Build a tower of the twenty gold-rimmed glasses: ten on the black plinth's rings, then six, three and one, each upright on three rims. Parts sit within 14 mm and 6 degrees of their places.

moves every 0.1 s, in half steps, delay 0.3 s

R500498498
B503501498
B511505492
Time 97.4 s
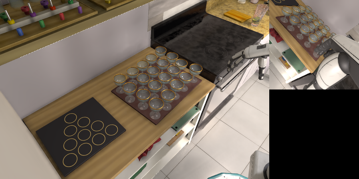C546 R652686459500600500411500545137t521485675i530648677m506649678r482650673l460647646e669603348

R496500499 B522510484
B532514476
B541518469
B549521464
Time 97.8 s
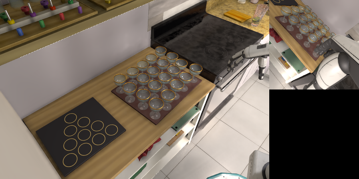C546 R652686460500600500411500546137t521484675i530648677m506649678r482650673l460647646e667603349

B555523460
B558524457
B559524456
B559524456
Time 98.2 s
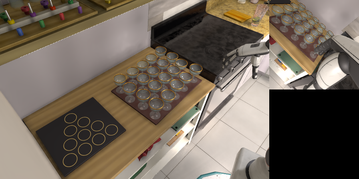C546 R644686463500600500417500555137t521484675i530648677m506649678r482650673l460647646e651603351

B556523458
B553522461
B545519467
B538516471
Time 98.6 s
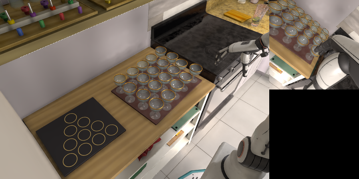C546 R635686469500600500424500565137t521484675i530648677m506649678r482650673l460647646e627603358

B527512479
B517508487
B507503495
hold
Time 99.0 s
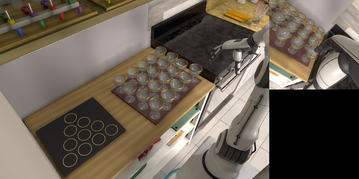C546 R628686476500600500431500573137t521484675i530648677m506649678r482650673l460647646e608603365

hold
hold
hold
hold
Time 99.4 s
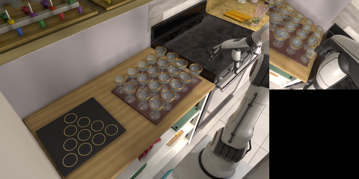C546 R628686476500600500433500574137t521484675i530648677m506649678r482650673l460647646e604603367

R498508498e500510500
R498524498e500526500
R500542500e500538500
R500550500e502542502
R500548498e500542502
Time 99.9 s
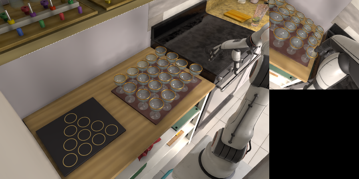C546 R628687476500600500433500574137t521484675i530648677m506649678r482650673l460647646e604603367

R498542498e500542500
R498536500e500540500
R498530500e498540498
R500516500e498530498
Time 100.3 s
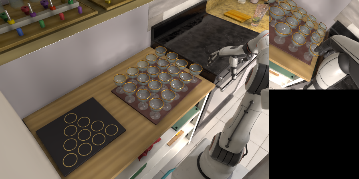C546 R628698476500600500433500574137t521484675i530648677m506649678r482650673l460647646e604612367

hold
hold
hold
R498500498
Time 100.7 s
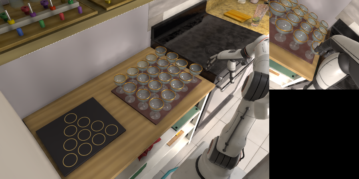C546 R628704477500600500433500574137t521484675i530648677m506649678r482650673l460647646e604620367

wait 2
Ri501500500m501500500r500478502l501493503
Ri503500500m502500500r500439488l503462509
Ri503500500m503500500r503413448l509419487
Rr504436425l509418448
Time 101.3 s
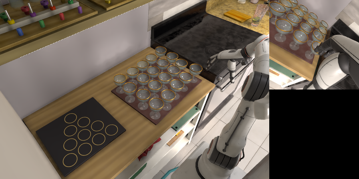C546 R628703476500600500433500574137t521484675i530648677m506649678r482650673l460647646e604620367

Rr503473443l505453435
Ri501500500r501497477l501491459
Rl501503483
Rt500501500i500496501m500498500r500501494l501502493
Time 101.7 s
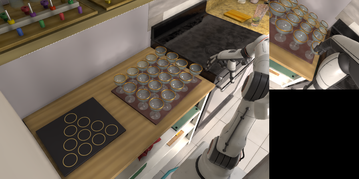C546 R628703476500600500433500574137t521484675i533648677m509649678r485557610l469555615e604620367

R492498501t500507501i500492501m500493500
R479498503500498500500t500509501m500488500
R459496505500496500500t500508501i500495500m500495500
R439494510500494500500t500505500i500497500m500495500
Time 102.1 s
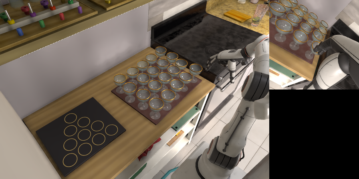C546 R628703477500600500433500574137t521485675i534645678m509648678r486557596l470555585e604620367

R418492515500492500500t500506501i500497500r500500499
R402492516500490502500t500501500i500499500m500499500
R391492518500488502500m500499500
R391492518500486502500
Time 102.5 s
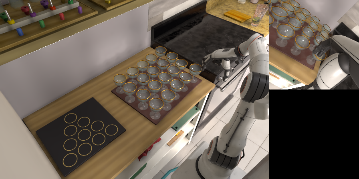C546 R617703478500600499430501572122t522495677i533638678m509639678r486557594l470555585e603620366

R391490518500486502500
R392492516502486502500
R392492516502484502500
R390492514501484504500
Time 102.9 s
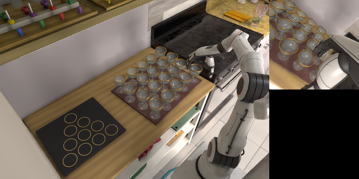C546 R594701483500600498424501565120t522496677i533637678m509637678r486557594l470555584e600620367

R392494512499484504500
R393494510500484502500
R393494508502484502500
R390494506501484504500
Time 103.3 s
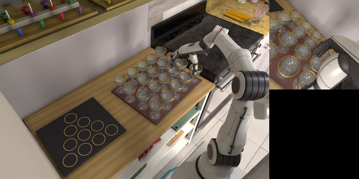C546 R570700486500600498417501555120t522496677i533637678m509637678r486557594l470555584e597621371

R392494504501484504500
R390494504502484502500
R390496502502486502500
R391496500502486502500
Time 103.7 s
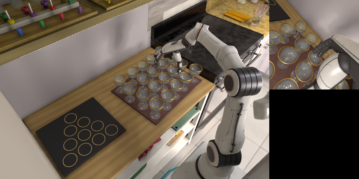C546 R547699488500600497410501544120t522496677i533637678m509637678r486557593l470555584e593622377

R393498498502486502500
R391498498504488503500
R391502496504488503500
R391506496504488503500
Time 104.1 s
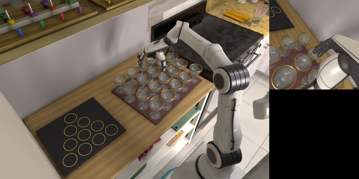C546 R523698489501600497406502534120t522496677i533637678m509637678r486557593l470555584e587625385

R393512496502490502500
R395516495502492502500
R402522494504492503500
R412528493504494503500
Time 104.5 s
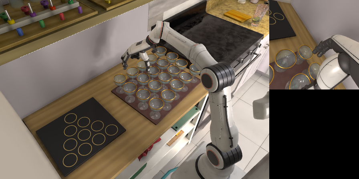C546 R499699488501600498403502525120t522496677i533637678m509637678r486557593l470555584e578630392

R434532497501496504500
R454534498501496504500
R476530500
R490522498
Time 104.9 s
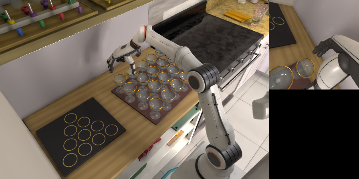C546 R478705487502600499402502520120t522496677i533637678m509637678r486557593l470555584e568637398

R500510500
hold
R504498501
hold
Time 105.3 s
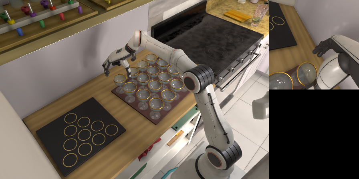C546 R473711486500600499402501519120t522496677i533637678m509637678r486557593l470555584e564640400

Rt500502500i500499500m500498500
R506502499t500507500i500493500m500493500
R510506500t500512500i500489500m500488500
R512516500t500512500i500489500m500488500
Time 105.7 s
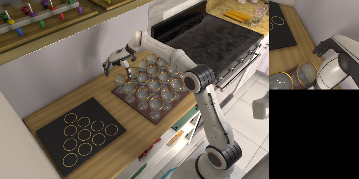C546 R473711487500600500402500519120t522496677i533637678m509637678r486557593l470555584e564640400

R512528502t500511500i500489500m500488500
R510538500t500511500i500489500m500488500
R504538499t500510500i500489500m500488500
R502528498t500510500i500489500m500495500
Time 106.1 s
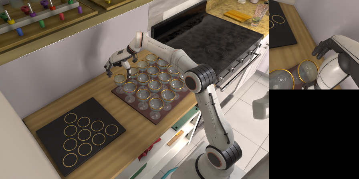C546 R475714487500600500402500519095t522509677i533625678m509624678r486557593l470555584e565639400

R502518498t500501500i500500499m500499500
R502514498t500511499i500497499m500495499r500501497l500500498
Rt501520498i499492499m500490498r500500496l501500496
Rt501524497i499489499m500488497r500500496l501501496
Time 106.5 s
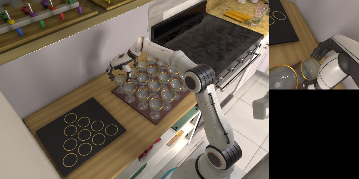C546 R475720487500600500402500519078t522516677i534615678m509615678r486557593l470555584e565639400

Rt501526497i499487500m500486498r500500496l501501496
Rt501526497r500500496l501501496
Ri499487499m500486498r500501496
Rr500501496l500501497
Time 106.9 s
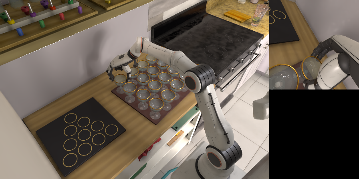C546 R475721487500600500402500519076t522518676i534614677m509615677r486557589l470556580e565640401

R502496498r500501496l500501497
R502484498
R495462493r499501497l500501497
R482440485502502500500
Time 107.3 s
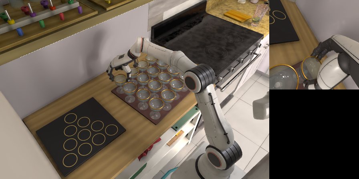C546 R475721487500600500402500519075t522517677i534613678m509614678r486558584l470557576e565640401

R463432469502506500500
R443432456500508500500r500502499l500501499
R426440445500508500500
R420454442500508500500
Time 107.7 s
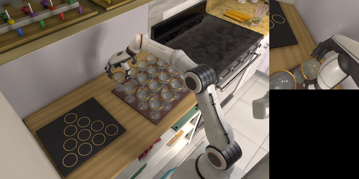C546 R472712485500600500402500520075t522517677i534613678m509614678r486559581l469559573e565639399

R417466437500510500500r499502499
R418474435500510500500
R414480433502512500500
R414486433502512502500
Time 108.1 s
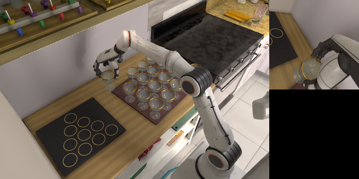C546 R456701474500600500404500526075t522517677i534613678m509614678r486560580l469560572e560638394

R418492434502512502500
R416498431500512502500
R418504432500512502500
R420512434502510502500
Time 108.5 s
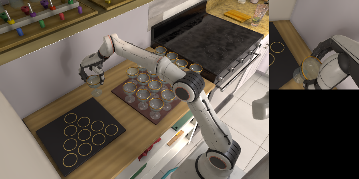C546 R437698459501600500406500535075t522517677i534613678m509614678r485561579l469560572e552640389

R420520434502510502500
R420530434500510502500
R429538441500510500500
R440544449502508502500
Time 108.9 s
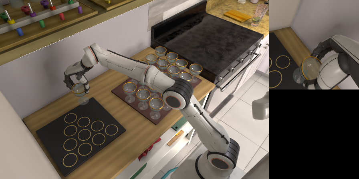C546 R421700446501600500409500543075t522517677i534613678m509614678r485561579l469560572e542645385

R459542465502506502500
R472540475
R486532487500502502500
R496520497
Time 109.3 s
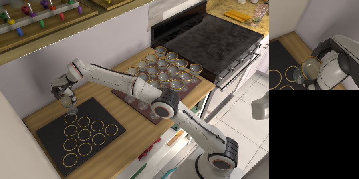C546 R403709432501600500413500550075t522517677i534613678m509614678r485561579l469560572e530655381

R502508500
hold
hold
hold
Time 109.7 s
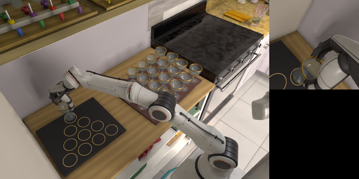C546 R400716430500600501414500551075t522517677i534613678m509614678r485561579l469560572e528658379

R504498499
R504502499
R502506500
R502506500
R504506501
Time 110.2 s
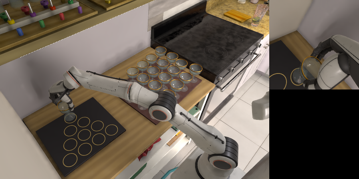C546 R400717430500600500414500551075t522517677i534613678m509614678r485561579l469560572e528658379

R504506499
R504506499
R502504498502500502500
R502500500
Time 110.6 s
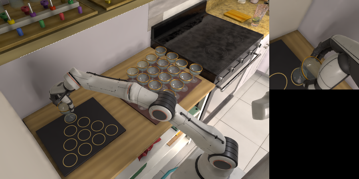C546 R400718430500600500414500551075t522517677i534613678m509614678r485561579l469560572e528658379

hold
hold
R504502501t501516499i499493500m500492499
R504502501500500500500t500503500i500499500m500499500
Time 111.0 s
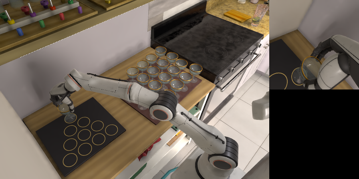C546 R400720430499600501414499551075t522517677i534613678m509614678r485561579l469560572e528657379

Rt500499500i500501500m500501500
Rt500499500i500501500m500501500
R504500499t500498500i500502500m500502500
R502498498500498500500t500498500i500502500m500502500
R502494500t500493500i500508500m500507500r500498503l501498503
R504490501t500489500i499512500m500512500r501496505l500498504
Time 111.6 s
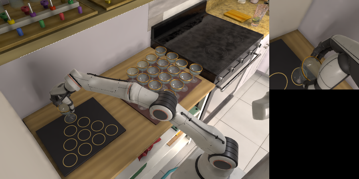C546 R400720430500600501414499551080t522515677i534615678m509616678r485561579l469560572e528657379

R504480501t500486500i499516500m500516500r500497509l501497508
R504466499t500489500i500512500m500512500r500500506l501499504
R508454503r500500504l501500502
R516446513500498500500i500502500r500500503l501500502
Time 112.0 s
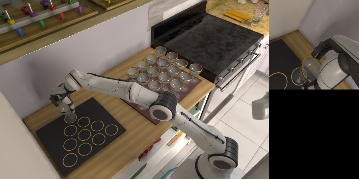C546 R400719430500600501413499550099t522506677i534626678m509626678r486558584l468558576e528657379

R532444530500494500500r500500503
R550446551498492500500r500500503l500500502
R566452566498492500500r500500503l500500502
R575462573498490500500l500500502
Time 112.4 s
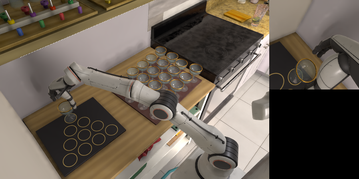C546 R402710432500600501413499549117t522497677i534635678m509635678r486558590l469556580e529656380

R579470574500488500500r500499502
R579480574498486500500l501499502
R581486572498486500500
R585488575498486500500
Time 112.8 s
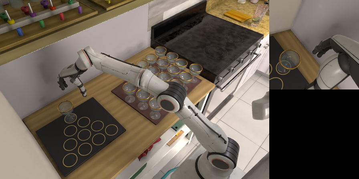C546 R416700446500600501410499543117t522497677i534635678m509635678r486558593l469556583e537650385

R585490571500484500500
R587494571500484500500
R588498567498484498500
R590498566498484498500
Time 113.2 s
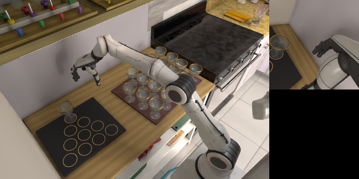C546 R433698462499600500405499532117t522497677i534635678m509635678r486557594l470555584e546645391

R593500564500484500500
R593502562500484500500
R593504560500486498500
R592508558498486498500
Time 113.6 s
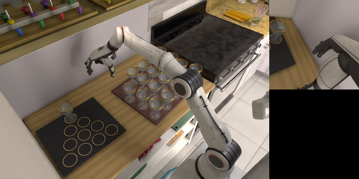C546 R452697477499600500402499520117t522497677i534635678m509635678r486557594l470555584e554644398

R592512554498486498500
R592520554500488498500
R589524549500490498500
R583530546500490498500
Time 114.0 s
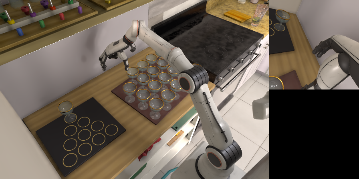C546 R472699490499600500400499509117t522497677i534635678m509635678r486557594l470555584e561645405

R569534538498492498500
R550538527498494498500
R532534515
R515526507500498498500
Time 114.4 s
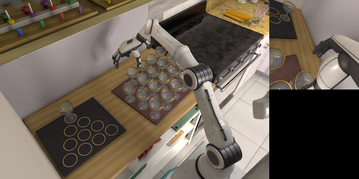C546 R490705501499600500400499500117t522497677i534635678m509635678r486557594l470555584e567648412

R506514501
hold
hold
hold
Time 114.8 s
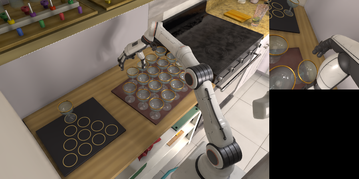C546 R496711504499600499400499498117t522497677i534635678m509635678r486557594l470555584e570650415

hold
R500504498t500504500i500497500m500496500
R500518498t500510500i500491500m500490500
R500532498t500511500i500489500m500488500
R500538498t500511500i500489500m500488500
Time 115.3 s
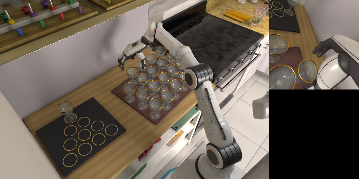C546 R496712504500600500400500498117t522497677i534635678m509635678r486557594l470555584e570650415

R500532500t500511500i500489500m500488500
R500522500t500510500i500489500m500488500
R502510498t500510500i500489500m500499500
R503504496t499500500i500500499m500499500
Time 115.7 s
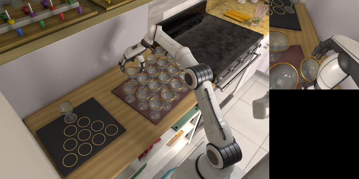C546 R496717504500600500400500498096t522507677i534625678m509624678r486557594l470555584e569651415

Rt500510499i499497499m500494498r500500497l500501498
Rt501519498i499492499m500489498r500500496l501500496
Rt502524497i499489499m500487497r500500496l501501496
Rr500500496l501501496
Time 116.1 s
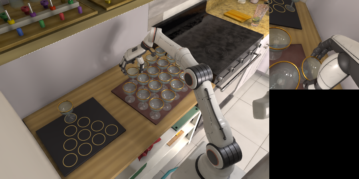C546 R496721505500600500400500498079t521516677i534615678m509616678r486557594l470555584e569651415

Rt502526497i499487499m500484497r500500496l501501496
R500496498r500500496
R500488498r500501496l500501497
R497474495r500501496l500501497
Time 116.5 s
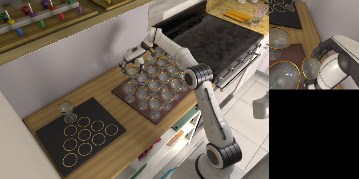C546 R496721504500600500400500498076t521518676i533614678m509615678r486557589l470556580e569651415

R488456486
R474448473502502500500r499501496l500501497
R455448456
R439454441500502500500
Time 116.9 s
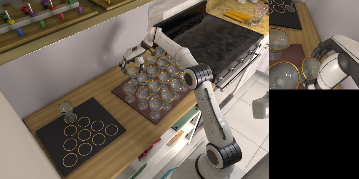C546 R495719504500600500400500498076t522517677i534614678m509614678r486557584l470558576e569651415

R428462433500502500500r500502499l500501499
R427468429500504500500
R429474427500504500500
R429476425500504500500r499502499
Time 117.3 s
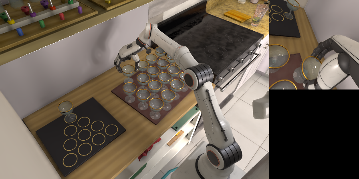C546 R486709496500600500400500499076t522517677i534614678m509614678r486558581l469559573e567646409

R430478421500504502500
R432482420502504502500
R435484418502504502500
R439488417500504500500
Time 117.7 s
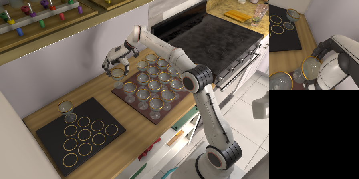C546 R470704480501600500400501502076t522517677i534614678m509614678r486560580l469560572e563641400

R441490417500504500500
R440488413500504502500
R441490415500506502500
R442492413500506502500
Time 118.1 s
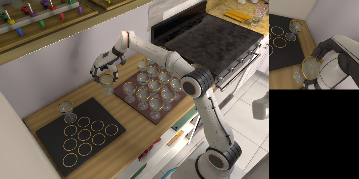C546 R455701463501600501400501506076t522517677i534614678m509614678r485561579l469560572e560636391

R442496413500504502500
R444498413500504502500
R444500413500506502500
R442504413500506502500
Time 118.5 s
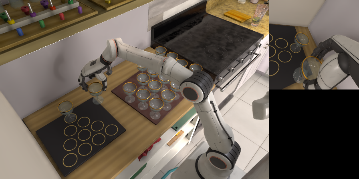C546 R442700444501600500401501510076t522517677i534614678m509614678r485561579l469560572e557634383

R441510419500504502500
R436516424500504502500
R433526428500504500500
R436532436502504502500
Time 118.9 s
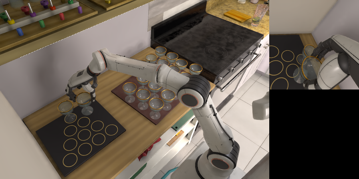C546 R430700427500600500401500514076t522517677i534614678m509614678r485561579l469560572e553634376

R442540450
R451542465500502502500
R464542484
R478536496500502502500
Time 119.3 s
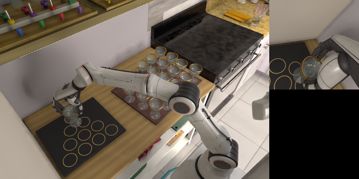C546 R413706409501600501402501517076t522517677i534614678m509614678r485561579l469560572e544639372

R491524505
R499510506
hold
R504500501
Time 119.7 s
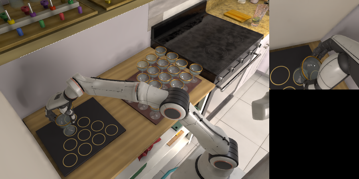C546 R405716404501600500402501519076t522517677i534614678m509614678r485561579l469560572e536645372

hold
hold
R504496503
R503500505
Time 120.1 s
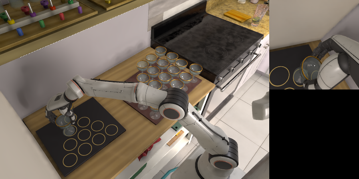C546 R404718405500600500402500519076t522517677i534614678m509614678r485561579l469560572e536645372

R503504507
R503506509
R505504509500500502500
R505502505
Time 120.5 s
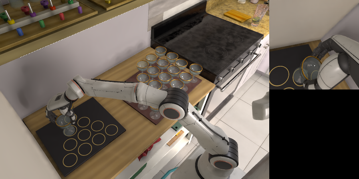C546 R404718406500600501402500519076t522517677i534614678m509614678r485561579l469560572e536645372

R504500503
R502500500
hold
hold
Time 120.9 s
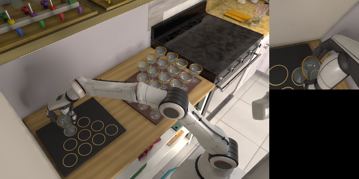C546 R404720407499600500402499519076t522517677i534614678m509614678r485561579l469560572e536645373

Rt501519498i499491499m500490498
Rt500505500i500497500m500497500
Rt500499500i500501500m500501500
Rt500499500i500502500m500501500
R504500499500502500500t500499500i500502500m500502500
R504498499t500498500i500502500m500502500
Rt500494500i500506500m500506500r500499502l500499502
R502490500t500490500i500511500m500512500r500498506l501498505
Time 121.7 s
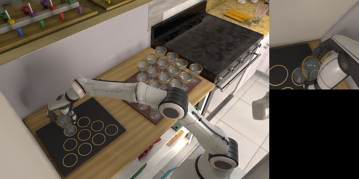C546 R404720407499600500402499519080t521515677i534615678m509616678r485561579l469560572e536646373

R502482500t500486500i500515500m500515500r500498505l501497508
R502468500t500488500i500513500m500512500r500498509l501499504
R506456503500502500500t500493500l501497505
R517444509500506500500r500499507l501498504
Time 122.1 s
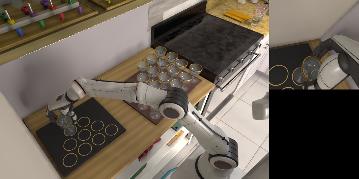C546 R404720407500600500402500520088t521511677i534620678m509621678r485560581l468559573e536645373

R531442519500512500500r500500503
R551442535500518502500r500500502l501500502
R569448548498522500500l500501502
R583454559498526500500r500500501
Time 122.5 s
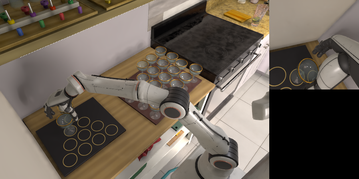C546 R405712408500600501402499522116t521498677i534635678m509635678r486557591l470555582e538644372

R589466562498530500500
R587478559500532498500l501500500
R589484562500534498500
R587488561500536498500
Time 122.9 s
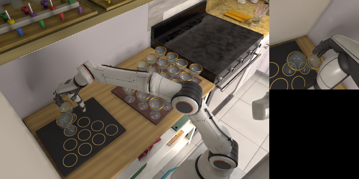C546 R419700418498600500407499538117t521497677i534635678m509635678r486557593l469556584e549635372

R585492559500536498500
R584496557501536496500
R585498559501536496500
R586500557500536498500
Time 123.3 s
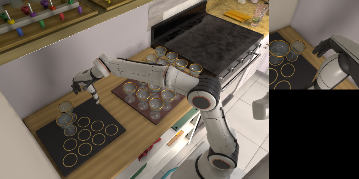C546 R437697431497600499420498560117t521497677i534635678m509635678r486557594l470556584e561628370

R590502558500536498500
R590504558501536496500
R591510560501536496500
R591518560501534496500
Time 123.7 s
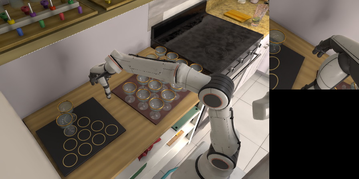C546 R455697444497600499439499579117t521497677i534635678m509635678r486557594l470556584e570624368

R590524558503530496500
R583532550503526496500
R572538544501522496500
R551540533501516496500
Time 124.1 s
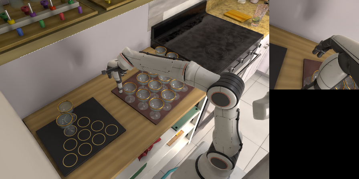C546 R474699456498600499462500592117t521497677i534635678m509635678r486557594l470556584e576622367

R533540520501510496500
R517532509502506498500
R508518503502504498500
R504508501
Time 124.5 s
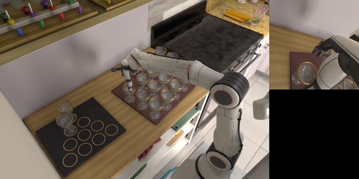C546 R489707466499600500477500597117t521498677i534635678m509635678r486557594l470556584e579622368

hold
hold
R502498498i500499500
R500508498t500505500i500493500m500494500
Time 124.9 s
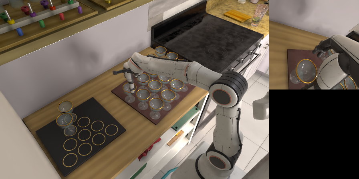C546 R491712467500600500481500598117t521498677i534635678m509635678r486557594l470556584e578622369

R497524495t500511500i500488500m500488500
R494536497t500511500i500487500m500488500
R498538498t500510500i500487500m500488500
R500532498t500510500i500487500m500488500
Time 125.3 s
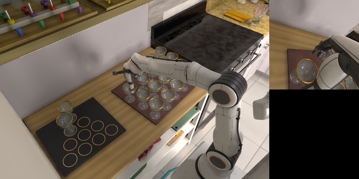C546 R491713467500600500481500598110t521501677i534631678m509632678r486557594l470556584e578622369

R500516498t500510500i500488500m500488500
R502506498t500509500i500501500m500495500
Rt500502500i500498500
R502502498t501512499i499493499m500494498r500500497l500500497
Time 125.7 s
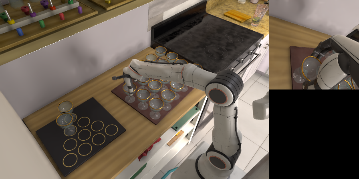C546 R490720467500600500481500598083t521512677i534616678m509617678r486557594l470556584e576623370

Rt501521498i499487499m500488497r500500496l501500496
Rt501524497i499488498m500488497r500500496
Rt501526497i499486499m500486498r500500496l501501496
Rr500500496
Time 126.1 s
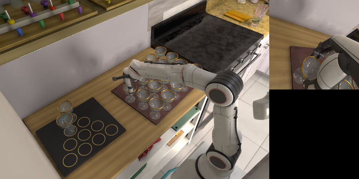C546 R490721467500600501481499598077t521516677i534613678m509614678r486557593l470556584e576623371

R502494498r500501496l501501497
R502486498i498486498m500486497r500501496l500501497
R497466495
R489444490r500501496l500501497
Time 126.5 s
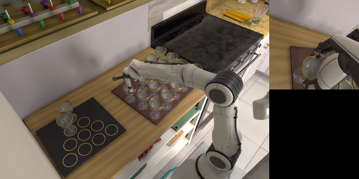C546 R490721467500600500481500598075t521517677i534611678m509613678r486557587l470557578e576623371

R473434477
R454436462r500501497l500501497
R435446451500502500500
R422458442r499502498l500501499
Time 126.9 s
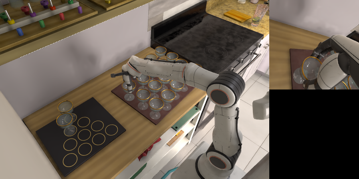C546 R488713465500600501481499598075t521516677i534611678m509613678r486558583l470558575e577623369

R419472440498502500500
R415480437
R417490439500502500500
R417498439
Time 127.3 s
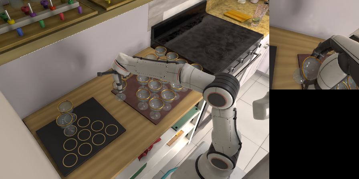C546 R476703456500600501482499598075t521516677i534611678m509613678r486559580l469559572e573623368

R415504439498502502500
R415510441498502502500
R414518443500502502500
R418526444500502502500
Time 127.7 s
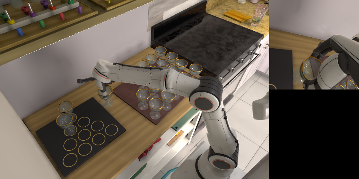C546 R454701441501600501484499599075t521516677i534611678m509613678r486560580l469559572e561628368

R423532451500502502500
R432536460500502502500
R444538470
R461536479
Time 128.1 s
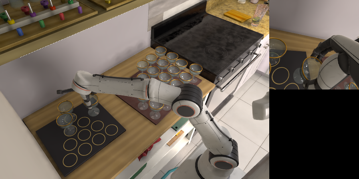C546 R435706428501600501486499599075t521516677i534611678m509613678r486560580l469559572e546636368

R476528488500500502500
R487518496
R496508499
hold
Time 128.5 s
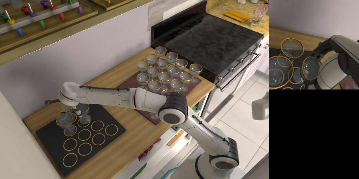C546 R425714423501600501487499599075t521516677i534611678m509613678r486560580l469559572e535645367

hold
hold
R502500500
R500504502
R498506502
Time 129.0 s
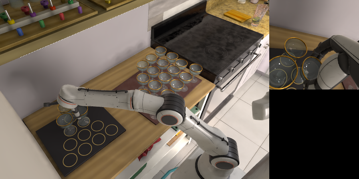C546 R422717422500600501487499599075t521516677i534611678m509613678r486560580l469559572e533647367

R496506501
R498504500
R500504500
R502502500
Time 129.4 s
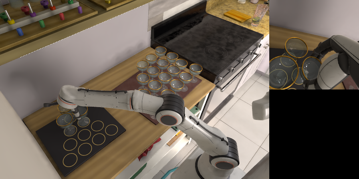C546 R422718422500600501487499599075t521516677i534611678m509613678r486560580l469559572e532648367

hold
hold
Rt501521498i499489499m500489498r500501499
Rt500508500i500496500m500496500
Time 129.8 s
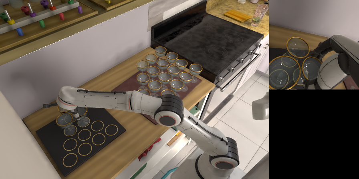C546 R421720422500600501487499599075t521516677i534611678m509613678r486560580l469559572e531649367

Rt500499500i500501500m500501500r500499500
Rt500499500i500501500m500501500r500499500
Rt500499500i500502500m500502500
R502498498500498500500t500498500i500502500m500502500
R502496498t500496500i499506500m500506500r500500501l500499501
R504492501t500491500i499512500m500510500r500500505l501497504
R504484501t500487500i500516500m500514500r500499505l500498504
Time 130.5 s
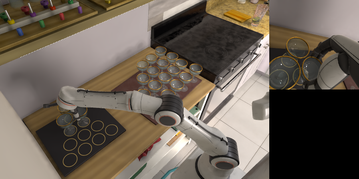C546 R421720423500600501487499599080t521514677i534613678m509615678r486559580l469559572e531649367

R504472501t500487500i500516500m500515500r500498510l501498507
R504458501500498500500t500493500l501499506
R514448511500492500500r500499506l501500504
R526440525500486500500r500500503l501500502
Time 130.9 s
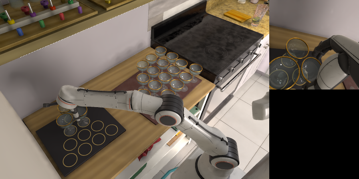C546 R421718422500600501486499599105t521502677i534628678m509628678r486559585l469557576e531648367

R547442546500478498500r500500502l500500503
R562448563500470498500
R570462568500466498500
R572470567500466498500
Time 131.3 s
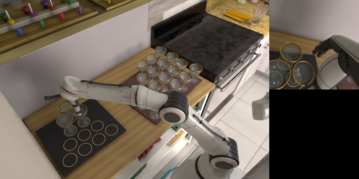C546 R424707426501600501478499598117t521498677i534635678m509635678r486557593l470556582e535645368

R570478565500464498500
R571482563502464500500
R569488558502464500500
R570490554500466500500
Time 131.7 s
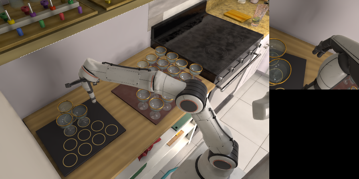C546 R437700439503600501457500590117t521498677i534635678m509636678r486557593l469556584e550634371

R568494552500466500500
R565496549500468500500
R562496543500470500500
R562496541500470500500
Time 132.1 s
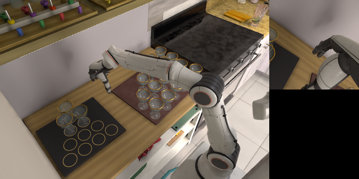C546 R453697453503600503431500573117t521498677i534635678m509636678r486557593l469556584e563628374

R562498539500472500500
R564500539500472500500
R567500538498472500500
R569502538498470502500
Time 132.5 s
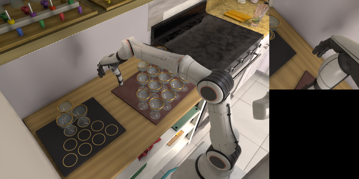C546 R467697463502600504416500555117t521498677i534635678m509636678r486557593l469556584e571626376

R576506541498468502500
R582508542498468500500
R590514545496468499500
R596522546496468497500
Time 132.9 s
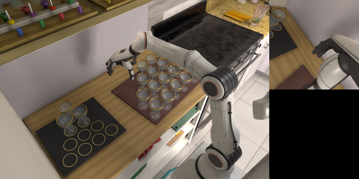C546 R481698472500600504406499535117t521498677i534635678m509636678r486557593l469556584e575626380

R594530544496472497500
R585534539496476499500
R566538529496482497500
R545540520496488497500
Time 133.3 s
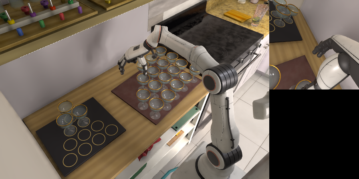C546 R500701482499600502401499511117t521498677i534635678m509636678r486557593l469556584e578628388

R525534508498492498500
R512524502
R502508498
R500502498
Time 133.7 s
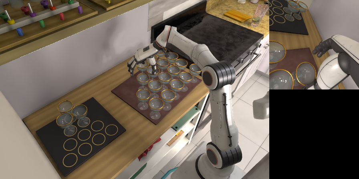C546 R512709488499600500400499499117t521498677i534635678m509636678r486557593l469556584e581632396

hold
hold
R502506498t500503500i500497500m500496500
R501520496t500509500i500491500m500490500
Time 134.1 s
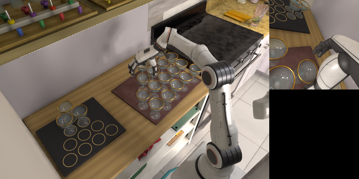C546 R513712488499600500400499498117t521498677i534635678m509636678r486557593l469556584e580632397

R501534496t500510500i500490500m500489500
R500540498t500509500i500490500m500489500
R500534498500498500500t500509500i500490500m500488500
R502520498t500509500i500490500m500488500
R502508498500500500500t500509500i500489500m500488500
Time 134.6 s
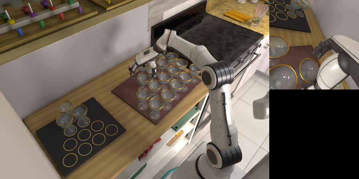C546 R513716488500600500400500498100t521506677i533627678m509627678r486557593l469556584e580633398

R502502498t500509500i500490500m500501500
Rt500504500i500499500m500496499r500500499l501500499
Rt501514499i499496499m500492498r500500496l501500497
Rt502524497i499491498m500487497l501501496
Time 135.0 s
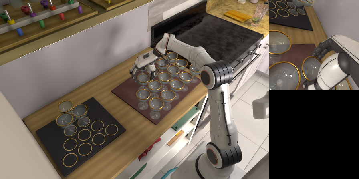C546 R513721488500600500400500498079t521515677i533615678m509615679r486557593l469556584e580633399

Rr500500496l501501496
Rt501526497i499487499m500484497r500500496l501501497
R500494498r500500496l500501497
R500484498r500501496l500501497
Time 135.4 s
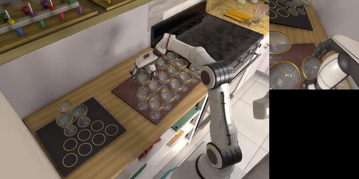C546 R513721488500600500400500498077t521516677i533613678m509614678r486557590l470556581e580633399

R495470493500498500500r500501496l500501497
R485454481500496500500
R467446466500494500500r499501496l500501497
R448450445500490500500
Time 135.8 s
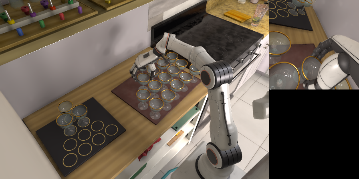C546 R513720488500600500400500498076t521516677i534613678m509614678r486557585l470558577e580633399

R437460431500486500500
R430468423500484500500r500502499l500500498
R428476421500482500500
R427480417500482502500
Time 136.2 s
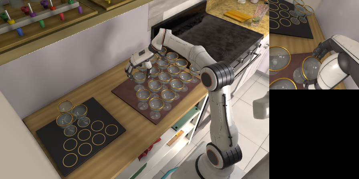C546 R504710479500600500400500491076t521516677i534613678m509614678r486558581l469559573e579631394

R427484415500480502500t502526497r499502499
R431490413500480502500
R433496414498480502500
R435496414498478502500
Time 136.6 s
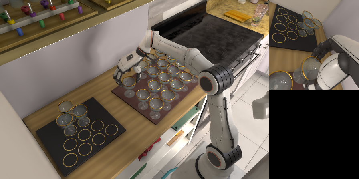C546 R488705461500600501402500478076t521516677i534613678m509614678r486560580l469559572e575629387

R434496412500476502500
R436496412500478502500
R436498410498478502500
R438498412498478502500
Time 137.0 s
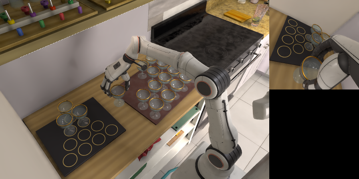C546 R473704442500600501407500462076t522516677i534613678m509613678r485561579l469559572e570628383

R434500412498478502500
R433502414499480504500
R431508417499482504500
R428512423498482502500
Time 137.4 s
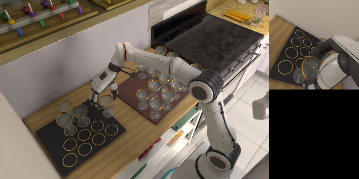C546 R460704425500600500414500449076t522516677i534613678m509613678r485561579l469559572e564629380

R427520429498484502500
R433528442500488502500
R442532458499490504500
R453538478497492504500
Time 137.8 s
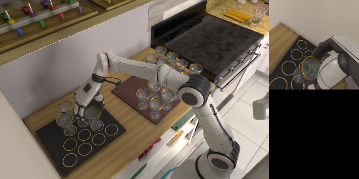C546 R442707405500600500424500435076t522516677i534613678m509613678r485561579l469559572e554634378

R468534495497494504500
R484524501
R495510503
R501502504
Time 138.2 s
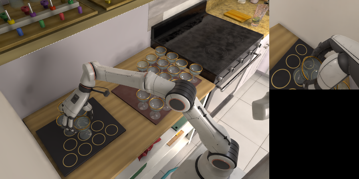C546 R429715397500600500429500430076t522516677i534613678m509613678r485561579l469559572e543641379

hold
hold
hold
R502498500
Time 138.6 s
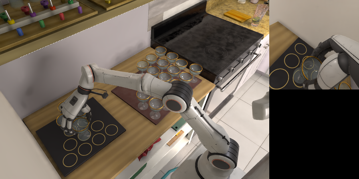C546 R428718397499600499430499429076t522516677i534613678m509613678r485561579l469559572e541644380

R501502504502500500500
R501504506
R501504506
R501504506
R499504506
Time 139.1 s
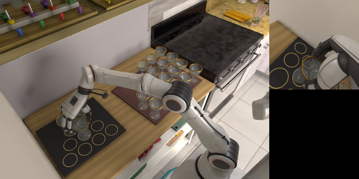C546 R427719398499600500429499429076t522516677i534613678m509613678r485561579l469559572e541644380

R499502504
R502502502
R504502501
hold
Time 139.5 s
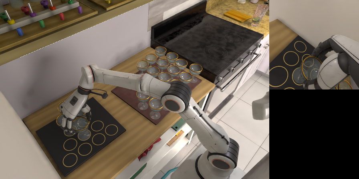C546 R427720399499600500429499429076t522516677i534613678m509613678r485561579l469559572e540645381

hold
Rt500515499i499493500m500491499
Rt500501500i500499500m500499500
Rt500499500i500501500m500501500
Rt500499500i500501500m500501500
Rt500498500i500502500m500502500
R504498501500502500500t500498500i500502500m500502500
R504494501t500493500i500509500m500509500r500499502l500499502
R502488500t500489500i500514500m500514500r500500505l501497507
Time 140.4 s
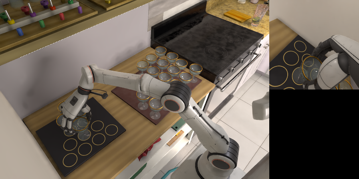C546 R427720400499600500429499429080t521514677i534615678m509616678r485561579l469559572e539645381

R502478500t500485500i500517500m500516500r500498506l501498505
R502466498t500490499m500511499r500497510l501498508
R509454506
R517448519502502500500t500499500r500498506l501499505
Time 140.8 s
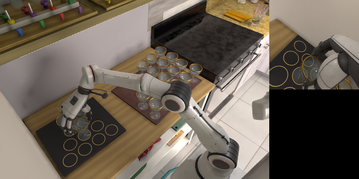C546 R427720400499600500429499430096t521507677i534624678m509625678r485561582l469558574e540645381

R530446539500504500500r500500503
R544448562500506500500r500500502l501500502
R556456578500508500500
R563464586500510500500
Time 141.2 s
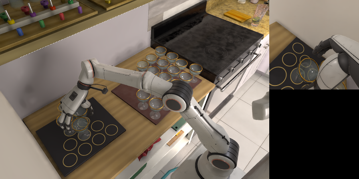C546 R428711402499600501428499430117t521497676i534635678m509636678r486557592l469555582e541644381

R566472588500510500500
R568478589502510498500
R569484585502512498500
R569490583500512498500
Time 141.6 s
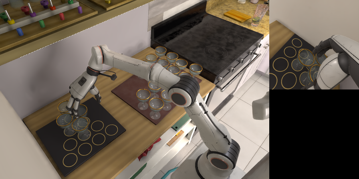C546 R437703415498600501425499434117t521497677i534635678m509636678r486557594l470555584e548640385

R571492585500512498500
R571492583500514498500
R574494579502514498500
R578496582502514498500
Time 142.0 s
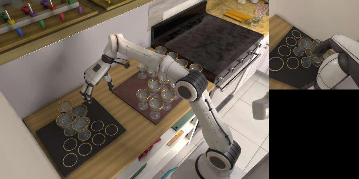C546 R453698436498600501419499441117t521497677i534635678m509636678r486557594l470555584e555638390

R576498578500512498500
R579498576500512498500
R581498574500514498500
R581498572500514498500
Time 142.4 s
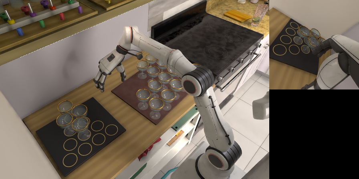C546 R467697452498600502414499449117t521497677i534635678m509636678r486557594l470555584e562637394

R581500572500514498500
R583502571500512498500
R588504569500512498500
R588508567500512498500
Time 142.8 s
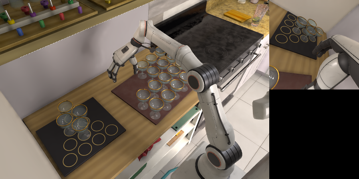C546 R486697471498600502409499459117t521497677i534635678m509636678r486557594l470555584e568638400

R586514567500510498500
R585520563498510498500
R583524561498510498500
R578528554500508498500
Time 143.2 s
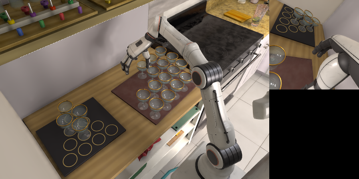C546 R505698487499600501405499468117t521497677i534635678m509636678r486557594l470555584e574640406

R563534545500506498500
R547536532
R529532519500502498500
R515522507
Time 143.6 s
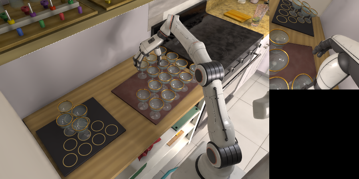C546 R521703499499600500403499474117t521497677i534635678m509636678r486557594l470555584e580645414

R504512501
R500504498
hold
hold
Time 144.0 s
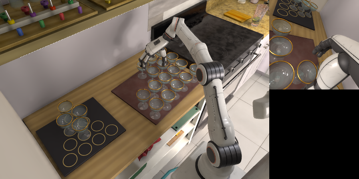C546 R530711506500600499403500477117t521497677i534635678m509636678r486557594l470555584e583649418

R500500498t500501500i500499500m500497501
R498514498t500507500i500494500m500492501
R499528496t500511500i500490500m500488500
R499536496t500510500i500490500m500488500
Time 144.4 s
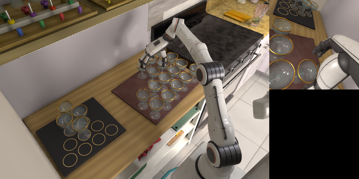C546 R530711506500600500403500476117t521497677i534635678m509636678r486557594l470555584e583648418

R500536498502502500500t500510500i500490500m500488500
R500528498t500510500i500489500m500488500
R500514498t500509500i500489500m500488500
R500504498t500509500i500489500m500499500
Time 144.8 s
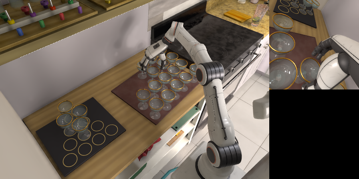C546 R530717506500600500403500476096t521507677i534625678m509624678r486557594l470555584e582649418

R502502498t500501500i500500499m500498500
Rt500511499i499497499m500494498r500500497l501501498
Rt501521498i499492499m500488497r500500496l501501496
Rt501524497i499490499m500487497r500500496
Rt501526497i499487499m500484497r500500496l501501496
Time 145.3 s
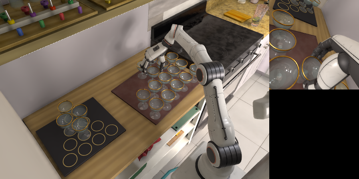C546 R530721506500600500403500477078t521515677i534613678m509615678r486557594l470555584e582648417

R500498498r500500496l501501497
R500490498r500501496l501501497
R499480496r500501496l500501497
R490464486
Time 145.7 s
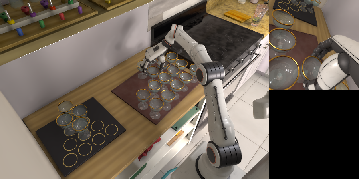C546 R530721506500600500403500477075t522517677i534613678m509614678r486557590l470556580e582648417

R476456474r500501496l500501497
R457454456
R439458439r500501497l500501497
R429464427500502500500r499502498
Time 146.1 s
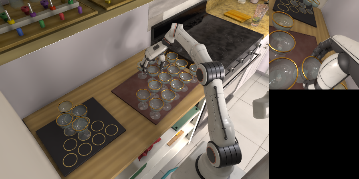C546 R529718505500600500403500477075t522517677i534612678m509613678r486558584l470558576e582647416

R424468422
R426472421500502502500
R426476421500502502500
R426478421500502502500
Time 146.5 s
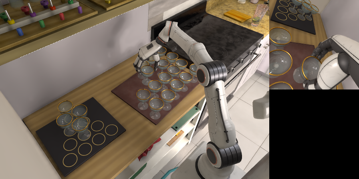C546 R519710495500600501403501478075t522517677i534612678m509613678r486559581l469559573e579639407

R428480419500502502500
R431480417500504502500
R431480413500504502500
R436482412500504502500
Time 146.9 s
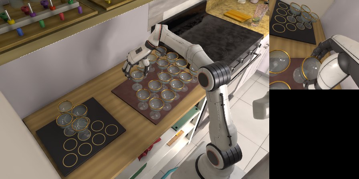C546 R502705478501600501402501479075t522517677i534612678m509613678r485560580l469559572e576632395

R436484410500506502500
R442484409500506502500
R445482404500506502500
R449482402500506502500
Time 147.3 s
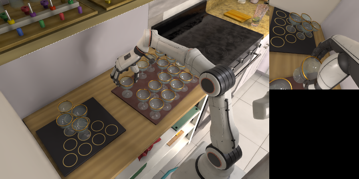C546 R485701458500600501402501483075t522517677i534612678m509613678r485560580l469559572e575627383

R454484401500508502500
R460486402500508502500
R460484398500508502500
R462486400500508502500
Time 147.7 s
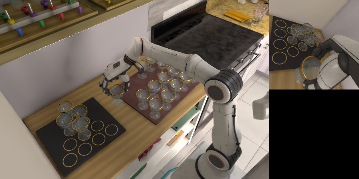C546 R474698440500600501401501487075t522517677i534612678m509613678r485560580l469559572e577623373

R461486396500508502500
R462488400500508500500
R458490402500510500500
R453496405500510502500
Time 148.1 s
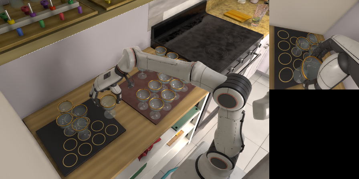C546 R463696415500600501400500494075t522517677i534612678m509613678r485560580l469559572e580621364

R447498404498510502500
R438502412498510502500
R428510421500510502500
R420520442500508502500
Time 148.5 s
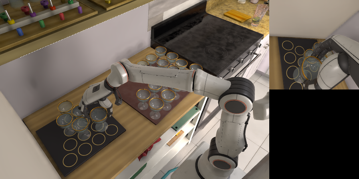C546 R453694394501600502400501502075t522517677i534612678m509613678r485560580l469559572e581620359

R411528463500508502500
R406540490500510502500
R407548509499510504500
R417550525499508504500
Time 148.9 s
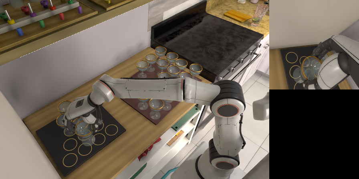C546 R437697377501600502400501509075t522517677i534612678m509613678r485560580l469559572e571623358

R430550533499506504500
R452546534499506504500
R470538532
R486526524
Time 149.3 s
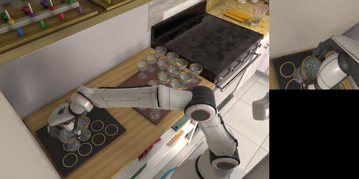C546 R417707376502600501401501515075t522517677i534612678m509613678r485560580l469559572e552631360

R497516516502502502500
R502506511
hold
hold
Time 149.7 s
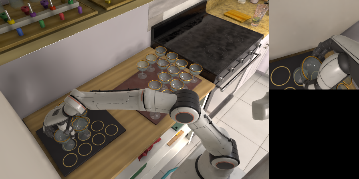C546 R409716382501600501402501518075t522517677i534612678m509613678r485560580l469559572e543637362

hold
R504498501
R504502503
R505504505
R505506507
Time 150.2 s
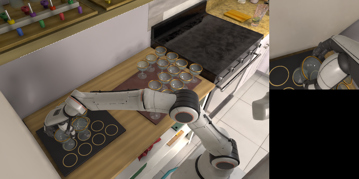C546 R409717383500600501402500519075t522517677i534612678m509613678r485560580l469559572e543637363

R505504507
R503504505
R504502503
R504502501
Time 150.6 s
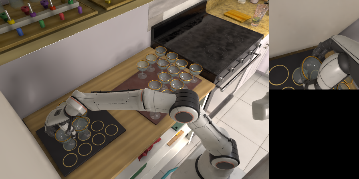C546 R409719384500600502402500519075t522517677i534612678m509613678r485560580l469559572e543637363

R504500501
hold
hold
R502500500t501515499i499493500m500491499
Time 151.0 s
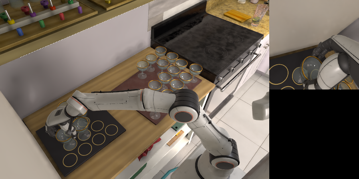C546 R409720385500600501402500519075t522517677i534612678m509613678r485560580l469559572e543637363

Rt500501500i500499500m500499500
Rt500499500i500501500m500501500
R504500499498498500500t500499500i500502500m500501500
R504498499t500499500i500502500m500502500
Rt500498500i500502500m500502500
R502494500t500493500i500508500m500509500r500498503l500499502
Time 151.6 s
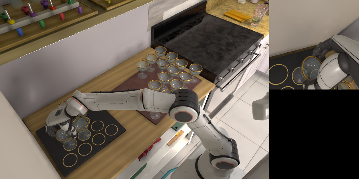C546 R409720385500600501402500518078t521515677i534614678m509615678r485560580l469559572e543638363

R502490500t500489500i500513500m500513500r500499505l501497507
R504480501t500485500i500517500m500516500r500499505l501498505
R504466499i500512500m500512500r501496505l502497505
R508454501r500498507l501498504
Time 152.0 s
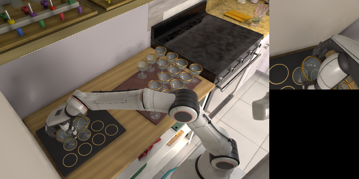C546 R409720385501600501402501518089t521510677i534620678m509621678r486559582l469558574e543638364

R515450507t500499500r500499507l501498504
R529446519500498502500
R547440532l500500502
R566440543500498500500l500501502
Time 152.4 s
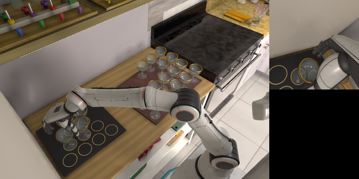C546 R410714385501600500402500518116t521497677i534634678m509635678r486556589l470555580e544637363

R577448549500496498500
R582456552
R584464555498496498500
R588470555498496498500
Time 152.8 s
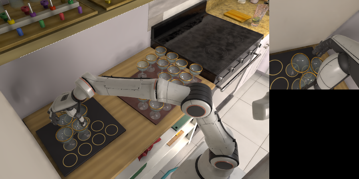C546 R421701393499600501401499516117t521497677i534634678m509636678r486557593l470555584e553631364

R590476558500496498500
R590482556500494498500
R592486558
R590490558498496498500
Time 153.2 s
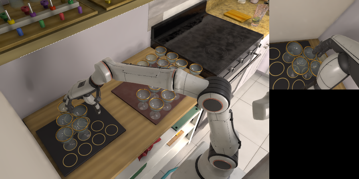C546 R439694405499600500401499513117t521497677i534634678m509636678r486557593l470555584e567625365

R592496558498496498500
R593500560500496498500
R592502558500496498500
R592506558
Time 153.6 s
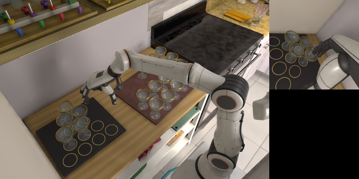C546 R458691417499600500400499510117t521497677i534634678m509636678r486557593l470555584e578621364

R590512556499498496500
R588518555499498496500
R588522557500498498500
R588528555500498498500
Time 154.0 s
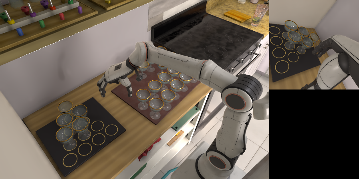C546 R477692430498600500400498508117t521497677i534634678m509636678r486557593l470555584e586620362

R586536553
R579542550501498496500
R570546544
R555544536
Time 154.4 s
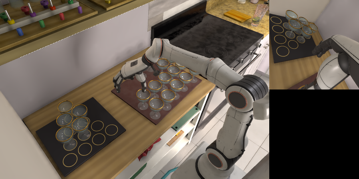C546 R496697442498600500400498506117t521497677i534634678m509636678r486557593l470555584e590620361

R540542525
R526536514
R511526506
R504516501
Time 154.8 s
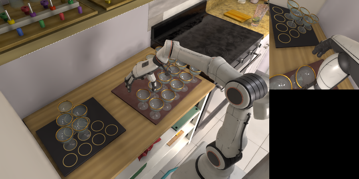C546 R510707450499600500400499505117t521497677i534634678m509636678r486557593l470555584e590620364

R502506498500500500500
hold
hold
R500504500t500504500i500496500m500496500
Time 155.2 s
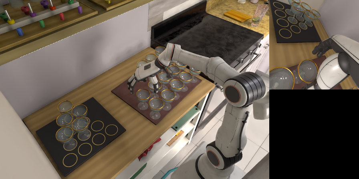C546 R512712452500600500400500505117t521497677i534634678m509636678r486557593l470555584e590620366

R498518500t500509500i500491500m500490500
R498530500t500511500i500489500m500489500
R500538500t500510500i500489500m500488500
R502532498t500510500i500489500m500488500
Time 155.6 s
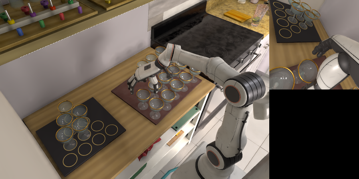C546 R512713452500600500400500505112t522500677i534632678m509633678r486557593l470555584e590620366

R502520498t500509500i500489500m500488500
R502508498t500509500i500489500m500488500
Rt500501500i500495500m500501500
Rt500506500m500497499r500500499l501501499
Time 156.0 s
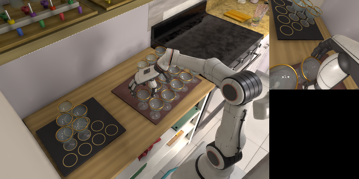C546 R512720452500600500400500505083t522513677i534617678m509617678r486557593l470555584e588621369

Rt501516499i499494499m499492498r500500496l501501497
Rt501526497i498489498m499487497l501501496
Rr500500496l501501496
Rt501527496i499486498m500486497r500500496l501501496
R500496500t501526497r500501496
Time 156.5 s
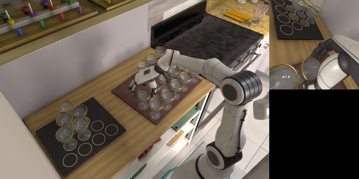C546 R512721452500600500400500505077t521515677i534613678m509614678r486557592l470556583e588621369

R500488500500498500500r500501496l500501497
R497472495r500501496l500501497
R490452488500496500500
R478440474500492500500r500501496l500501497
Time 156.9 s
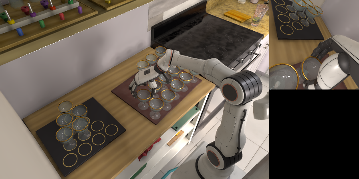C546 R512721452500600500400500505075t522516677i534612678m509613678r486557587l470557578e588621369

R460440459500488500500
R443446444500484500500
R436454435500482500500r499502499l500501499
R433462430500480502500
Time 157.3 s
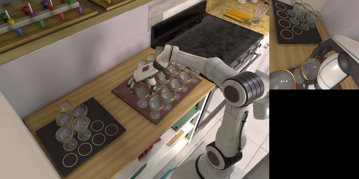C546 R510714450500600500400500502075t522516677i534612678m509613678r486558583l470558575e589620366

R433470428500478502500
R433476426498478502500r500502499
R434482424498476502500
R436488422498476502500
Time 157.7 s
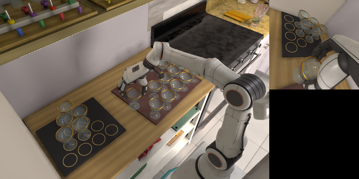C546 R495702436500600501401500488075t522516677i534612678m509613678r486560580l469560573e588620363

R434492422500476502500
R434494422500476502500
R434498424497476504500
R434502422497476504500
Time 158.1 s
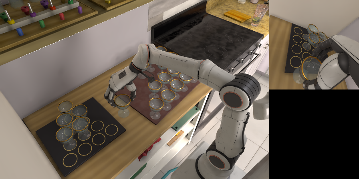C546 R482699422500600501404501473075t522516677i534612678m509613678r486561579l469560572e585620364

R434506424498476502500
R433510428498476502500
R431516430497478504500
R429524429499480504500
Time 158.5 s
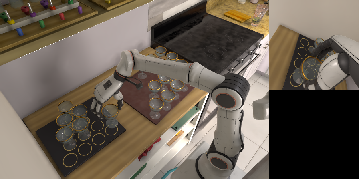C546 R467698405500600501411500455075t522516677i534612678m509613678r486561579l469560572e578622365

R430530435499482504500
R432536444497484504500
R440542458498486502500
R450542469500490502500t502527497
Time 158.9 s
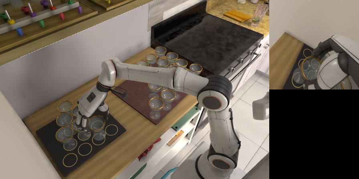C546 R450702387500600501421501439075t522516677i534612678m509613678r486561579l469560572e566625367

R462540484499494504500
R476532496499496504500
R487522504
R495510505499498504500
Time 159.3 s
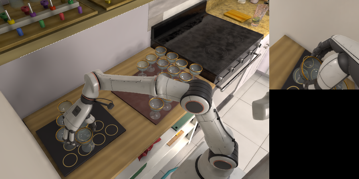C546 R436711376501600500428501431075t522516677i534612678m509613678r486561579l469560572e552632368

R502504502
hold
R502496500
hold
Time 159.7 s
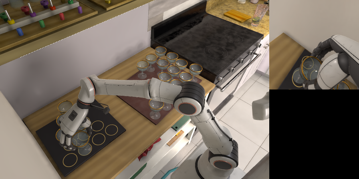C546 R432717376499600500430500429075t522516677i534612678m509613678r486561579l469560572e548635369

R502498502
R502502502
R501504504
R501504506
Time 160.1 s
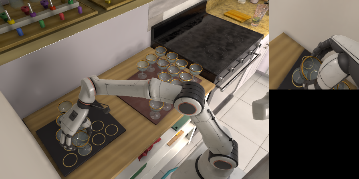C546 R432717376499600500430499429075t522516677i534612678m509613678r486561579l469560572e548635370

R499504506
R499504504
R502504502
R502502502
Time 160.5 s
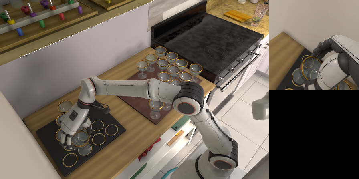C546 R431718377499600500430499429075t522516677i534612678m509613678r486561579l469560572e548635370

R502502500
hold
hold
hold
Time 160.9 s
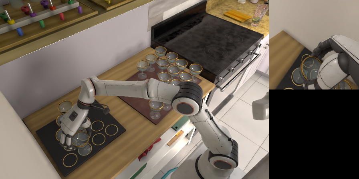C546 R431720377499600500430499429075t522516677i534612678m509613678r486561579l469560572e547636370

Rt500515499i499493500m500492499
Rt500501500i500499500m500499500
R504498501500502500500t500499500i500501500m500501500
Rt500499500i500501500m500501500
Rt500499500i500502500m500502500
Rt500498500i500502500m500502500
R502494500t500493500i500510500m500509500r500499502l500499502
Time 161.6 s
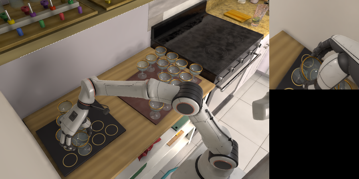C546 R431720377499600500429499429079t522514677i534614678m509615678r486561579l469560572e547636370

R502488500t500489500i499514500m500513500r500499506l501497507
R504478501t500485500i499517500m500516500r500498505l500498505
R504464501t500487500i500514500m500514500r500497509l501498507
R509452506498502500500i500509500r500498506l500500504
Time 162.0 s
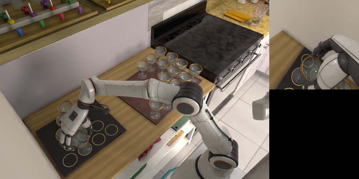C546 R431720377499600500429499429085t522512677i534618678m509618678r486561580l469560573e547636370

R521444518498506498500r499501505
R539442535498508498500r500500503l500500502
R556444552496512497500
R570454566497514495500r500499502
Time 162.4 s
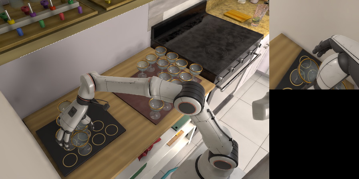C546 R432712378499600499429499430122t522495677i534638678m509637678r486558590l469557581e548635370

R577462572495516495500l501499501
R579472574495518495500
R581478574495520493500l501499501
R582482577495520493500
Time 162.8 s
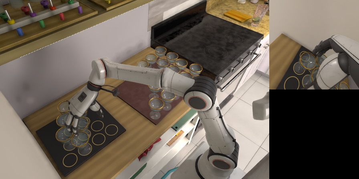C546 R442702389500600498423499436123t522494677i534638678m509638678r486557593l469557583e557630371

R584488579495522493500
R582492577495522493500
R584494579493524495500
R584496579493524495500
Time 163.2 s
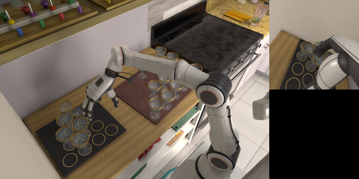C546 R461696407502600493414498450123t522494677i534638678m509638678r486557593l470555584e568626372

R584498579493524495500
R584496579495524495500
R584498577495522495500
R582502577495522495500
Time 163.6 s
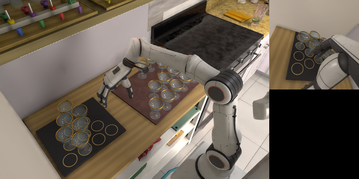C546 R477696421503599487407498464123t522494677i534638678m509638678r486557593l470555584e576624373

R584504577495522495500
R584506577494522497500
R582510577494522497500
R580518576494520497500
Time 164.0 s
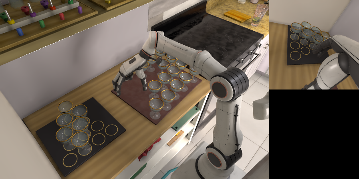C546 R497695440502598481401499484123t522494677i534638678m509638678r486557593l470555584e581623375

R580524576494518497500
R579528572494516497500
R572534565496514497500
R560538553498510500500
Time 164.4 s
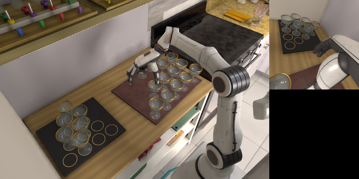C546 R514698456499597476400499500123t522494677i534638678m509638678r486557593l470555584e585624380

R542540538500508500500
R526534525500506498500
R514526511
R506516503
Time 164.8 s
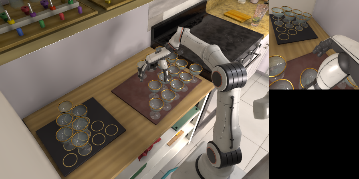C546 R528705469497596472400499510123t522494677i534638678m509638678r486557593l470555584e587627389

hold
hold
hold
R500504498t500504500i500496500m500496500
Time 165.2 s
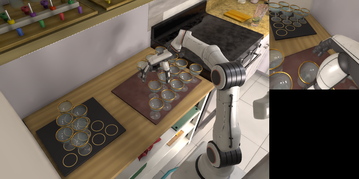C546 R531711472497596472401500511123t522494677i534638678m509638678r486557593l470555584e588628392

R500514498t500510500i500490500m500490500
R500524498t500511500i500489500m500489500
R500530498t499510500i500489500m500489500
R500532498t499510500i500489500m500488500
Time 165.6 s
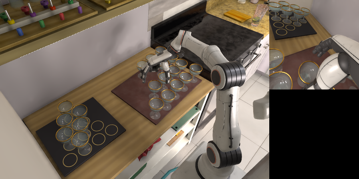C546 R531711472497596473401500511121t522495677i534637678m509637678r486557593l470555584e588628392

R500532498t500510500i500489500m500488500
R500524498t500509500i500489500m500488500
R500512498t500509500i500489500m500494500
R502504498t500497500i500500499m500501500
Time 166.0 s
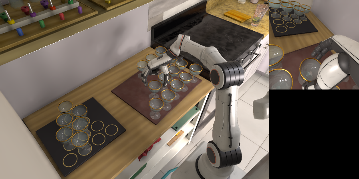C546 R531719472497596472401500511088t521511677i534620678m509620678r486557593l470555584e587629394

R502504498t500506500i500497500m500496499r500500499l500500499
Rt501516499i499493499m500491498r500500496l501501497
Rt501525497i499488499m500487497l501501496
Rr500500496l501501496
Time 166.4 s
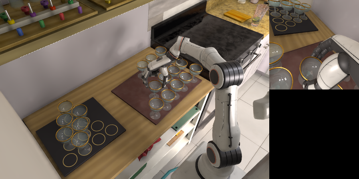C546 R530721472497596473401500511080t522514677i534614678m509615678r486557593l470555584e587630394

Rt501526496i499486498m499485497r500500496l501501497
Rr500501496l501501497
R500494498t501526497r500501496l500501497
R500484498r500501496l500501497
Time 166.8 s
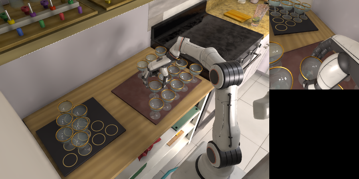C546 R531721472497596473401500511075t522516677i534613678m509613678r486557589l470557580e587630395

R495470491500502500500
R485454481r500501496l500501497
R469446464
R450446447500502500500
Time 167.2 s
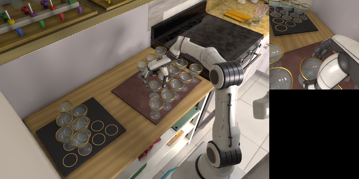C546 R530720472497596473401500512075t522516677i534612678m509612678r486558584l470558576e587630394

R438452433r499502498l500500499
R432456424500502500500
R430462419500504502500
R431464417500504502500
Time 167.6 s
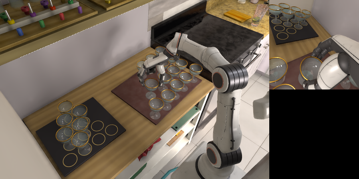C546 R522709463497596473401500513075t522516677i534612678m509612678r486559581l469559573e587626386

R437468418500504502500
R436472412500504502500
R440476411500504502500
R440478409500504502500
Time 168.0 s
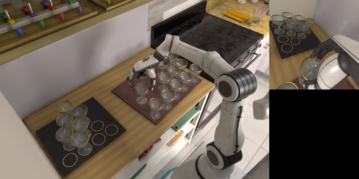C546 R509702448496596473401501515075t522516677i534612678m509612678r486560580l469559573e587622373

R443478407500504502500
R448482408500504502500
R449484404500506502500
R449488402
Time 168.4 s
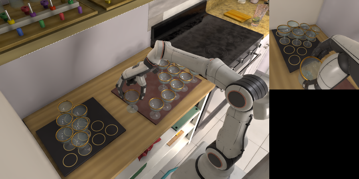C546 R493697427496596473402501519075t522516677i534612678m509612678r486560580l469559572e590620362

R451490405500504502500
R451492403498504502500
R451492405500504502500
R449494402500504502500
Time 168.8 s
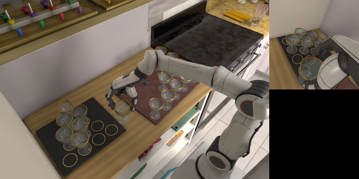C546 R483694409495596474402501522075t522516677i534612678m509612678r486560580l469559572e595619354

R451494407500504502500
R447496406498504502500
R444500410500504502500
R440504413500504502500
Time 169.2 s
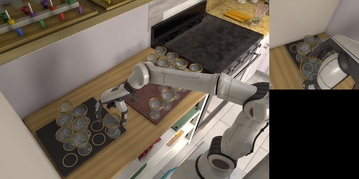C546 R470693384494596474403501525075t522516677i534612678m509612678r486560580l469559572e599619351

R432508420
R422514430498504502500
R414522445
R406530466500504502500
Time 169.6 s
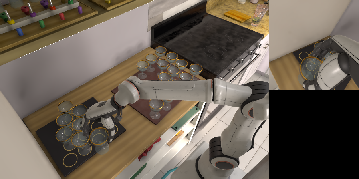C546 R457694364493596474404501528075t522516677i534612678m509612678r486560580l469559572e595619353

R403538488
R404544506499502504500
R411546522499502504500
R420548531499504504500
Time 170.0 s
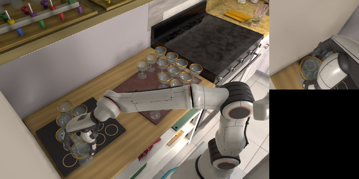C546 R437700353493596474405501530075t522516677i534612678m509612678r486560580l469559572e579621355

R436548534
R456542533
R475532528
R490524521
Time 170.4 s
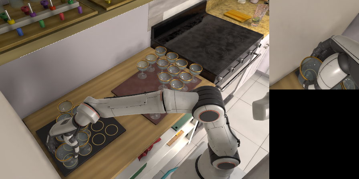C546 R418710357493596474405502531075t522516677i534612678m509612678r486560580l469559572e559627357

R500514514
hold
hold
hold
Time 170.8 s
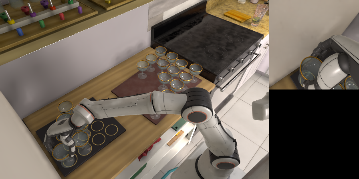C546 R413717361492596474405501532075t522516677i534612678m509612678r486560580l469559572e551631359

R504498503
R503502505
R505506507
R505506507
R505504507
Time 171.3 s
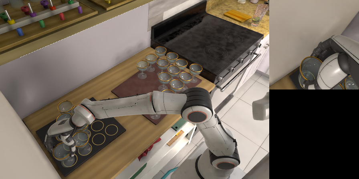C546 R413718362491596474405500532075t522516677i534612678m509612678r486560580l469559572e551631359

R505504505
R504504503
R504502503
R504500503
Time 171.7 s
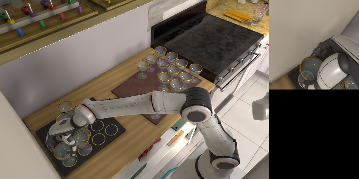C546 R413719363491596474405500532075t522516677i534612678m509612678r486560580l469559572e551632359

R504500501502500500500
hold
hold
hold
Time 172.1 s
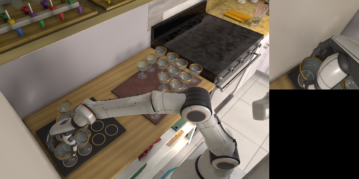C546 R413720364491596474405500532075t522516677i534612678m509612678r486560580l469559572e551632360

Rt501515499i499493500m500492499
Rt500501500i500499500m500499500
Rt500499500i500501500m500501500
Rt500499500i500501500m500502500
Rt500499500i500502500m500502500
R502498500500498500500t500498500i500503500m500502500
R502494500t500493500i500510500m500509500r500498503l500499502
R502488500t500489500i500514500m500514500r500497509l500499505
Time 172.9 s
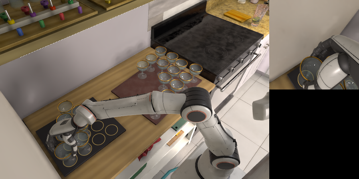C546 R414721364491596475405500532079t522513677i534614678m509614678r486560580l469559572e551632359

R502478500t500486500i500516500m500517500r500500507l502496506
R504464501i500512500m500512500r500499504l501498507
R508456503t500495500r500500503l500500504
R514454511l500501504
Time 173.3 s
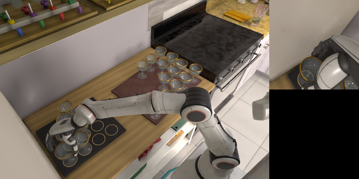C546 R413720364492596475405500531100t522505677i534626678m509626678r486558586l468558576e551632360

R528456525r500500503
R547454544502498500500r500500503l501499503
R563458561r500500503
R574468569502496498500
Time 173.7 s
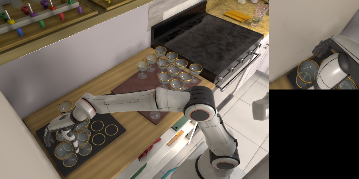C546 R415711366491596475405500531117t522497677i534635678m509635678r486558590l469556582e553630360

R577478574503496496500r500499502
R579488574503496496500
R580496576505494497500
R582502577505494497500
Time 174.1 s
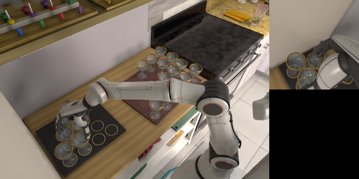C546 R429703379492597476404499529117t522497677i534635678m509635678r486558593l469556585e564625361

R582506579505494497500
R580510576505494497500
R582512577505494497500
R583512575505494497500
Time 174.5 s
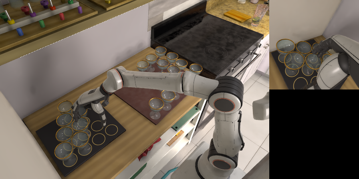C546 R446703396493598479403499526117t522497677i534635678m509635678r486557594l469556585e575622362

R582510577507494497500
R581508574507494497500
R583506575505494497500
R582504577505494495500
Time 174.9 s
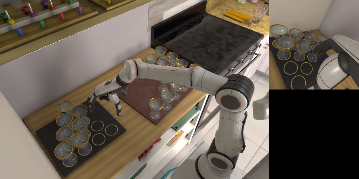C546 R463705412495598482402499522117t522497677i534635678m509635678r486557594l469556585e581621363

R583502575507494495500
R583498575507494497500
R581494572507494497500
R585494575507494497500
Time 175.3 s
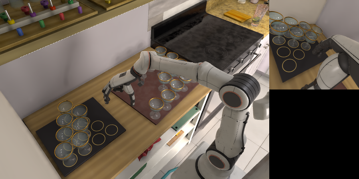C546 R478706427496599485402499518117t522497677i534635678m509635678r486557594l469556585e585620364

R583492575505494497500
R585492575505496497500
R583494573507496497500
R583494573507496497500
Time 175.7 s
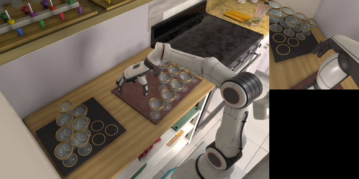C546 R499705445497600490401498513117t522497677i534635678m509635678r486557594l469556585e587620366

R583496573505496497500
R583500573505496497500
R581502572505496497500
R581504572505496497500
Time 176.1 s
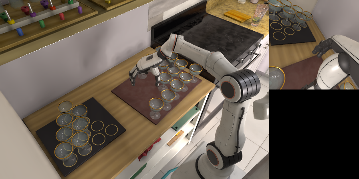C546 R516704461498600494400498510117t522497677i534635678m509635678r486557594l469556585e588621371

R581510570505496497500
R575514563
R564520555503498496500
R548524540
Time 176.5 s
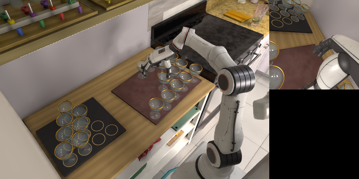C546 R534704478499600498400499506117t522497677i534635678m509635678r486557594l469556585e590624381

R532526526502500498500
R518520513
R506512503502500498500
hold
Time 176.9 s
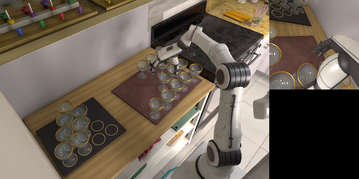C546 R547709489500600499400500505117t522497677i534635678m509635678r486557594l469556585e592628391

hold
hold
R500506498t500504500i499495500m500495500
R498520498t500510500i499489500m500490500
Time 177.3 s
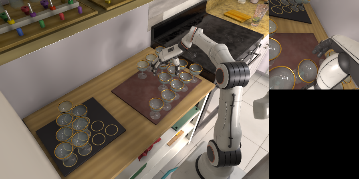C546 R548712490500600500400500505117t522497677i534635678m509635678r486557594l469556585e592628393

R497534495t499511500i500488500m500488500
R496538497t499511500i500488500m500488500
R500532498t500510500i500488500m500488500
R500520498t500510500i500488500m500488500
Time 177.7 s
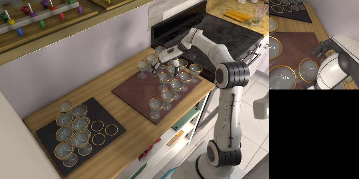C546 R548715490500600500400500505102t522504677i533627678m509627678r486557594l469556585e592629393

R500508498t500509500i500490500m500495500
Rt500501500i500499500
Rt501511499i499496499m500495498r500501497l501500497
Rt501520498i499491499m500490498r500500496l501501496
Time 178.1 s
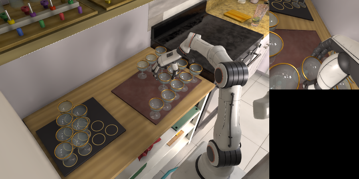C546 R547721490500600500400500505078t521514677i534613678m509614678r486557594l469556585e592629394

Rt501525498i499489499m500488498r500500496
Rt501527497i499486499m500486498r500500496l501501496
Rr500500496
R500496498m500486497r500501496l501501497
R503488496r500501496l500501497
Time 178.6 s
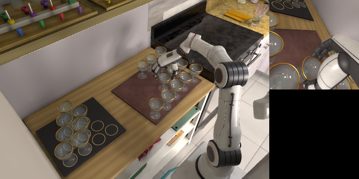C546 R547721490500600500400500505076t521516677i534613678m509614678r486557590l470556581e592629394

R497470493500502500500
R486450486502506500500r500501496l500501497
R472436471502512500500
R455430454500516500500r499501497l500501497
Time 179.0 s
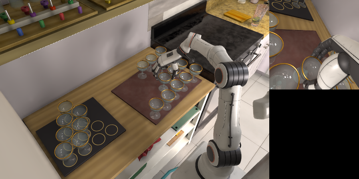C546 R548720489500600500400500505076t521516677i534612678m509613678r486558585l470558576e592629394

R443430444500520500500
R435436438500524500500r499502498
R432442434500526500500
R433448430500526500500
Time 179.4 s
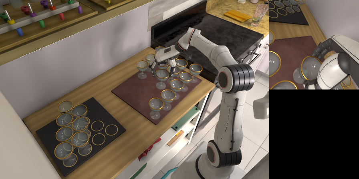C546 R540707483500600500401500515075t521516677i534612678m509612678r486559581l469559573e591625385

R434456432500526502500
R434462432500528502500
R440470437500528500500
R441476439500526502500
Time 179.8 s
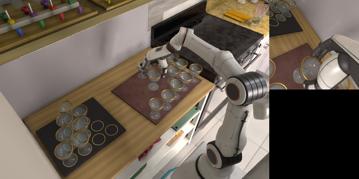C546 R525695469501600500406501534075t521516677i534612678m509612678r486560580l469559572e591620367

R445480442500524502500t503527496r500501499
R449486443500524502500
R450488445500524502500
R452494447500524502500
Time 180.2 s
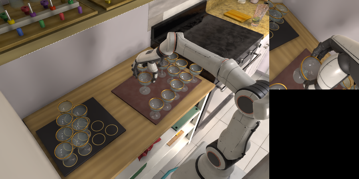C546 R512689455501600500415501553075t521516677i534612678m509612678r486560580l469559572e595619355

R452496449500522500500
R452500447500522500500
R452502447500522502500
R452506445500522502500
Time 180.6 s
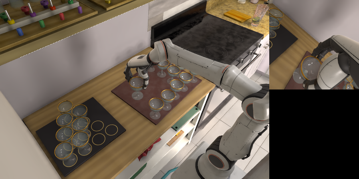C546 R502688445500600500425500566075t522516676i534612678m509612678r486561579l469559572e599619350

R451512443500524500500
R444516438500526500500
R440520435498528502500
R436528433498528502500
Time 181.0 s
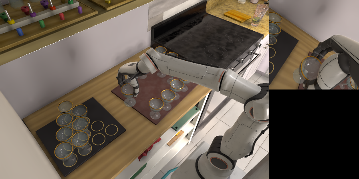C546 R490689432500600501439500579075t522516676i534612678m509612678r486561579l469559572e600619350

R433536430498528500500
R432540432500528500500
R434544432500526500500
R434548432498524500500
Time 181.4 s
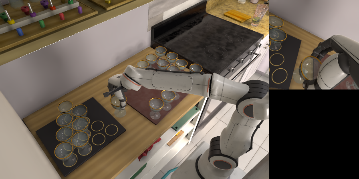C546 R478694419500600500455500589075t522516676i534612678m509612678r486561579l469559572e593619354

R437550439498522502500
R444550446498518502500
R455544456498514502500
R463538467498510500500
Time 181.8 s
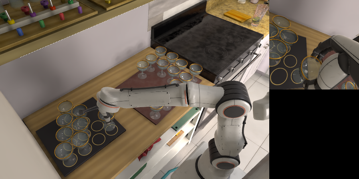C546 R461705402501600501476499597075t522516676i534612678m509612678r486561579l469559572e576621356

R475530480498506500500
R486522489
R494510497500502502500
hold
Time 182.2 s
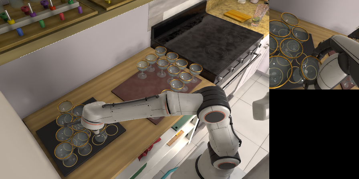C546 R451715393501600500486500599075t522516676i534612678m509612678r486561579l469559572e562626355

hold
hold
R502500500t501526497
R502504500
R500506500
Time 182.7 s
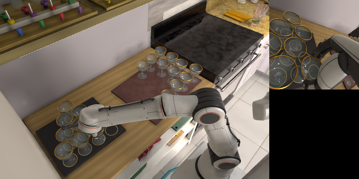C546 R449717392501600500488500599075t522516676i534612678m509612678r486561579l469559572e558627355

R500506500
R500506500500500502500
R502504500
R502502500
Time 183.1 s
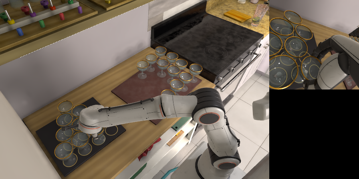C546 R449719393501600500488500599075t522516676i534612678m509612678r486561579l469559572e558628355

hold
hold
Rt501521498i499489499m500489498
Rt500508500i500496500m500496500
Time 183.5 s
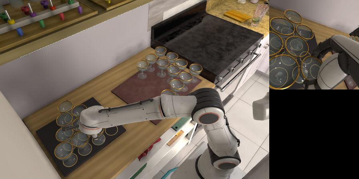C546 R448720393500600500488500599075t521516676i534612678m509612678r486561579l469559572e557628355

R502500500500498500500t500499500i500501500m500501500
Rt500499500i500501500m500501500
R502498500t500499500i500502500m500502500
Rt500499500i500502500m500502500
Rt501496500i500506500m500506500r500499501l500499501
R504492501t501491500i499511500m500511500r500500505l501498505
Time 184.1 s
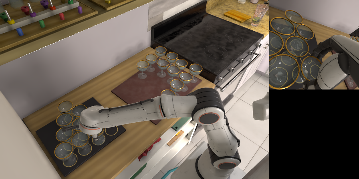C546 R448720393500600500487500599079t521514677i534614678m509614678r486561579l469559572e558628355

R504484501t500487500i499515500m500515500r500498505l500498504
R502472500t500487500i500515500m500515500r500497509l501498508
R504462501500498500500t500493500r500499506l500499505
R515450509r500500505l500500504
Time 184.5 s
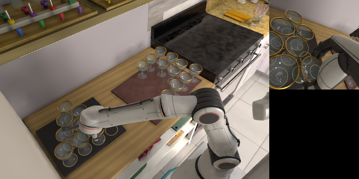C546 R449719393500600500487500599095t522507677i534623678m509623678r486560583l469558575e558628355

R527442521500496500500r500500503l501500502
R547438536500494500500r500500503l501500502
R565442549500492500500r500500503l501500502
R573446559500490502500r500499502l500500502
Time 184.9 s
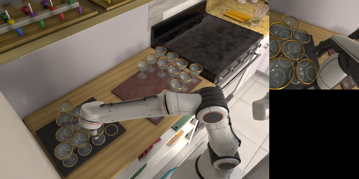C546 R450710394500600500485500599116t521498677i534635678m509635678r486558590l469556581e560626355

R579450562500490502500r500499501l501499501
R581458562500490500500
R582462565500488498500
R584468567500488498500
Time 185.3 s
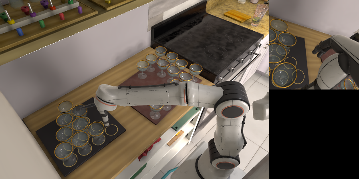C546 R463698405499600500478500598116t521498677i534635678m509635678r486557594l469556584e575621356

R586472567502490500500
R588478567502490500500
R588482566502490500500
R587488563502490500500
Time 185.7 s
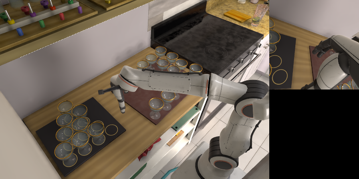C546 R481691419499600499470501595116t521498677i534635678m509635678r486557594l470555584e592619354

R590490566502492498500
R589494564500492498500
R591498562500492498500
R593502562502494498500
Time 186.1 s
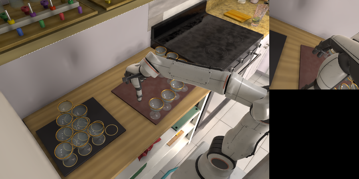C546 R500688434498600499462500592116t521498677i534635678m509635678r486557594l470555584e603619348

R591506560502496498500
R592512558502496498500
R594516556
R594522554502498498500
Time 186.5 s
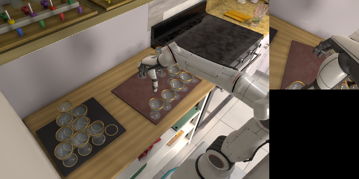C546 R520688447499600499457500590116t521498677i534635678m509635678r486557594l470555584e606620342

R593528552
R589536549
R589542547501500496500
R582546542
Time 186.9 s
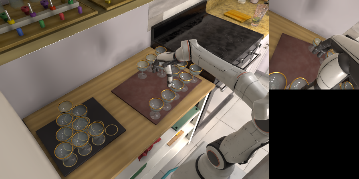C546 R540692460498600499454500589116t521498677i534635678m509635678r486557594l470555584e603620339

R571548536502500498500
R554546527
R535542518
R519532509
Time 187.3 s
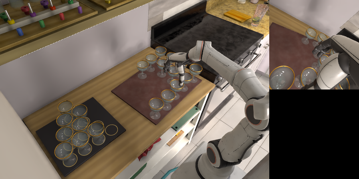C546 R558701469499600499454500589116t521498677i534635678m509635678r486557594l470555584e599620342

R508522501
R502508498
R498502498
hold
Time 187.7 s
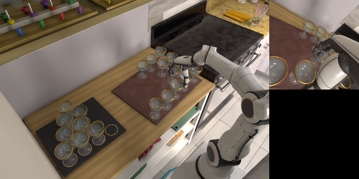C546 R566710473499600500454500589116t521498677i534635678m509635678r486557594l470555584e597619347

R500500500
Rt500502500i500499500m500498500
R500512500t500508500i500494500m500492500
R498528498t500512500i500489500m500488500
R498540498t500511500i500490500m500488500
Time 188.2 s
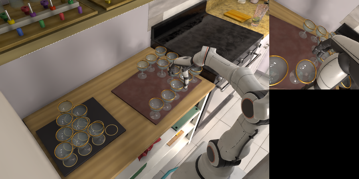C546 R565710473500600500454500589116t521498677i534635678m509635678r486557594l470555584e597619347

R498538498t500511500i500490500m500488500
R500526498t500510500i500489500m500488500
R500514498t500510500i500489500m500488500
R500506500t500502500i500489500m501500500
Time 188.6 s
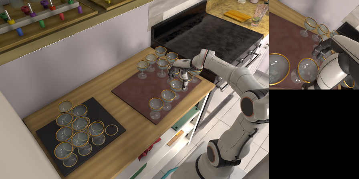C546 R565716473500600500454500589094t522509677i534625678m509623678r486557594l470555584e597619348

R500504498t500506500i499499500m500497499r500500499l500500499
Rt501516499i499496499m500493498r500500496l500501497
Rt501526497i498491499m500488497l501500496
Rr500500496l501501496
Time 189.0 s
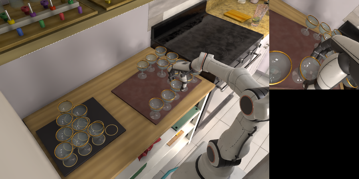C546 R565719473500600500454500589078t522516677i534615678m509614678r486557594l470555584e597619350

Rt502527497i499488499m500485498r500500496l501501496
Rr500500496
R500494500r500501496l500501497
R500482500m500486497r500501496l500501497
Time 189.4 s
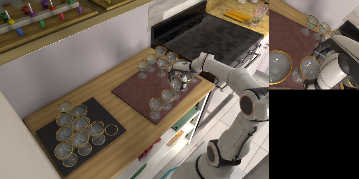C546 R565720473500600500454500589076t521518677i534615678m509614678r486557590l470556580e597619350

R493462503
R483444505r499501496l500501497
R460434509500498498500
R435432513
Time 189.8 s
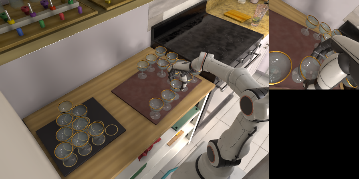C546 R565718473500600500454500589076t522517677i534615678m509614678r486557584l470558576e597619349

R415444510500498500500r500502499l500501499
R408456503
R402466492500498502500
R400474481r499502499
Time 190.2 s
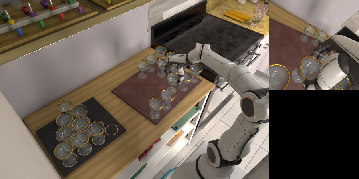C546 R556705475501600500454500589076t522517677i534615678m509614678r486558581l469559573e597619349

R403482472500498502500
R402488465500496502500
R405492460
R406494454502496502500
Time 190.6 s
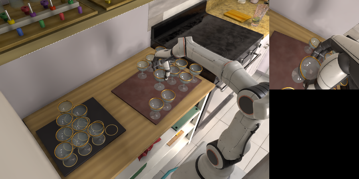C546 R538698474501600500453500588076t522517677i534615678m509614678r486560580l469560573e596619353

R411498451
R411500449
R412502447500498502500
R412504445500496502500
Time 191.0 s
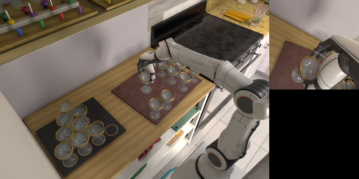C546 R514696465501600500451500587076t522517677i534615678m509614678r485561580l469560572e594619355

R415508441500496502500
R419510442500496502500
R417514439
R419518442498498502500
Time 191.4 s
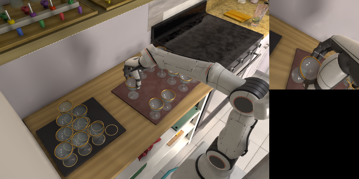C546 R494697454501600501449500586076t522517677i534615678m509614678r485561580l469560572e591619358

R419520440498496502500
R423522440500496502500
R421526438
R423532440
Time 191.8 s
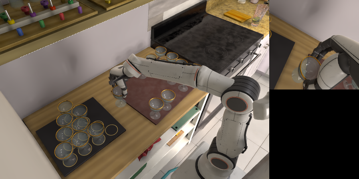C546 R475700441501600501448500585076t522517677i534615678m509614678r485561580l469560572e584620361

R432534446500498502500
R443532454
R456530462
R468528472
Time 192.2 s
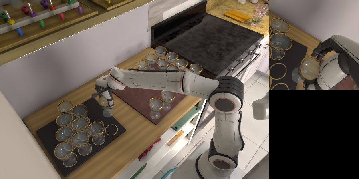C546 R458707428501600501446500584076t522517677i534615678m509614678r485561580l469560572e573622362

R483522483
R493514491500498502500
R499504496
hold
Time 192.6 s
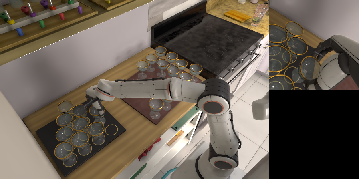C546 R448713420501600501446500584076t522517677i534615678m509614678r485561580l469560572e565625363

hold
hold
R504498501
R502502498
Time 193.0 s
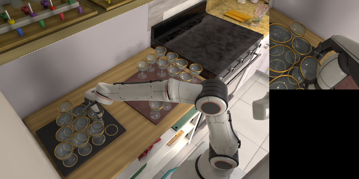C546 R445716418500600501445499583076t522517677i534615678m509614678r485561580l469560572e564626363

R501506496498500502500
R501506496
R502504498
R502504498
R502502498
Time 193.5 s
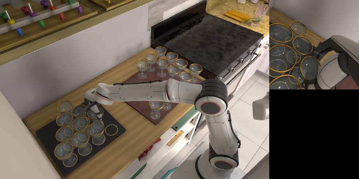C546 R445718417500600500445500583076t522517677i534615678m509614678r485561580l469560572e563626363

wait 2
R504500501t501515499i499493500m500492499
Rt500501500i500499500m500499500
Rt500499500i500501500m500501500
Rt500499500i500502500m500502500
R502500500500498500500t500499500i500502500m500502500
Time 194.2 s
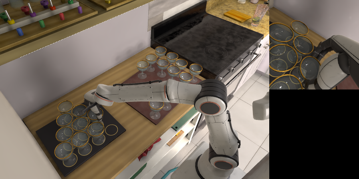C546 R445719417500600500445500583076t522517677i534615678m509614678r485561580l469560572e563626363

R502498500t500498500i500503500m500502500
Rt500494500i500505500m500506500r500498503l500499502
R504494499t500496500r500499505l501497507
R504488499r501496507l501498504
R502480500r500498508l501498507
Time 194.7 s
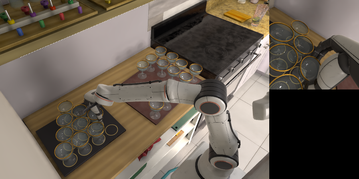C546 R445719417500600500444500583083t522514677i534618678m509617678r485561580l469560572e563626363

R502474500t500501500r500500505l501499506
R504470501500502500500r500501505l501499506
R504472499r500500503
hold
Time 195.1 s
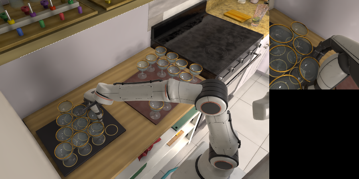C546 R445716417500600500444500583090t522511677i534622678m509622678r486557589l469556580e564626363

Rr500499502
hold
Rr500500501
R504494503t500494500i500506500m500506500
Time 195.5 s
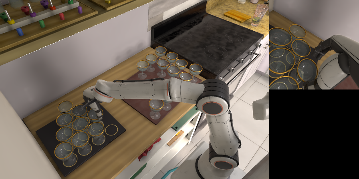C546 R445712417500600500445500583089t522511677i534622678m509622678r486557593l470556584e565625362

R504484503t500489500i500511500m500511500
R510470512t500487500i500512500m500512500
R520456526500502502500
R533450546500504502500
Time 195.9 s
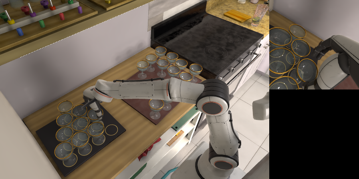C546 R445712417500600500445500583096t522508677i534625678m509625678r486557594l470556584e564625362

R545452568500504500500
R553464582500504500500
R558474589500506502500
R562478591500506502500
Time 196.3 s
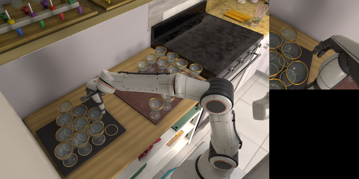C546 R450703425499600500446499584117t522497677i534635678m509635678r486557594l470556584e568624363

R560486589500506500500
R560492591500506500500
R560496591500506500500
R563496594502506500500
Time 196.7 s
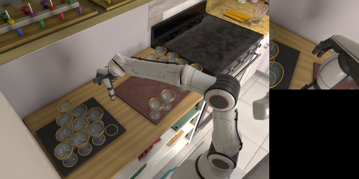C546 R462698444498600499450500586117t522497677i534635678m509635678r486557594l470556584e573623366

R562498591502506500500
R562498591502506500500
R558498589502506498500
R560500589502506498500
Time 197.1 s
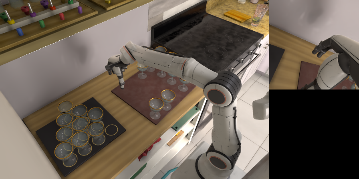C546 R475697464498600499453500588117t522497677i534635678m509635678r486557594l470556584e574623371

R562500591
R562502591502504500500
R562506591502504498500
R560512589502504498500
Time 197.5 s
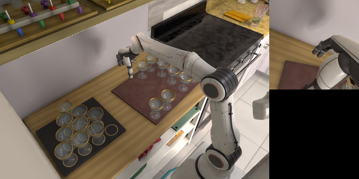C546 R487697485498600499457501590117t522497677i534635678m509635678r486557594l470556584e574625378

R560518589
R559526585502504500500
R551532573
R541534560504502499500
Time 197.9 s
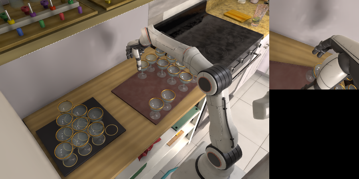C546 R500699505499600499459501591117t522497677i534635678m509635678r486557594l470556584e574629388

R529536543
R518532525
R510524512
R504514501
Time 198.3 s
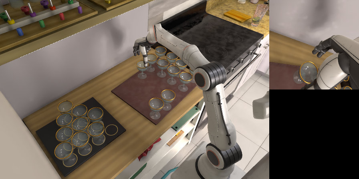C546 R510706519499600499460501592117t522497677i534635678m509635678r486557594l470556584e574635398

hold
hold
hold
hold
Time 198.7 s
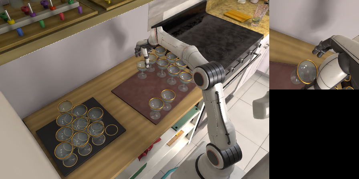C546 R513712523500600500460500592117t522497677i534635678m509635678r486557594l470556584e574637401

R500506498t500504500i499497500m500496500
R500520498t500509500i499491500m500490500
R499534496t500511500i500490500m500488500
R499538496t499510500i500490500m500488500
R500532498t499510500i500490500m500488500
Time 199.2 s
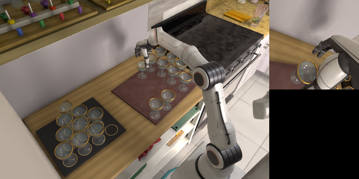C546 R512712523500600500460500592117t522497677i534635678m509635678r486557594l470556584e574636401

R502520498t500509500i500490500m500488500
R502510498t500509500i500489500m500489500
Rt500498500i500501500m500499500
Rt500506500i500500499m500496499r500500498l500500499
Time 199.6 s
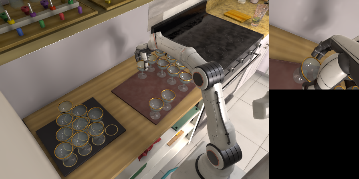C546 R512720523500600500460500592087t521511677i533621678m509618678r486557594l470556584e573637402

Rt501517498i499495499m500492497r500500496l501500496
Rt501525497i499489499m500488497r500500496
Rr500500496l501501496
Rt501526497i499488499m500484497r500500496l501501496
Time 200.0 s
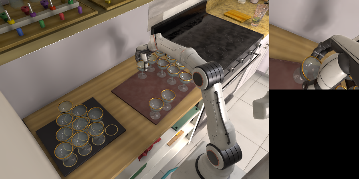C546 R512721523500600500460500592080t521514677i534616678m509614678r486557593l470556584e573637402

R500494498r500500496
R500484498r500501496l500501497
R499466492500502500500r500501496l500501497
R495446479
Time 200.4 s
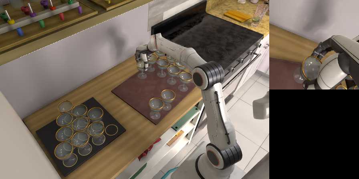C546 R512721523500600500460500592076t522516677i533613678m509614678r486557588l470557579e573637402

R487434457500504500500t501527497r499501497l500501497
R477434431500506500500
R470440412500508498500r499502498l500501498
R470450404500508498500
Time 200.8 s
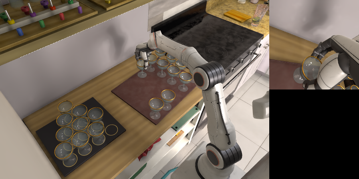C546 R512715521500600500461500592076t522516677i533613678m509613678r486557583l470558575e574635399

R467458397498508500500
R467468395498508500500r500502498
R465476393498510498500
R465482393498510498500
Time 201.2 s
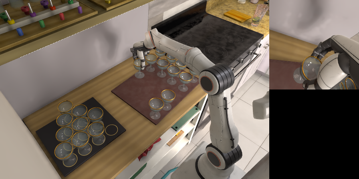C546 R506703504499600501466499594076t522516677i533613678m509613678r486559581l469559573e576628386

R463488392498510500500
R464494390498510500500
R465498393496508499500
R465502393496508499500
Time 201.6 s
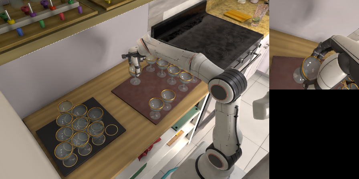C546 R498697481500600502474498596076t522516677i533612678m509613678r486561579l469559572e580622372

R463508392498510500500
R461512392498510500500
R461516394498508500500
R459522396496508499500
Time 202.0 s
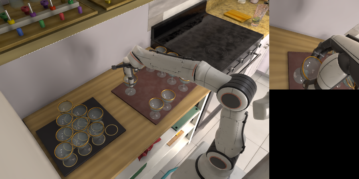C546 R490697458499600501481498598075t522516677i533612678m509613678r486561579l469559572e583620363

R458528400496508497500
R456534401498506498500
R455540407498506500500
R459542420
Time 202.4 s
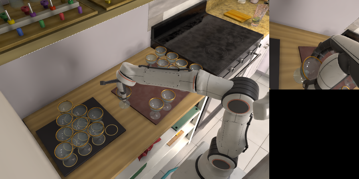C546 R482701435499600502488498599075t522516677i533612678m509613678r486561579l469559572e584620359

R462544435496504499500
R469540452
R477534470
R487524484498500502500
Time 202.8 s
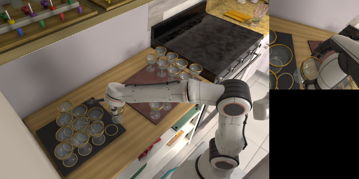C546 R472709416500600502493498600075t522516677i533612678m509613678r486561579l469559572e577621357

R495512493
R500504498
hold
hold
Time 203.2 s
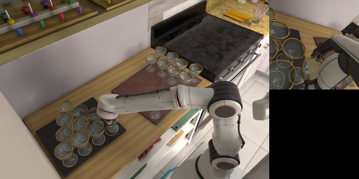C546 R466717408501600501494499600075t522516677i533612678m509613678r486561579l469559572e571623357

R502496500
R500498500
R498502500
R498506502
R498508502
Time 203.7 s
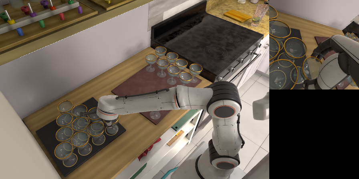C546 R466717408500600501494499600075t522516677i533612678m509613678r486561579l469559572e570623357

R498508502
R500506500
R502504500
R502500500
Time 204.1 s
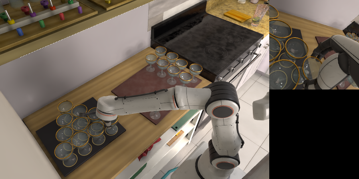C546 R465719408500600501494499600075t522516677i533612678m509613678r486561579l469559572e569623358

hold
hold
Rt501524497i499490499m500486497
Rt500511499i500496499m500494499
Rt500499500i500501500m500500501
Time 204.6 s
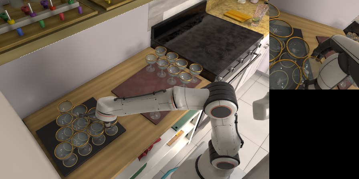C546 R464720408500600501494499600076t522516677i534612678m509614678r486561579l469559572e568624358

Rm500501500
Rt500499500i500502500m500502500
Rt500499500i500502500m500502499
R504498501500498500500t500497500i500504500m500504500
R504494501t500491500i500510500m500509500r500500504l501498505
R502486500t500488500i500515500m500514500r500498505l500498504
R502474500t500486500i500517500m500515500r500497510l501497508
R504464501t500492500i500511500r500499506
R508454512m500505500r500500505l500500504
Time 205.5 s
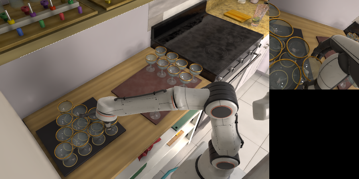C546 R464720408500600501493499600088t522511677i534618678m509620678r486561580l469559573e568623358

R514446527r500500503l500500503
R526448549r500500503
R536450573500502500500l501500502
R544458588r500499502l501500502
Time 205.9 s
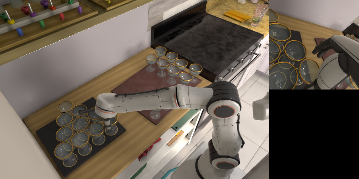C546 R465713409500600501493499600116t521498677i534635678m509635678r486559589l469556581e571623357

R547466593
R547474595
R548476599
R550482600
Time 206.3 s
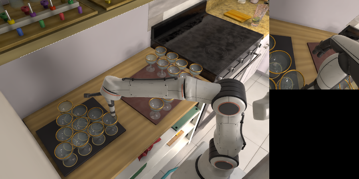C546 R471703423500600500494500600116t521498677i534635678m509635678r486558592l470556584e576621359

R550488600502498498500
R549492597
R548494599
R549496597502500500500
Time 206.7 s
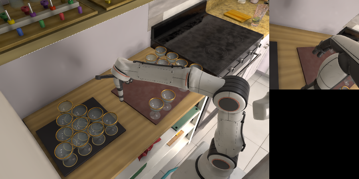C546 R481698445500600500494500600116t521498677i534635678m509635678r486557593l470555585e579621362

R550498600
R549498597502498500500
R549500597
R551500598
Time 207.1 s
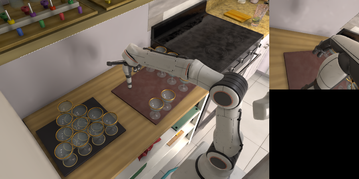C546 R490697464501600500493501600116t521498677i534635678m509635678r486557593l470555585e578622368

R551500598504500501500
R550500600504498501500
R549504595502498502500
R549508595502498502500
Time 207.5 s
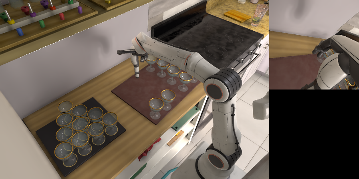C546 R501697485501600499491501600116t521498677i534635678m509635678r486557593l470555585e576625377

R551510598
R549516595
R549522595502498500500
R546528589
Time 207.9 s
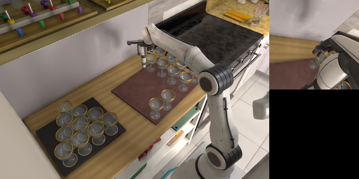C546 R513698510500600499489501599116t521498677i534635678m509635678r486557593l470555585e574630389

R540532578
R530536562
R523536546504500501500
R512530526
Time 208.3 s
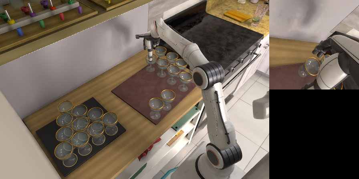C546 R524702531501600499488502599116t521498677i534635678m509635678r486557593l470555585e574639404

R505522509
R500514500
hold
hold
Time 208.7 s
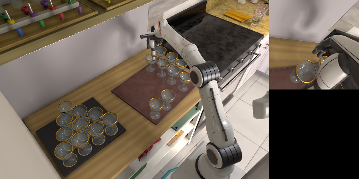C546 R529710541500600499488501599116t521498677i534635678m509635678r486557593l470555585e574645412

hold
Ri500499500m500499500
R496508497500498500500t500506500i500493500m500493500
R494524497t500511500i500488500m500488500
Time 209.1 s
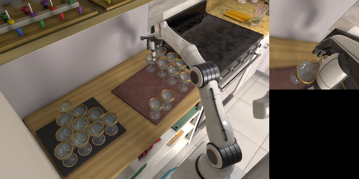C546 R529712542500600500488500599116t521498677i534635678m509635678r486557593l470555585e574645412

R494538497t500511500i500488500m500488500
R496538497t500510500i500488500m500488500
R499528496t500510500i500488500m500488500
R501516496t500510500i500488500m500488500
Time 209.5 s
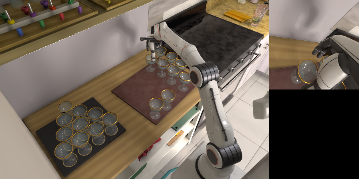C546 R528714542500600500487500599104t522504677i534628678m509628678r486557593l470555585e574646412

R500506498t500509500i500495500m500501500
Rt500504500m500498500l500500499
Rt501514499i499494499m500493498r500500497l500500497
Rt501523498i499489499m500487498r500500496l501500496
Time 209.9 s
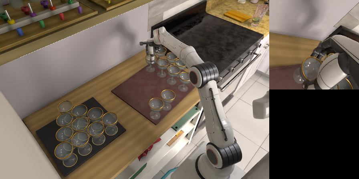C546 R528721542500600500487500599079t522514677i534613678m509615678r486557593l470555585e573646413

Rt501524497i499488498m500487497r500500496l501501496
Rt502526497i499486499m500486498r500500496l501501496
Rr500500496l501501496
R502494498r500501496
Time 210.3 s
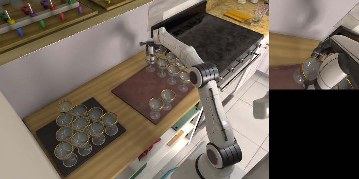C546 R528721542500600500487500599077t521516677i534612678m509614678r486557590l470556582e573646413

R501484496r500501496l500501497
R494466487
R484450473500496500500m499486497r499501496l500501497
R467444452500494500500
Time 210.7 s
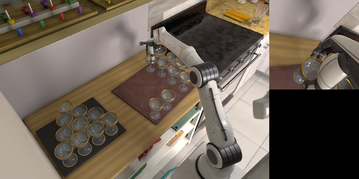C546 R528721542500600500487500599076t521516677i534612678m509614678r486558585l470557577e573646413

R455448432500494500500r499501497l500501497
R447456416500492500500
R444464410500492500500t501527497r500502499l500501499
R444468410498492500500
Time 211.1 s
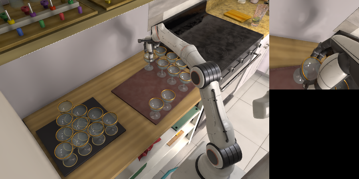C546 R523711534500600500485500599076t521515677i534612678m509614678r486558581l469558574e573642408

R443472407498490500500
R443474405498488500500
R447478404498488500500
R449480404498488500500
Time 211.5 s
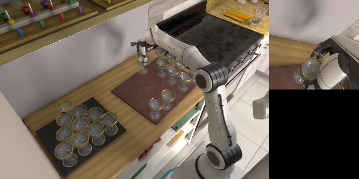C546 R510703515500600501479499598076t521515677i534612678m509614678r486560580l469559572e573633395

R449480404498488500500
R447480404498488502500
R445480404498488502500
R445478404498488500500
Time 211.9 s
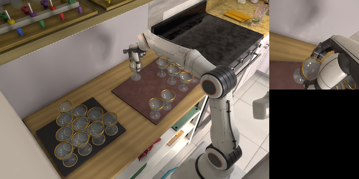C546 R500700497500600502471499596076t521515677i534612678m509614678r486560580l469559572e575627382

R445478408498488500500
R440476409498488500500
R440476413496488499500
R437474416498488502500
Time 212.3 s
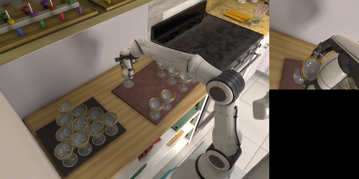C546 R486695474500600502462498592076t521515677i534612678m509614678r486560580l469559572e577623372

R435472418498490502500
R433472418498490500500
R428472419498488500500
R430476423498490502500
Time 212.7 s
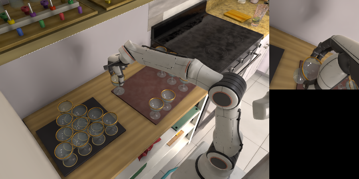C546 R472690455500600502454499589076t521515677i534612678m509614678r486560580l469559572e577622367

R428478423498490502500
R426480423500490502500
R423482424500492502500
R423486426498492502500
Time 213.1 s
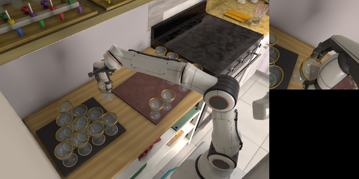C546 R456685437500600501447499585076t521515677i534612678m509614678r486560580l469559572e572623365

R423490426498492502500
R421496426500492502500
R423500426500492502500
R426504431
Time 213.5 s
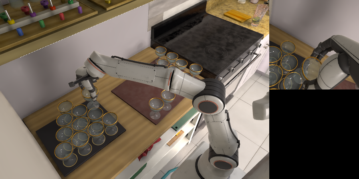C546 R439682421500600501442499582076t521515677i534612678m509614678r486560580l469559572e562626364

R431508438498496502500
R444516448500496502500
R460522463500496502500
R477520478
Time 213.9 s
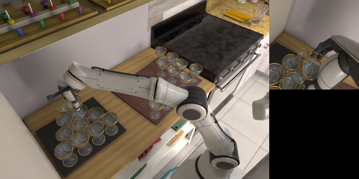C546 R422682405500600501439499579076t521515677i534612678m509614678r486560580l469559572e549633362

R491516490
R500510498
hold
hold
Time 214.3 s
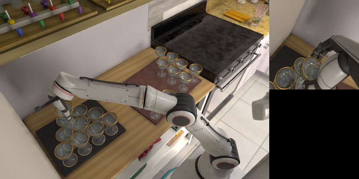C546 R413687398500600501437499578076t521515677i534612678m509614678r486560580l469559572e540639360

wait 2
R502500500
R502504500
R502506500
R504506501
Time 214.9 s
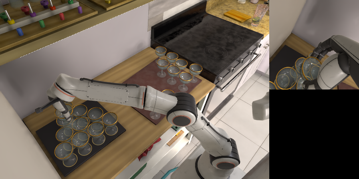C546 R413689398499600501437499578076t521515677i534612678m509614678r486560580l469559572e540639360

R504506501
R504504501
hold
hold
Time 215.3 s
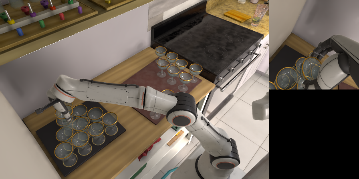C546 R413690398499600501437499578076t521515677i534612678m509614678r486560580l469559572e540639360

R502500500t501517498i499491499m500491498
Rt500504500i500498500m500498500
R504498499500498500500t500499500i500501500m500501500
R504498499t500499500i500502500m500502500
Rt500499500i500502500m500502500
Rt500498500i500502500m500502500
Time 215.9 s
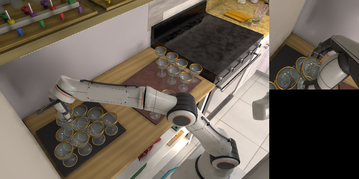C546 R413691398499600501437499578077t521515677i534612678m509614678r486560580l469559572e540639361

R502494500t500494500i500509500m500507500r500499502l500499502
R502490500t500490500i500514500m500512500r500498506l500499504
R504478501t500486500i500517500m500515500r500499505l500498504
R508460501500498500500t500486500i500515500m500515500r500498509l501497508
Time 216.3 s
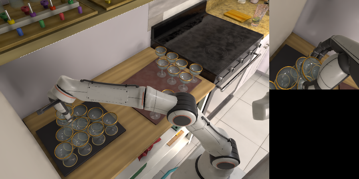C546 R413691398500600501436499577083t521512677i534615678m509617678r486560580l469559572e540639361

R517444505t501492500l501498506
R536438514500496502500r500499507l500501504
R557440524497494504500r500500503l501500503
R577444535495494505500r500500502
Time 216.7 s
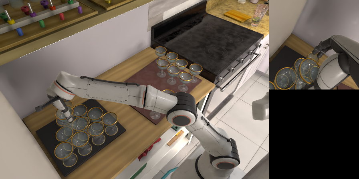C546 R413685398499600501436499577119t521495677i534636679m509635679r486557589l469556580e540639361

R590452542495494505500
R594462542493492505500
R595468540493492505500
R596474543493494507500
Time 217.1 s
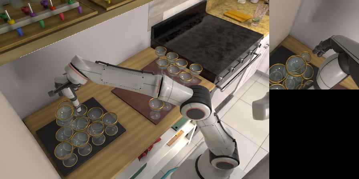C546 R426673404496600499433499574122t522495677i534638678m509638678r486557593l470556584e551631362

R602478543493494507500
R604484544491492507500
R600492543488494508500
R600498543488496508500
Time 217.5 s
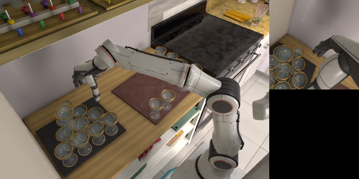C546 R444668412492599494429499570122t522495677i534638678m509638678r486557594l470556584e572623361

R604504544488496508500
R605508542488496508500
R601514539488498508500
R601518539486500510500
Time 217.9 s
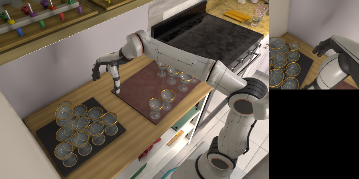C546 R468666422485598484425499566122t522495677i534638678m509638678r486557594l470556584e589619357

R597522537486502510500
R595526536486502510500
R593532536486502510500
R591536536485504508500
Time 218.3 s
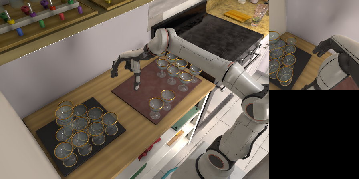C546 R489669430476594475425498566122t522495677i534638678m509638678r486557594l470556584e599619350

R589540535485504508500
R591546536486506510500
R592552534486506510500
R592558532484506510500
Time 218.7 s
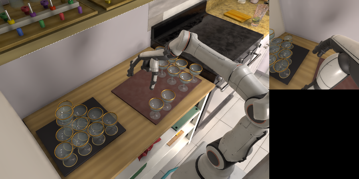C546 R507675437468589467426498568122t522495677i534638678m509638678r486557594l470556584e600619345

R588560531484506510500
R584564530486508510500
R579566527488508510500
R569566524490506509500
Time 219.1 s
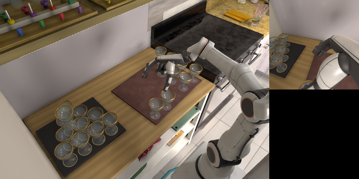C546 R529687444457581460431499572122t522495677i534638678m509638678r486557594l470556584e597619348

R558564520491504505500
R540554513493504503500
R527544509496502501500
R513530504498500500500
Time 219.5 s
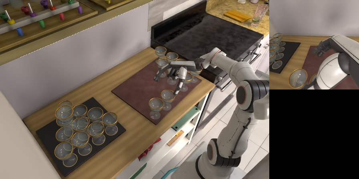C546 R544701450447573457435498576122t522495677i534638678m509638678r486557594l470556584e596619358

R504520501498500500500
hold
hold
hold
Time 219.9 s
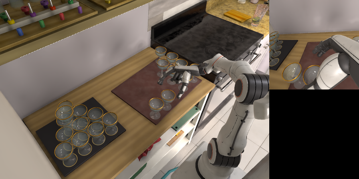C546 R549709452445571455436499577122t522495677i534638678m509638678r486557594l470556584e598620366

hold
R500508498t500506500i500495500m500494500
R502522498t500511500i500490500m500489500
R502534498t499511500i500490500m500489500
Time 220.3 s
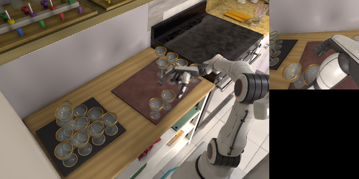C546 R549710452445571455436500577122t522495677i534638678m509638678r486557594l470556584e598620367

R502542498t499511500i500490500m500489500
R502544498t500510500i500490500m500488500
R500540500t500510500i500490500m500488500
R500526500t500509500i500490500m500488500
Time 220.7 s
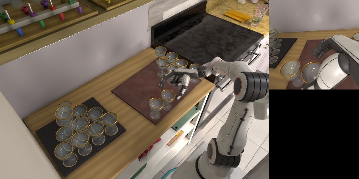C546 R550715452445571455436500577100t521506677i534627678m509627678r486557594l470556584e598620369

R500514498t500509500i500489500m500494500
R500506498t500503500i499499500m500498499
Rt500513499i499495499m500494498r500501496l500500497
Rt500523498i498490499m500489497r500500496l501500496
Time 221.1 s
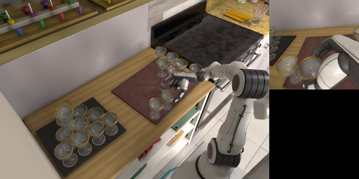C546 R550722452445570455436500577079t522515677i534616679m509613679r486557594l470556584e599621374

Rt500524497r500500496l501501496
Rt500526496i499486498m500486497r500500496l501501496
Rr500500496
Rr500501496l500501497
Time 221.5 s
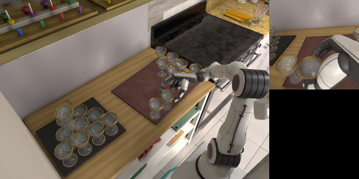C546 R550723452445570455436500577076t523517677i534616678m509613678r486557590l470556581e599621374

R500494498i498487499r499501496l500501497
R500484498
R495462503r499501496l500501497
R488442508500498500500
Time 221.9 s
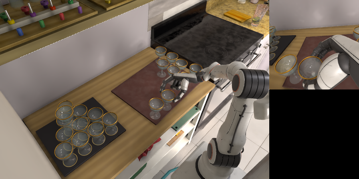C546 R550723452445571455436500577076t523517676i534615678m509612678r486558585l470557577e599621374

R471426517500496500500
R453418527500496500500t502526497r500502498l500501499
R436420532500494500500
R426430528500494500500
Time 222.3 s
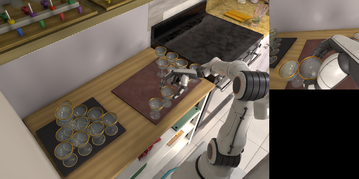C546 R548714453446571455436500577076t522517676i534615678m509612678r486558581l469559573e598621370

R415438522502494502500
R404444514502492502500
R402456504500492502500
R399462497502494502500
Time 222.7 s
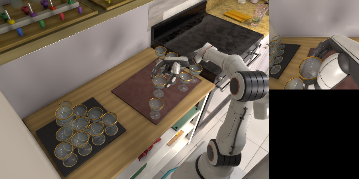C546 R533697460449571452432501574076t522517676i534615678m509612678r486560580l469560573e596621371

R396466491502494502500
R397470487502494502500
R397476485502494502500
R396478481499492504500t503526497m499486497r500501499
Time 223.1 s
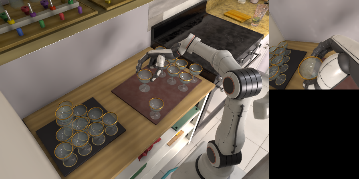C546 R514689461452571449428501569076t522517676i534615678m509612678r486560580l469560573e592622375

R394480476499492504500
R397482473502494502500
R395484470502492502500
R398486469502492502500
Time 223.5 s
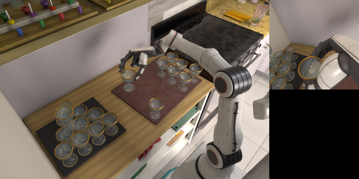C546 R489683457456571445422501563076t522517677i534615678m509612678r486560580l469560573e586624379

R398490469500494502500
R400492465499494504500
R401498463501492504500
R399500461502492502500
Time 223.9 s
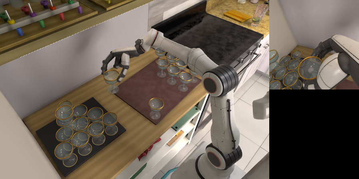C546 R465680450460571442418501557076t523517677i533615678m508612678r486561579l469560573e577627384

R401504459500494502500
R404506457499496504500
R402512455499496504500
R404516456502496502500
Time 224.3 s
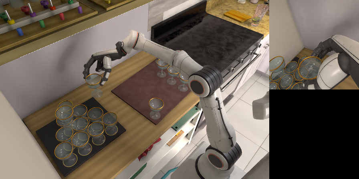C546 R446680443464571440415500552076t523517677i533615678m508612678r486561579l469560573e566632388

R412520457502496502500
R424522459500496502500
R442524462
R459526469499500504500
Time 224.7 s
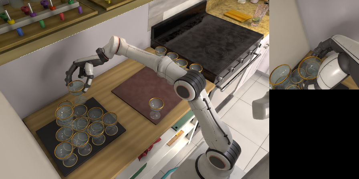C546 R422683432467571438412500547076t523517677i533615678m508612678r486561579l469560573e554640391

R479522480
R494518489500500502500
R501510494
hold
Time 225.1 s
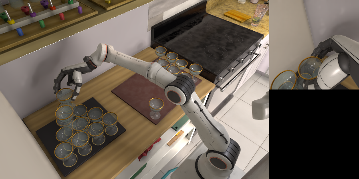C546 R410688424468571437411500545076t523517677i533615678m508612678r486561579l469560573e545646391

hold
hold
Rt500526497
R504500501
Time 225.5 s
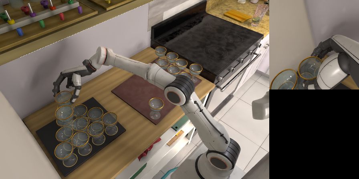C546 R409691423468571437411500545076t523517677i533615678m508612678r486561579l469560573e544646390

R506504499
R507506497
R507506495500500502500
R505506497
R504506499
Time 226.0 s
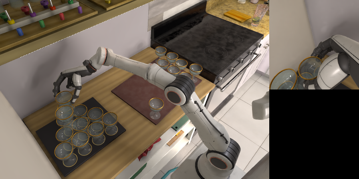C546 R409692423468571437411499545076t522517677i533615678m508612678r486561579l469560573e545646390

hold
R504502501
hold
hold
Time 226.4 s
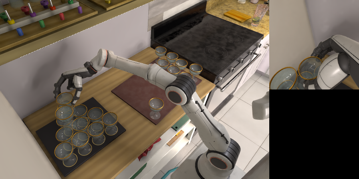C546 R410693422467570437411499545076t522517677i533615678m508612678r486561579l469560573e545645390

Rt500518498i499491499m500491498
Rt500505500i500497500m500497500
Rt500499500i500501500m500501500
Rt500499500i500501500m500501500
Rt500499500i500502500m500502500
R502500498500498500500t499498500i500502500m500502500
R504496499t499494500i500506500m500508500r500499502l500499502
R506490503t499490500i500511500m500513500r500499505l501497504
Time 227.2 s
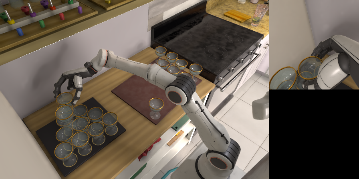C546 R410693422467570437411499545080t523515677i534617678m508614678r486561579l469560573e545645390

R509482510t499487500i500515500m500516500r500498505l501497508
R517466521t499489500i500512500m500513500r500498509l501499505
R527454531502500500500i500506500l500500503
R548454540504498499500r500501505l500500502
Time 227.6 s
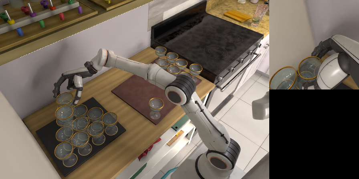C546 R410693423468570437410499544098t522507677i534626678m508625678r486559583l469557576e545645390

R567464548507496497500r500500503l500500502
R582476552507496497500r500500503l501500502
R590484554507496495500l501500502
R593492552509494493500r500499502
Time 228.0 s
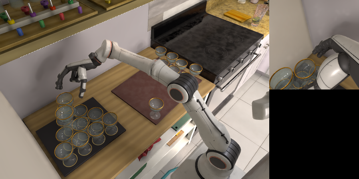C546 R417685430469572438410499544116t521498677i534635678m508635678r486558591l469556581e548644392

R593496552511492494500l500499502
R593500550511492494500
R595504548511492494500
R596506546511490494500l501500501
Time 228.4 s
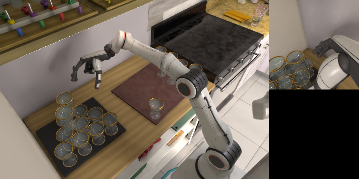C546 R437682442473577442409498541116t521498677i534635678m508635678r486557594l470556583e556640394

R598510547513490492500
R594512544513490492500
R592514542513488494500
R594516544515488492500
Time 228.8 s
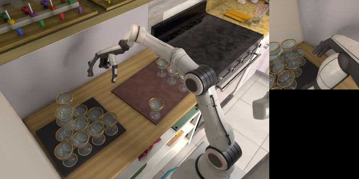C546 R457684453478583448407498536116t521498677i534635678m508635678r486557594l470556585e564637395

R596518544515488492500
R596516543515488494500
R596516543515486494500
R592516542515486492500
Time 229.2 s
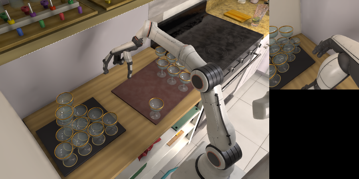C546 R475687462485588455405498530116t521498677i534635678m508635678r486557594l470556585e570635396

R594516542517486493500
R596514543517486495500
R596512543517488497500
R596514543515488496500
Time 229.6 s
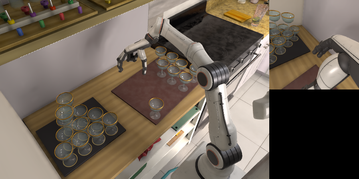C546 R498691474492594466402499520116t521498677i534635678m508635678r486557594l470556585e576634398

R594512542515486494500
R594514542515486494500
R596516543515486496500
R598520543514488498500
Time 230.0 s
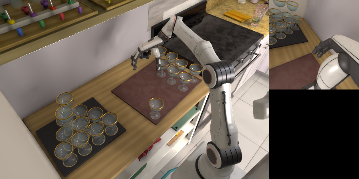C546 R519694484496597477401498511116t521498677i534635678m508635678r486557594l470556585e582634400

R594520542514488498500
R592524542514488498500
R588528541512490498500
R583532538509492497500
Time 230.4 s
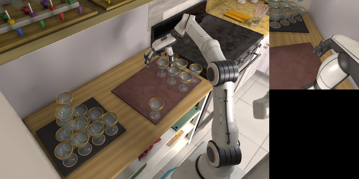C546 R540698494499599488400499501116t521498677i534635678m508635678r486557594l470556585e588635403

R570532530509494497500
R553534523506494499500
R536530514504496499500
R519524507504498499500
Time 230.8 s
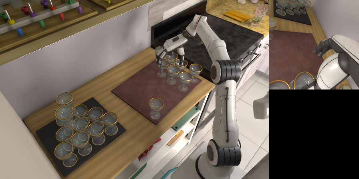C546 R558705503500600497400499494116t521498677i534635678m508635678r486557594l470556585e594639409

R508516501
R500506498
hold
hold
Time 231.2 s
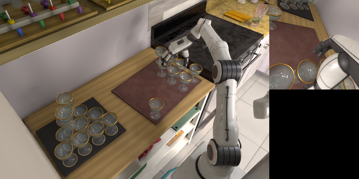C546 R565711507499600500400499491116t521498677i534635678m508635678r486557594l470556585e597641412

hold
R499508496t500506500i500494500m501494500
R499524496t500512500i500488500m501488500
R499534496t500512500i500488500m500488500
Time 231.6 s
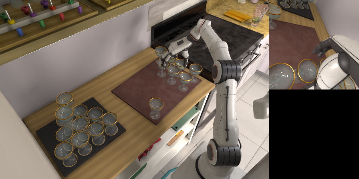C546 R565712507500600500400500491116t521498677i534635678m508635678r486557594l470556585e597641412

R498538498t500511500i500488500m500488500
R498530498t500511500i500488500m500488500
R501518496t500510500i500488500m500488500
R501506496t500510500i500495500m500495500
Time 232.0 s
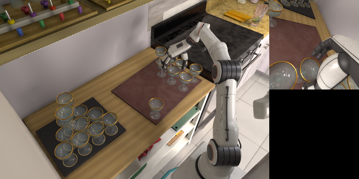C546 R565717507500600500400500491092t521509677i534623678m509623678r486557594l470556585e597641412

Rt500503500i500499500r500500499l500500499
Rt501513499i499494499m500494498r500500496l500500497
Rt502523498i499489499m500489498l501500496
Rt502525497i499489499m499488497r500500496l501501496
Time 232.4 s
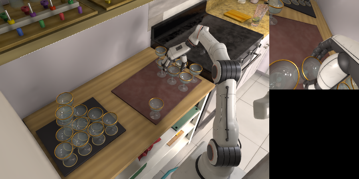C546 R564721507500600500400500491077t521516677i534613678m509614678r486557594l470556585e596642412

Rt502526497i499486499m499486498r500500496l501501496
Rr500500496
R500494498r500500496l500501497
R500486498r499501496l500501497
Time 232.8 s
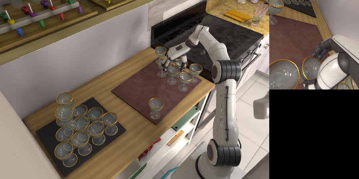C546 R565721507500600501400500491075t521517677i534613678m509614678r486557590l470556580e596642412

R495466493500502500500
R487444484500506500500t501527496m500487497r500501496l500501497
R470428471500510500500
R454422458500512500500r500501497l500501497
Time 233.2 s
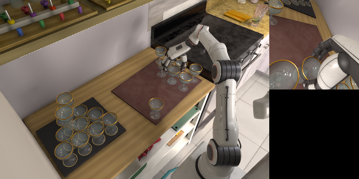C546 R565720507500600500400500491075t521517677i534612678m508613678r486557585l470557577e596642412

R443424450500516500500
R438426447500518500500r499502499
R434428444500520500500
R433430442500522500500
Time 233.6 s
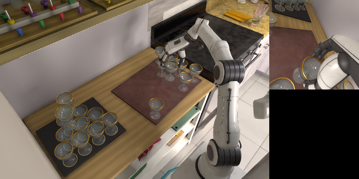C546 R557705500500600500400500499075t521517677i534612678m509613678r486558581l469559573e595635404

R431434440502524500500r500502499
R429440439502524502500
R427444439500524502500
R427448441500526500500
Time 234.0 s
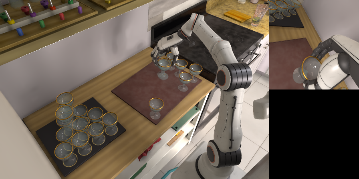C546 R542690488501600500401501516075t521517677i534612678m509613678r486559580l469559572e591626388

R425452441502528500500
R423456438502528502500
R421460436500528502500
R425468441500528502500
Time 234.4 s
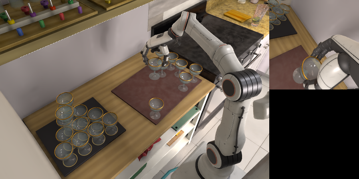C546 R526679476501600500406501535075t521517677i534612678m509613678r486561580l469559572e590621372

R426472443502526502500
R426476443502526502500
R428482445500526502500
R428486445500526502500
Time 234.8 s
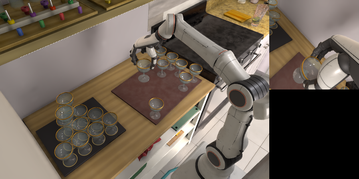C546 R509671463501600500416501554075t521517677i534612678m509613678r486561580l469559572e591619362

R426488445500526500500
R421492440500528500500
R419500442500528502500
R415508439500528502500
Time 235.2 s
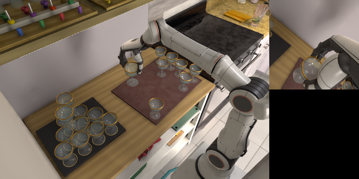C546 R495668453501600501427500568075t521517677i534612678m509613678r486561580l469559572e591619358

R415512441500528502500
R413518441500526500500
R414524443500524500500
R414528445500524502500
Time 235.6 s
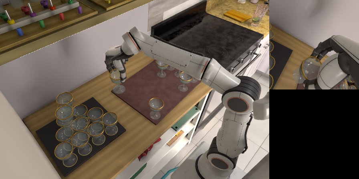C546 R477668440501600501443500582075t521517677i534612678m509613678r486561580l469559572e585620360

R416532447500524502500
R416536447500522500500
R421538452498518500500
R430538460498516500500
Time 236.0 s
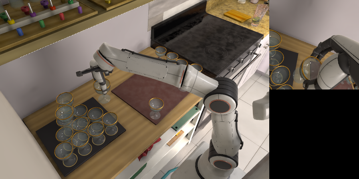C546 R457673427501600501460500592075t521517677i534612678m509613678r486561580l469559572e571623362

R446536469500512502500
R459532477500508502500
R474522486500506502500
R485516493
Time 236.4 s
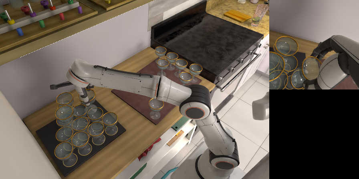C546 R437683416502600501477500597075t521517677i534612678m509613678r486561580l469559572e551632363

R496508497t500526497
hold
hold
hold
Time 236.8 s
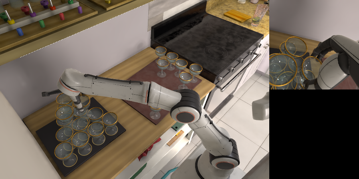C546 R432689413502600501480499598075t521517677i534612678m509613678r486561580l469559572e544637362

hold
R502500500t502526497
R500502500
R498506502
R498504502
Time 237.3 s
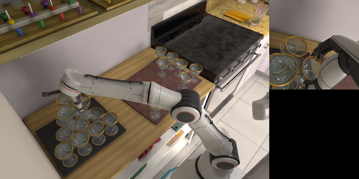C546 R432689413501600501480500598075t521517677i534612678m509613678r486561580l469559572e544637362

R498504502
R498504500500500500500
R500504500
R502502500
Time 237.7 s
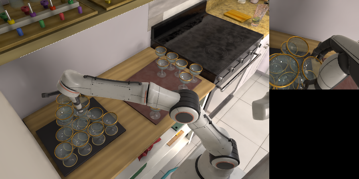C546 R430690413501600501480500598075t521517677i534611678m509613678r486561580l469559572e543637362

R504500501
hold
hold
Rt501519498i499493499m500490498
Rt500505500i500498500m500497500
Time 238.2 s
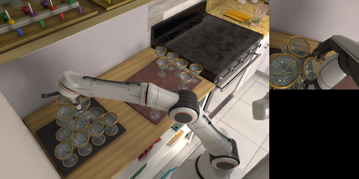C546 R430691413502600501480499598074t521517677i534610678m508613678r486561580l469559572e542638362

Rt500499500i500501500m500501500
Rt500499500i500501500m500501500
Rt500499500i500502500m500502500
R502500500500498500500t500498500i500503500m500502500
R502496500t500495500i500508500m500506500r500499502l500499502
R504490499t500490500i499514500m500511500l500498505
R506478499t500487500i499517500m500515500r500497509
R508458499500496502500t500485500i499517500m500516500r500498506l501498507
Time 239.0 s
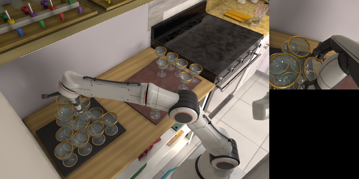C546 R430692413502600501479499598080t521514677i535613678m508616678r486561580l469559572e542638362

R516440501497492504500i500512500m500511500l501500505
R536436502497488506500r500500503l500500504
R554444503498486510500l500500502
R564454503496482512500r500500503l500500502
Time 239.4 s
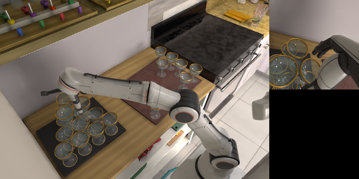C546 R431686413501600501477500597116t521497677i534635679m508635678r486558587l469556579e543637362

R569460501496480512500r500500503l501500502
R572468504496480512500r500500503
R578470505494478513500l501499501
R586472508491476515500r500499502
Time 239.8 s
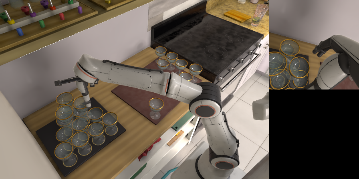C546 R441675413494600498466500594123t521494677i534638678m508638678r486558591l469556583e558628361

R589478511491476517500
R589486515489476516500
R590492519489476514500
R584502520488478512500
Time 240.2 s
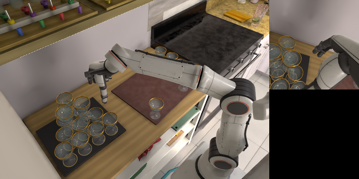C546 R458669414485598491449500586123t521494677i534638678m508638678r486557594l470556584e582620358

R580510519488480512500
R575516523488482512500
R575520525488484512500
R577528525486486512500
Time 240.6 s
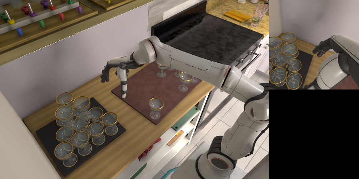C546 R476668418476595480435500576123t521494677i534638678m508638678r486557594l470556584e600619350

R577532525486486512500
R581540528484486511500
R582548530484488511500
R584558530482492511500
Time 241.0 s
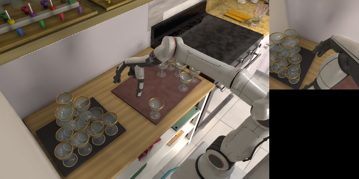C546 R492673422470590468427500568123t521494677i534638678m508638678r486557594l470556584e604620344

R586566531482494511500
R584572530484496510500
R582578530485498508500
R571576524487498506500
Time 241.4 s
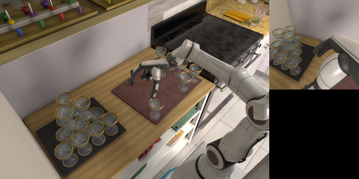C546 R510684428463582455422499563123t521494677i534638678m508638678r486557594l470556584e600619344

R559574520489500504500
R542564513491500503500
R527552509494500501500
R514538502496500499500
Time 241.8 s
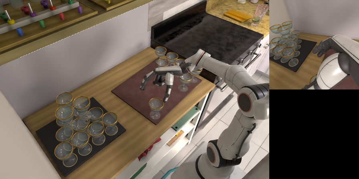C546 R526699434457574448422499562123t521494677i534638678m508638678r486557594l470556584e596619353

R506522501
R502510500
hold
hold
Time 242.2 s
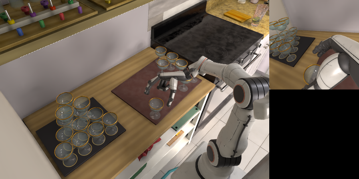C546 R531709435455570445422500563123t521494677i534638678m508638678r486557594l470556584e595619361

R500498498500500500500i500501500
R498506498t500505500i500496500m501495500
R498518500t500511500i500490500m501489500
R498532500t500511500i500490500m500489500
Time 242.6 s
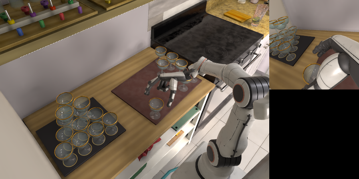C546 R531710435456571445422500563123t521494677i534638678m508638678r486557594l470556584e595619362

R498540500t500510500i500490500m500488500
R500542498t500510500i500490500m500488500
R500536498t500510500i500490500m500488500
R502528500t500509500i500490500m500488500
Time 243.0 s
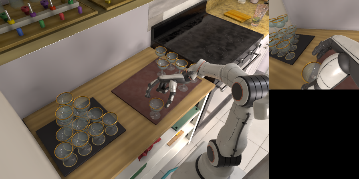C546 R531715435456571445422500563101t521505677i534629679m509627678r486557594l470556584e595620364

R500516500t500509500i500490500m500501500
Rt500499500i500501500m500499500
Rt499508499i499499499m500495498r500501498l500500499
R500502498t500518498i499494499m499489497r500500496l501500496
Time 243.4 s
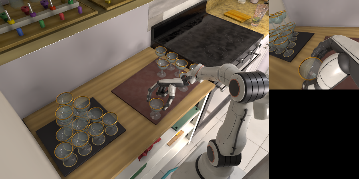C546 R531722436456570445422500563079t522515677i534616679m509614679r486557594l470556584e595620369

Rt500524497i499489499m499487497r500500496
Rr500500496l501501496
Rt500526497i499487499m500484498r500500496l501501496
Rr499500496
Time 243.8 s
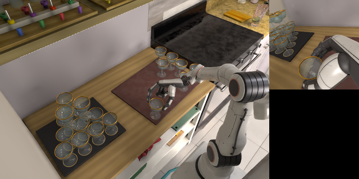C546 R531723435456571445422500563076t522517677i533615678m509613677r486557591l470556582e595620370

R500494500r499501496l500501497
R500484498m500485497r500501496l500501497
R494466499
R482446499500502500500t502527497r500501496l500501497
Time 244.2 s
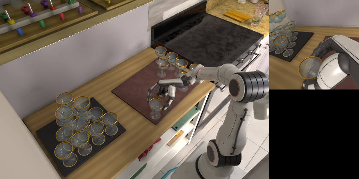C546 R531723435456571445422500563075t522517677i533614678m509613678r486557587l471557578e595620369

R466430498500506500500
R448420497500510500500
R436416495500512500500r499502499l500501499
R430420494502514500500
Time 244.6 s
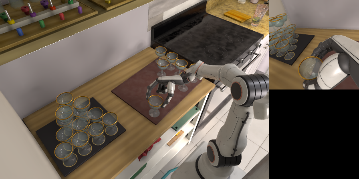C546 R528714435455571445423501564075t522517677i533613678m509613678r486558582l470558574e595620365

R426422494502518502500
R424426493500522502500r500502499
R426430494500526502500
R426432492502528502500
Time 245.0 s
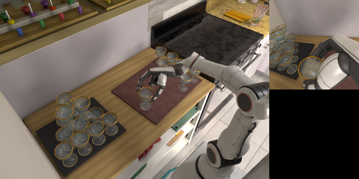C546 R513697435451571450429501571075t522517677i533613678m509613678r486560580l469559572e596619354

R431438490502528502500
R439448490502528500500
R447458491502526500500
R451462490502524502500
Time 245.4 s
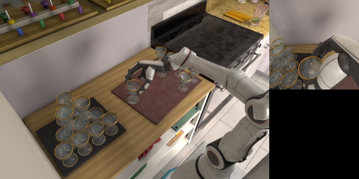C546 R496682434442571460444501583075t522517677i533613678m509613678r486561579l469559572e600619345

R457470491502522502500
R463474490502520500500
R467476488500518500500
R469478489500516502500
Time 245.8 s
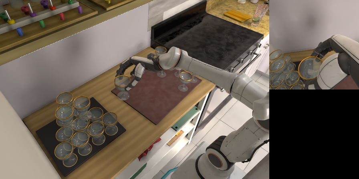C546 R484673433436571471460501591075t522517677i533613678m509613678r486561579l469559572e605620341

R472482487500516502500t503527497
R474486486500514500500
R476486484500514500500
R479490482500514500500
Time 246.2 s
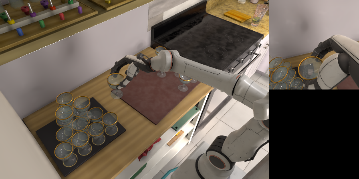C546 R476669431433571480472500596075t522517677i533613678m509613678r486561579l469559572e607620342

R481492479500514500500
R482494475500514502500
R483496471500516502500
R485498467500518500500
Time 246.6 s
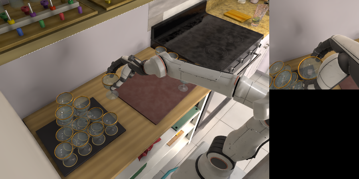C546 R471667427431572487482500598075t523516677i533613678m509612678r486561579l469559572e609620344

R484500463500518500500
R483502459500520500500
R480508452500524500500
R477512445500528500500
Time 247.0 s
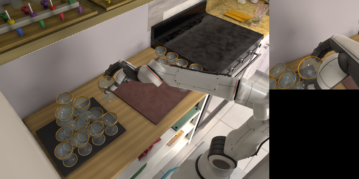C546 R467666422430571495493500600075t523516677i533613678m509612678r486561579l469559572e610620346

R470518438498530500500
R464522437498532500500
R460530438498534500500
R455534444498534500500
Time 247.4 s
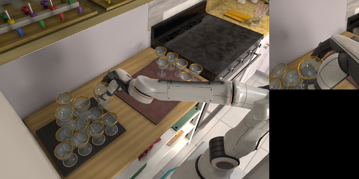C546 R463668412430571509511499599075t523516677i533613678m509612678r486561579l469559572e608620350

R452538447498532500500
R453540454498530500500
R454542460498528500500
R453544466498526500500
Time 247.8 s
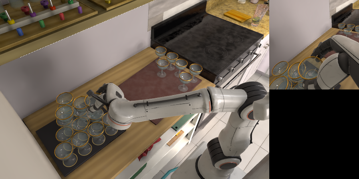C546 R453674398435571528539499592075t523516677i533613678m509612678r486561579l469559572e590619353

R456546474498522500500
R464544484500518500500
R477534494500512500500
R488522500500506500500
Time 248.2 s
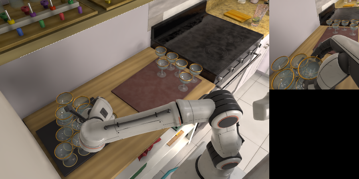C546 R444682391442571540556500583075t523516677i533613678m509612678r486561579l469559572e567624349

R497510504498504500500
hold
Rt500527496i500489499m499485496
hold
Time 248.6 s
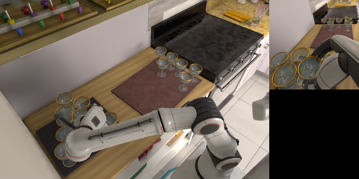C546 R438690389447571546565499576075t523516677i533613678m509612678r486561579l469559572e554630346

hold
R502502500
R502504502
R500506502502500500500
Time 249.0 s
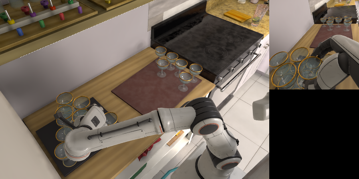C546 R438690389448572546565499576075t522516677i534613678m508612678r486561579l469559572e553630347

R500506502
R500506502
R502504502
R502504502
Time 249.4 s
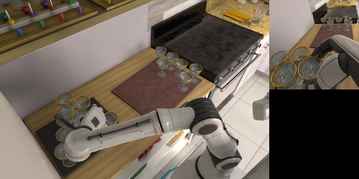C546 R437692390448572546565499576075t522516677i534613678m508612678r486561579l469559572e553630346

R502504500
hold
R504502501
hold
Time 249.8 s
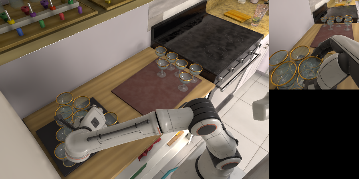C546 R437693390448571547565499576075t522516677i534613678m508612678r486561579l469559572e552631346

hold
Rt500525497i499489499m500486497
Rt500512499i499495500m500493499
R502502500500498500500t500499500i500501500m499500500
Rm500501500
Rt500499500i500502500m500502500
Rt499499500i500502500m500502500
R502498500t499497500i500503500m500503500
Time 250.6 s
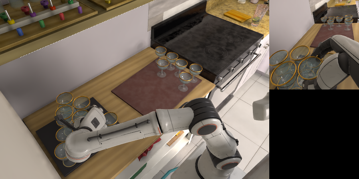C546 R437694390447571546565499576077t523515677i534614678m509613678r486561579l469559572e553631347

R504492501t499492500i500508500m500510500r500499502l500499502
R509488497t499488500i500513500m500515500r500497509l501497507
R518472491t499486500i500516500m500517500r500498506l501498505
R529452485500498500500t499491500r500499504l501498508
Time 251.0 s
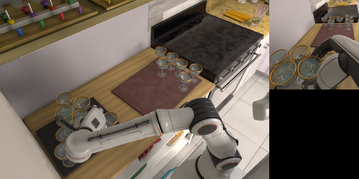C546 R437694390447571546565499576081t523514677i534616678m508615678r486561579l469559572e553631347

R548438494496498497500r500497505l501499506
R567436513495498495500
R579440536493498493500r500499504
R585448549493500491500r500501502l500500501
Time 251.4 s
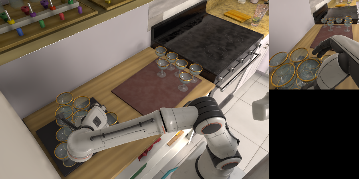C546 R440688388447571546564499577115t522498677i534634678m509634678r486558586l469557579e557628346

R585458559493500491500r500501502
R586466567492498488500r500501502
R583474571492498488500
R585480575492498488500
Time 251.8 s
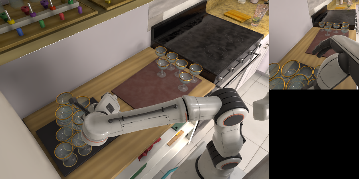C546 R456676394449576541563499578117t521497677i534635678m509635678r486556592l470556584e573622350

R582488579492498487500
R582494581492498487500
R580498580492498487500
R576500582492498487500
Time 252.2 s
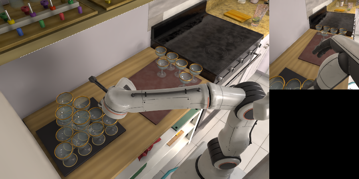C546 R474670408454582535560500580117t521497677i534635678m509635678r486557594l469556584e590619353

R575504584492498487500
R575508584494498487500
R575510584494496487500
R571510583494496487500
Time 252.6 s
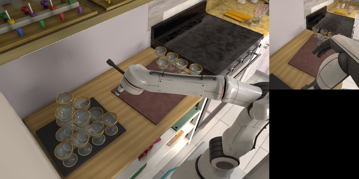C546 R489670423460587528558500581117t521497677i534635678m509635678r486557594l469556584e601619352

R573514585494498487500
R573516585494498487500
R573518587494496487500
R571518587494496487500
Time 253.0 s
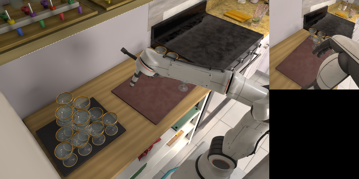C546 R507673443468593520554501584117t521497677i534635678m509635678r486557594l469556584e604619349

R571520585496498487500
R571524583496498487500
R569524583498496488500
R571526585498496488500
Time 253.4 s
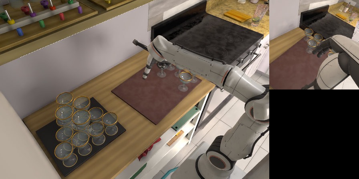C546 R521676458475596513551501586117t521497677i534635678m509635678r486557594l469556584e600619349

R569528583498498489500
R569530583498498489500
R567534582498496489500
R569536583498496489500
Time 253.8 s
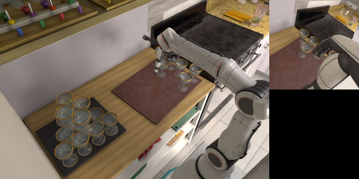C546 R539682478484598508548501588117t521497677i534635678m509635678r486557594l469556584e594619355

R570538581499498492500
R568540578499498492500
R568544580499498492500
R566546578499498494500
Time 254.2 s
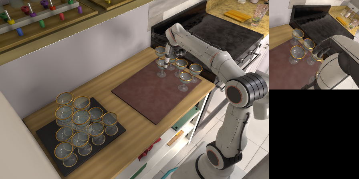C546 R552688494490599504545501589117t521497677i534635678m509635678r486557594l469556584e590620367

R563548571501498494500
R560550567501498494500
R546546552
R534542538503500496500
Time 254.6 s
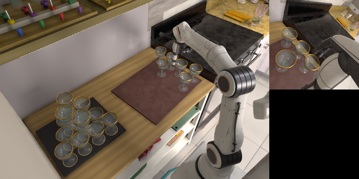C546 R568698512496600500543502590117t521497677i534635678m509635678r486557594l469556584e589624381

R520532524503500496500
R510524512
R504514503
hold
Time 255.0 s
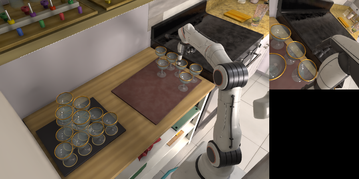C546 R579708524499600499542501591117t521497677i534635678m509635678r486557594l469556584e589628391

hold
hold
hold
R498508498t500506500i500495500m500494500
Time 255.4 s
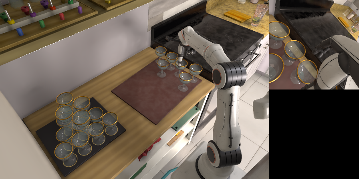C546 R581712526500600500542500591117t521497677i534635678m509635678r486557594l469556584e589629393

R496524497t500511500i500489500m500489500
R497536495t500511500i500489500m500488500
R499538496t500511500i500489500m500488500
R500528498t500510500i500489500m500488500
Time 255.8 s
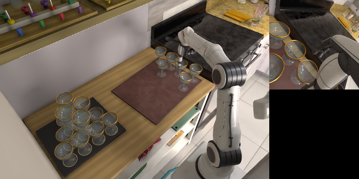C546 R580713526500600500542500591110t522501677i534632678m508631678r486557594l469556584e589629393

R500518498t500510500i500489500m501488500
R500506498t500509500i500489500m501495500
Rt500497500i500495500m500501500
Rt500504500i499498500m500497499
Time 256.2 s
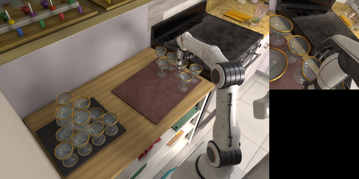C546 R580721526500600500542500591080t522515677i534616678m508616678r486557594l469556584e589630395

Rt500514499i499494499m500492498r500501496l501500497
Rt501525497i499489498m500487497r500500496l501501496
Rt501525497i499488498r500500496
Rt501527496i499487498m499485497r499500496l501501496
R500492498t501526497r499500496
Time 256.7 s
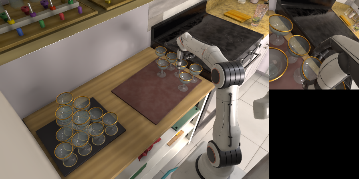C546 R580721526500600500542500591077t521515677i534612678m509614678r486557594l470556584e588630395

R501482496r500501496l500501497
R494466489500498500500r500501496l500501497
R482454477500494500500
R464446460500492500500r500501496l500501497
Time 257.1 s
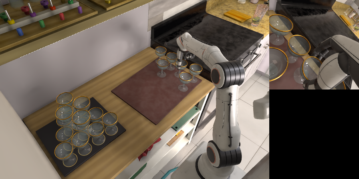C546 R580721526500600500542500591074t521517677i534611678m509613678r486557587l470557578e588630395

R449444443500488500500
R439448431500486500500r500501497l500501497
R432450424500484500500r499502498
R434456422498484500500
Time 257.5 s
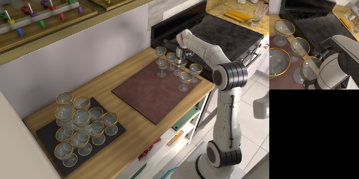C546 R576713521500600500539500592074t521516677i534611678m509613678r486558583l469558575e588627389

R434460420498482502500
R432464420498480502500
R431464417498478502500
R433468418498478502500
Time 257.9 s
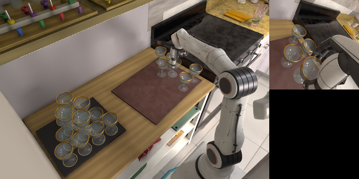C546 R561702505501600501528499596074t521516677i534611678m509613678r486560580l469559572e589622374

R435470418498478502500
R433470416498476502500
R433472414498476502500
R435474414496476501500
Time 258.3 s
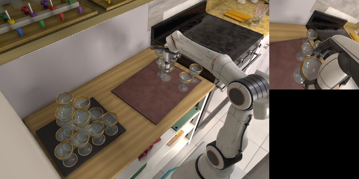C546 R547695488500600501513499599074t521516677i534611678m509613678r486560580l469559572e592619361

R436476412496474501500
R436476412498474502500
R436478410498474502500
R438480411498472502500
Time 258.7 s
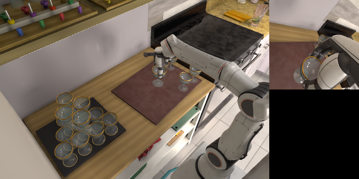C546 R532689470500600501495499600074t521516677i534611678m509613678r486560580l469559572e597619351

R438482411496472501500
R438480411496472501500
R436480410498472502500
R440482411498474502500
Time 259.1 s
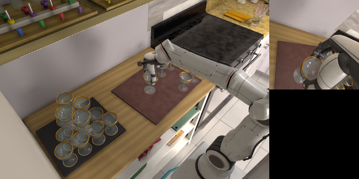C546 R518685451500600501475499597074t521516677i534611678m509613678r486560580l469559572e604620345

R438482411498472502500
R438482411498472502500
R436482408496472501500
R436482410496472501500
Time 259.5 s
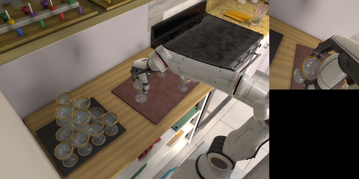C546 R505681431500600501457499590074t521516677i534611678m509613678r486560580l469559572e609620344

R438484412496472501500
R434484412498472502500
R433486416498474502500
R431484415498474502500
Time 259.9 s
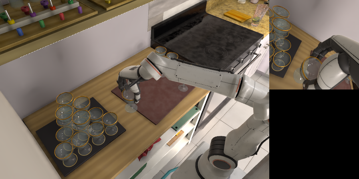C546 R491677412500600501439499579074t521516677i534611678m509613678r486560580l469559572e610620347

R428486419498476502500
R426488423495476503500
R421490424495476503500
R419490428498476502500
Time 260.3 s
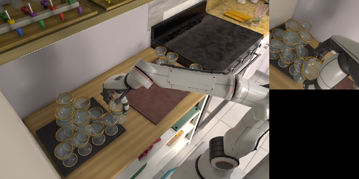C546 R476674393501600501424500565074t521516677i534611678m509613678r486560580l469559572e605619351

R412494433498478502500
R406502444497480504500
R402508455497480504500
R399518473498480502500
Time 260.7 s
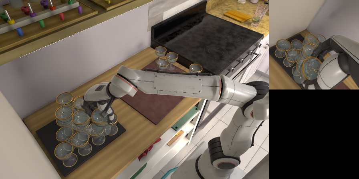C546 R460672376501600501414500551074t521516677i534611678m509613678r486560580l469559572e593619353

R398530493498482502500
R405538512497486504500
R417544525499488506500
R440544531499490506500
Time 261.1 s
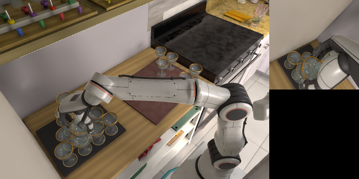C546 R438674366501600500407501537074t521516677i534611678m509613678r486560580l469559572e573622354

R461542530499492504500
R480530525t500527497m501486498r500501499
R493522519499498504500
R500512510
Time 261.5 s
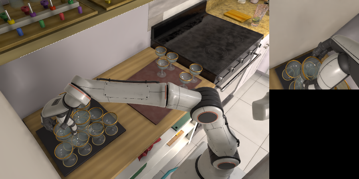C546 R420684370501600500404501528074t521516677i534611678m509613678r486560580l469559572e556628356

hold
hold
R502496500500500500500
hold
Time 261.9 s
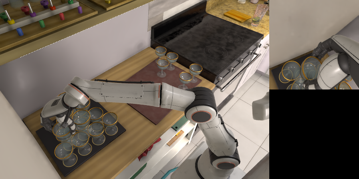C546 R417689373500600499403500525074t521516677i534611678m510613678r486561579l469559572e554630358

hold
R504500503502500500500t502527497m499486497
R503502505
R505504505502500500500
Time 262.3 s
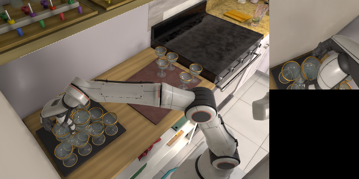C546 R417689373500600499403500525074t521516677i534611678m510613678r486561579l469559572e554630358

R505504505504500501500
R503504505
R503502505502500500500
R503502505
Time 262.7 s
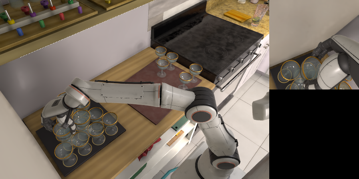C546 R417690374500600501403499525074t521516677i534611678m509613678r486561579l469559572e554630358

R504502501502500500500
hold
hold
hold
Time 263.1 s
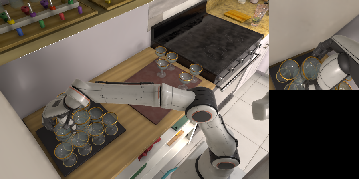C546 R417692375499600502403499525074t521516677i534611678m509613678r486561579l469559572e554630358

Rt501519498i499491499m500490498
Rt500505500i500497500m500497500
Rt500499500i500501500m500501500
R504498501500502500500t500499500i500502500
Rt500499500i500502500m500502500
Rt500498500i500502500m500502500
R502492500t500495500i500508500m500507500r500499502l500499502
R504482501t500491500i499513500m500512500r500498506l501498505
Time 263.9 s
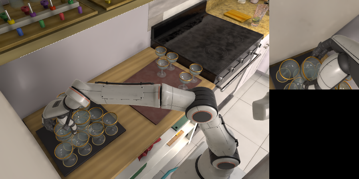C546 R417692375500600503403499525078t521514677i534612678m509614678r486561579l469559572e554630358

R506462501t500487500i499516500m500515500r500498505l502496506
R513444506500502500500t500488500i500514500m500513500r500498509l501498507
R531440519r500500506
R553444535498504500500i500504500r500500505l500500504
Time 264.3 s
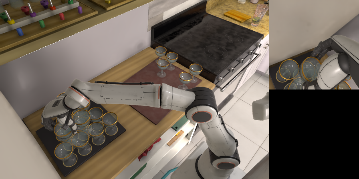C546 R417691375500600503403499526091t521509677i534621678m509622678r486559582l469558574e554630358

R575450551498506500500r500500503
R591456562498508500500r500500503l501500503
R598464567498510500500t501501500r500499502
R600472567498512500500r500499502
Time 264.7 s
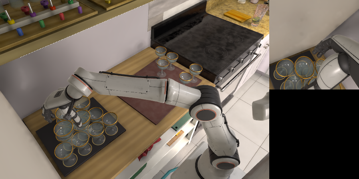C546 R423679379500600502404499528117t521497677i534635678m509635678r486558590l469556581e559627358

R602480570498512500500l500500501
R602486570498512498500
R602492570498514498500
R602496570500516498500
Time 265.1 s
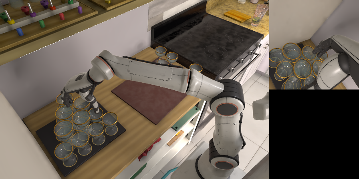C546 R440672391499600501406498534116t521498677i534635678m509635678r486558593l470556584e576621358

R604502572500516498500
R602506572498516498500
R600510571498518498500
R600512571500518498500
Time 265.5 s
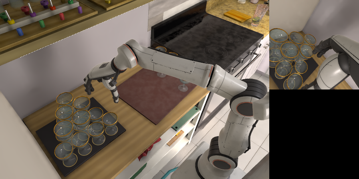C546 R465670408498600499410498545116t521498677i534635678m509635678r486557594l470556585e591619355

R600516569501518496500
R600518569501520496500
R598518569500520498500
R600520571500520498500
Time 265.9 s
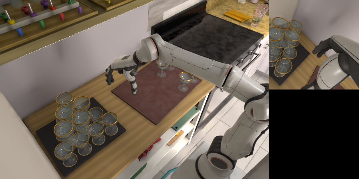C546 R486672424497600498417498555116t522498677i534635678m509635678r486557594l470556585e601619349

R600522571501520496500
R600522571501522496500
R598524569503522496500
R598526569503520496500
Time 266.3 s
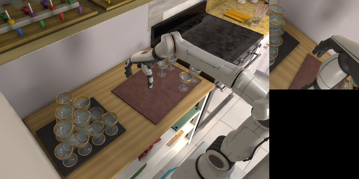C546 R507676438496600498426499567116t522498677i534635678m509635678r486557594l470556585e604620343

R598530569501520496500
R596532567501520496500
R594534567503520496500
R596538567503520496500
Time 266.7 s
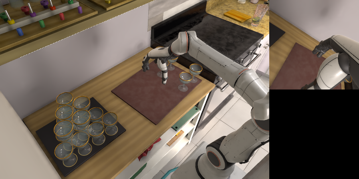C546 R526680452497600498436499577116t522498677i534635678m509635678r486557594l470556585e603620340

R596544567503518496500
R592546566503518496500
R590548566503516496500
R587550561501514496500
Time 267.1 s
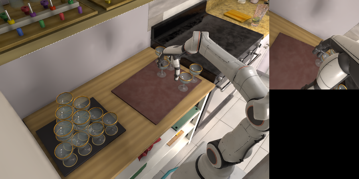C546 R549688468497600499449500586116t522498677i534635678m509635678r486557594l470556585e599619343

R578552554501514496500
R567550546503512496500
R551546535503508496500
R535542524503506496500
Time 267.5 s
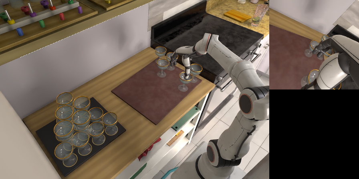C546 R567697480498600499458500591116t522498677i534635678m509635678r486557594l470556585e596619352

R518532513
R507520505502502498500
hold
R500502500
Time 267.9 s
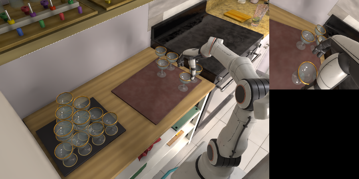C546 R581709490499600499466501594116t522498677i534635678m509635678r486557594l470556585e596619360

hold
hold
R500502498t500502500i500497500m500498500
R498516498t500508500i500491500m500492500
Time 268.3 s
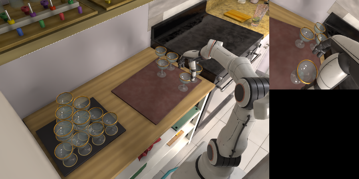C546 R582711490500600500467500594116t522498677i534635678m509635678r486557594l470556585e596619361

R498530498t500511500i500488500m500489500
R498540498t500511500i500488500m500489500
R498538498t500510500i500488500m500488500
R498528498t500510500i500488500m500488500
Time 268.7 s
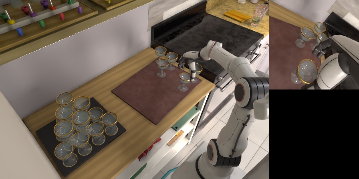C546 R582713490500600500467500594110t522501677i534631678m509632678r486557594l470556585e596619362

R500514498t500509500i500488500m500488500
Rt500498500i500499500m500500499
Rt500507500i499497500m499496499r500500498l501500498
R500504498t500518499i499493499m499492498r500500496l501500496
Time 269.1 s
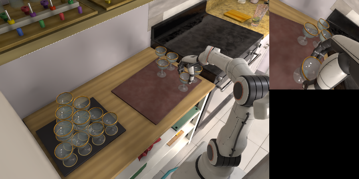C546 R581721490500600500467500594079t522515677i534614678m509615679r486557594l470556585e596620364

Rt501526497i499488498m499488497r500500496
Ri499489499r500500496l501501496
Rt501527497i499487499m500486498r500500496l501501496
R500500498m500486498r500500496
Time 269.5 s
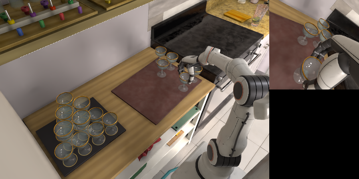C546 R581721490500600500467500594077t521516677i533613678m509614678r486557591l470556582e596620364

R500492498r500501496l500501497
R498478498r500501496l500501497
R489456492
R477438482r499501496l500501497
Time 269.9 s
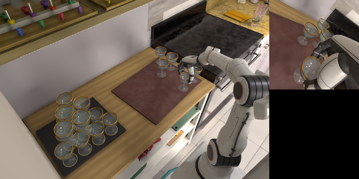C546 R581721490500600500467500594076t522516677i534612678m509614678r486557586l470557578e596620364

R459428469
R442428460
R431432452r500502499l500501499
R425438449
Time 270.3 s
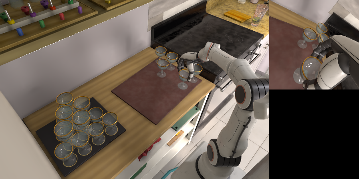C546 R578711488500600500467500594076t522516677i534612678m508614678r486558582l470558574e596619360

R420442446
R422448446r499502499
R420452444
R417456441
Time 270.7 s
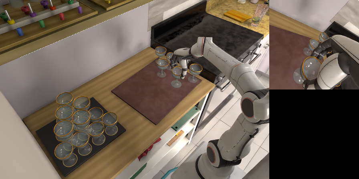C546 R562697477500600501467499594076t522516677i534612678m509614678r486560580l469560573e597619348

R413462441
R413466441498502502500
R415472441
R411474438498502502500
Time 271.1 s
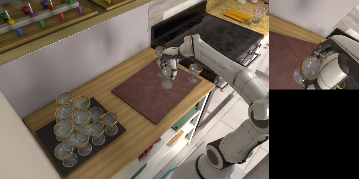C546 R545687465501600501467499594076t522516677i534612678m508614678r485561580l469560572e601620341

R411476438500504502500
R411478440500504500500
R411482440498504500500
R411486440498506502500
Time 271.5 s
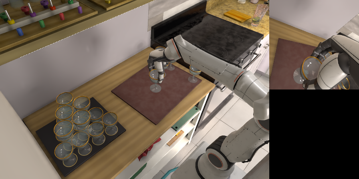C546 R525681452501600501469499595076t522516677i534612678m509614678r485561580l469560572e605620341

R411490438498506502500
R409494438498506502500
R411498440498506502500
R409502440498506502500
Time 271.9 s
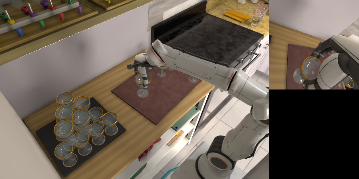C546 R508678441501600502473499596076t522516677i534612678m508614678r485561580l469560572e604619347

R410506442498506502500
R410510442498506500500
R410516442498506500500
R414520445498506502500
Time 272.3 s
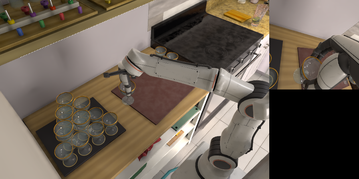C546 R486678426501600502479499598076t522516677i534612678m509614678r485561580l469560572e595619353

R419524448498506502500
R430524456500504502500
R444526468500502502500
R461524479498502502500
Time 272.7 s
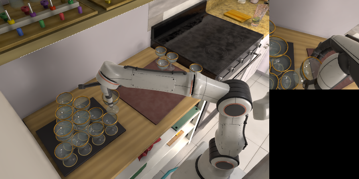C546 R466681413501600501485499599076t522516677i534612678m509614678r485561580l469560572e578621357

R478520488
R488514496
R498504500500500502500
hold
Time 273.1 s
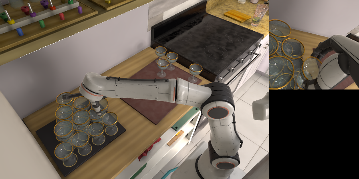C546 R455687407502600501487499599076t522516677i534612678m509614678r485561580l469560572e566624357

hold
R502500500
R500504500
R498506500
R498506500
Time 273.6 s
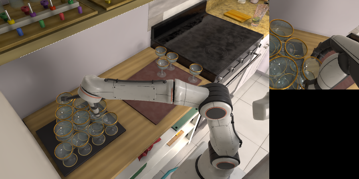C546 R453689406501600501487499599076t522516677i534612678m509614678r485561580l469560572e564625358

R500506500502500500500
R502504500
R502502498
hold
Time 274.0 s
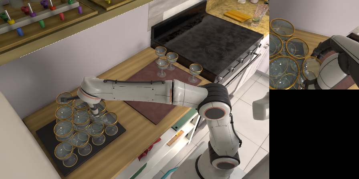C546 R452691406501600501487500599076t522516677i534612678m509614678r485561580l469560572e563625358

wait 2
Rt501513499i499494499m500493499
Rt500499500i500499500m500499500
R502498500500502502500i500501500m500501500
Rt500499500i500502500m500502500
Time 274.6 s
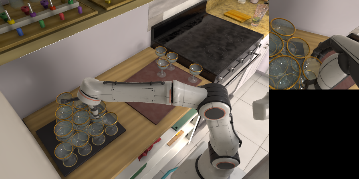C546 R452692406501600501487499599076t522516677i534612678m509614678r485561580l469560572e563625358

Rt500499500i500503500m500503500
Rt500498500i500503500m500503500
R504494501t500493500i500509500m500508500r500498505l501497503
R504488501t500489500i500514500m500513500l500498504
R504472501t500485500i500517500m500516500r501496506l501497508
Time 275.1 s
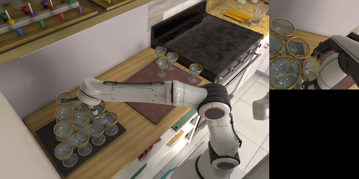C546 R452692406500600501488499599082t522513677i534615678m509616678r485561580l469560572e563625358

R508454503t500487500i500515500m500514500r500499507l500499505
R522442514500498500500t500493500r500499506
R540442529500496502500r500501505l501500502
R561444545500496502500r500500503l501500502
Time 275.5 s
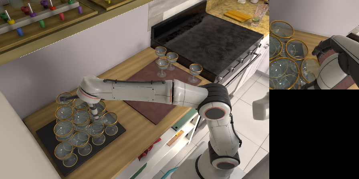C546 R452688406500600501488499599112t522499677i534632678m509632678r486557586l469556579e563625358

R576450553499496504500r500500503l501500502
R583454559499496504500l500500502
R587458561499494504500
R589464564499494504500l501499502
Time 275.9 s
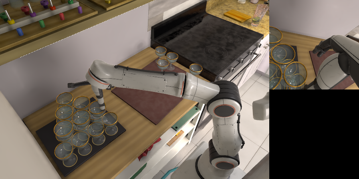C546 R461676413499600501486499599122t521495677i534638678m509638678r486557592l469556582e571623358

R589468564499496506500
R589472564499496506500
R592476566501496506500
R593480564501496508500
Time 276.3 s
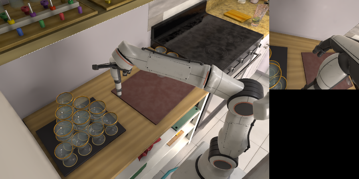C546 R479668427495600499481500598122t521495677i534638678m509638678r486557594l470555584e587619356

R593486564498498510500
R591490562498498510500
R589494562501498508500
R584498557501500508500
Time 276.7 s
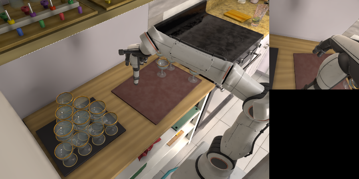C546 R496664439490599498478500597122t521495677i534638678m509638678r486557594l470555585e599619351

R584504557498500510500
R580506554498500510500
R580508556498500510500
R582512556498502512500
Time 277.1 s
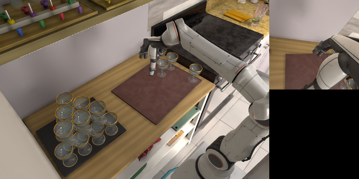C546 R517662454481598495476500597122t522495677i534638678m509638678r486557594l470555585e603619345

R586516557498502514500
R588520557498502514500
R590524558498502514500
R590530558496502513500
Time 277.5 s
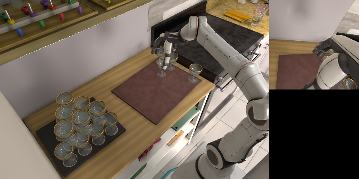C546 R534665466471596493476500597122t522495677i534638678m509638678r486557594l470555585e600619343

R590534558495504515500
R591538560497506516500
R590542558497506516500
R586546555497504518500
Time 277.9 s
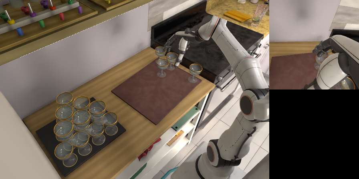C546 R553670479461591490476500597122t522495677i534638678m509638678r486557594l470555585e597619349

R584552553497504518500
R587556551497506516500
R583558548497506516500
R579560548497506516500
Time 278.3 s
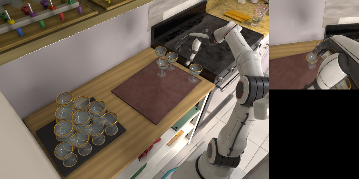C546 R572679491448585489479500598122t522495677i534638678m509638678r486557594l470555585e598619363

R579564548498506514500
R574566543498506512500
R565564537498506512500
R552558531498506510500
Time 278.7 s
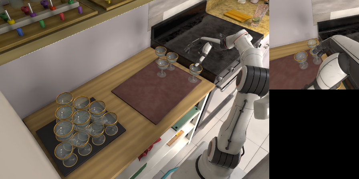C546 R587690501439578489482500598122t522495677i534638678m509638678r486557594l470555585e605623380

R537552520501504506500
R520538512501504504500
R510524504
R502512500
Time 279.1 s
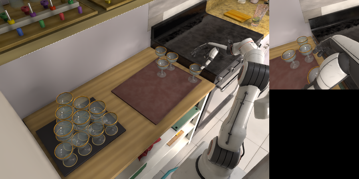C546 R602704510431572490486501599122t522495677i534638678m509638678r486557594l470555585e614631394

R500504498
R498500498500500500500
hold
hold
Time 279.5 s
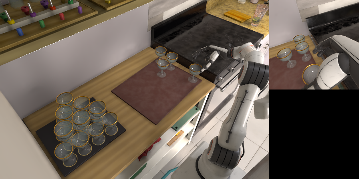C546 R605710512430571491487500599122t522495677i534638678m509638678r486557594l470555585e617633397

R498504498t500504500i500495500m500495500
R499516496t500510500i500489500m500490500
R499528496t500510500i500489500m500489500
R499538496t500509500i500489500m500489500
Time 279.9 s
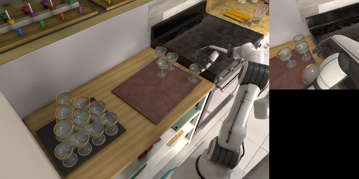C546 R605711512430570491487500599122t522495677i534638678m509638678r486557594l470555585e617634397

R499540496t500509500i500489500m500488500
R498536498t500509500i500489500m500488500
R498526498t500509500i500489500m500488500
R498516498t500509500i500490500m500494500
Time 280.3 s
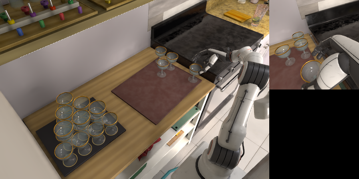C546 R605718511430570491487500599096t522507677i534624678m509624678r486557594l470555585e617635399

Rt499498500i499500500m500499500
Rt499507499i499497499m500496498r500500498l500501498
R498504498t500517499i499492499m500492498r500500496l501500496
Rt501524497i499488498m500488497r500500496l501501496
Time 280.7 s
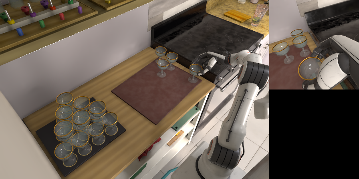C546 R605722512429570491487500599078t522514677i534614678m509613678r486557594l470555585e618636400

Ri499488499m500489498r500500496l501501496
Rt500526497i499485499m500486498r500500496l501501496
Rr500500496
R498494498r500501496l500501497
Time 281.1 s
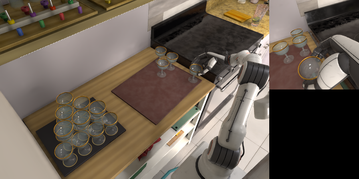C546 R605723512429570491487500599076t523516677i534614678m509612677r486557590l470556581e618636401

R498484498r500501496l500501497
R491468494
R477448492r499501496l500501497
R458436487500498498500
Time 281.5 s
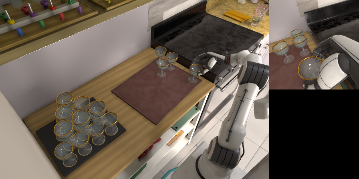C546 R605723511430570491487500599075t521516677i534613678m509611678r486558585l470557576e618636400

R438430482500496498500
R425432477500494500500r500502499l500501499
R417436476
R411438473500494502500
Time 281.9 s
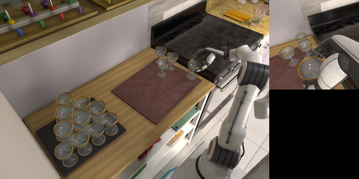C546 R598712510430571491487500599075t521516677i534613678m509611678r486558581l469559573e615632396

R411440473500494500500r499502499
R411444473500494500500
R409444473500494500500
R409448473500494502500
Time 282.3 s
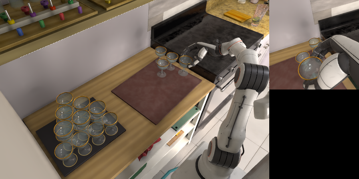C546 R580698504430571488483500599075t521516677i534613678m509611678r486560580l469560572e607626386

R409450473500494502500
R409452473500494500500
R406452470502494500500
R404456468502492502500
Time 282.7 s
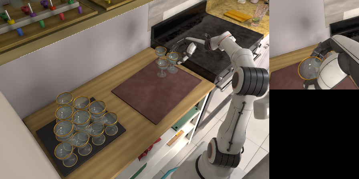C546 R562688499431571485480500598075t521516677i534613678m509611678r485561580l469560572e600623378

R404458468500492502500
R406460470500494502500
R406460468500494500500
R408464466500494500500
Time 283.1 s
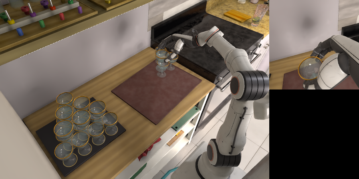C546 R539678492432571482474500597075t521516677i534613678m509611678r485561580l469560572e596621371

R407464464502494502500
R407466462502494502500
R407468462500494502500
R405468462500492502500
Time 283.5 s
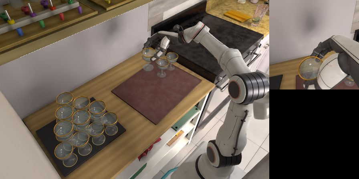C546 R521671486433571479470501595075t521516677i534613678m509611678r485561580l469560572e594620368

R407470460500492502500
R408470456500494500500
R411472453502494500500
R411472449502494502500
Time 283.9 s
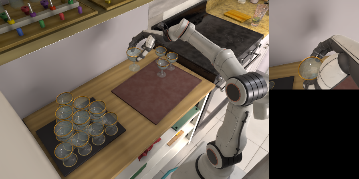C546 R497663477434571474464500593075t521516677i534613678m509611678r485561580l469560572e591620367

R414474447500494502500
R414476443500494502500
R415480441500494502500
R419482438500494502500
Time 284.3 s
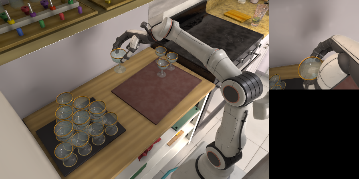C546 R477657466436571472460500591075t521516677i534613678m509611678r485561580l469560572e588620367

R420484434
R424490431500496502500
R427494429500494502500
R427498427500494502500
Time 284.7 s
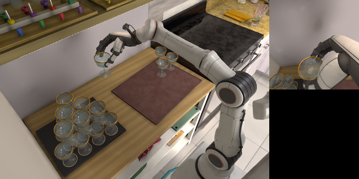C546 R458654453437571469455500589075t521516677i534613678m509611678r485561580l469560572e584621367

R429500425502496502500
R432504424500496502500
R432508422500496502500
R437514427500496502500
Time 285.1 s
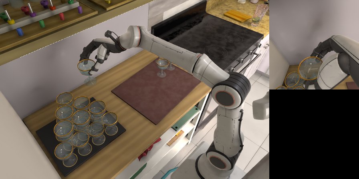C546 R440653437438571466452500588075t521516677i534613678m509611678r485561580l469560572e580622367

R444516432
R455520444500498500500
R468522458500498500500
R480522472500498502500
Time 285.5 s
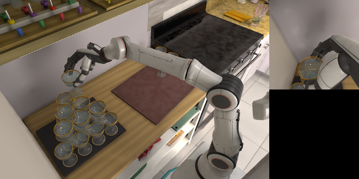C546 R427655422439571465450500586075t521516677i534613678m509611678r485561580l469560572e575622365

R492520487
R501510496
hold
hold
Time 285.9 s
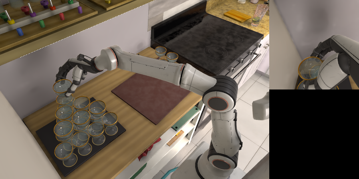C546 R418662412440571464448500586075t521516677i534613678m509611678r485561580l469560572e571623365

hold
R506500501
R506502501
R508504501
R508504501
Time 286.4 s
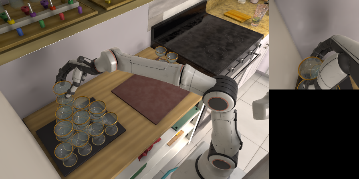C546 R418663412440571464448500586075t521516677i534613678m509611678r485561580l469560572e571623364

R506504501
R506504499
hold
R504498501
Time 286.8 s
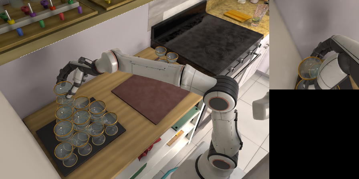C546 R419664412439571464448500586075t521516677i534613678m509611678r485561580l469560572e572623364

hold
hold
hold
R504498499t501513499i499493499m500493498
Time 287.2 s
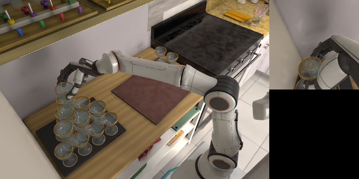C546 R419665412439571464448500586075t521516677i534613678m509611678r485561580l469560572e572623364

Rt499500500i500499500m500499500
R502498498500498500500t500499500i500501500m500501500
R502498500t500499500i500502500m500502500
Rt500499500i500503500m500503500
Rt500498500i500503500m500503500
R506494501t500493500i500508500m500510500r500497504l501497503
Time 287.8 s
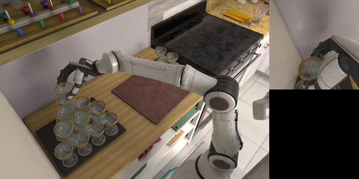C546 R419665412440571464448500585079t521513677i534614678m509612678r485561580l469560572e572623364

R510488502t500489500i500513500m500515500r501496505l500498504
R517478507t500486500i499516500m500518500r500497510l501497508
R528464515i499512500l501499505
R540464527t500496500r500499505
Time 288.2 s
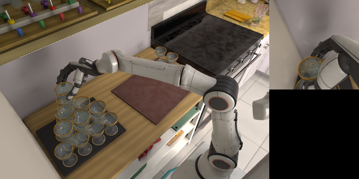C546 R419665412440571463448500585086t521510677i534618678m509617678r485560580l469559573e571623365

R554476541502502498500r500500503l500500502
R561498557503502494500r500500503l500500502
R568510566503504494500l500500502
R573522573503504492500r500500502l501500502
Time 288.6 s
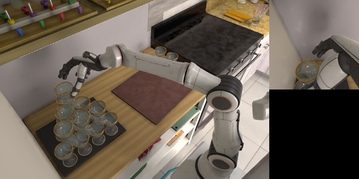C546 R424659415440571464448500585117t521497677i533635678m509635678r486557590l469556580e575622364

R573528573503504492500l501500502
R573532575506504491500
R571534575506504489500l500499501
R568532576506504489500
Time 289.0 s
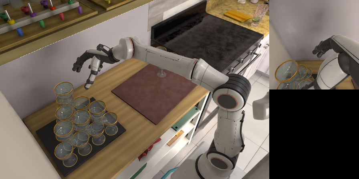C546 R438661429442574467450500587117t521497677i533635678m509635678r486557593l469556583e580621364

R566534576506504489500
R566534576506504487500
R566532576506502487500
R568530576508502487500
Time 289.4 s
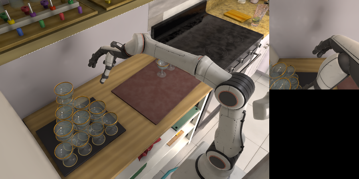C546 R451668444445578471452500588117t521497677i533635678m509635678r486557594l469555584e582621366

R566528576509502485500
R568526576509502485500
R568522576509502485500
R573522575509502483500
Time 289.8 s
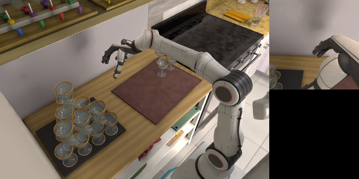C546 R468676463453585476454500589117t521497677i533635678m509635678r486557594l469555584e582622371

R573518573509500483500
R574518569509500485500
R578518568509500483500
R580518566509498483500
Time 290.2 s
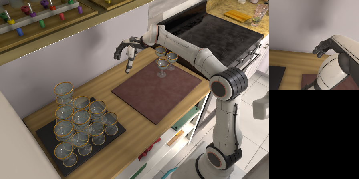C546 R483682481463591481455500589117t521497677i533635678m509635678r486557594l469555584e581624377

R579518562509498483500
R581520558509498485500
R584522555509498485500
R586526555509496485500
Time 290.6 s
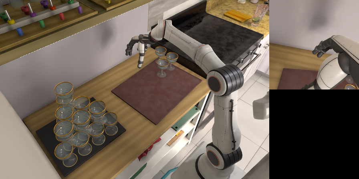C546 R500687496474595486454500589117t521497677i533635678m509635678r486557594l469555584e581626384

R584528553509496485500
R587534551509498485500
R585538547509498485500
R580540544508496487500
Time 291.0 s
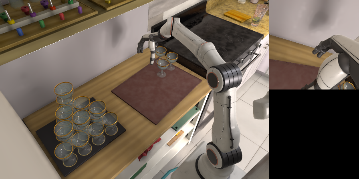C546 R519692509484598491452500587117t521497677i533635678m509635678r486557594l469555584e583628390

R571542538508496491500
R559542532506498491500
R543540521505500493500
R524532512
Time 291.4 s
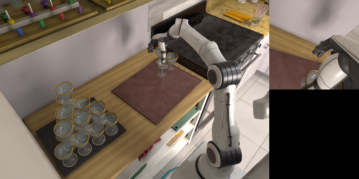C546 R538701520495600496449501586117t521497677i533635678m509635678r486557594l469555584e586631396

R512524502502500498500
R502514498
hold
R500498498500500498500
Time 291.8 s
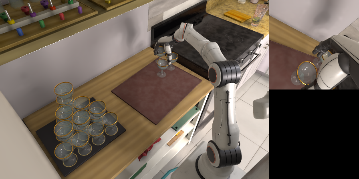C546 R547709526499600499448500586117t521497677i533635678m509635678r486557594l469555584e588633400

hold
hold
R501506496t500504500i500496500m500495500
R501520494t500510500i500490500m500490500
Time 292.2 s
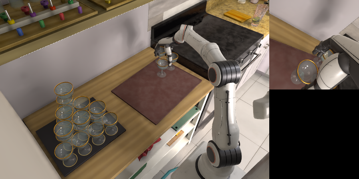C546 R548712526500600500448500586117t521497677i533635678m509635678r486557594l469555584e588633400

R501532494t500511500i500489500m500489500
R501536496t500510500i500490500m500488500
R500530498t500510500i500489500m500488500
R500518498t500510500i500489500m500488500
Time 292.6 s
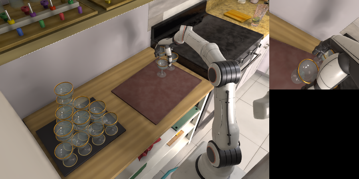C546 R548714526500600500448500586107t521502677i533631678m509630678r486557594l469555584e588633400

R501506496t500509500i500489500m500489500
Rt500497500i500495500m500501500
R500500498t500503500i500499500m500497499
Rt501514499i500495499m500493498r500501497l501501497
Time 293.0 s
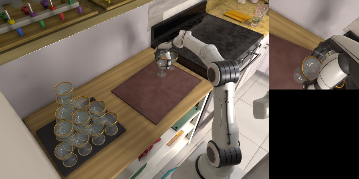C546 R548721526500600499448501586080t521515677i533616678m509615678r486557594l469555584e588634401

Rt501524497i499490498m499488497r500500496l501501496
Rt501526497i499489498m499488497r500500496
Rt501527497i499487499m499485497r500500496l501501496
R500492498i499487499m500485497r500500496
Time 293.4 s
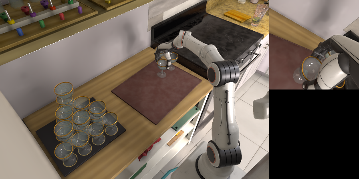C546 R548721526500600500448500586078t521514677i533613678m509613678r486557594l469555584e587634401

R501482496r500501496l501501497
R498464489502498500500r500501496l500501497
R489446478502496500500
R476436460500494500500r500501496l500501497
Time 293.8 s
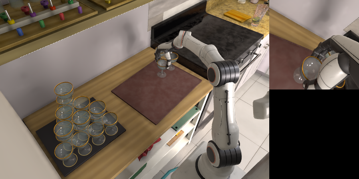C546 R548721526500600499448501586075t521516677i534611678m509612678r486557588l470557578e587634401

R466430439500494500500
R460430426500492500500r499501497l500501497
R455432419498490500500
R453440419498490500500r499502498l500501499
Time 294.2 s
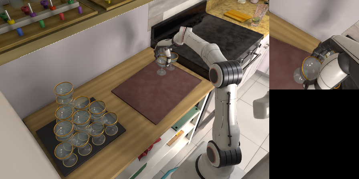C546 R546711522500600500446500584075t521516677i534611678m509612678r486558583l470558575e588630396

R451442415498490500500
R453444415498490500500
R452446413498488500500
R452450413498488500500
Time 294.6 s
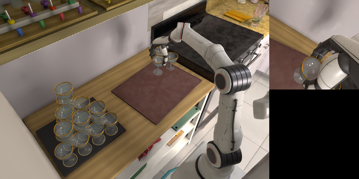C546 R536697505500600501441499580075t521516677i534611678m509612678r486559580l469559572e588624382

R450452411498486502500
R450452411498486502500
R450456411498486500500
R450458411496486499500
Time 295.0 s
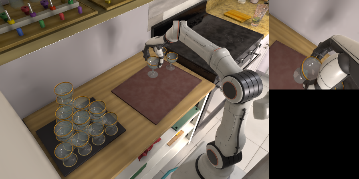C546 R525686487500600501434499575075t521516677i534611678m509612678r485560580l469560572e590621369

R448460408496486499500
R450464411498486502500
R450466411498486502500
R446464408498486502500
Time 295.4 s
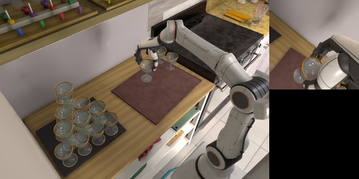C546 R514677467501600501427500568075t521516677i534611678m509612678r485560580l469560572e593619358

R446466408498486502500
R446468412498486500500t503527496r500501499
R446470414498486500500
R442470411498486502500
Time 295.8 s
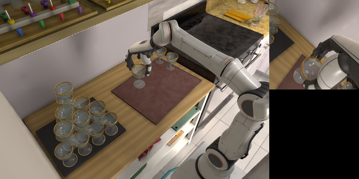C546 R503669448500600501420500560075t521516677i534611678m509612678r485560580l469560572e597619352

R440472411498486502500
R439474415498486502500
R437478418498486502500
R431478417498486502500
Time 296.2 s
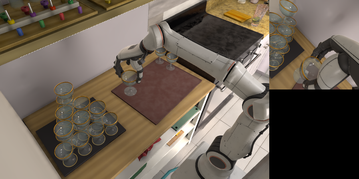C546 R492664431501600501415500553075t522516677i534611678m509612678r486561579l469560572e599619350

R428482421498488502500t501527497
R423484426498488502500
R420486434498488502500
R411488438498488502500
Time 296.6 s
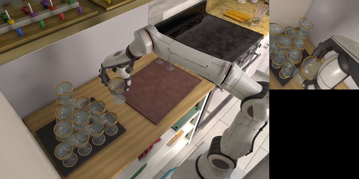C546 R476658410501600501410500543075t522516676i534611678m509612678r486561579l469560572e596619353

R408490446498490502500
R406494456500492502500
R405498464499492504500
R407502474497492504500
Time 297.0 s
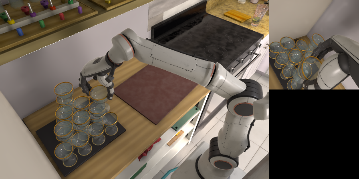C546 R458655394501600501406501535075t522516677i534611678m509612678r486561579l469560572e584620357

R414506483497492504500
R428512494
R445518501500496502500
R464518506t500527497
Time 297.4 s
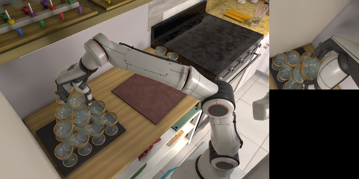C546 R439655386501600501404501529075t522516677i534611678m509612678r486561579l469560572e564625360

R480516509
R495508507
hold
hold
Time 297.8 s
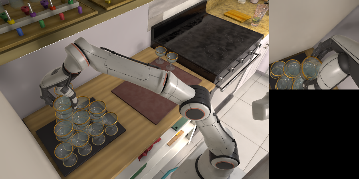C546 R423659385502600500403502525075t522516677i534611678m509612678r486561579l469560572e550632362

R504496501
hold
R504498503
R503502505
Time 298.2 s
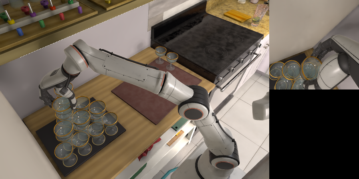C546 R422660386501600500403501526075t521516677i534611678m509612678r486561579l469560572e550632362

R503504507502500502500
R503504509
R503502507
R501502506
R501502504
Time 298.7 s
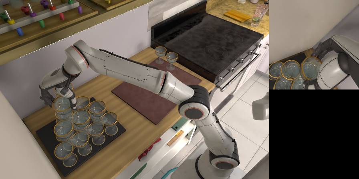C546 R422661386500600500403500526075t521516677i534611678m509612678r486561579l469560572e551632362

R504502503
hold
R504498501
hold
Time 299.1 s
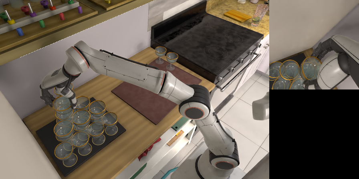C546 R421663388500600501403500526075t521516677i534611678m509612678r486561579l469560572e551632363

hold
hold
R504498499
R504500499
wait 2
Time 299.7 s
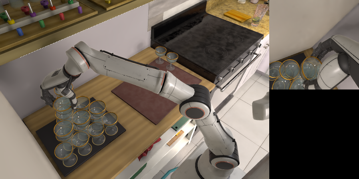C546 R421663388500600501403499526075t521516677i534611678m509612678r486561579l469560572e551632363

Rt501514499i499494499m500493499
Rt501500500i500499500m500499500
Rt500499500i500501500m500501500
Rt500499500i500502500m500502500
R502498500t500499500i500502500m500502500
R502496500500502502500t500498500i500503500m500503500
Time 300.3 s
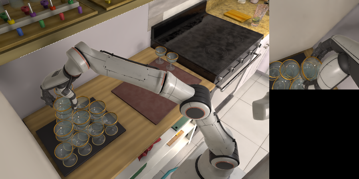C546 R422663388500600501403500526078t522514676i534612678m509613678r486561579l469560572e551632363

R504490501t500493500i500510500m500509500r500500504l501498504
R506482499t500489500i500515500m500513500r500498505l500498504
R506466499t500486500i500517500m500516500r500497510l501497508
R512454498500502500500t500487500i500515500m500515500l500499505
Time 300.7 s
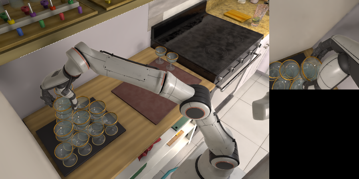C546 R421663388499600500404499526083t521512677i534615678m509616678r486561579l469560572e551632363

R532454493498504500500t500493500r500500505l500500504
R553462489496506499500r500500503l500500502
R573470488498508502500r500500503l501500502
R587478486498510502500l501500502
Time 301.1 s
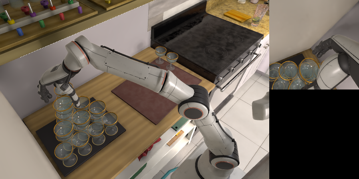C546 R422657388499600500404499527116t521497677i534634678m509634678r486558589l469556580e550632363

R595484488496512501500r500499502l501500502
R603490493494512499500
R609492504494514499500l500499501
R615494513494518501500l500499501
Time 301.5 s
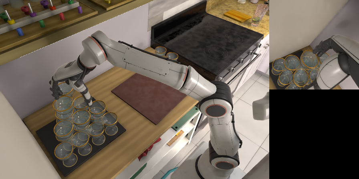C546 R439651385497600498406498534122t521495677i534638678m509638678r486558593l469557583e565625360

R622496533494522501500
R625500553492524501500
R617502578491526503500
R606504595493526503500
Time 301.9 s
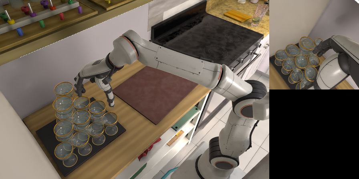C546 R463650386494600493411498546122t521495677i534638678m509638678r486557594l469556584e590619354

R596508607494526501500
R584512615494528501500
R573514620494528501500
R572516626495530503500
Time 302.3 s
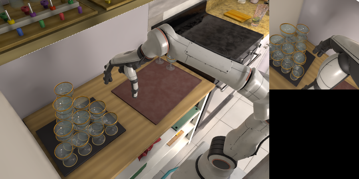C546 R487651403488599488422498562122t521495677i534638678m509638678r486557594l469556584e608620347

R572520630495530503500
R572524630497530504500
R569528631497530506500
R568530629499528506500
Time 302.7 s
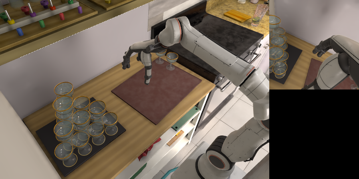C546 R501653425483597486435499576122t521495677i534638678m509638678r486557594l469556584e607620342

R568534629499528504500
R569536631499530504500
R570538629499528504500
R572544630501528504500
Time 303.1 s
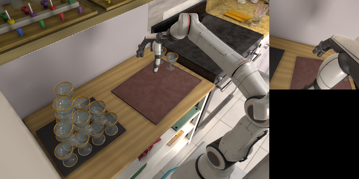C546 R517660456474596487454500589122t521495677i534638678m509638678r486557594l469556584e600619346

R568548625501526504500
R569550621501526504500
R569554619502524502500
R568558617504522503500
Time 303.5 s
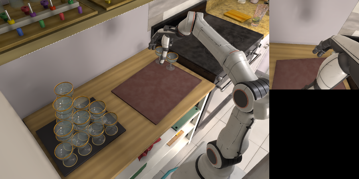C546 R532669484468594490473501596122t521495677i534638678m509638678r486557594l469556584e594619359

R568564615504522503500
R568568615504520503500
R565570608504518503500
R562572604502516502500
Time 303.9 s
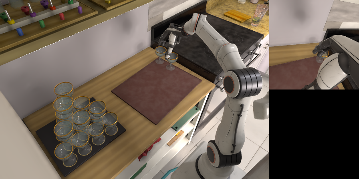C546 R546681510465593495489501599122t521495677i534638678m509638678r486557594l469556584e592622376

R555570592502514500500
R548568579504512501500
R536558561504510501500
R525550543504508501500
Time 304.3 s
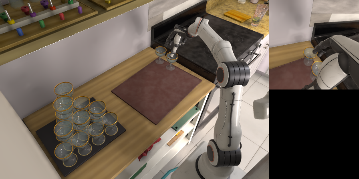C546 R560696533462593499501502600122t521495677i534638678m509638678r486557594l469556584e594629395

R516538525
R506524511
R502510502502502498500
hold
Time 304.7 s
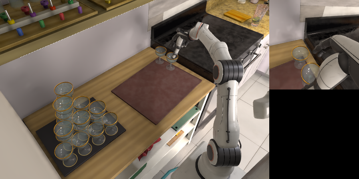C546 R567709545462592501507501600122t521495677i534638678m509638678r486557594l469556584e595637407

hold
hold
hold
hold
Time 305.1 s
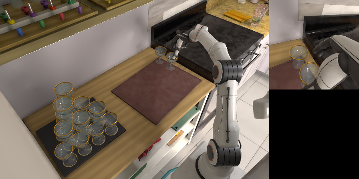C546 R568711546462593503508500600122t521495677i534638678m509638678r486557594l469556584e595638408

R501496496
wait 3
R501498496t500503500i500498500m500498500
R501508494t500508500i500492500m500492500
R503518494t500512500i500489500m500488500
R503528494t500511500i500489500m500488500
R501532496t500511500i500489500m500488500
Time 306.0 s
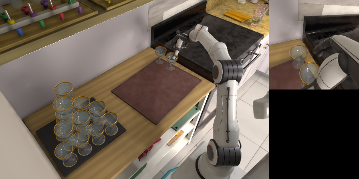C546 R568711546462593503508500600119t521497677i534637678m509637678r486557594l469556584e595638408

R501530496t500511500i500489500m500488500
R500526498t500510500i500489500m500488500
R500516498t500510500i500489500m500489500
R501510496t500499500i500501500m500499500
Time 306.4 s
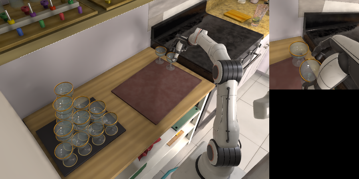C546 R568718545463593503508500600089t521511677i534622678m509621678r486557594l469556584e595638408

Rt500508500i499498500m500497499r500501498l501500498
Rt500518498i499493499m500492498r500500496l501501496
Rt501525497i499488499m499488497r500500496
Rr500500496l501501496
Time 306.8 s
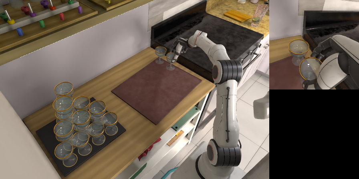C546 R568720545462593503508500600079t522515677i534616678m509615678r486557594l469555584e595639409

Rt501526496i499486498m499485497r500500496l501501497
Rr500501496l501501497
R500500498r500501496l500501497
R499490496i499487499r500501496l500501497
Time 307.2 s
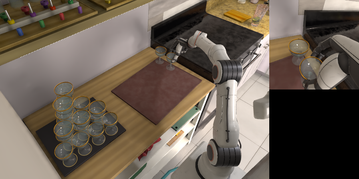C546 R568721545462593503508500600076t522518677i534614678m509614678r486557589l470557579e595639409

R497478493
R490454486r499501496l500501497
R480434474
R465422456500498500500
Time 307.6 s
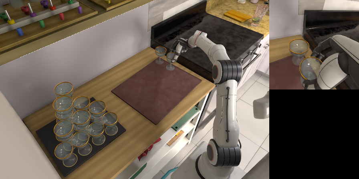C546 R568720545462593503508500600075t522517676i534614678m509613678r486558584l470558575e595639409

R453422441r500502498l500500499
R446424434500498500500
R441428429
R439432427498496500500
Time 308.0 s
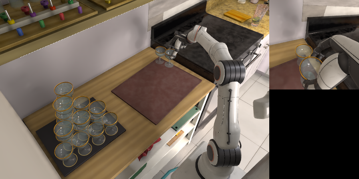C546 R562707539462593503508500600075t522517676i534614678m509613678r486559581l469559573e594634403

R437434427
R438438425498496500500
R438442425500496500500
R434446420500496500500
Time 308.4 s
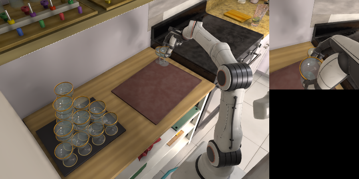C546 R549692524462593503506500600075t522517676i534614678m509613678r486560579l469559572e591626388

R432448420498494500500
R434450420
R434454420498496500500
R433456418498496500500
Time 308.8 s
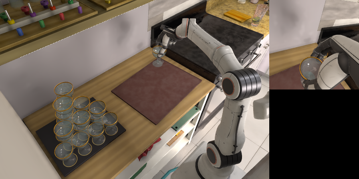C546 R535680507463593503504499600075t522517676i534614678m509613678r486560579l469559572e591622374

R431458417498494500500
R433460418500494502500
R433464418498494502500
R431466415498494500500
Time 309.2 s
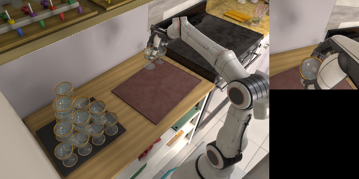C546 R521671490463593502502499600075t522517676i534614678m509613678r486560579l469559572e592620363

R433466418498494500500
R433468418
R431470417498494502500
R429472417
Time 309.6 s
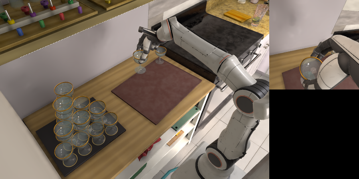C546 R508664474463593501499499600075t522517676i534614678m509613678r486560579l469559572e594619356

R431474417500494502500
R429478417500494500500
R429482417498494500500
R424486418498494502500
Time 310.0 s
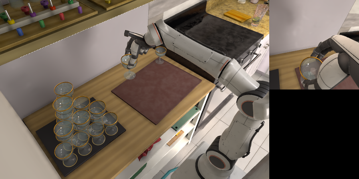C546 R492658456463593500496499600075t522517676i534614678m509613678r486560579l469559572e596619353

R426490421498494502500
R424494418
R428498421498496502500
R426500421498494502500
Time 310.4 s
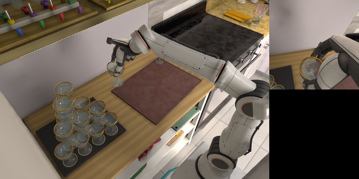C546 R476654438463593499493498600075t522517676i534614678m509613678r486560579l469559572e594619354

R426504423
R427510427500496502500
R436514436500496502500
R448516449
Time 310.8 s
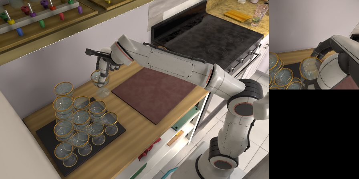C546 R457654418463593497490499599075t522517676i534614678m509613678r486560579l469559572e587619356

R463518465
R477516482498498502500
R489512492
R498506498
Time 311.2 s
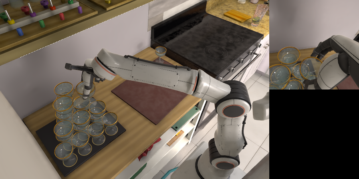C546 R444657405463593497488498599075t522517676i534614678m509613678r486560579l469559572e577621356

R502500500500498500500
hold
hold
hold
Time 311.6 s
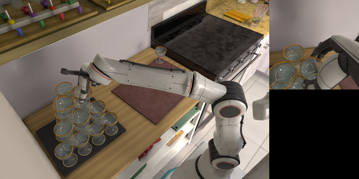C546 R441660403463593496488499599075t522517676i534614678m509613678r486560579l469559572e574622356

R502502500
R500504500
R500506500
R500506500
R502504500
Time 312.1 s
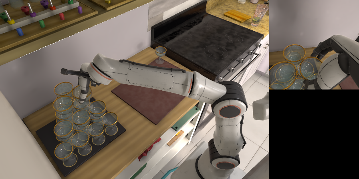C546 R441660403463593496487499599075t522517676i534614678m509613678r486560579l469559572e574622356

R502502500
R502502500
R502502500
hold
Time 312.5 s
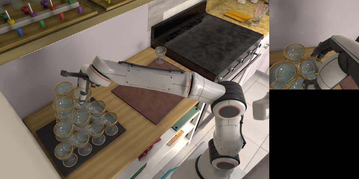C546 R440662403463593496487499599075t522517676i534614678m509613678r486560579l469559572e573622357

hold
R504500501t500520498i499490499m500490498r500501500
Rt500507500i500497500m500496500
Rt500499500i500501500m500501500r500499500
R502500500500502500500t500499500i500501500m500501500r500499500
Rt500499500i500502500m500502500
R502498500t500498500i500502500m500502500
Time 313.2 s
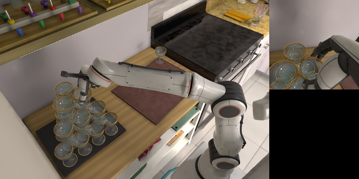C546 R440663403463593496487499599076t522517677i534614678m509614678r486561580l469559572e574622357

R504496501t500495500i500506500m500506500r500500502l500499502
R506490501t499490500i500511500m500511500r500499502
R508482501t499487500i500515500m500515500r500498508l501498507
R515464505t499485500i500515500m500517500r500498506l501499505
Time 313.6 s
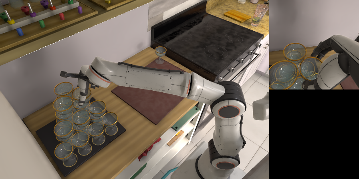C546 R440663403463593496488499599081t523514677i534616678m509616678r486560580l469559572e573622357

R525452510i500511500l502497505
R540450527r500500503l501498504
R553464545m500501500r500500503l501498504
R564478567500498498500r500500503
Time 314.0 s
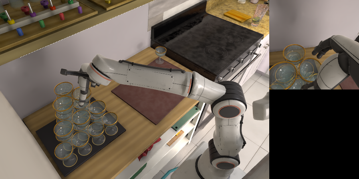C546 R441660404463593496488499599112t521500677i534633678m509633678r486558587l469557578e574622357

R570492579r499500503l500500502
R569504585r499500503l500501502
R565510586r500500503
R562520589
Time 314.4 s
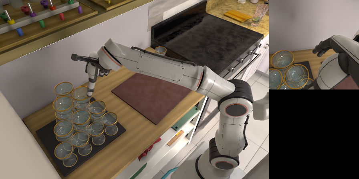C546 R451652413463593496487499599123t521494677i534638678m509638678r486557590l470554583e580620357

R558526589
R554532590
R550536589
R548540589
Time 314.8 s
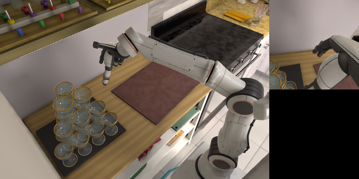C546 R465654432464593495486500599123t521494677i534638678m509638678r486557594l470555585e588619357

R548542591502504500500
R546542591502504502500
R546544591501504504500
R545542593501506506500
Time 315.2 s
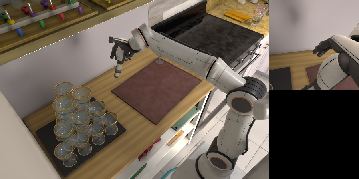C546 R476662452464593495486500599123t521494677i534638678m509638678r486557594l470555585e589619359

R545540593501506506500
R547538593501506506500
R550534591501506506500
R552530592501508508500
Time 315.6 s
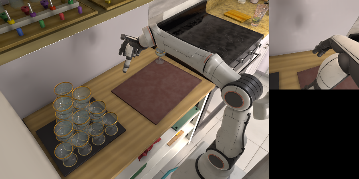C546 R484670469462592496488500599123t521494677i534638678m509638678r486557594l470555585e586620364

R552528592501508508500
R554526590501508508500
R558524591502508511500
R560522589502508512500
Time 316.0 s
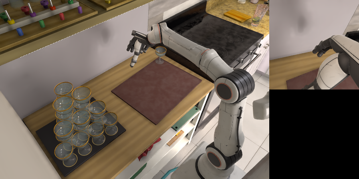C546 R496679493456590497493500600123t521494677i534638678m509638678r486557594l470555585e584622373

R562520588502508512500
R565520586502510512500
R565522584500510512500
R565524582502510512500
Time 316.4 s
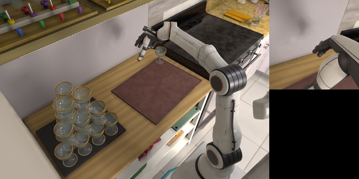C546 R508685513450586499497500600123t521494677i534638678m509638678r486557594l470555585e583626384

R568526580502510512500
R568528576502510512500
R568530576502508512500
R569536574502508512500
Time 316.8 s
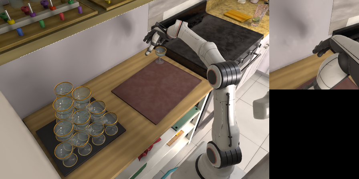C546 R521689532442582502504500600123t521495677i534638678m509638678r486557594l470555585e586631397

R567540570502508512500
R562542565504508511500
R552542555503508509500
R542542541503506507500
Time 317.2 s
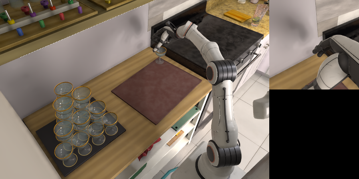C546 R536696549435576505509501600123t521494677i534638678m509638678r486557594l470555585e590640410

R526538527503504505500
R512528512501504504500
R503516505
R500506500
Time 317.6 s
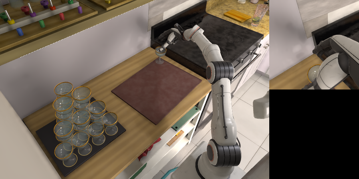C546 R549706562431572509513500599123t521495677i534638678m509638678r486557594l470555585e594650420

R498500498
hold
hold
R499498496t500503500i500498500m500497500
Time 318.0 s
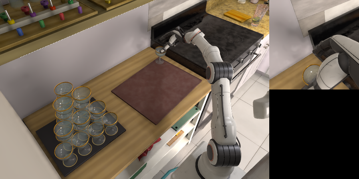C546 R551710565430570510515500599123t521495677i534638678m509638678r486557594l470555585e595652422

R499510496t500509500i500492500m500492500
R499522494t500512500i500489500m500488500
R499534494t500512500i500489500m500488500
R499538496t500511500i500489500m500488500
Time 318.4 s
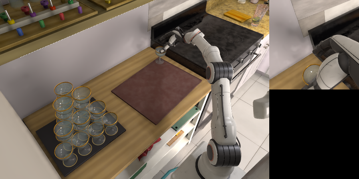C546 R550711565430570510515500599121t521495677i534638678m509637678r486557594l470555585e595652422

R498538498t500511500i500489500m500488500
R500532498t500510500i500489500m500488500
R501518496t500510500i500489500m500489500
R501510496t500502500i499499500m500499500r500500499
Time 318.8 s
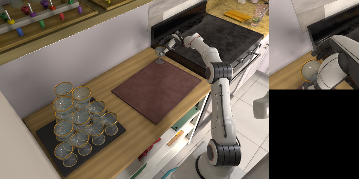C546 R550719564430571510515500599088t521512677i534622678m509620678r486557594l470555585e595653423

Rt500512499i499496499m500495498r500500496l501501497
Rt500522498i498492499m500491498l501501496
Rt499525497i499489499m500489498r500500496
Rt499527497i499487499m499486498r500500496l501501496
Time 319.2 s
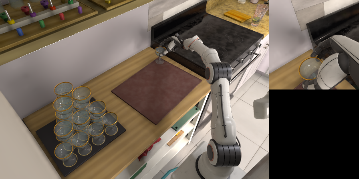C546 R550722564430570511515500599079t523515677i534616678m509615678r486557593l470555585e595654424

Rr500500496
Rr500501496l500501497
R498502498r499501496l500500497
R499494496
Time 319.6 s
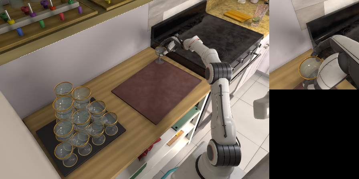C546 R550722564430570510515500599077t523517677i534615678m509614678r486557588l470557579e595654424

R499482494500502500500r499501496l500501497
R498456489
R499430480502504500500t502527497r500501497l500501497
R497412467500506498500
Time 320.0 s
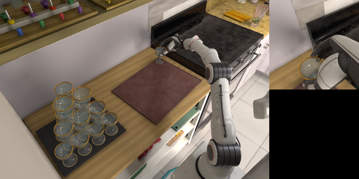C546 R550722564430571510515500599077t522517677i534615678m508614678r486558584l470557576e595654424

R495404455500506498500r500502498l500501498
R494398448500506498500
R495402442500506500500
R492404440498506500500
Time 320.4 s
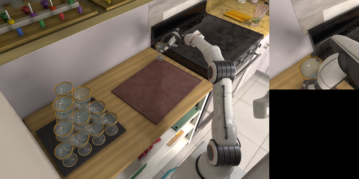C546 R550707559430570513519500598077t522517677i534615678m508614678r486559580l469559573e595647417

R488408437498504500500
R485408435500504500500
R485410431500506498500
R482412426498506498500t503527496r500501500
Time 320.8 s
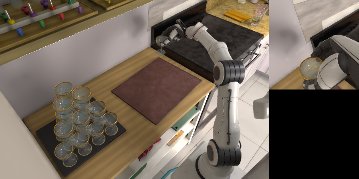C546 R549689549431570517524500597077t522517677i534615678m508614678r486560579l469560572e594634402

R476418423498506500500
R473424420498506500500
R467428417498506500500
R465436417498506498500
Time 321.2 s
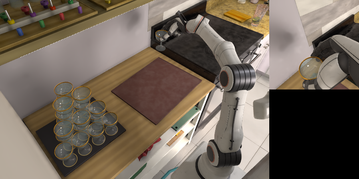C546 R545670535432570521529499596077t522517677i534615678m508614678r486560579l469560572e593625386

R460440412498504498500
R456446412498504500500
R452452411500504500500
R446456408500504500500
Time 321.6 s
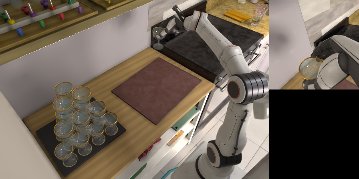C546 R537654516434570526535499594077t523517677i534615678m508614678r486561579l469560572e593620368

R444462410498504500500
R444468412
R442474411498502500500
R438478412
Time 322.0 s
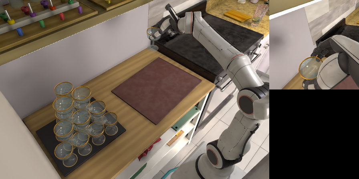C546 R528645499434570528539499592077t523517677i534615678m508614678r486561579l469560572e596619353

R435482414498500500500
R433486414498500500500
R433488416
R429488417
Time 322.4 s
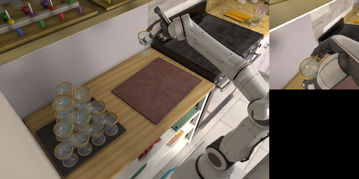C546 R513639477436570530541499591076t523517677i534615678m508614678r486561579l469560572e602619344

R424490418
R423492424
R421492424
R421490426
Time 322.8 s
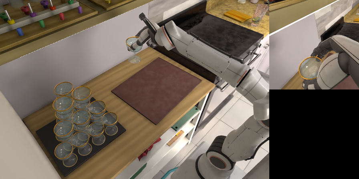C546 R499636459436570531542499591076t523517677i534615678m508614678r486561579l469560572e606620344

R419488428
R417488429500496500500
R414490431
R416490433500496502500
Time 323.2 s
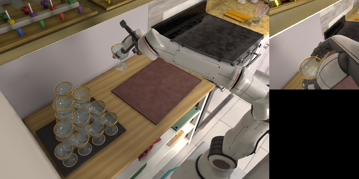C546 R484635445436571531542499591076t523517677i534615678m508614678r486561579l469560572e604619349

R416488433498494502500
R416488433498494502500
R416490435500494502500
R414492435
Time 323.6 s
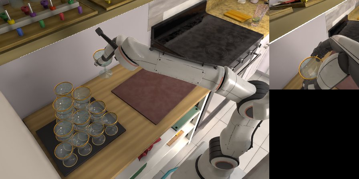C546 R463632428436571530541498591076t523517677i534615678m508614678r486561579l469560572e593619354

R418494435500496502500
R423496440500494502500
R430498446
R444504458500496502500
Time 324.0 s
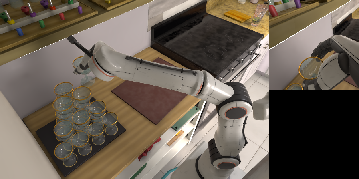C546 R447631415435571529539498592076t523517677i534615678m508614678r486561579l469560572e577621355

R459508467
R477510482
R491510490500498502500
hold
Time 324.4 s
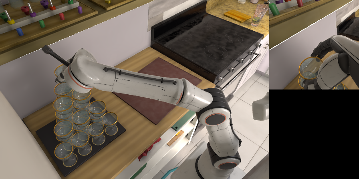C546 R430632402435571527537498593076t523517677i534615678m508614678r486561579l469560572e561626353

R502498498
hold
hold
R504500501t500526497i499487499
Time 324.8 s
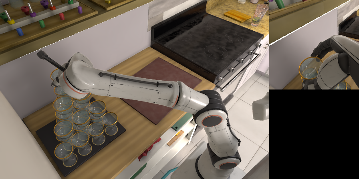C546 R427633400434571526536499593076t523517677i534615678m508614678r486561579l469560572e558627352

R506502501
R506506501
R506506501
R506506501
R506506501
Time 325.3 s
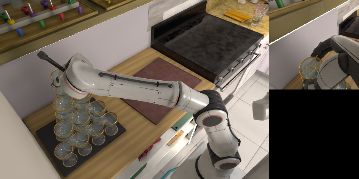C546 R427634400434571526536499593077t522517677i534615678m508614678r486561579l469560572e559627352

R504504501
R504504501
R502504500
R502498500500500500500
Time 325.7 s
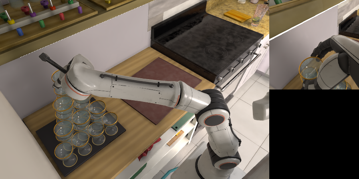C546 R428636400434570526536499593077t522517677i534615678m508614678r486561579l469560572e560626352

hold
hold
hold
hold
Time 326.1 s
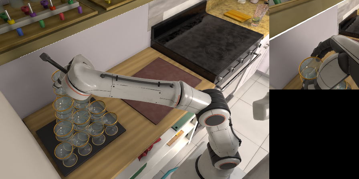C546 R428636400434570526536499593077t523517677i534615678m508614678r486561579l469560572e560626352

Rt500518498i499492499m500491498
Rt500504500i500498500m500498500
Rt500499500i500501500m500501500
Rt500499500i500501500m500501500
R504498501500498500500t500499500i500502500m500502500
Rt500498500i500502500m500502500
R504494501t499494500i500507500m500508500r500499502l500499502
R506492499t499490500i500511500m500512500r500495505l502496504
R515482496502502502500t499486500i500515500m500516500r500497508l501498506
R528464489503506507500t499487500i500513500m500514500r500499505l502497506
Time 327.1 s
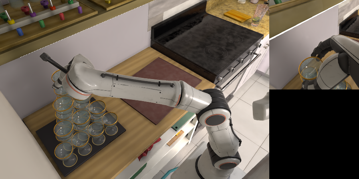C546 R428636400434570526535499594082t523514677i534617678m508616678r486561579l469560572e561626352

R544448481503512509500r500500503l500499508
R559442473506522513500r500500503
R568448467506524515500
R578458460505516509500r500500503
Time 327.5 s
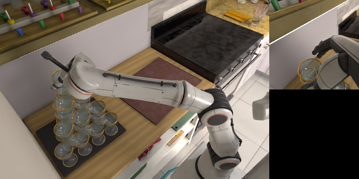C546 R429633400433569527536499593109t522501677i534632678m508631678r486557586l469556577e562626352

R587464462502504502500r500500503l501500501
R585474466497492493500r500500503
R576482472492484487500r500500503
R561488478492482485500
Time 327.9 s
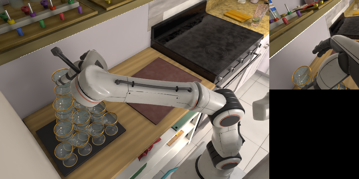C546 R444621393431561540549499587120t521495677i534637678m508637678r486557590l469555584e570623349

R546490481494484487500
R531494487495490491500
R519496495497494495500
hold
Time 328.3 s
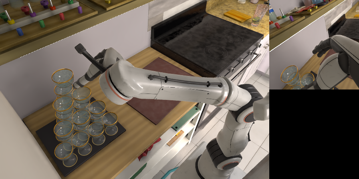C546 R459617386432566533542499591120t521495677i534637678m508637678r486557593l470555585e586619351

hold
R502500502
hold
hold
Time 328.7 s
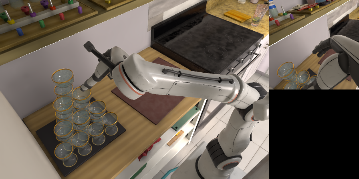C546 R464616383433570526535499594120t521495677i534637678m508637678r486557594l470555585e591619352

hold
hold
hold
hold
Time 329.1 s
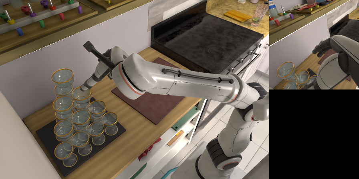C546 R464616383434570526536499593120t521495677i534637678m508637678r486557594l470555585e590619352

hold
hold
hold
hold
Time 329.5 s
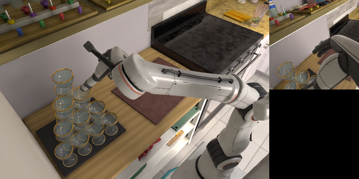C546 R464616383434570526536499593120t521495677i534637678m508637678r486557594l470555585e590619352

done
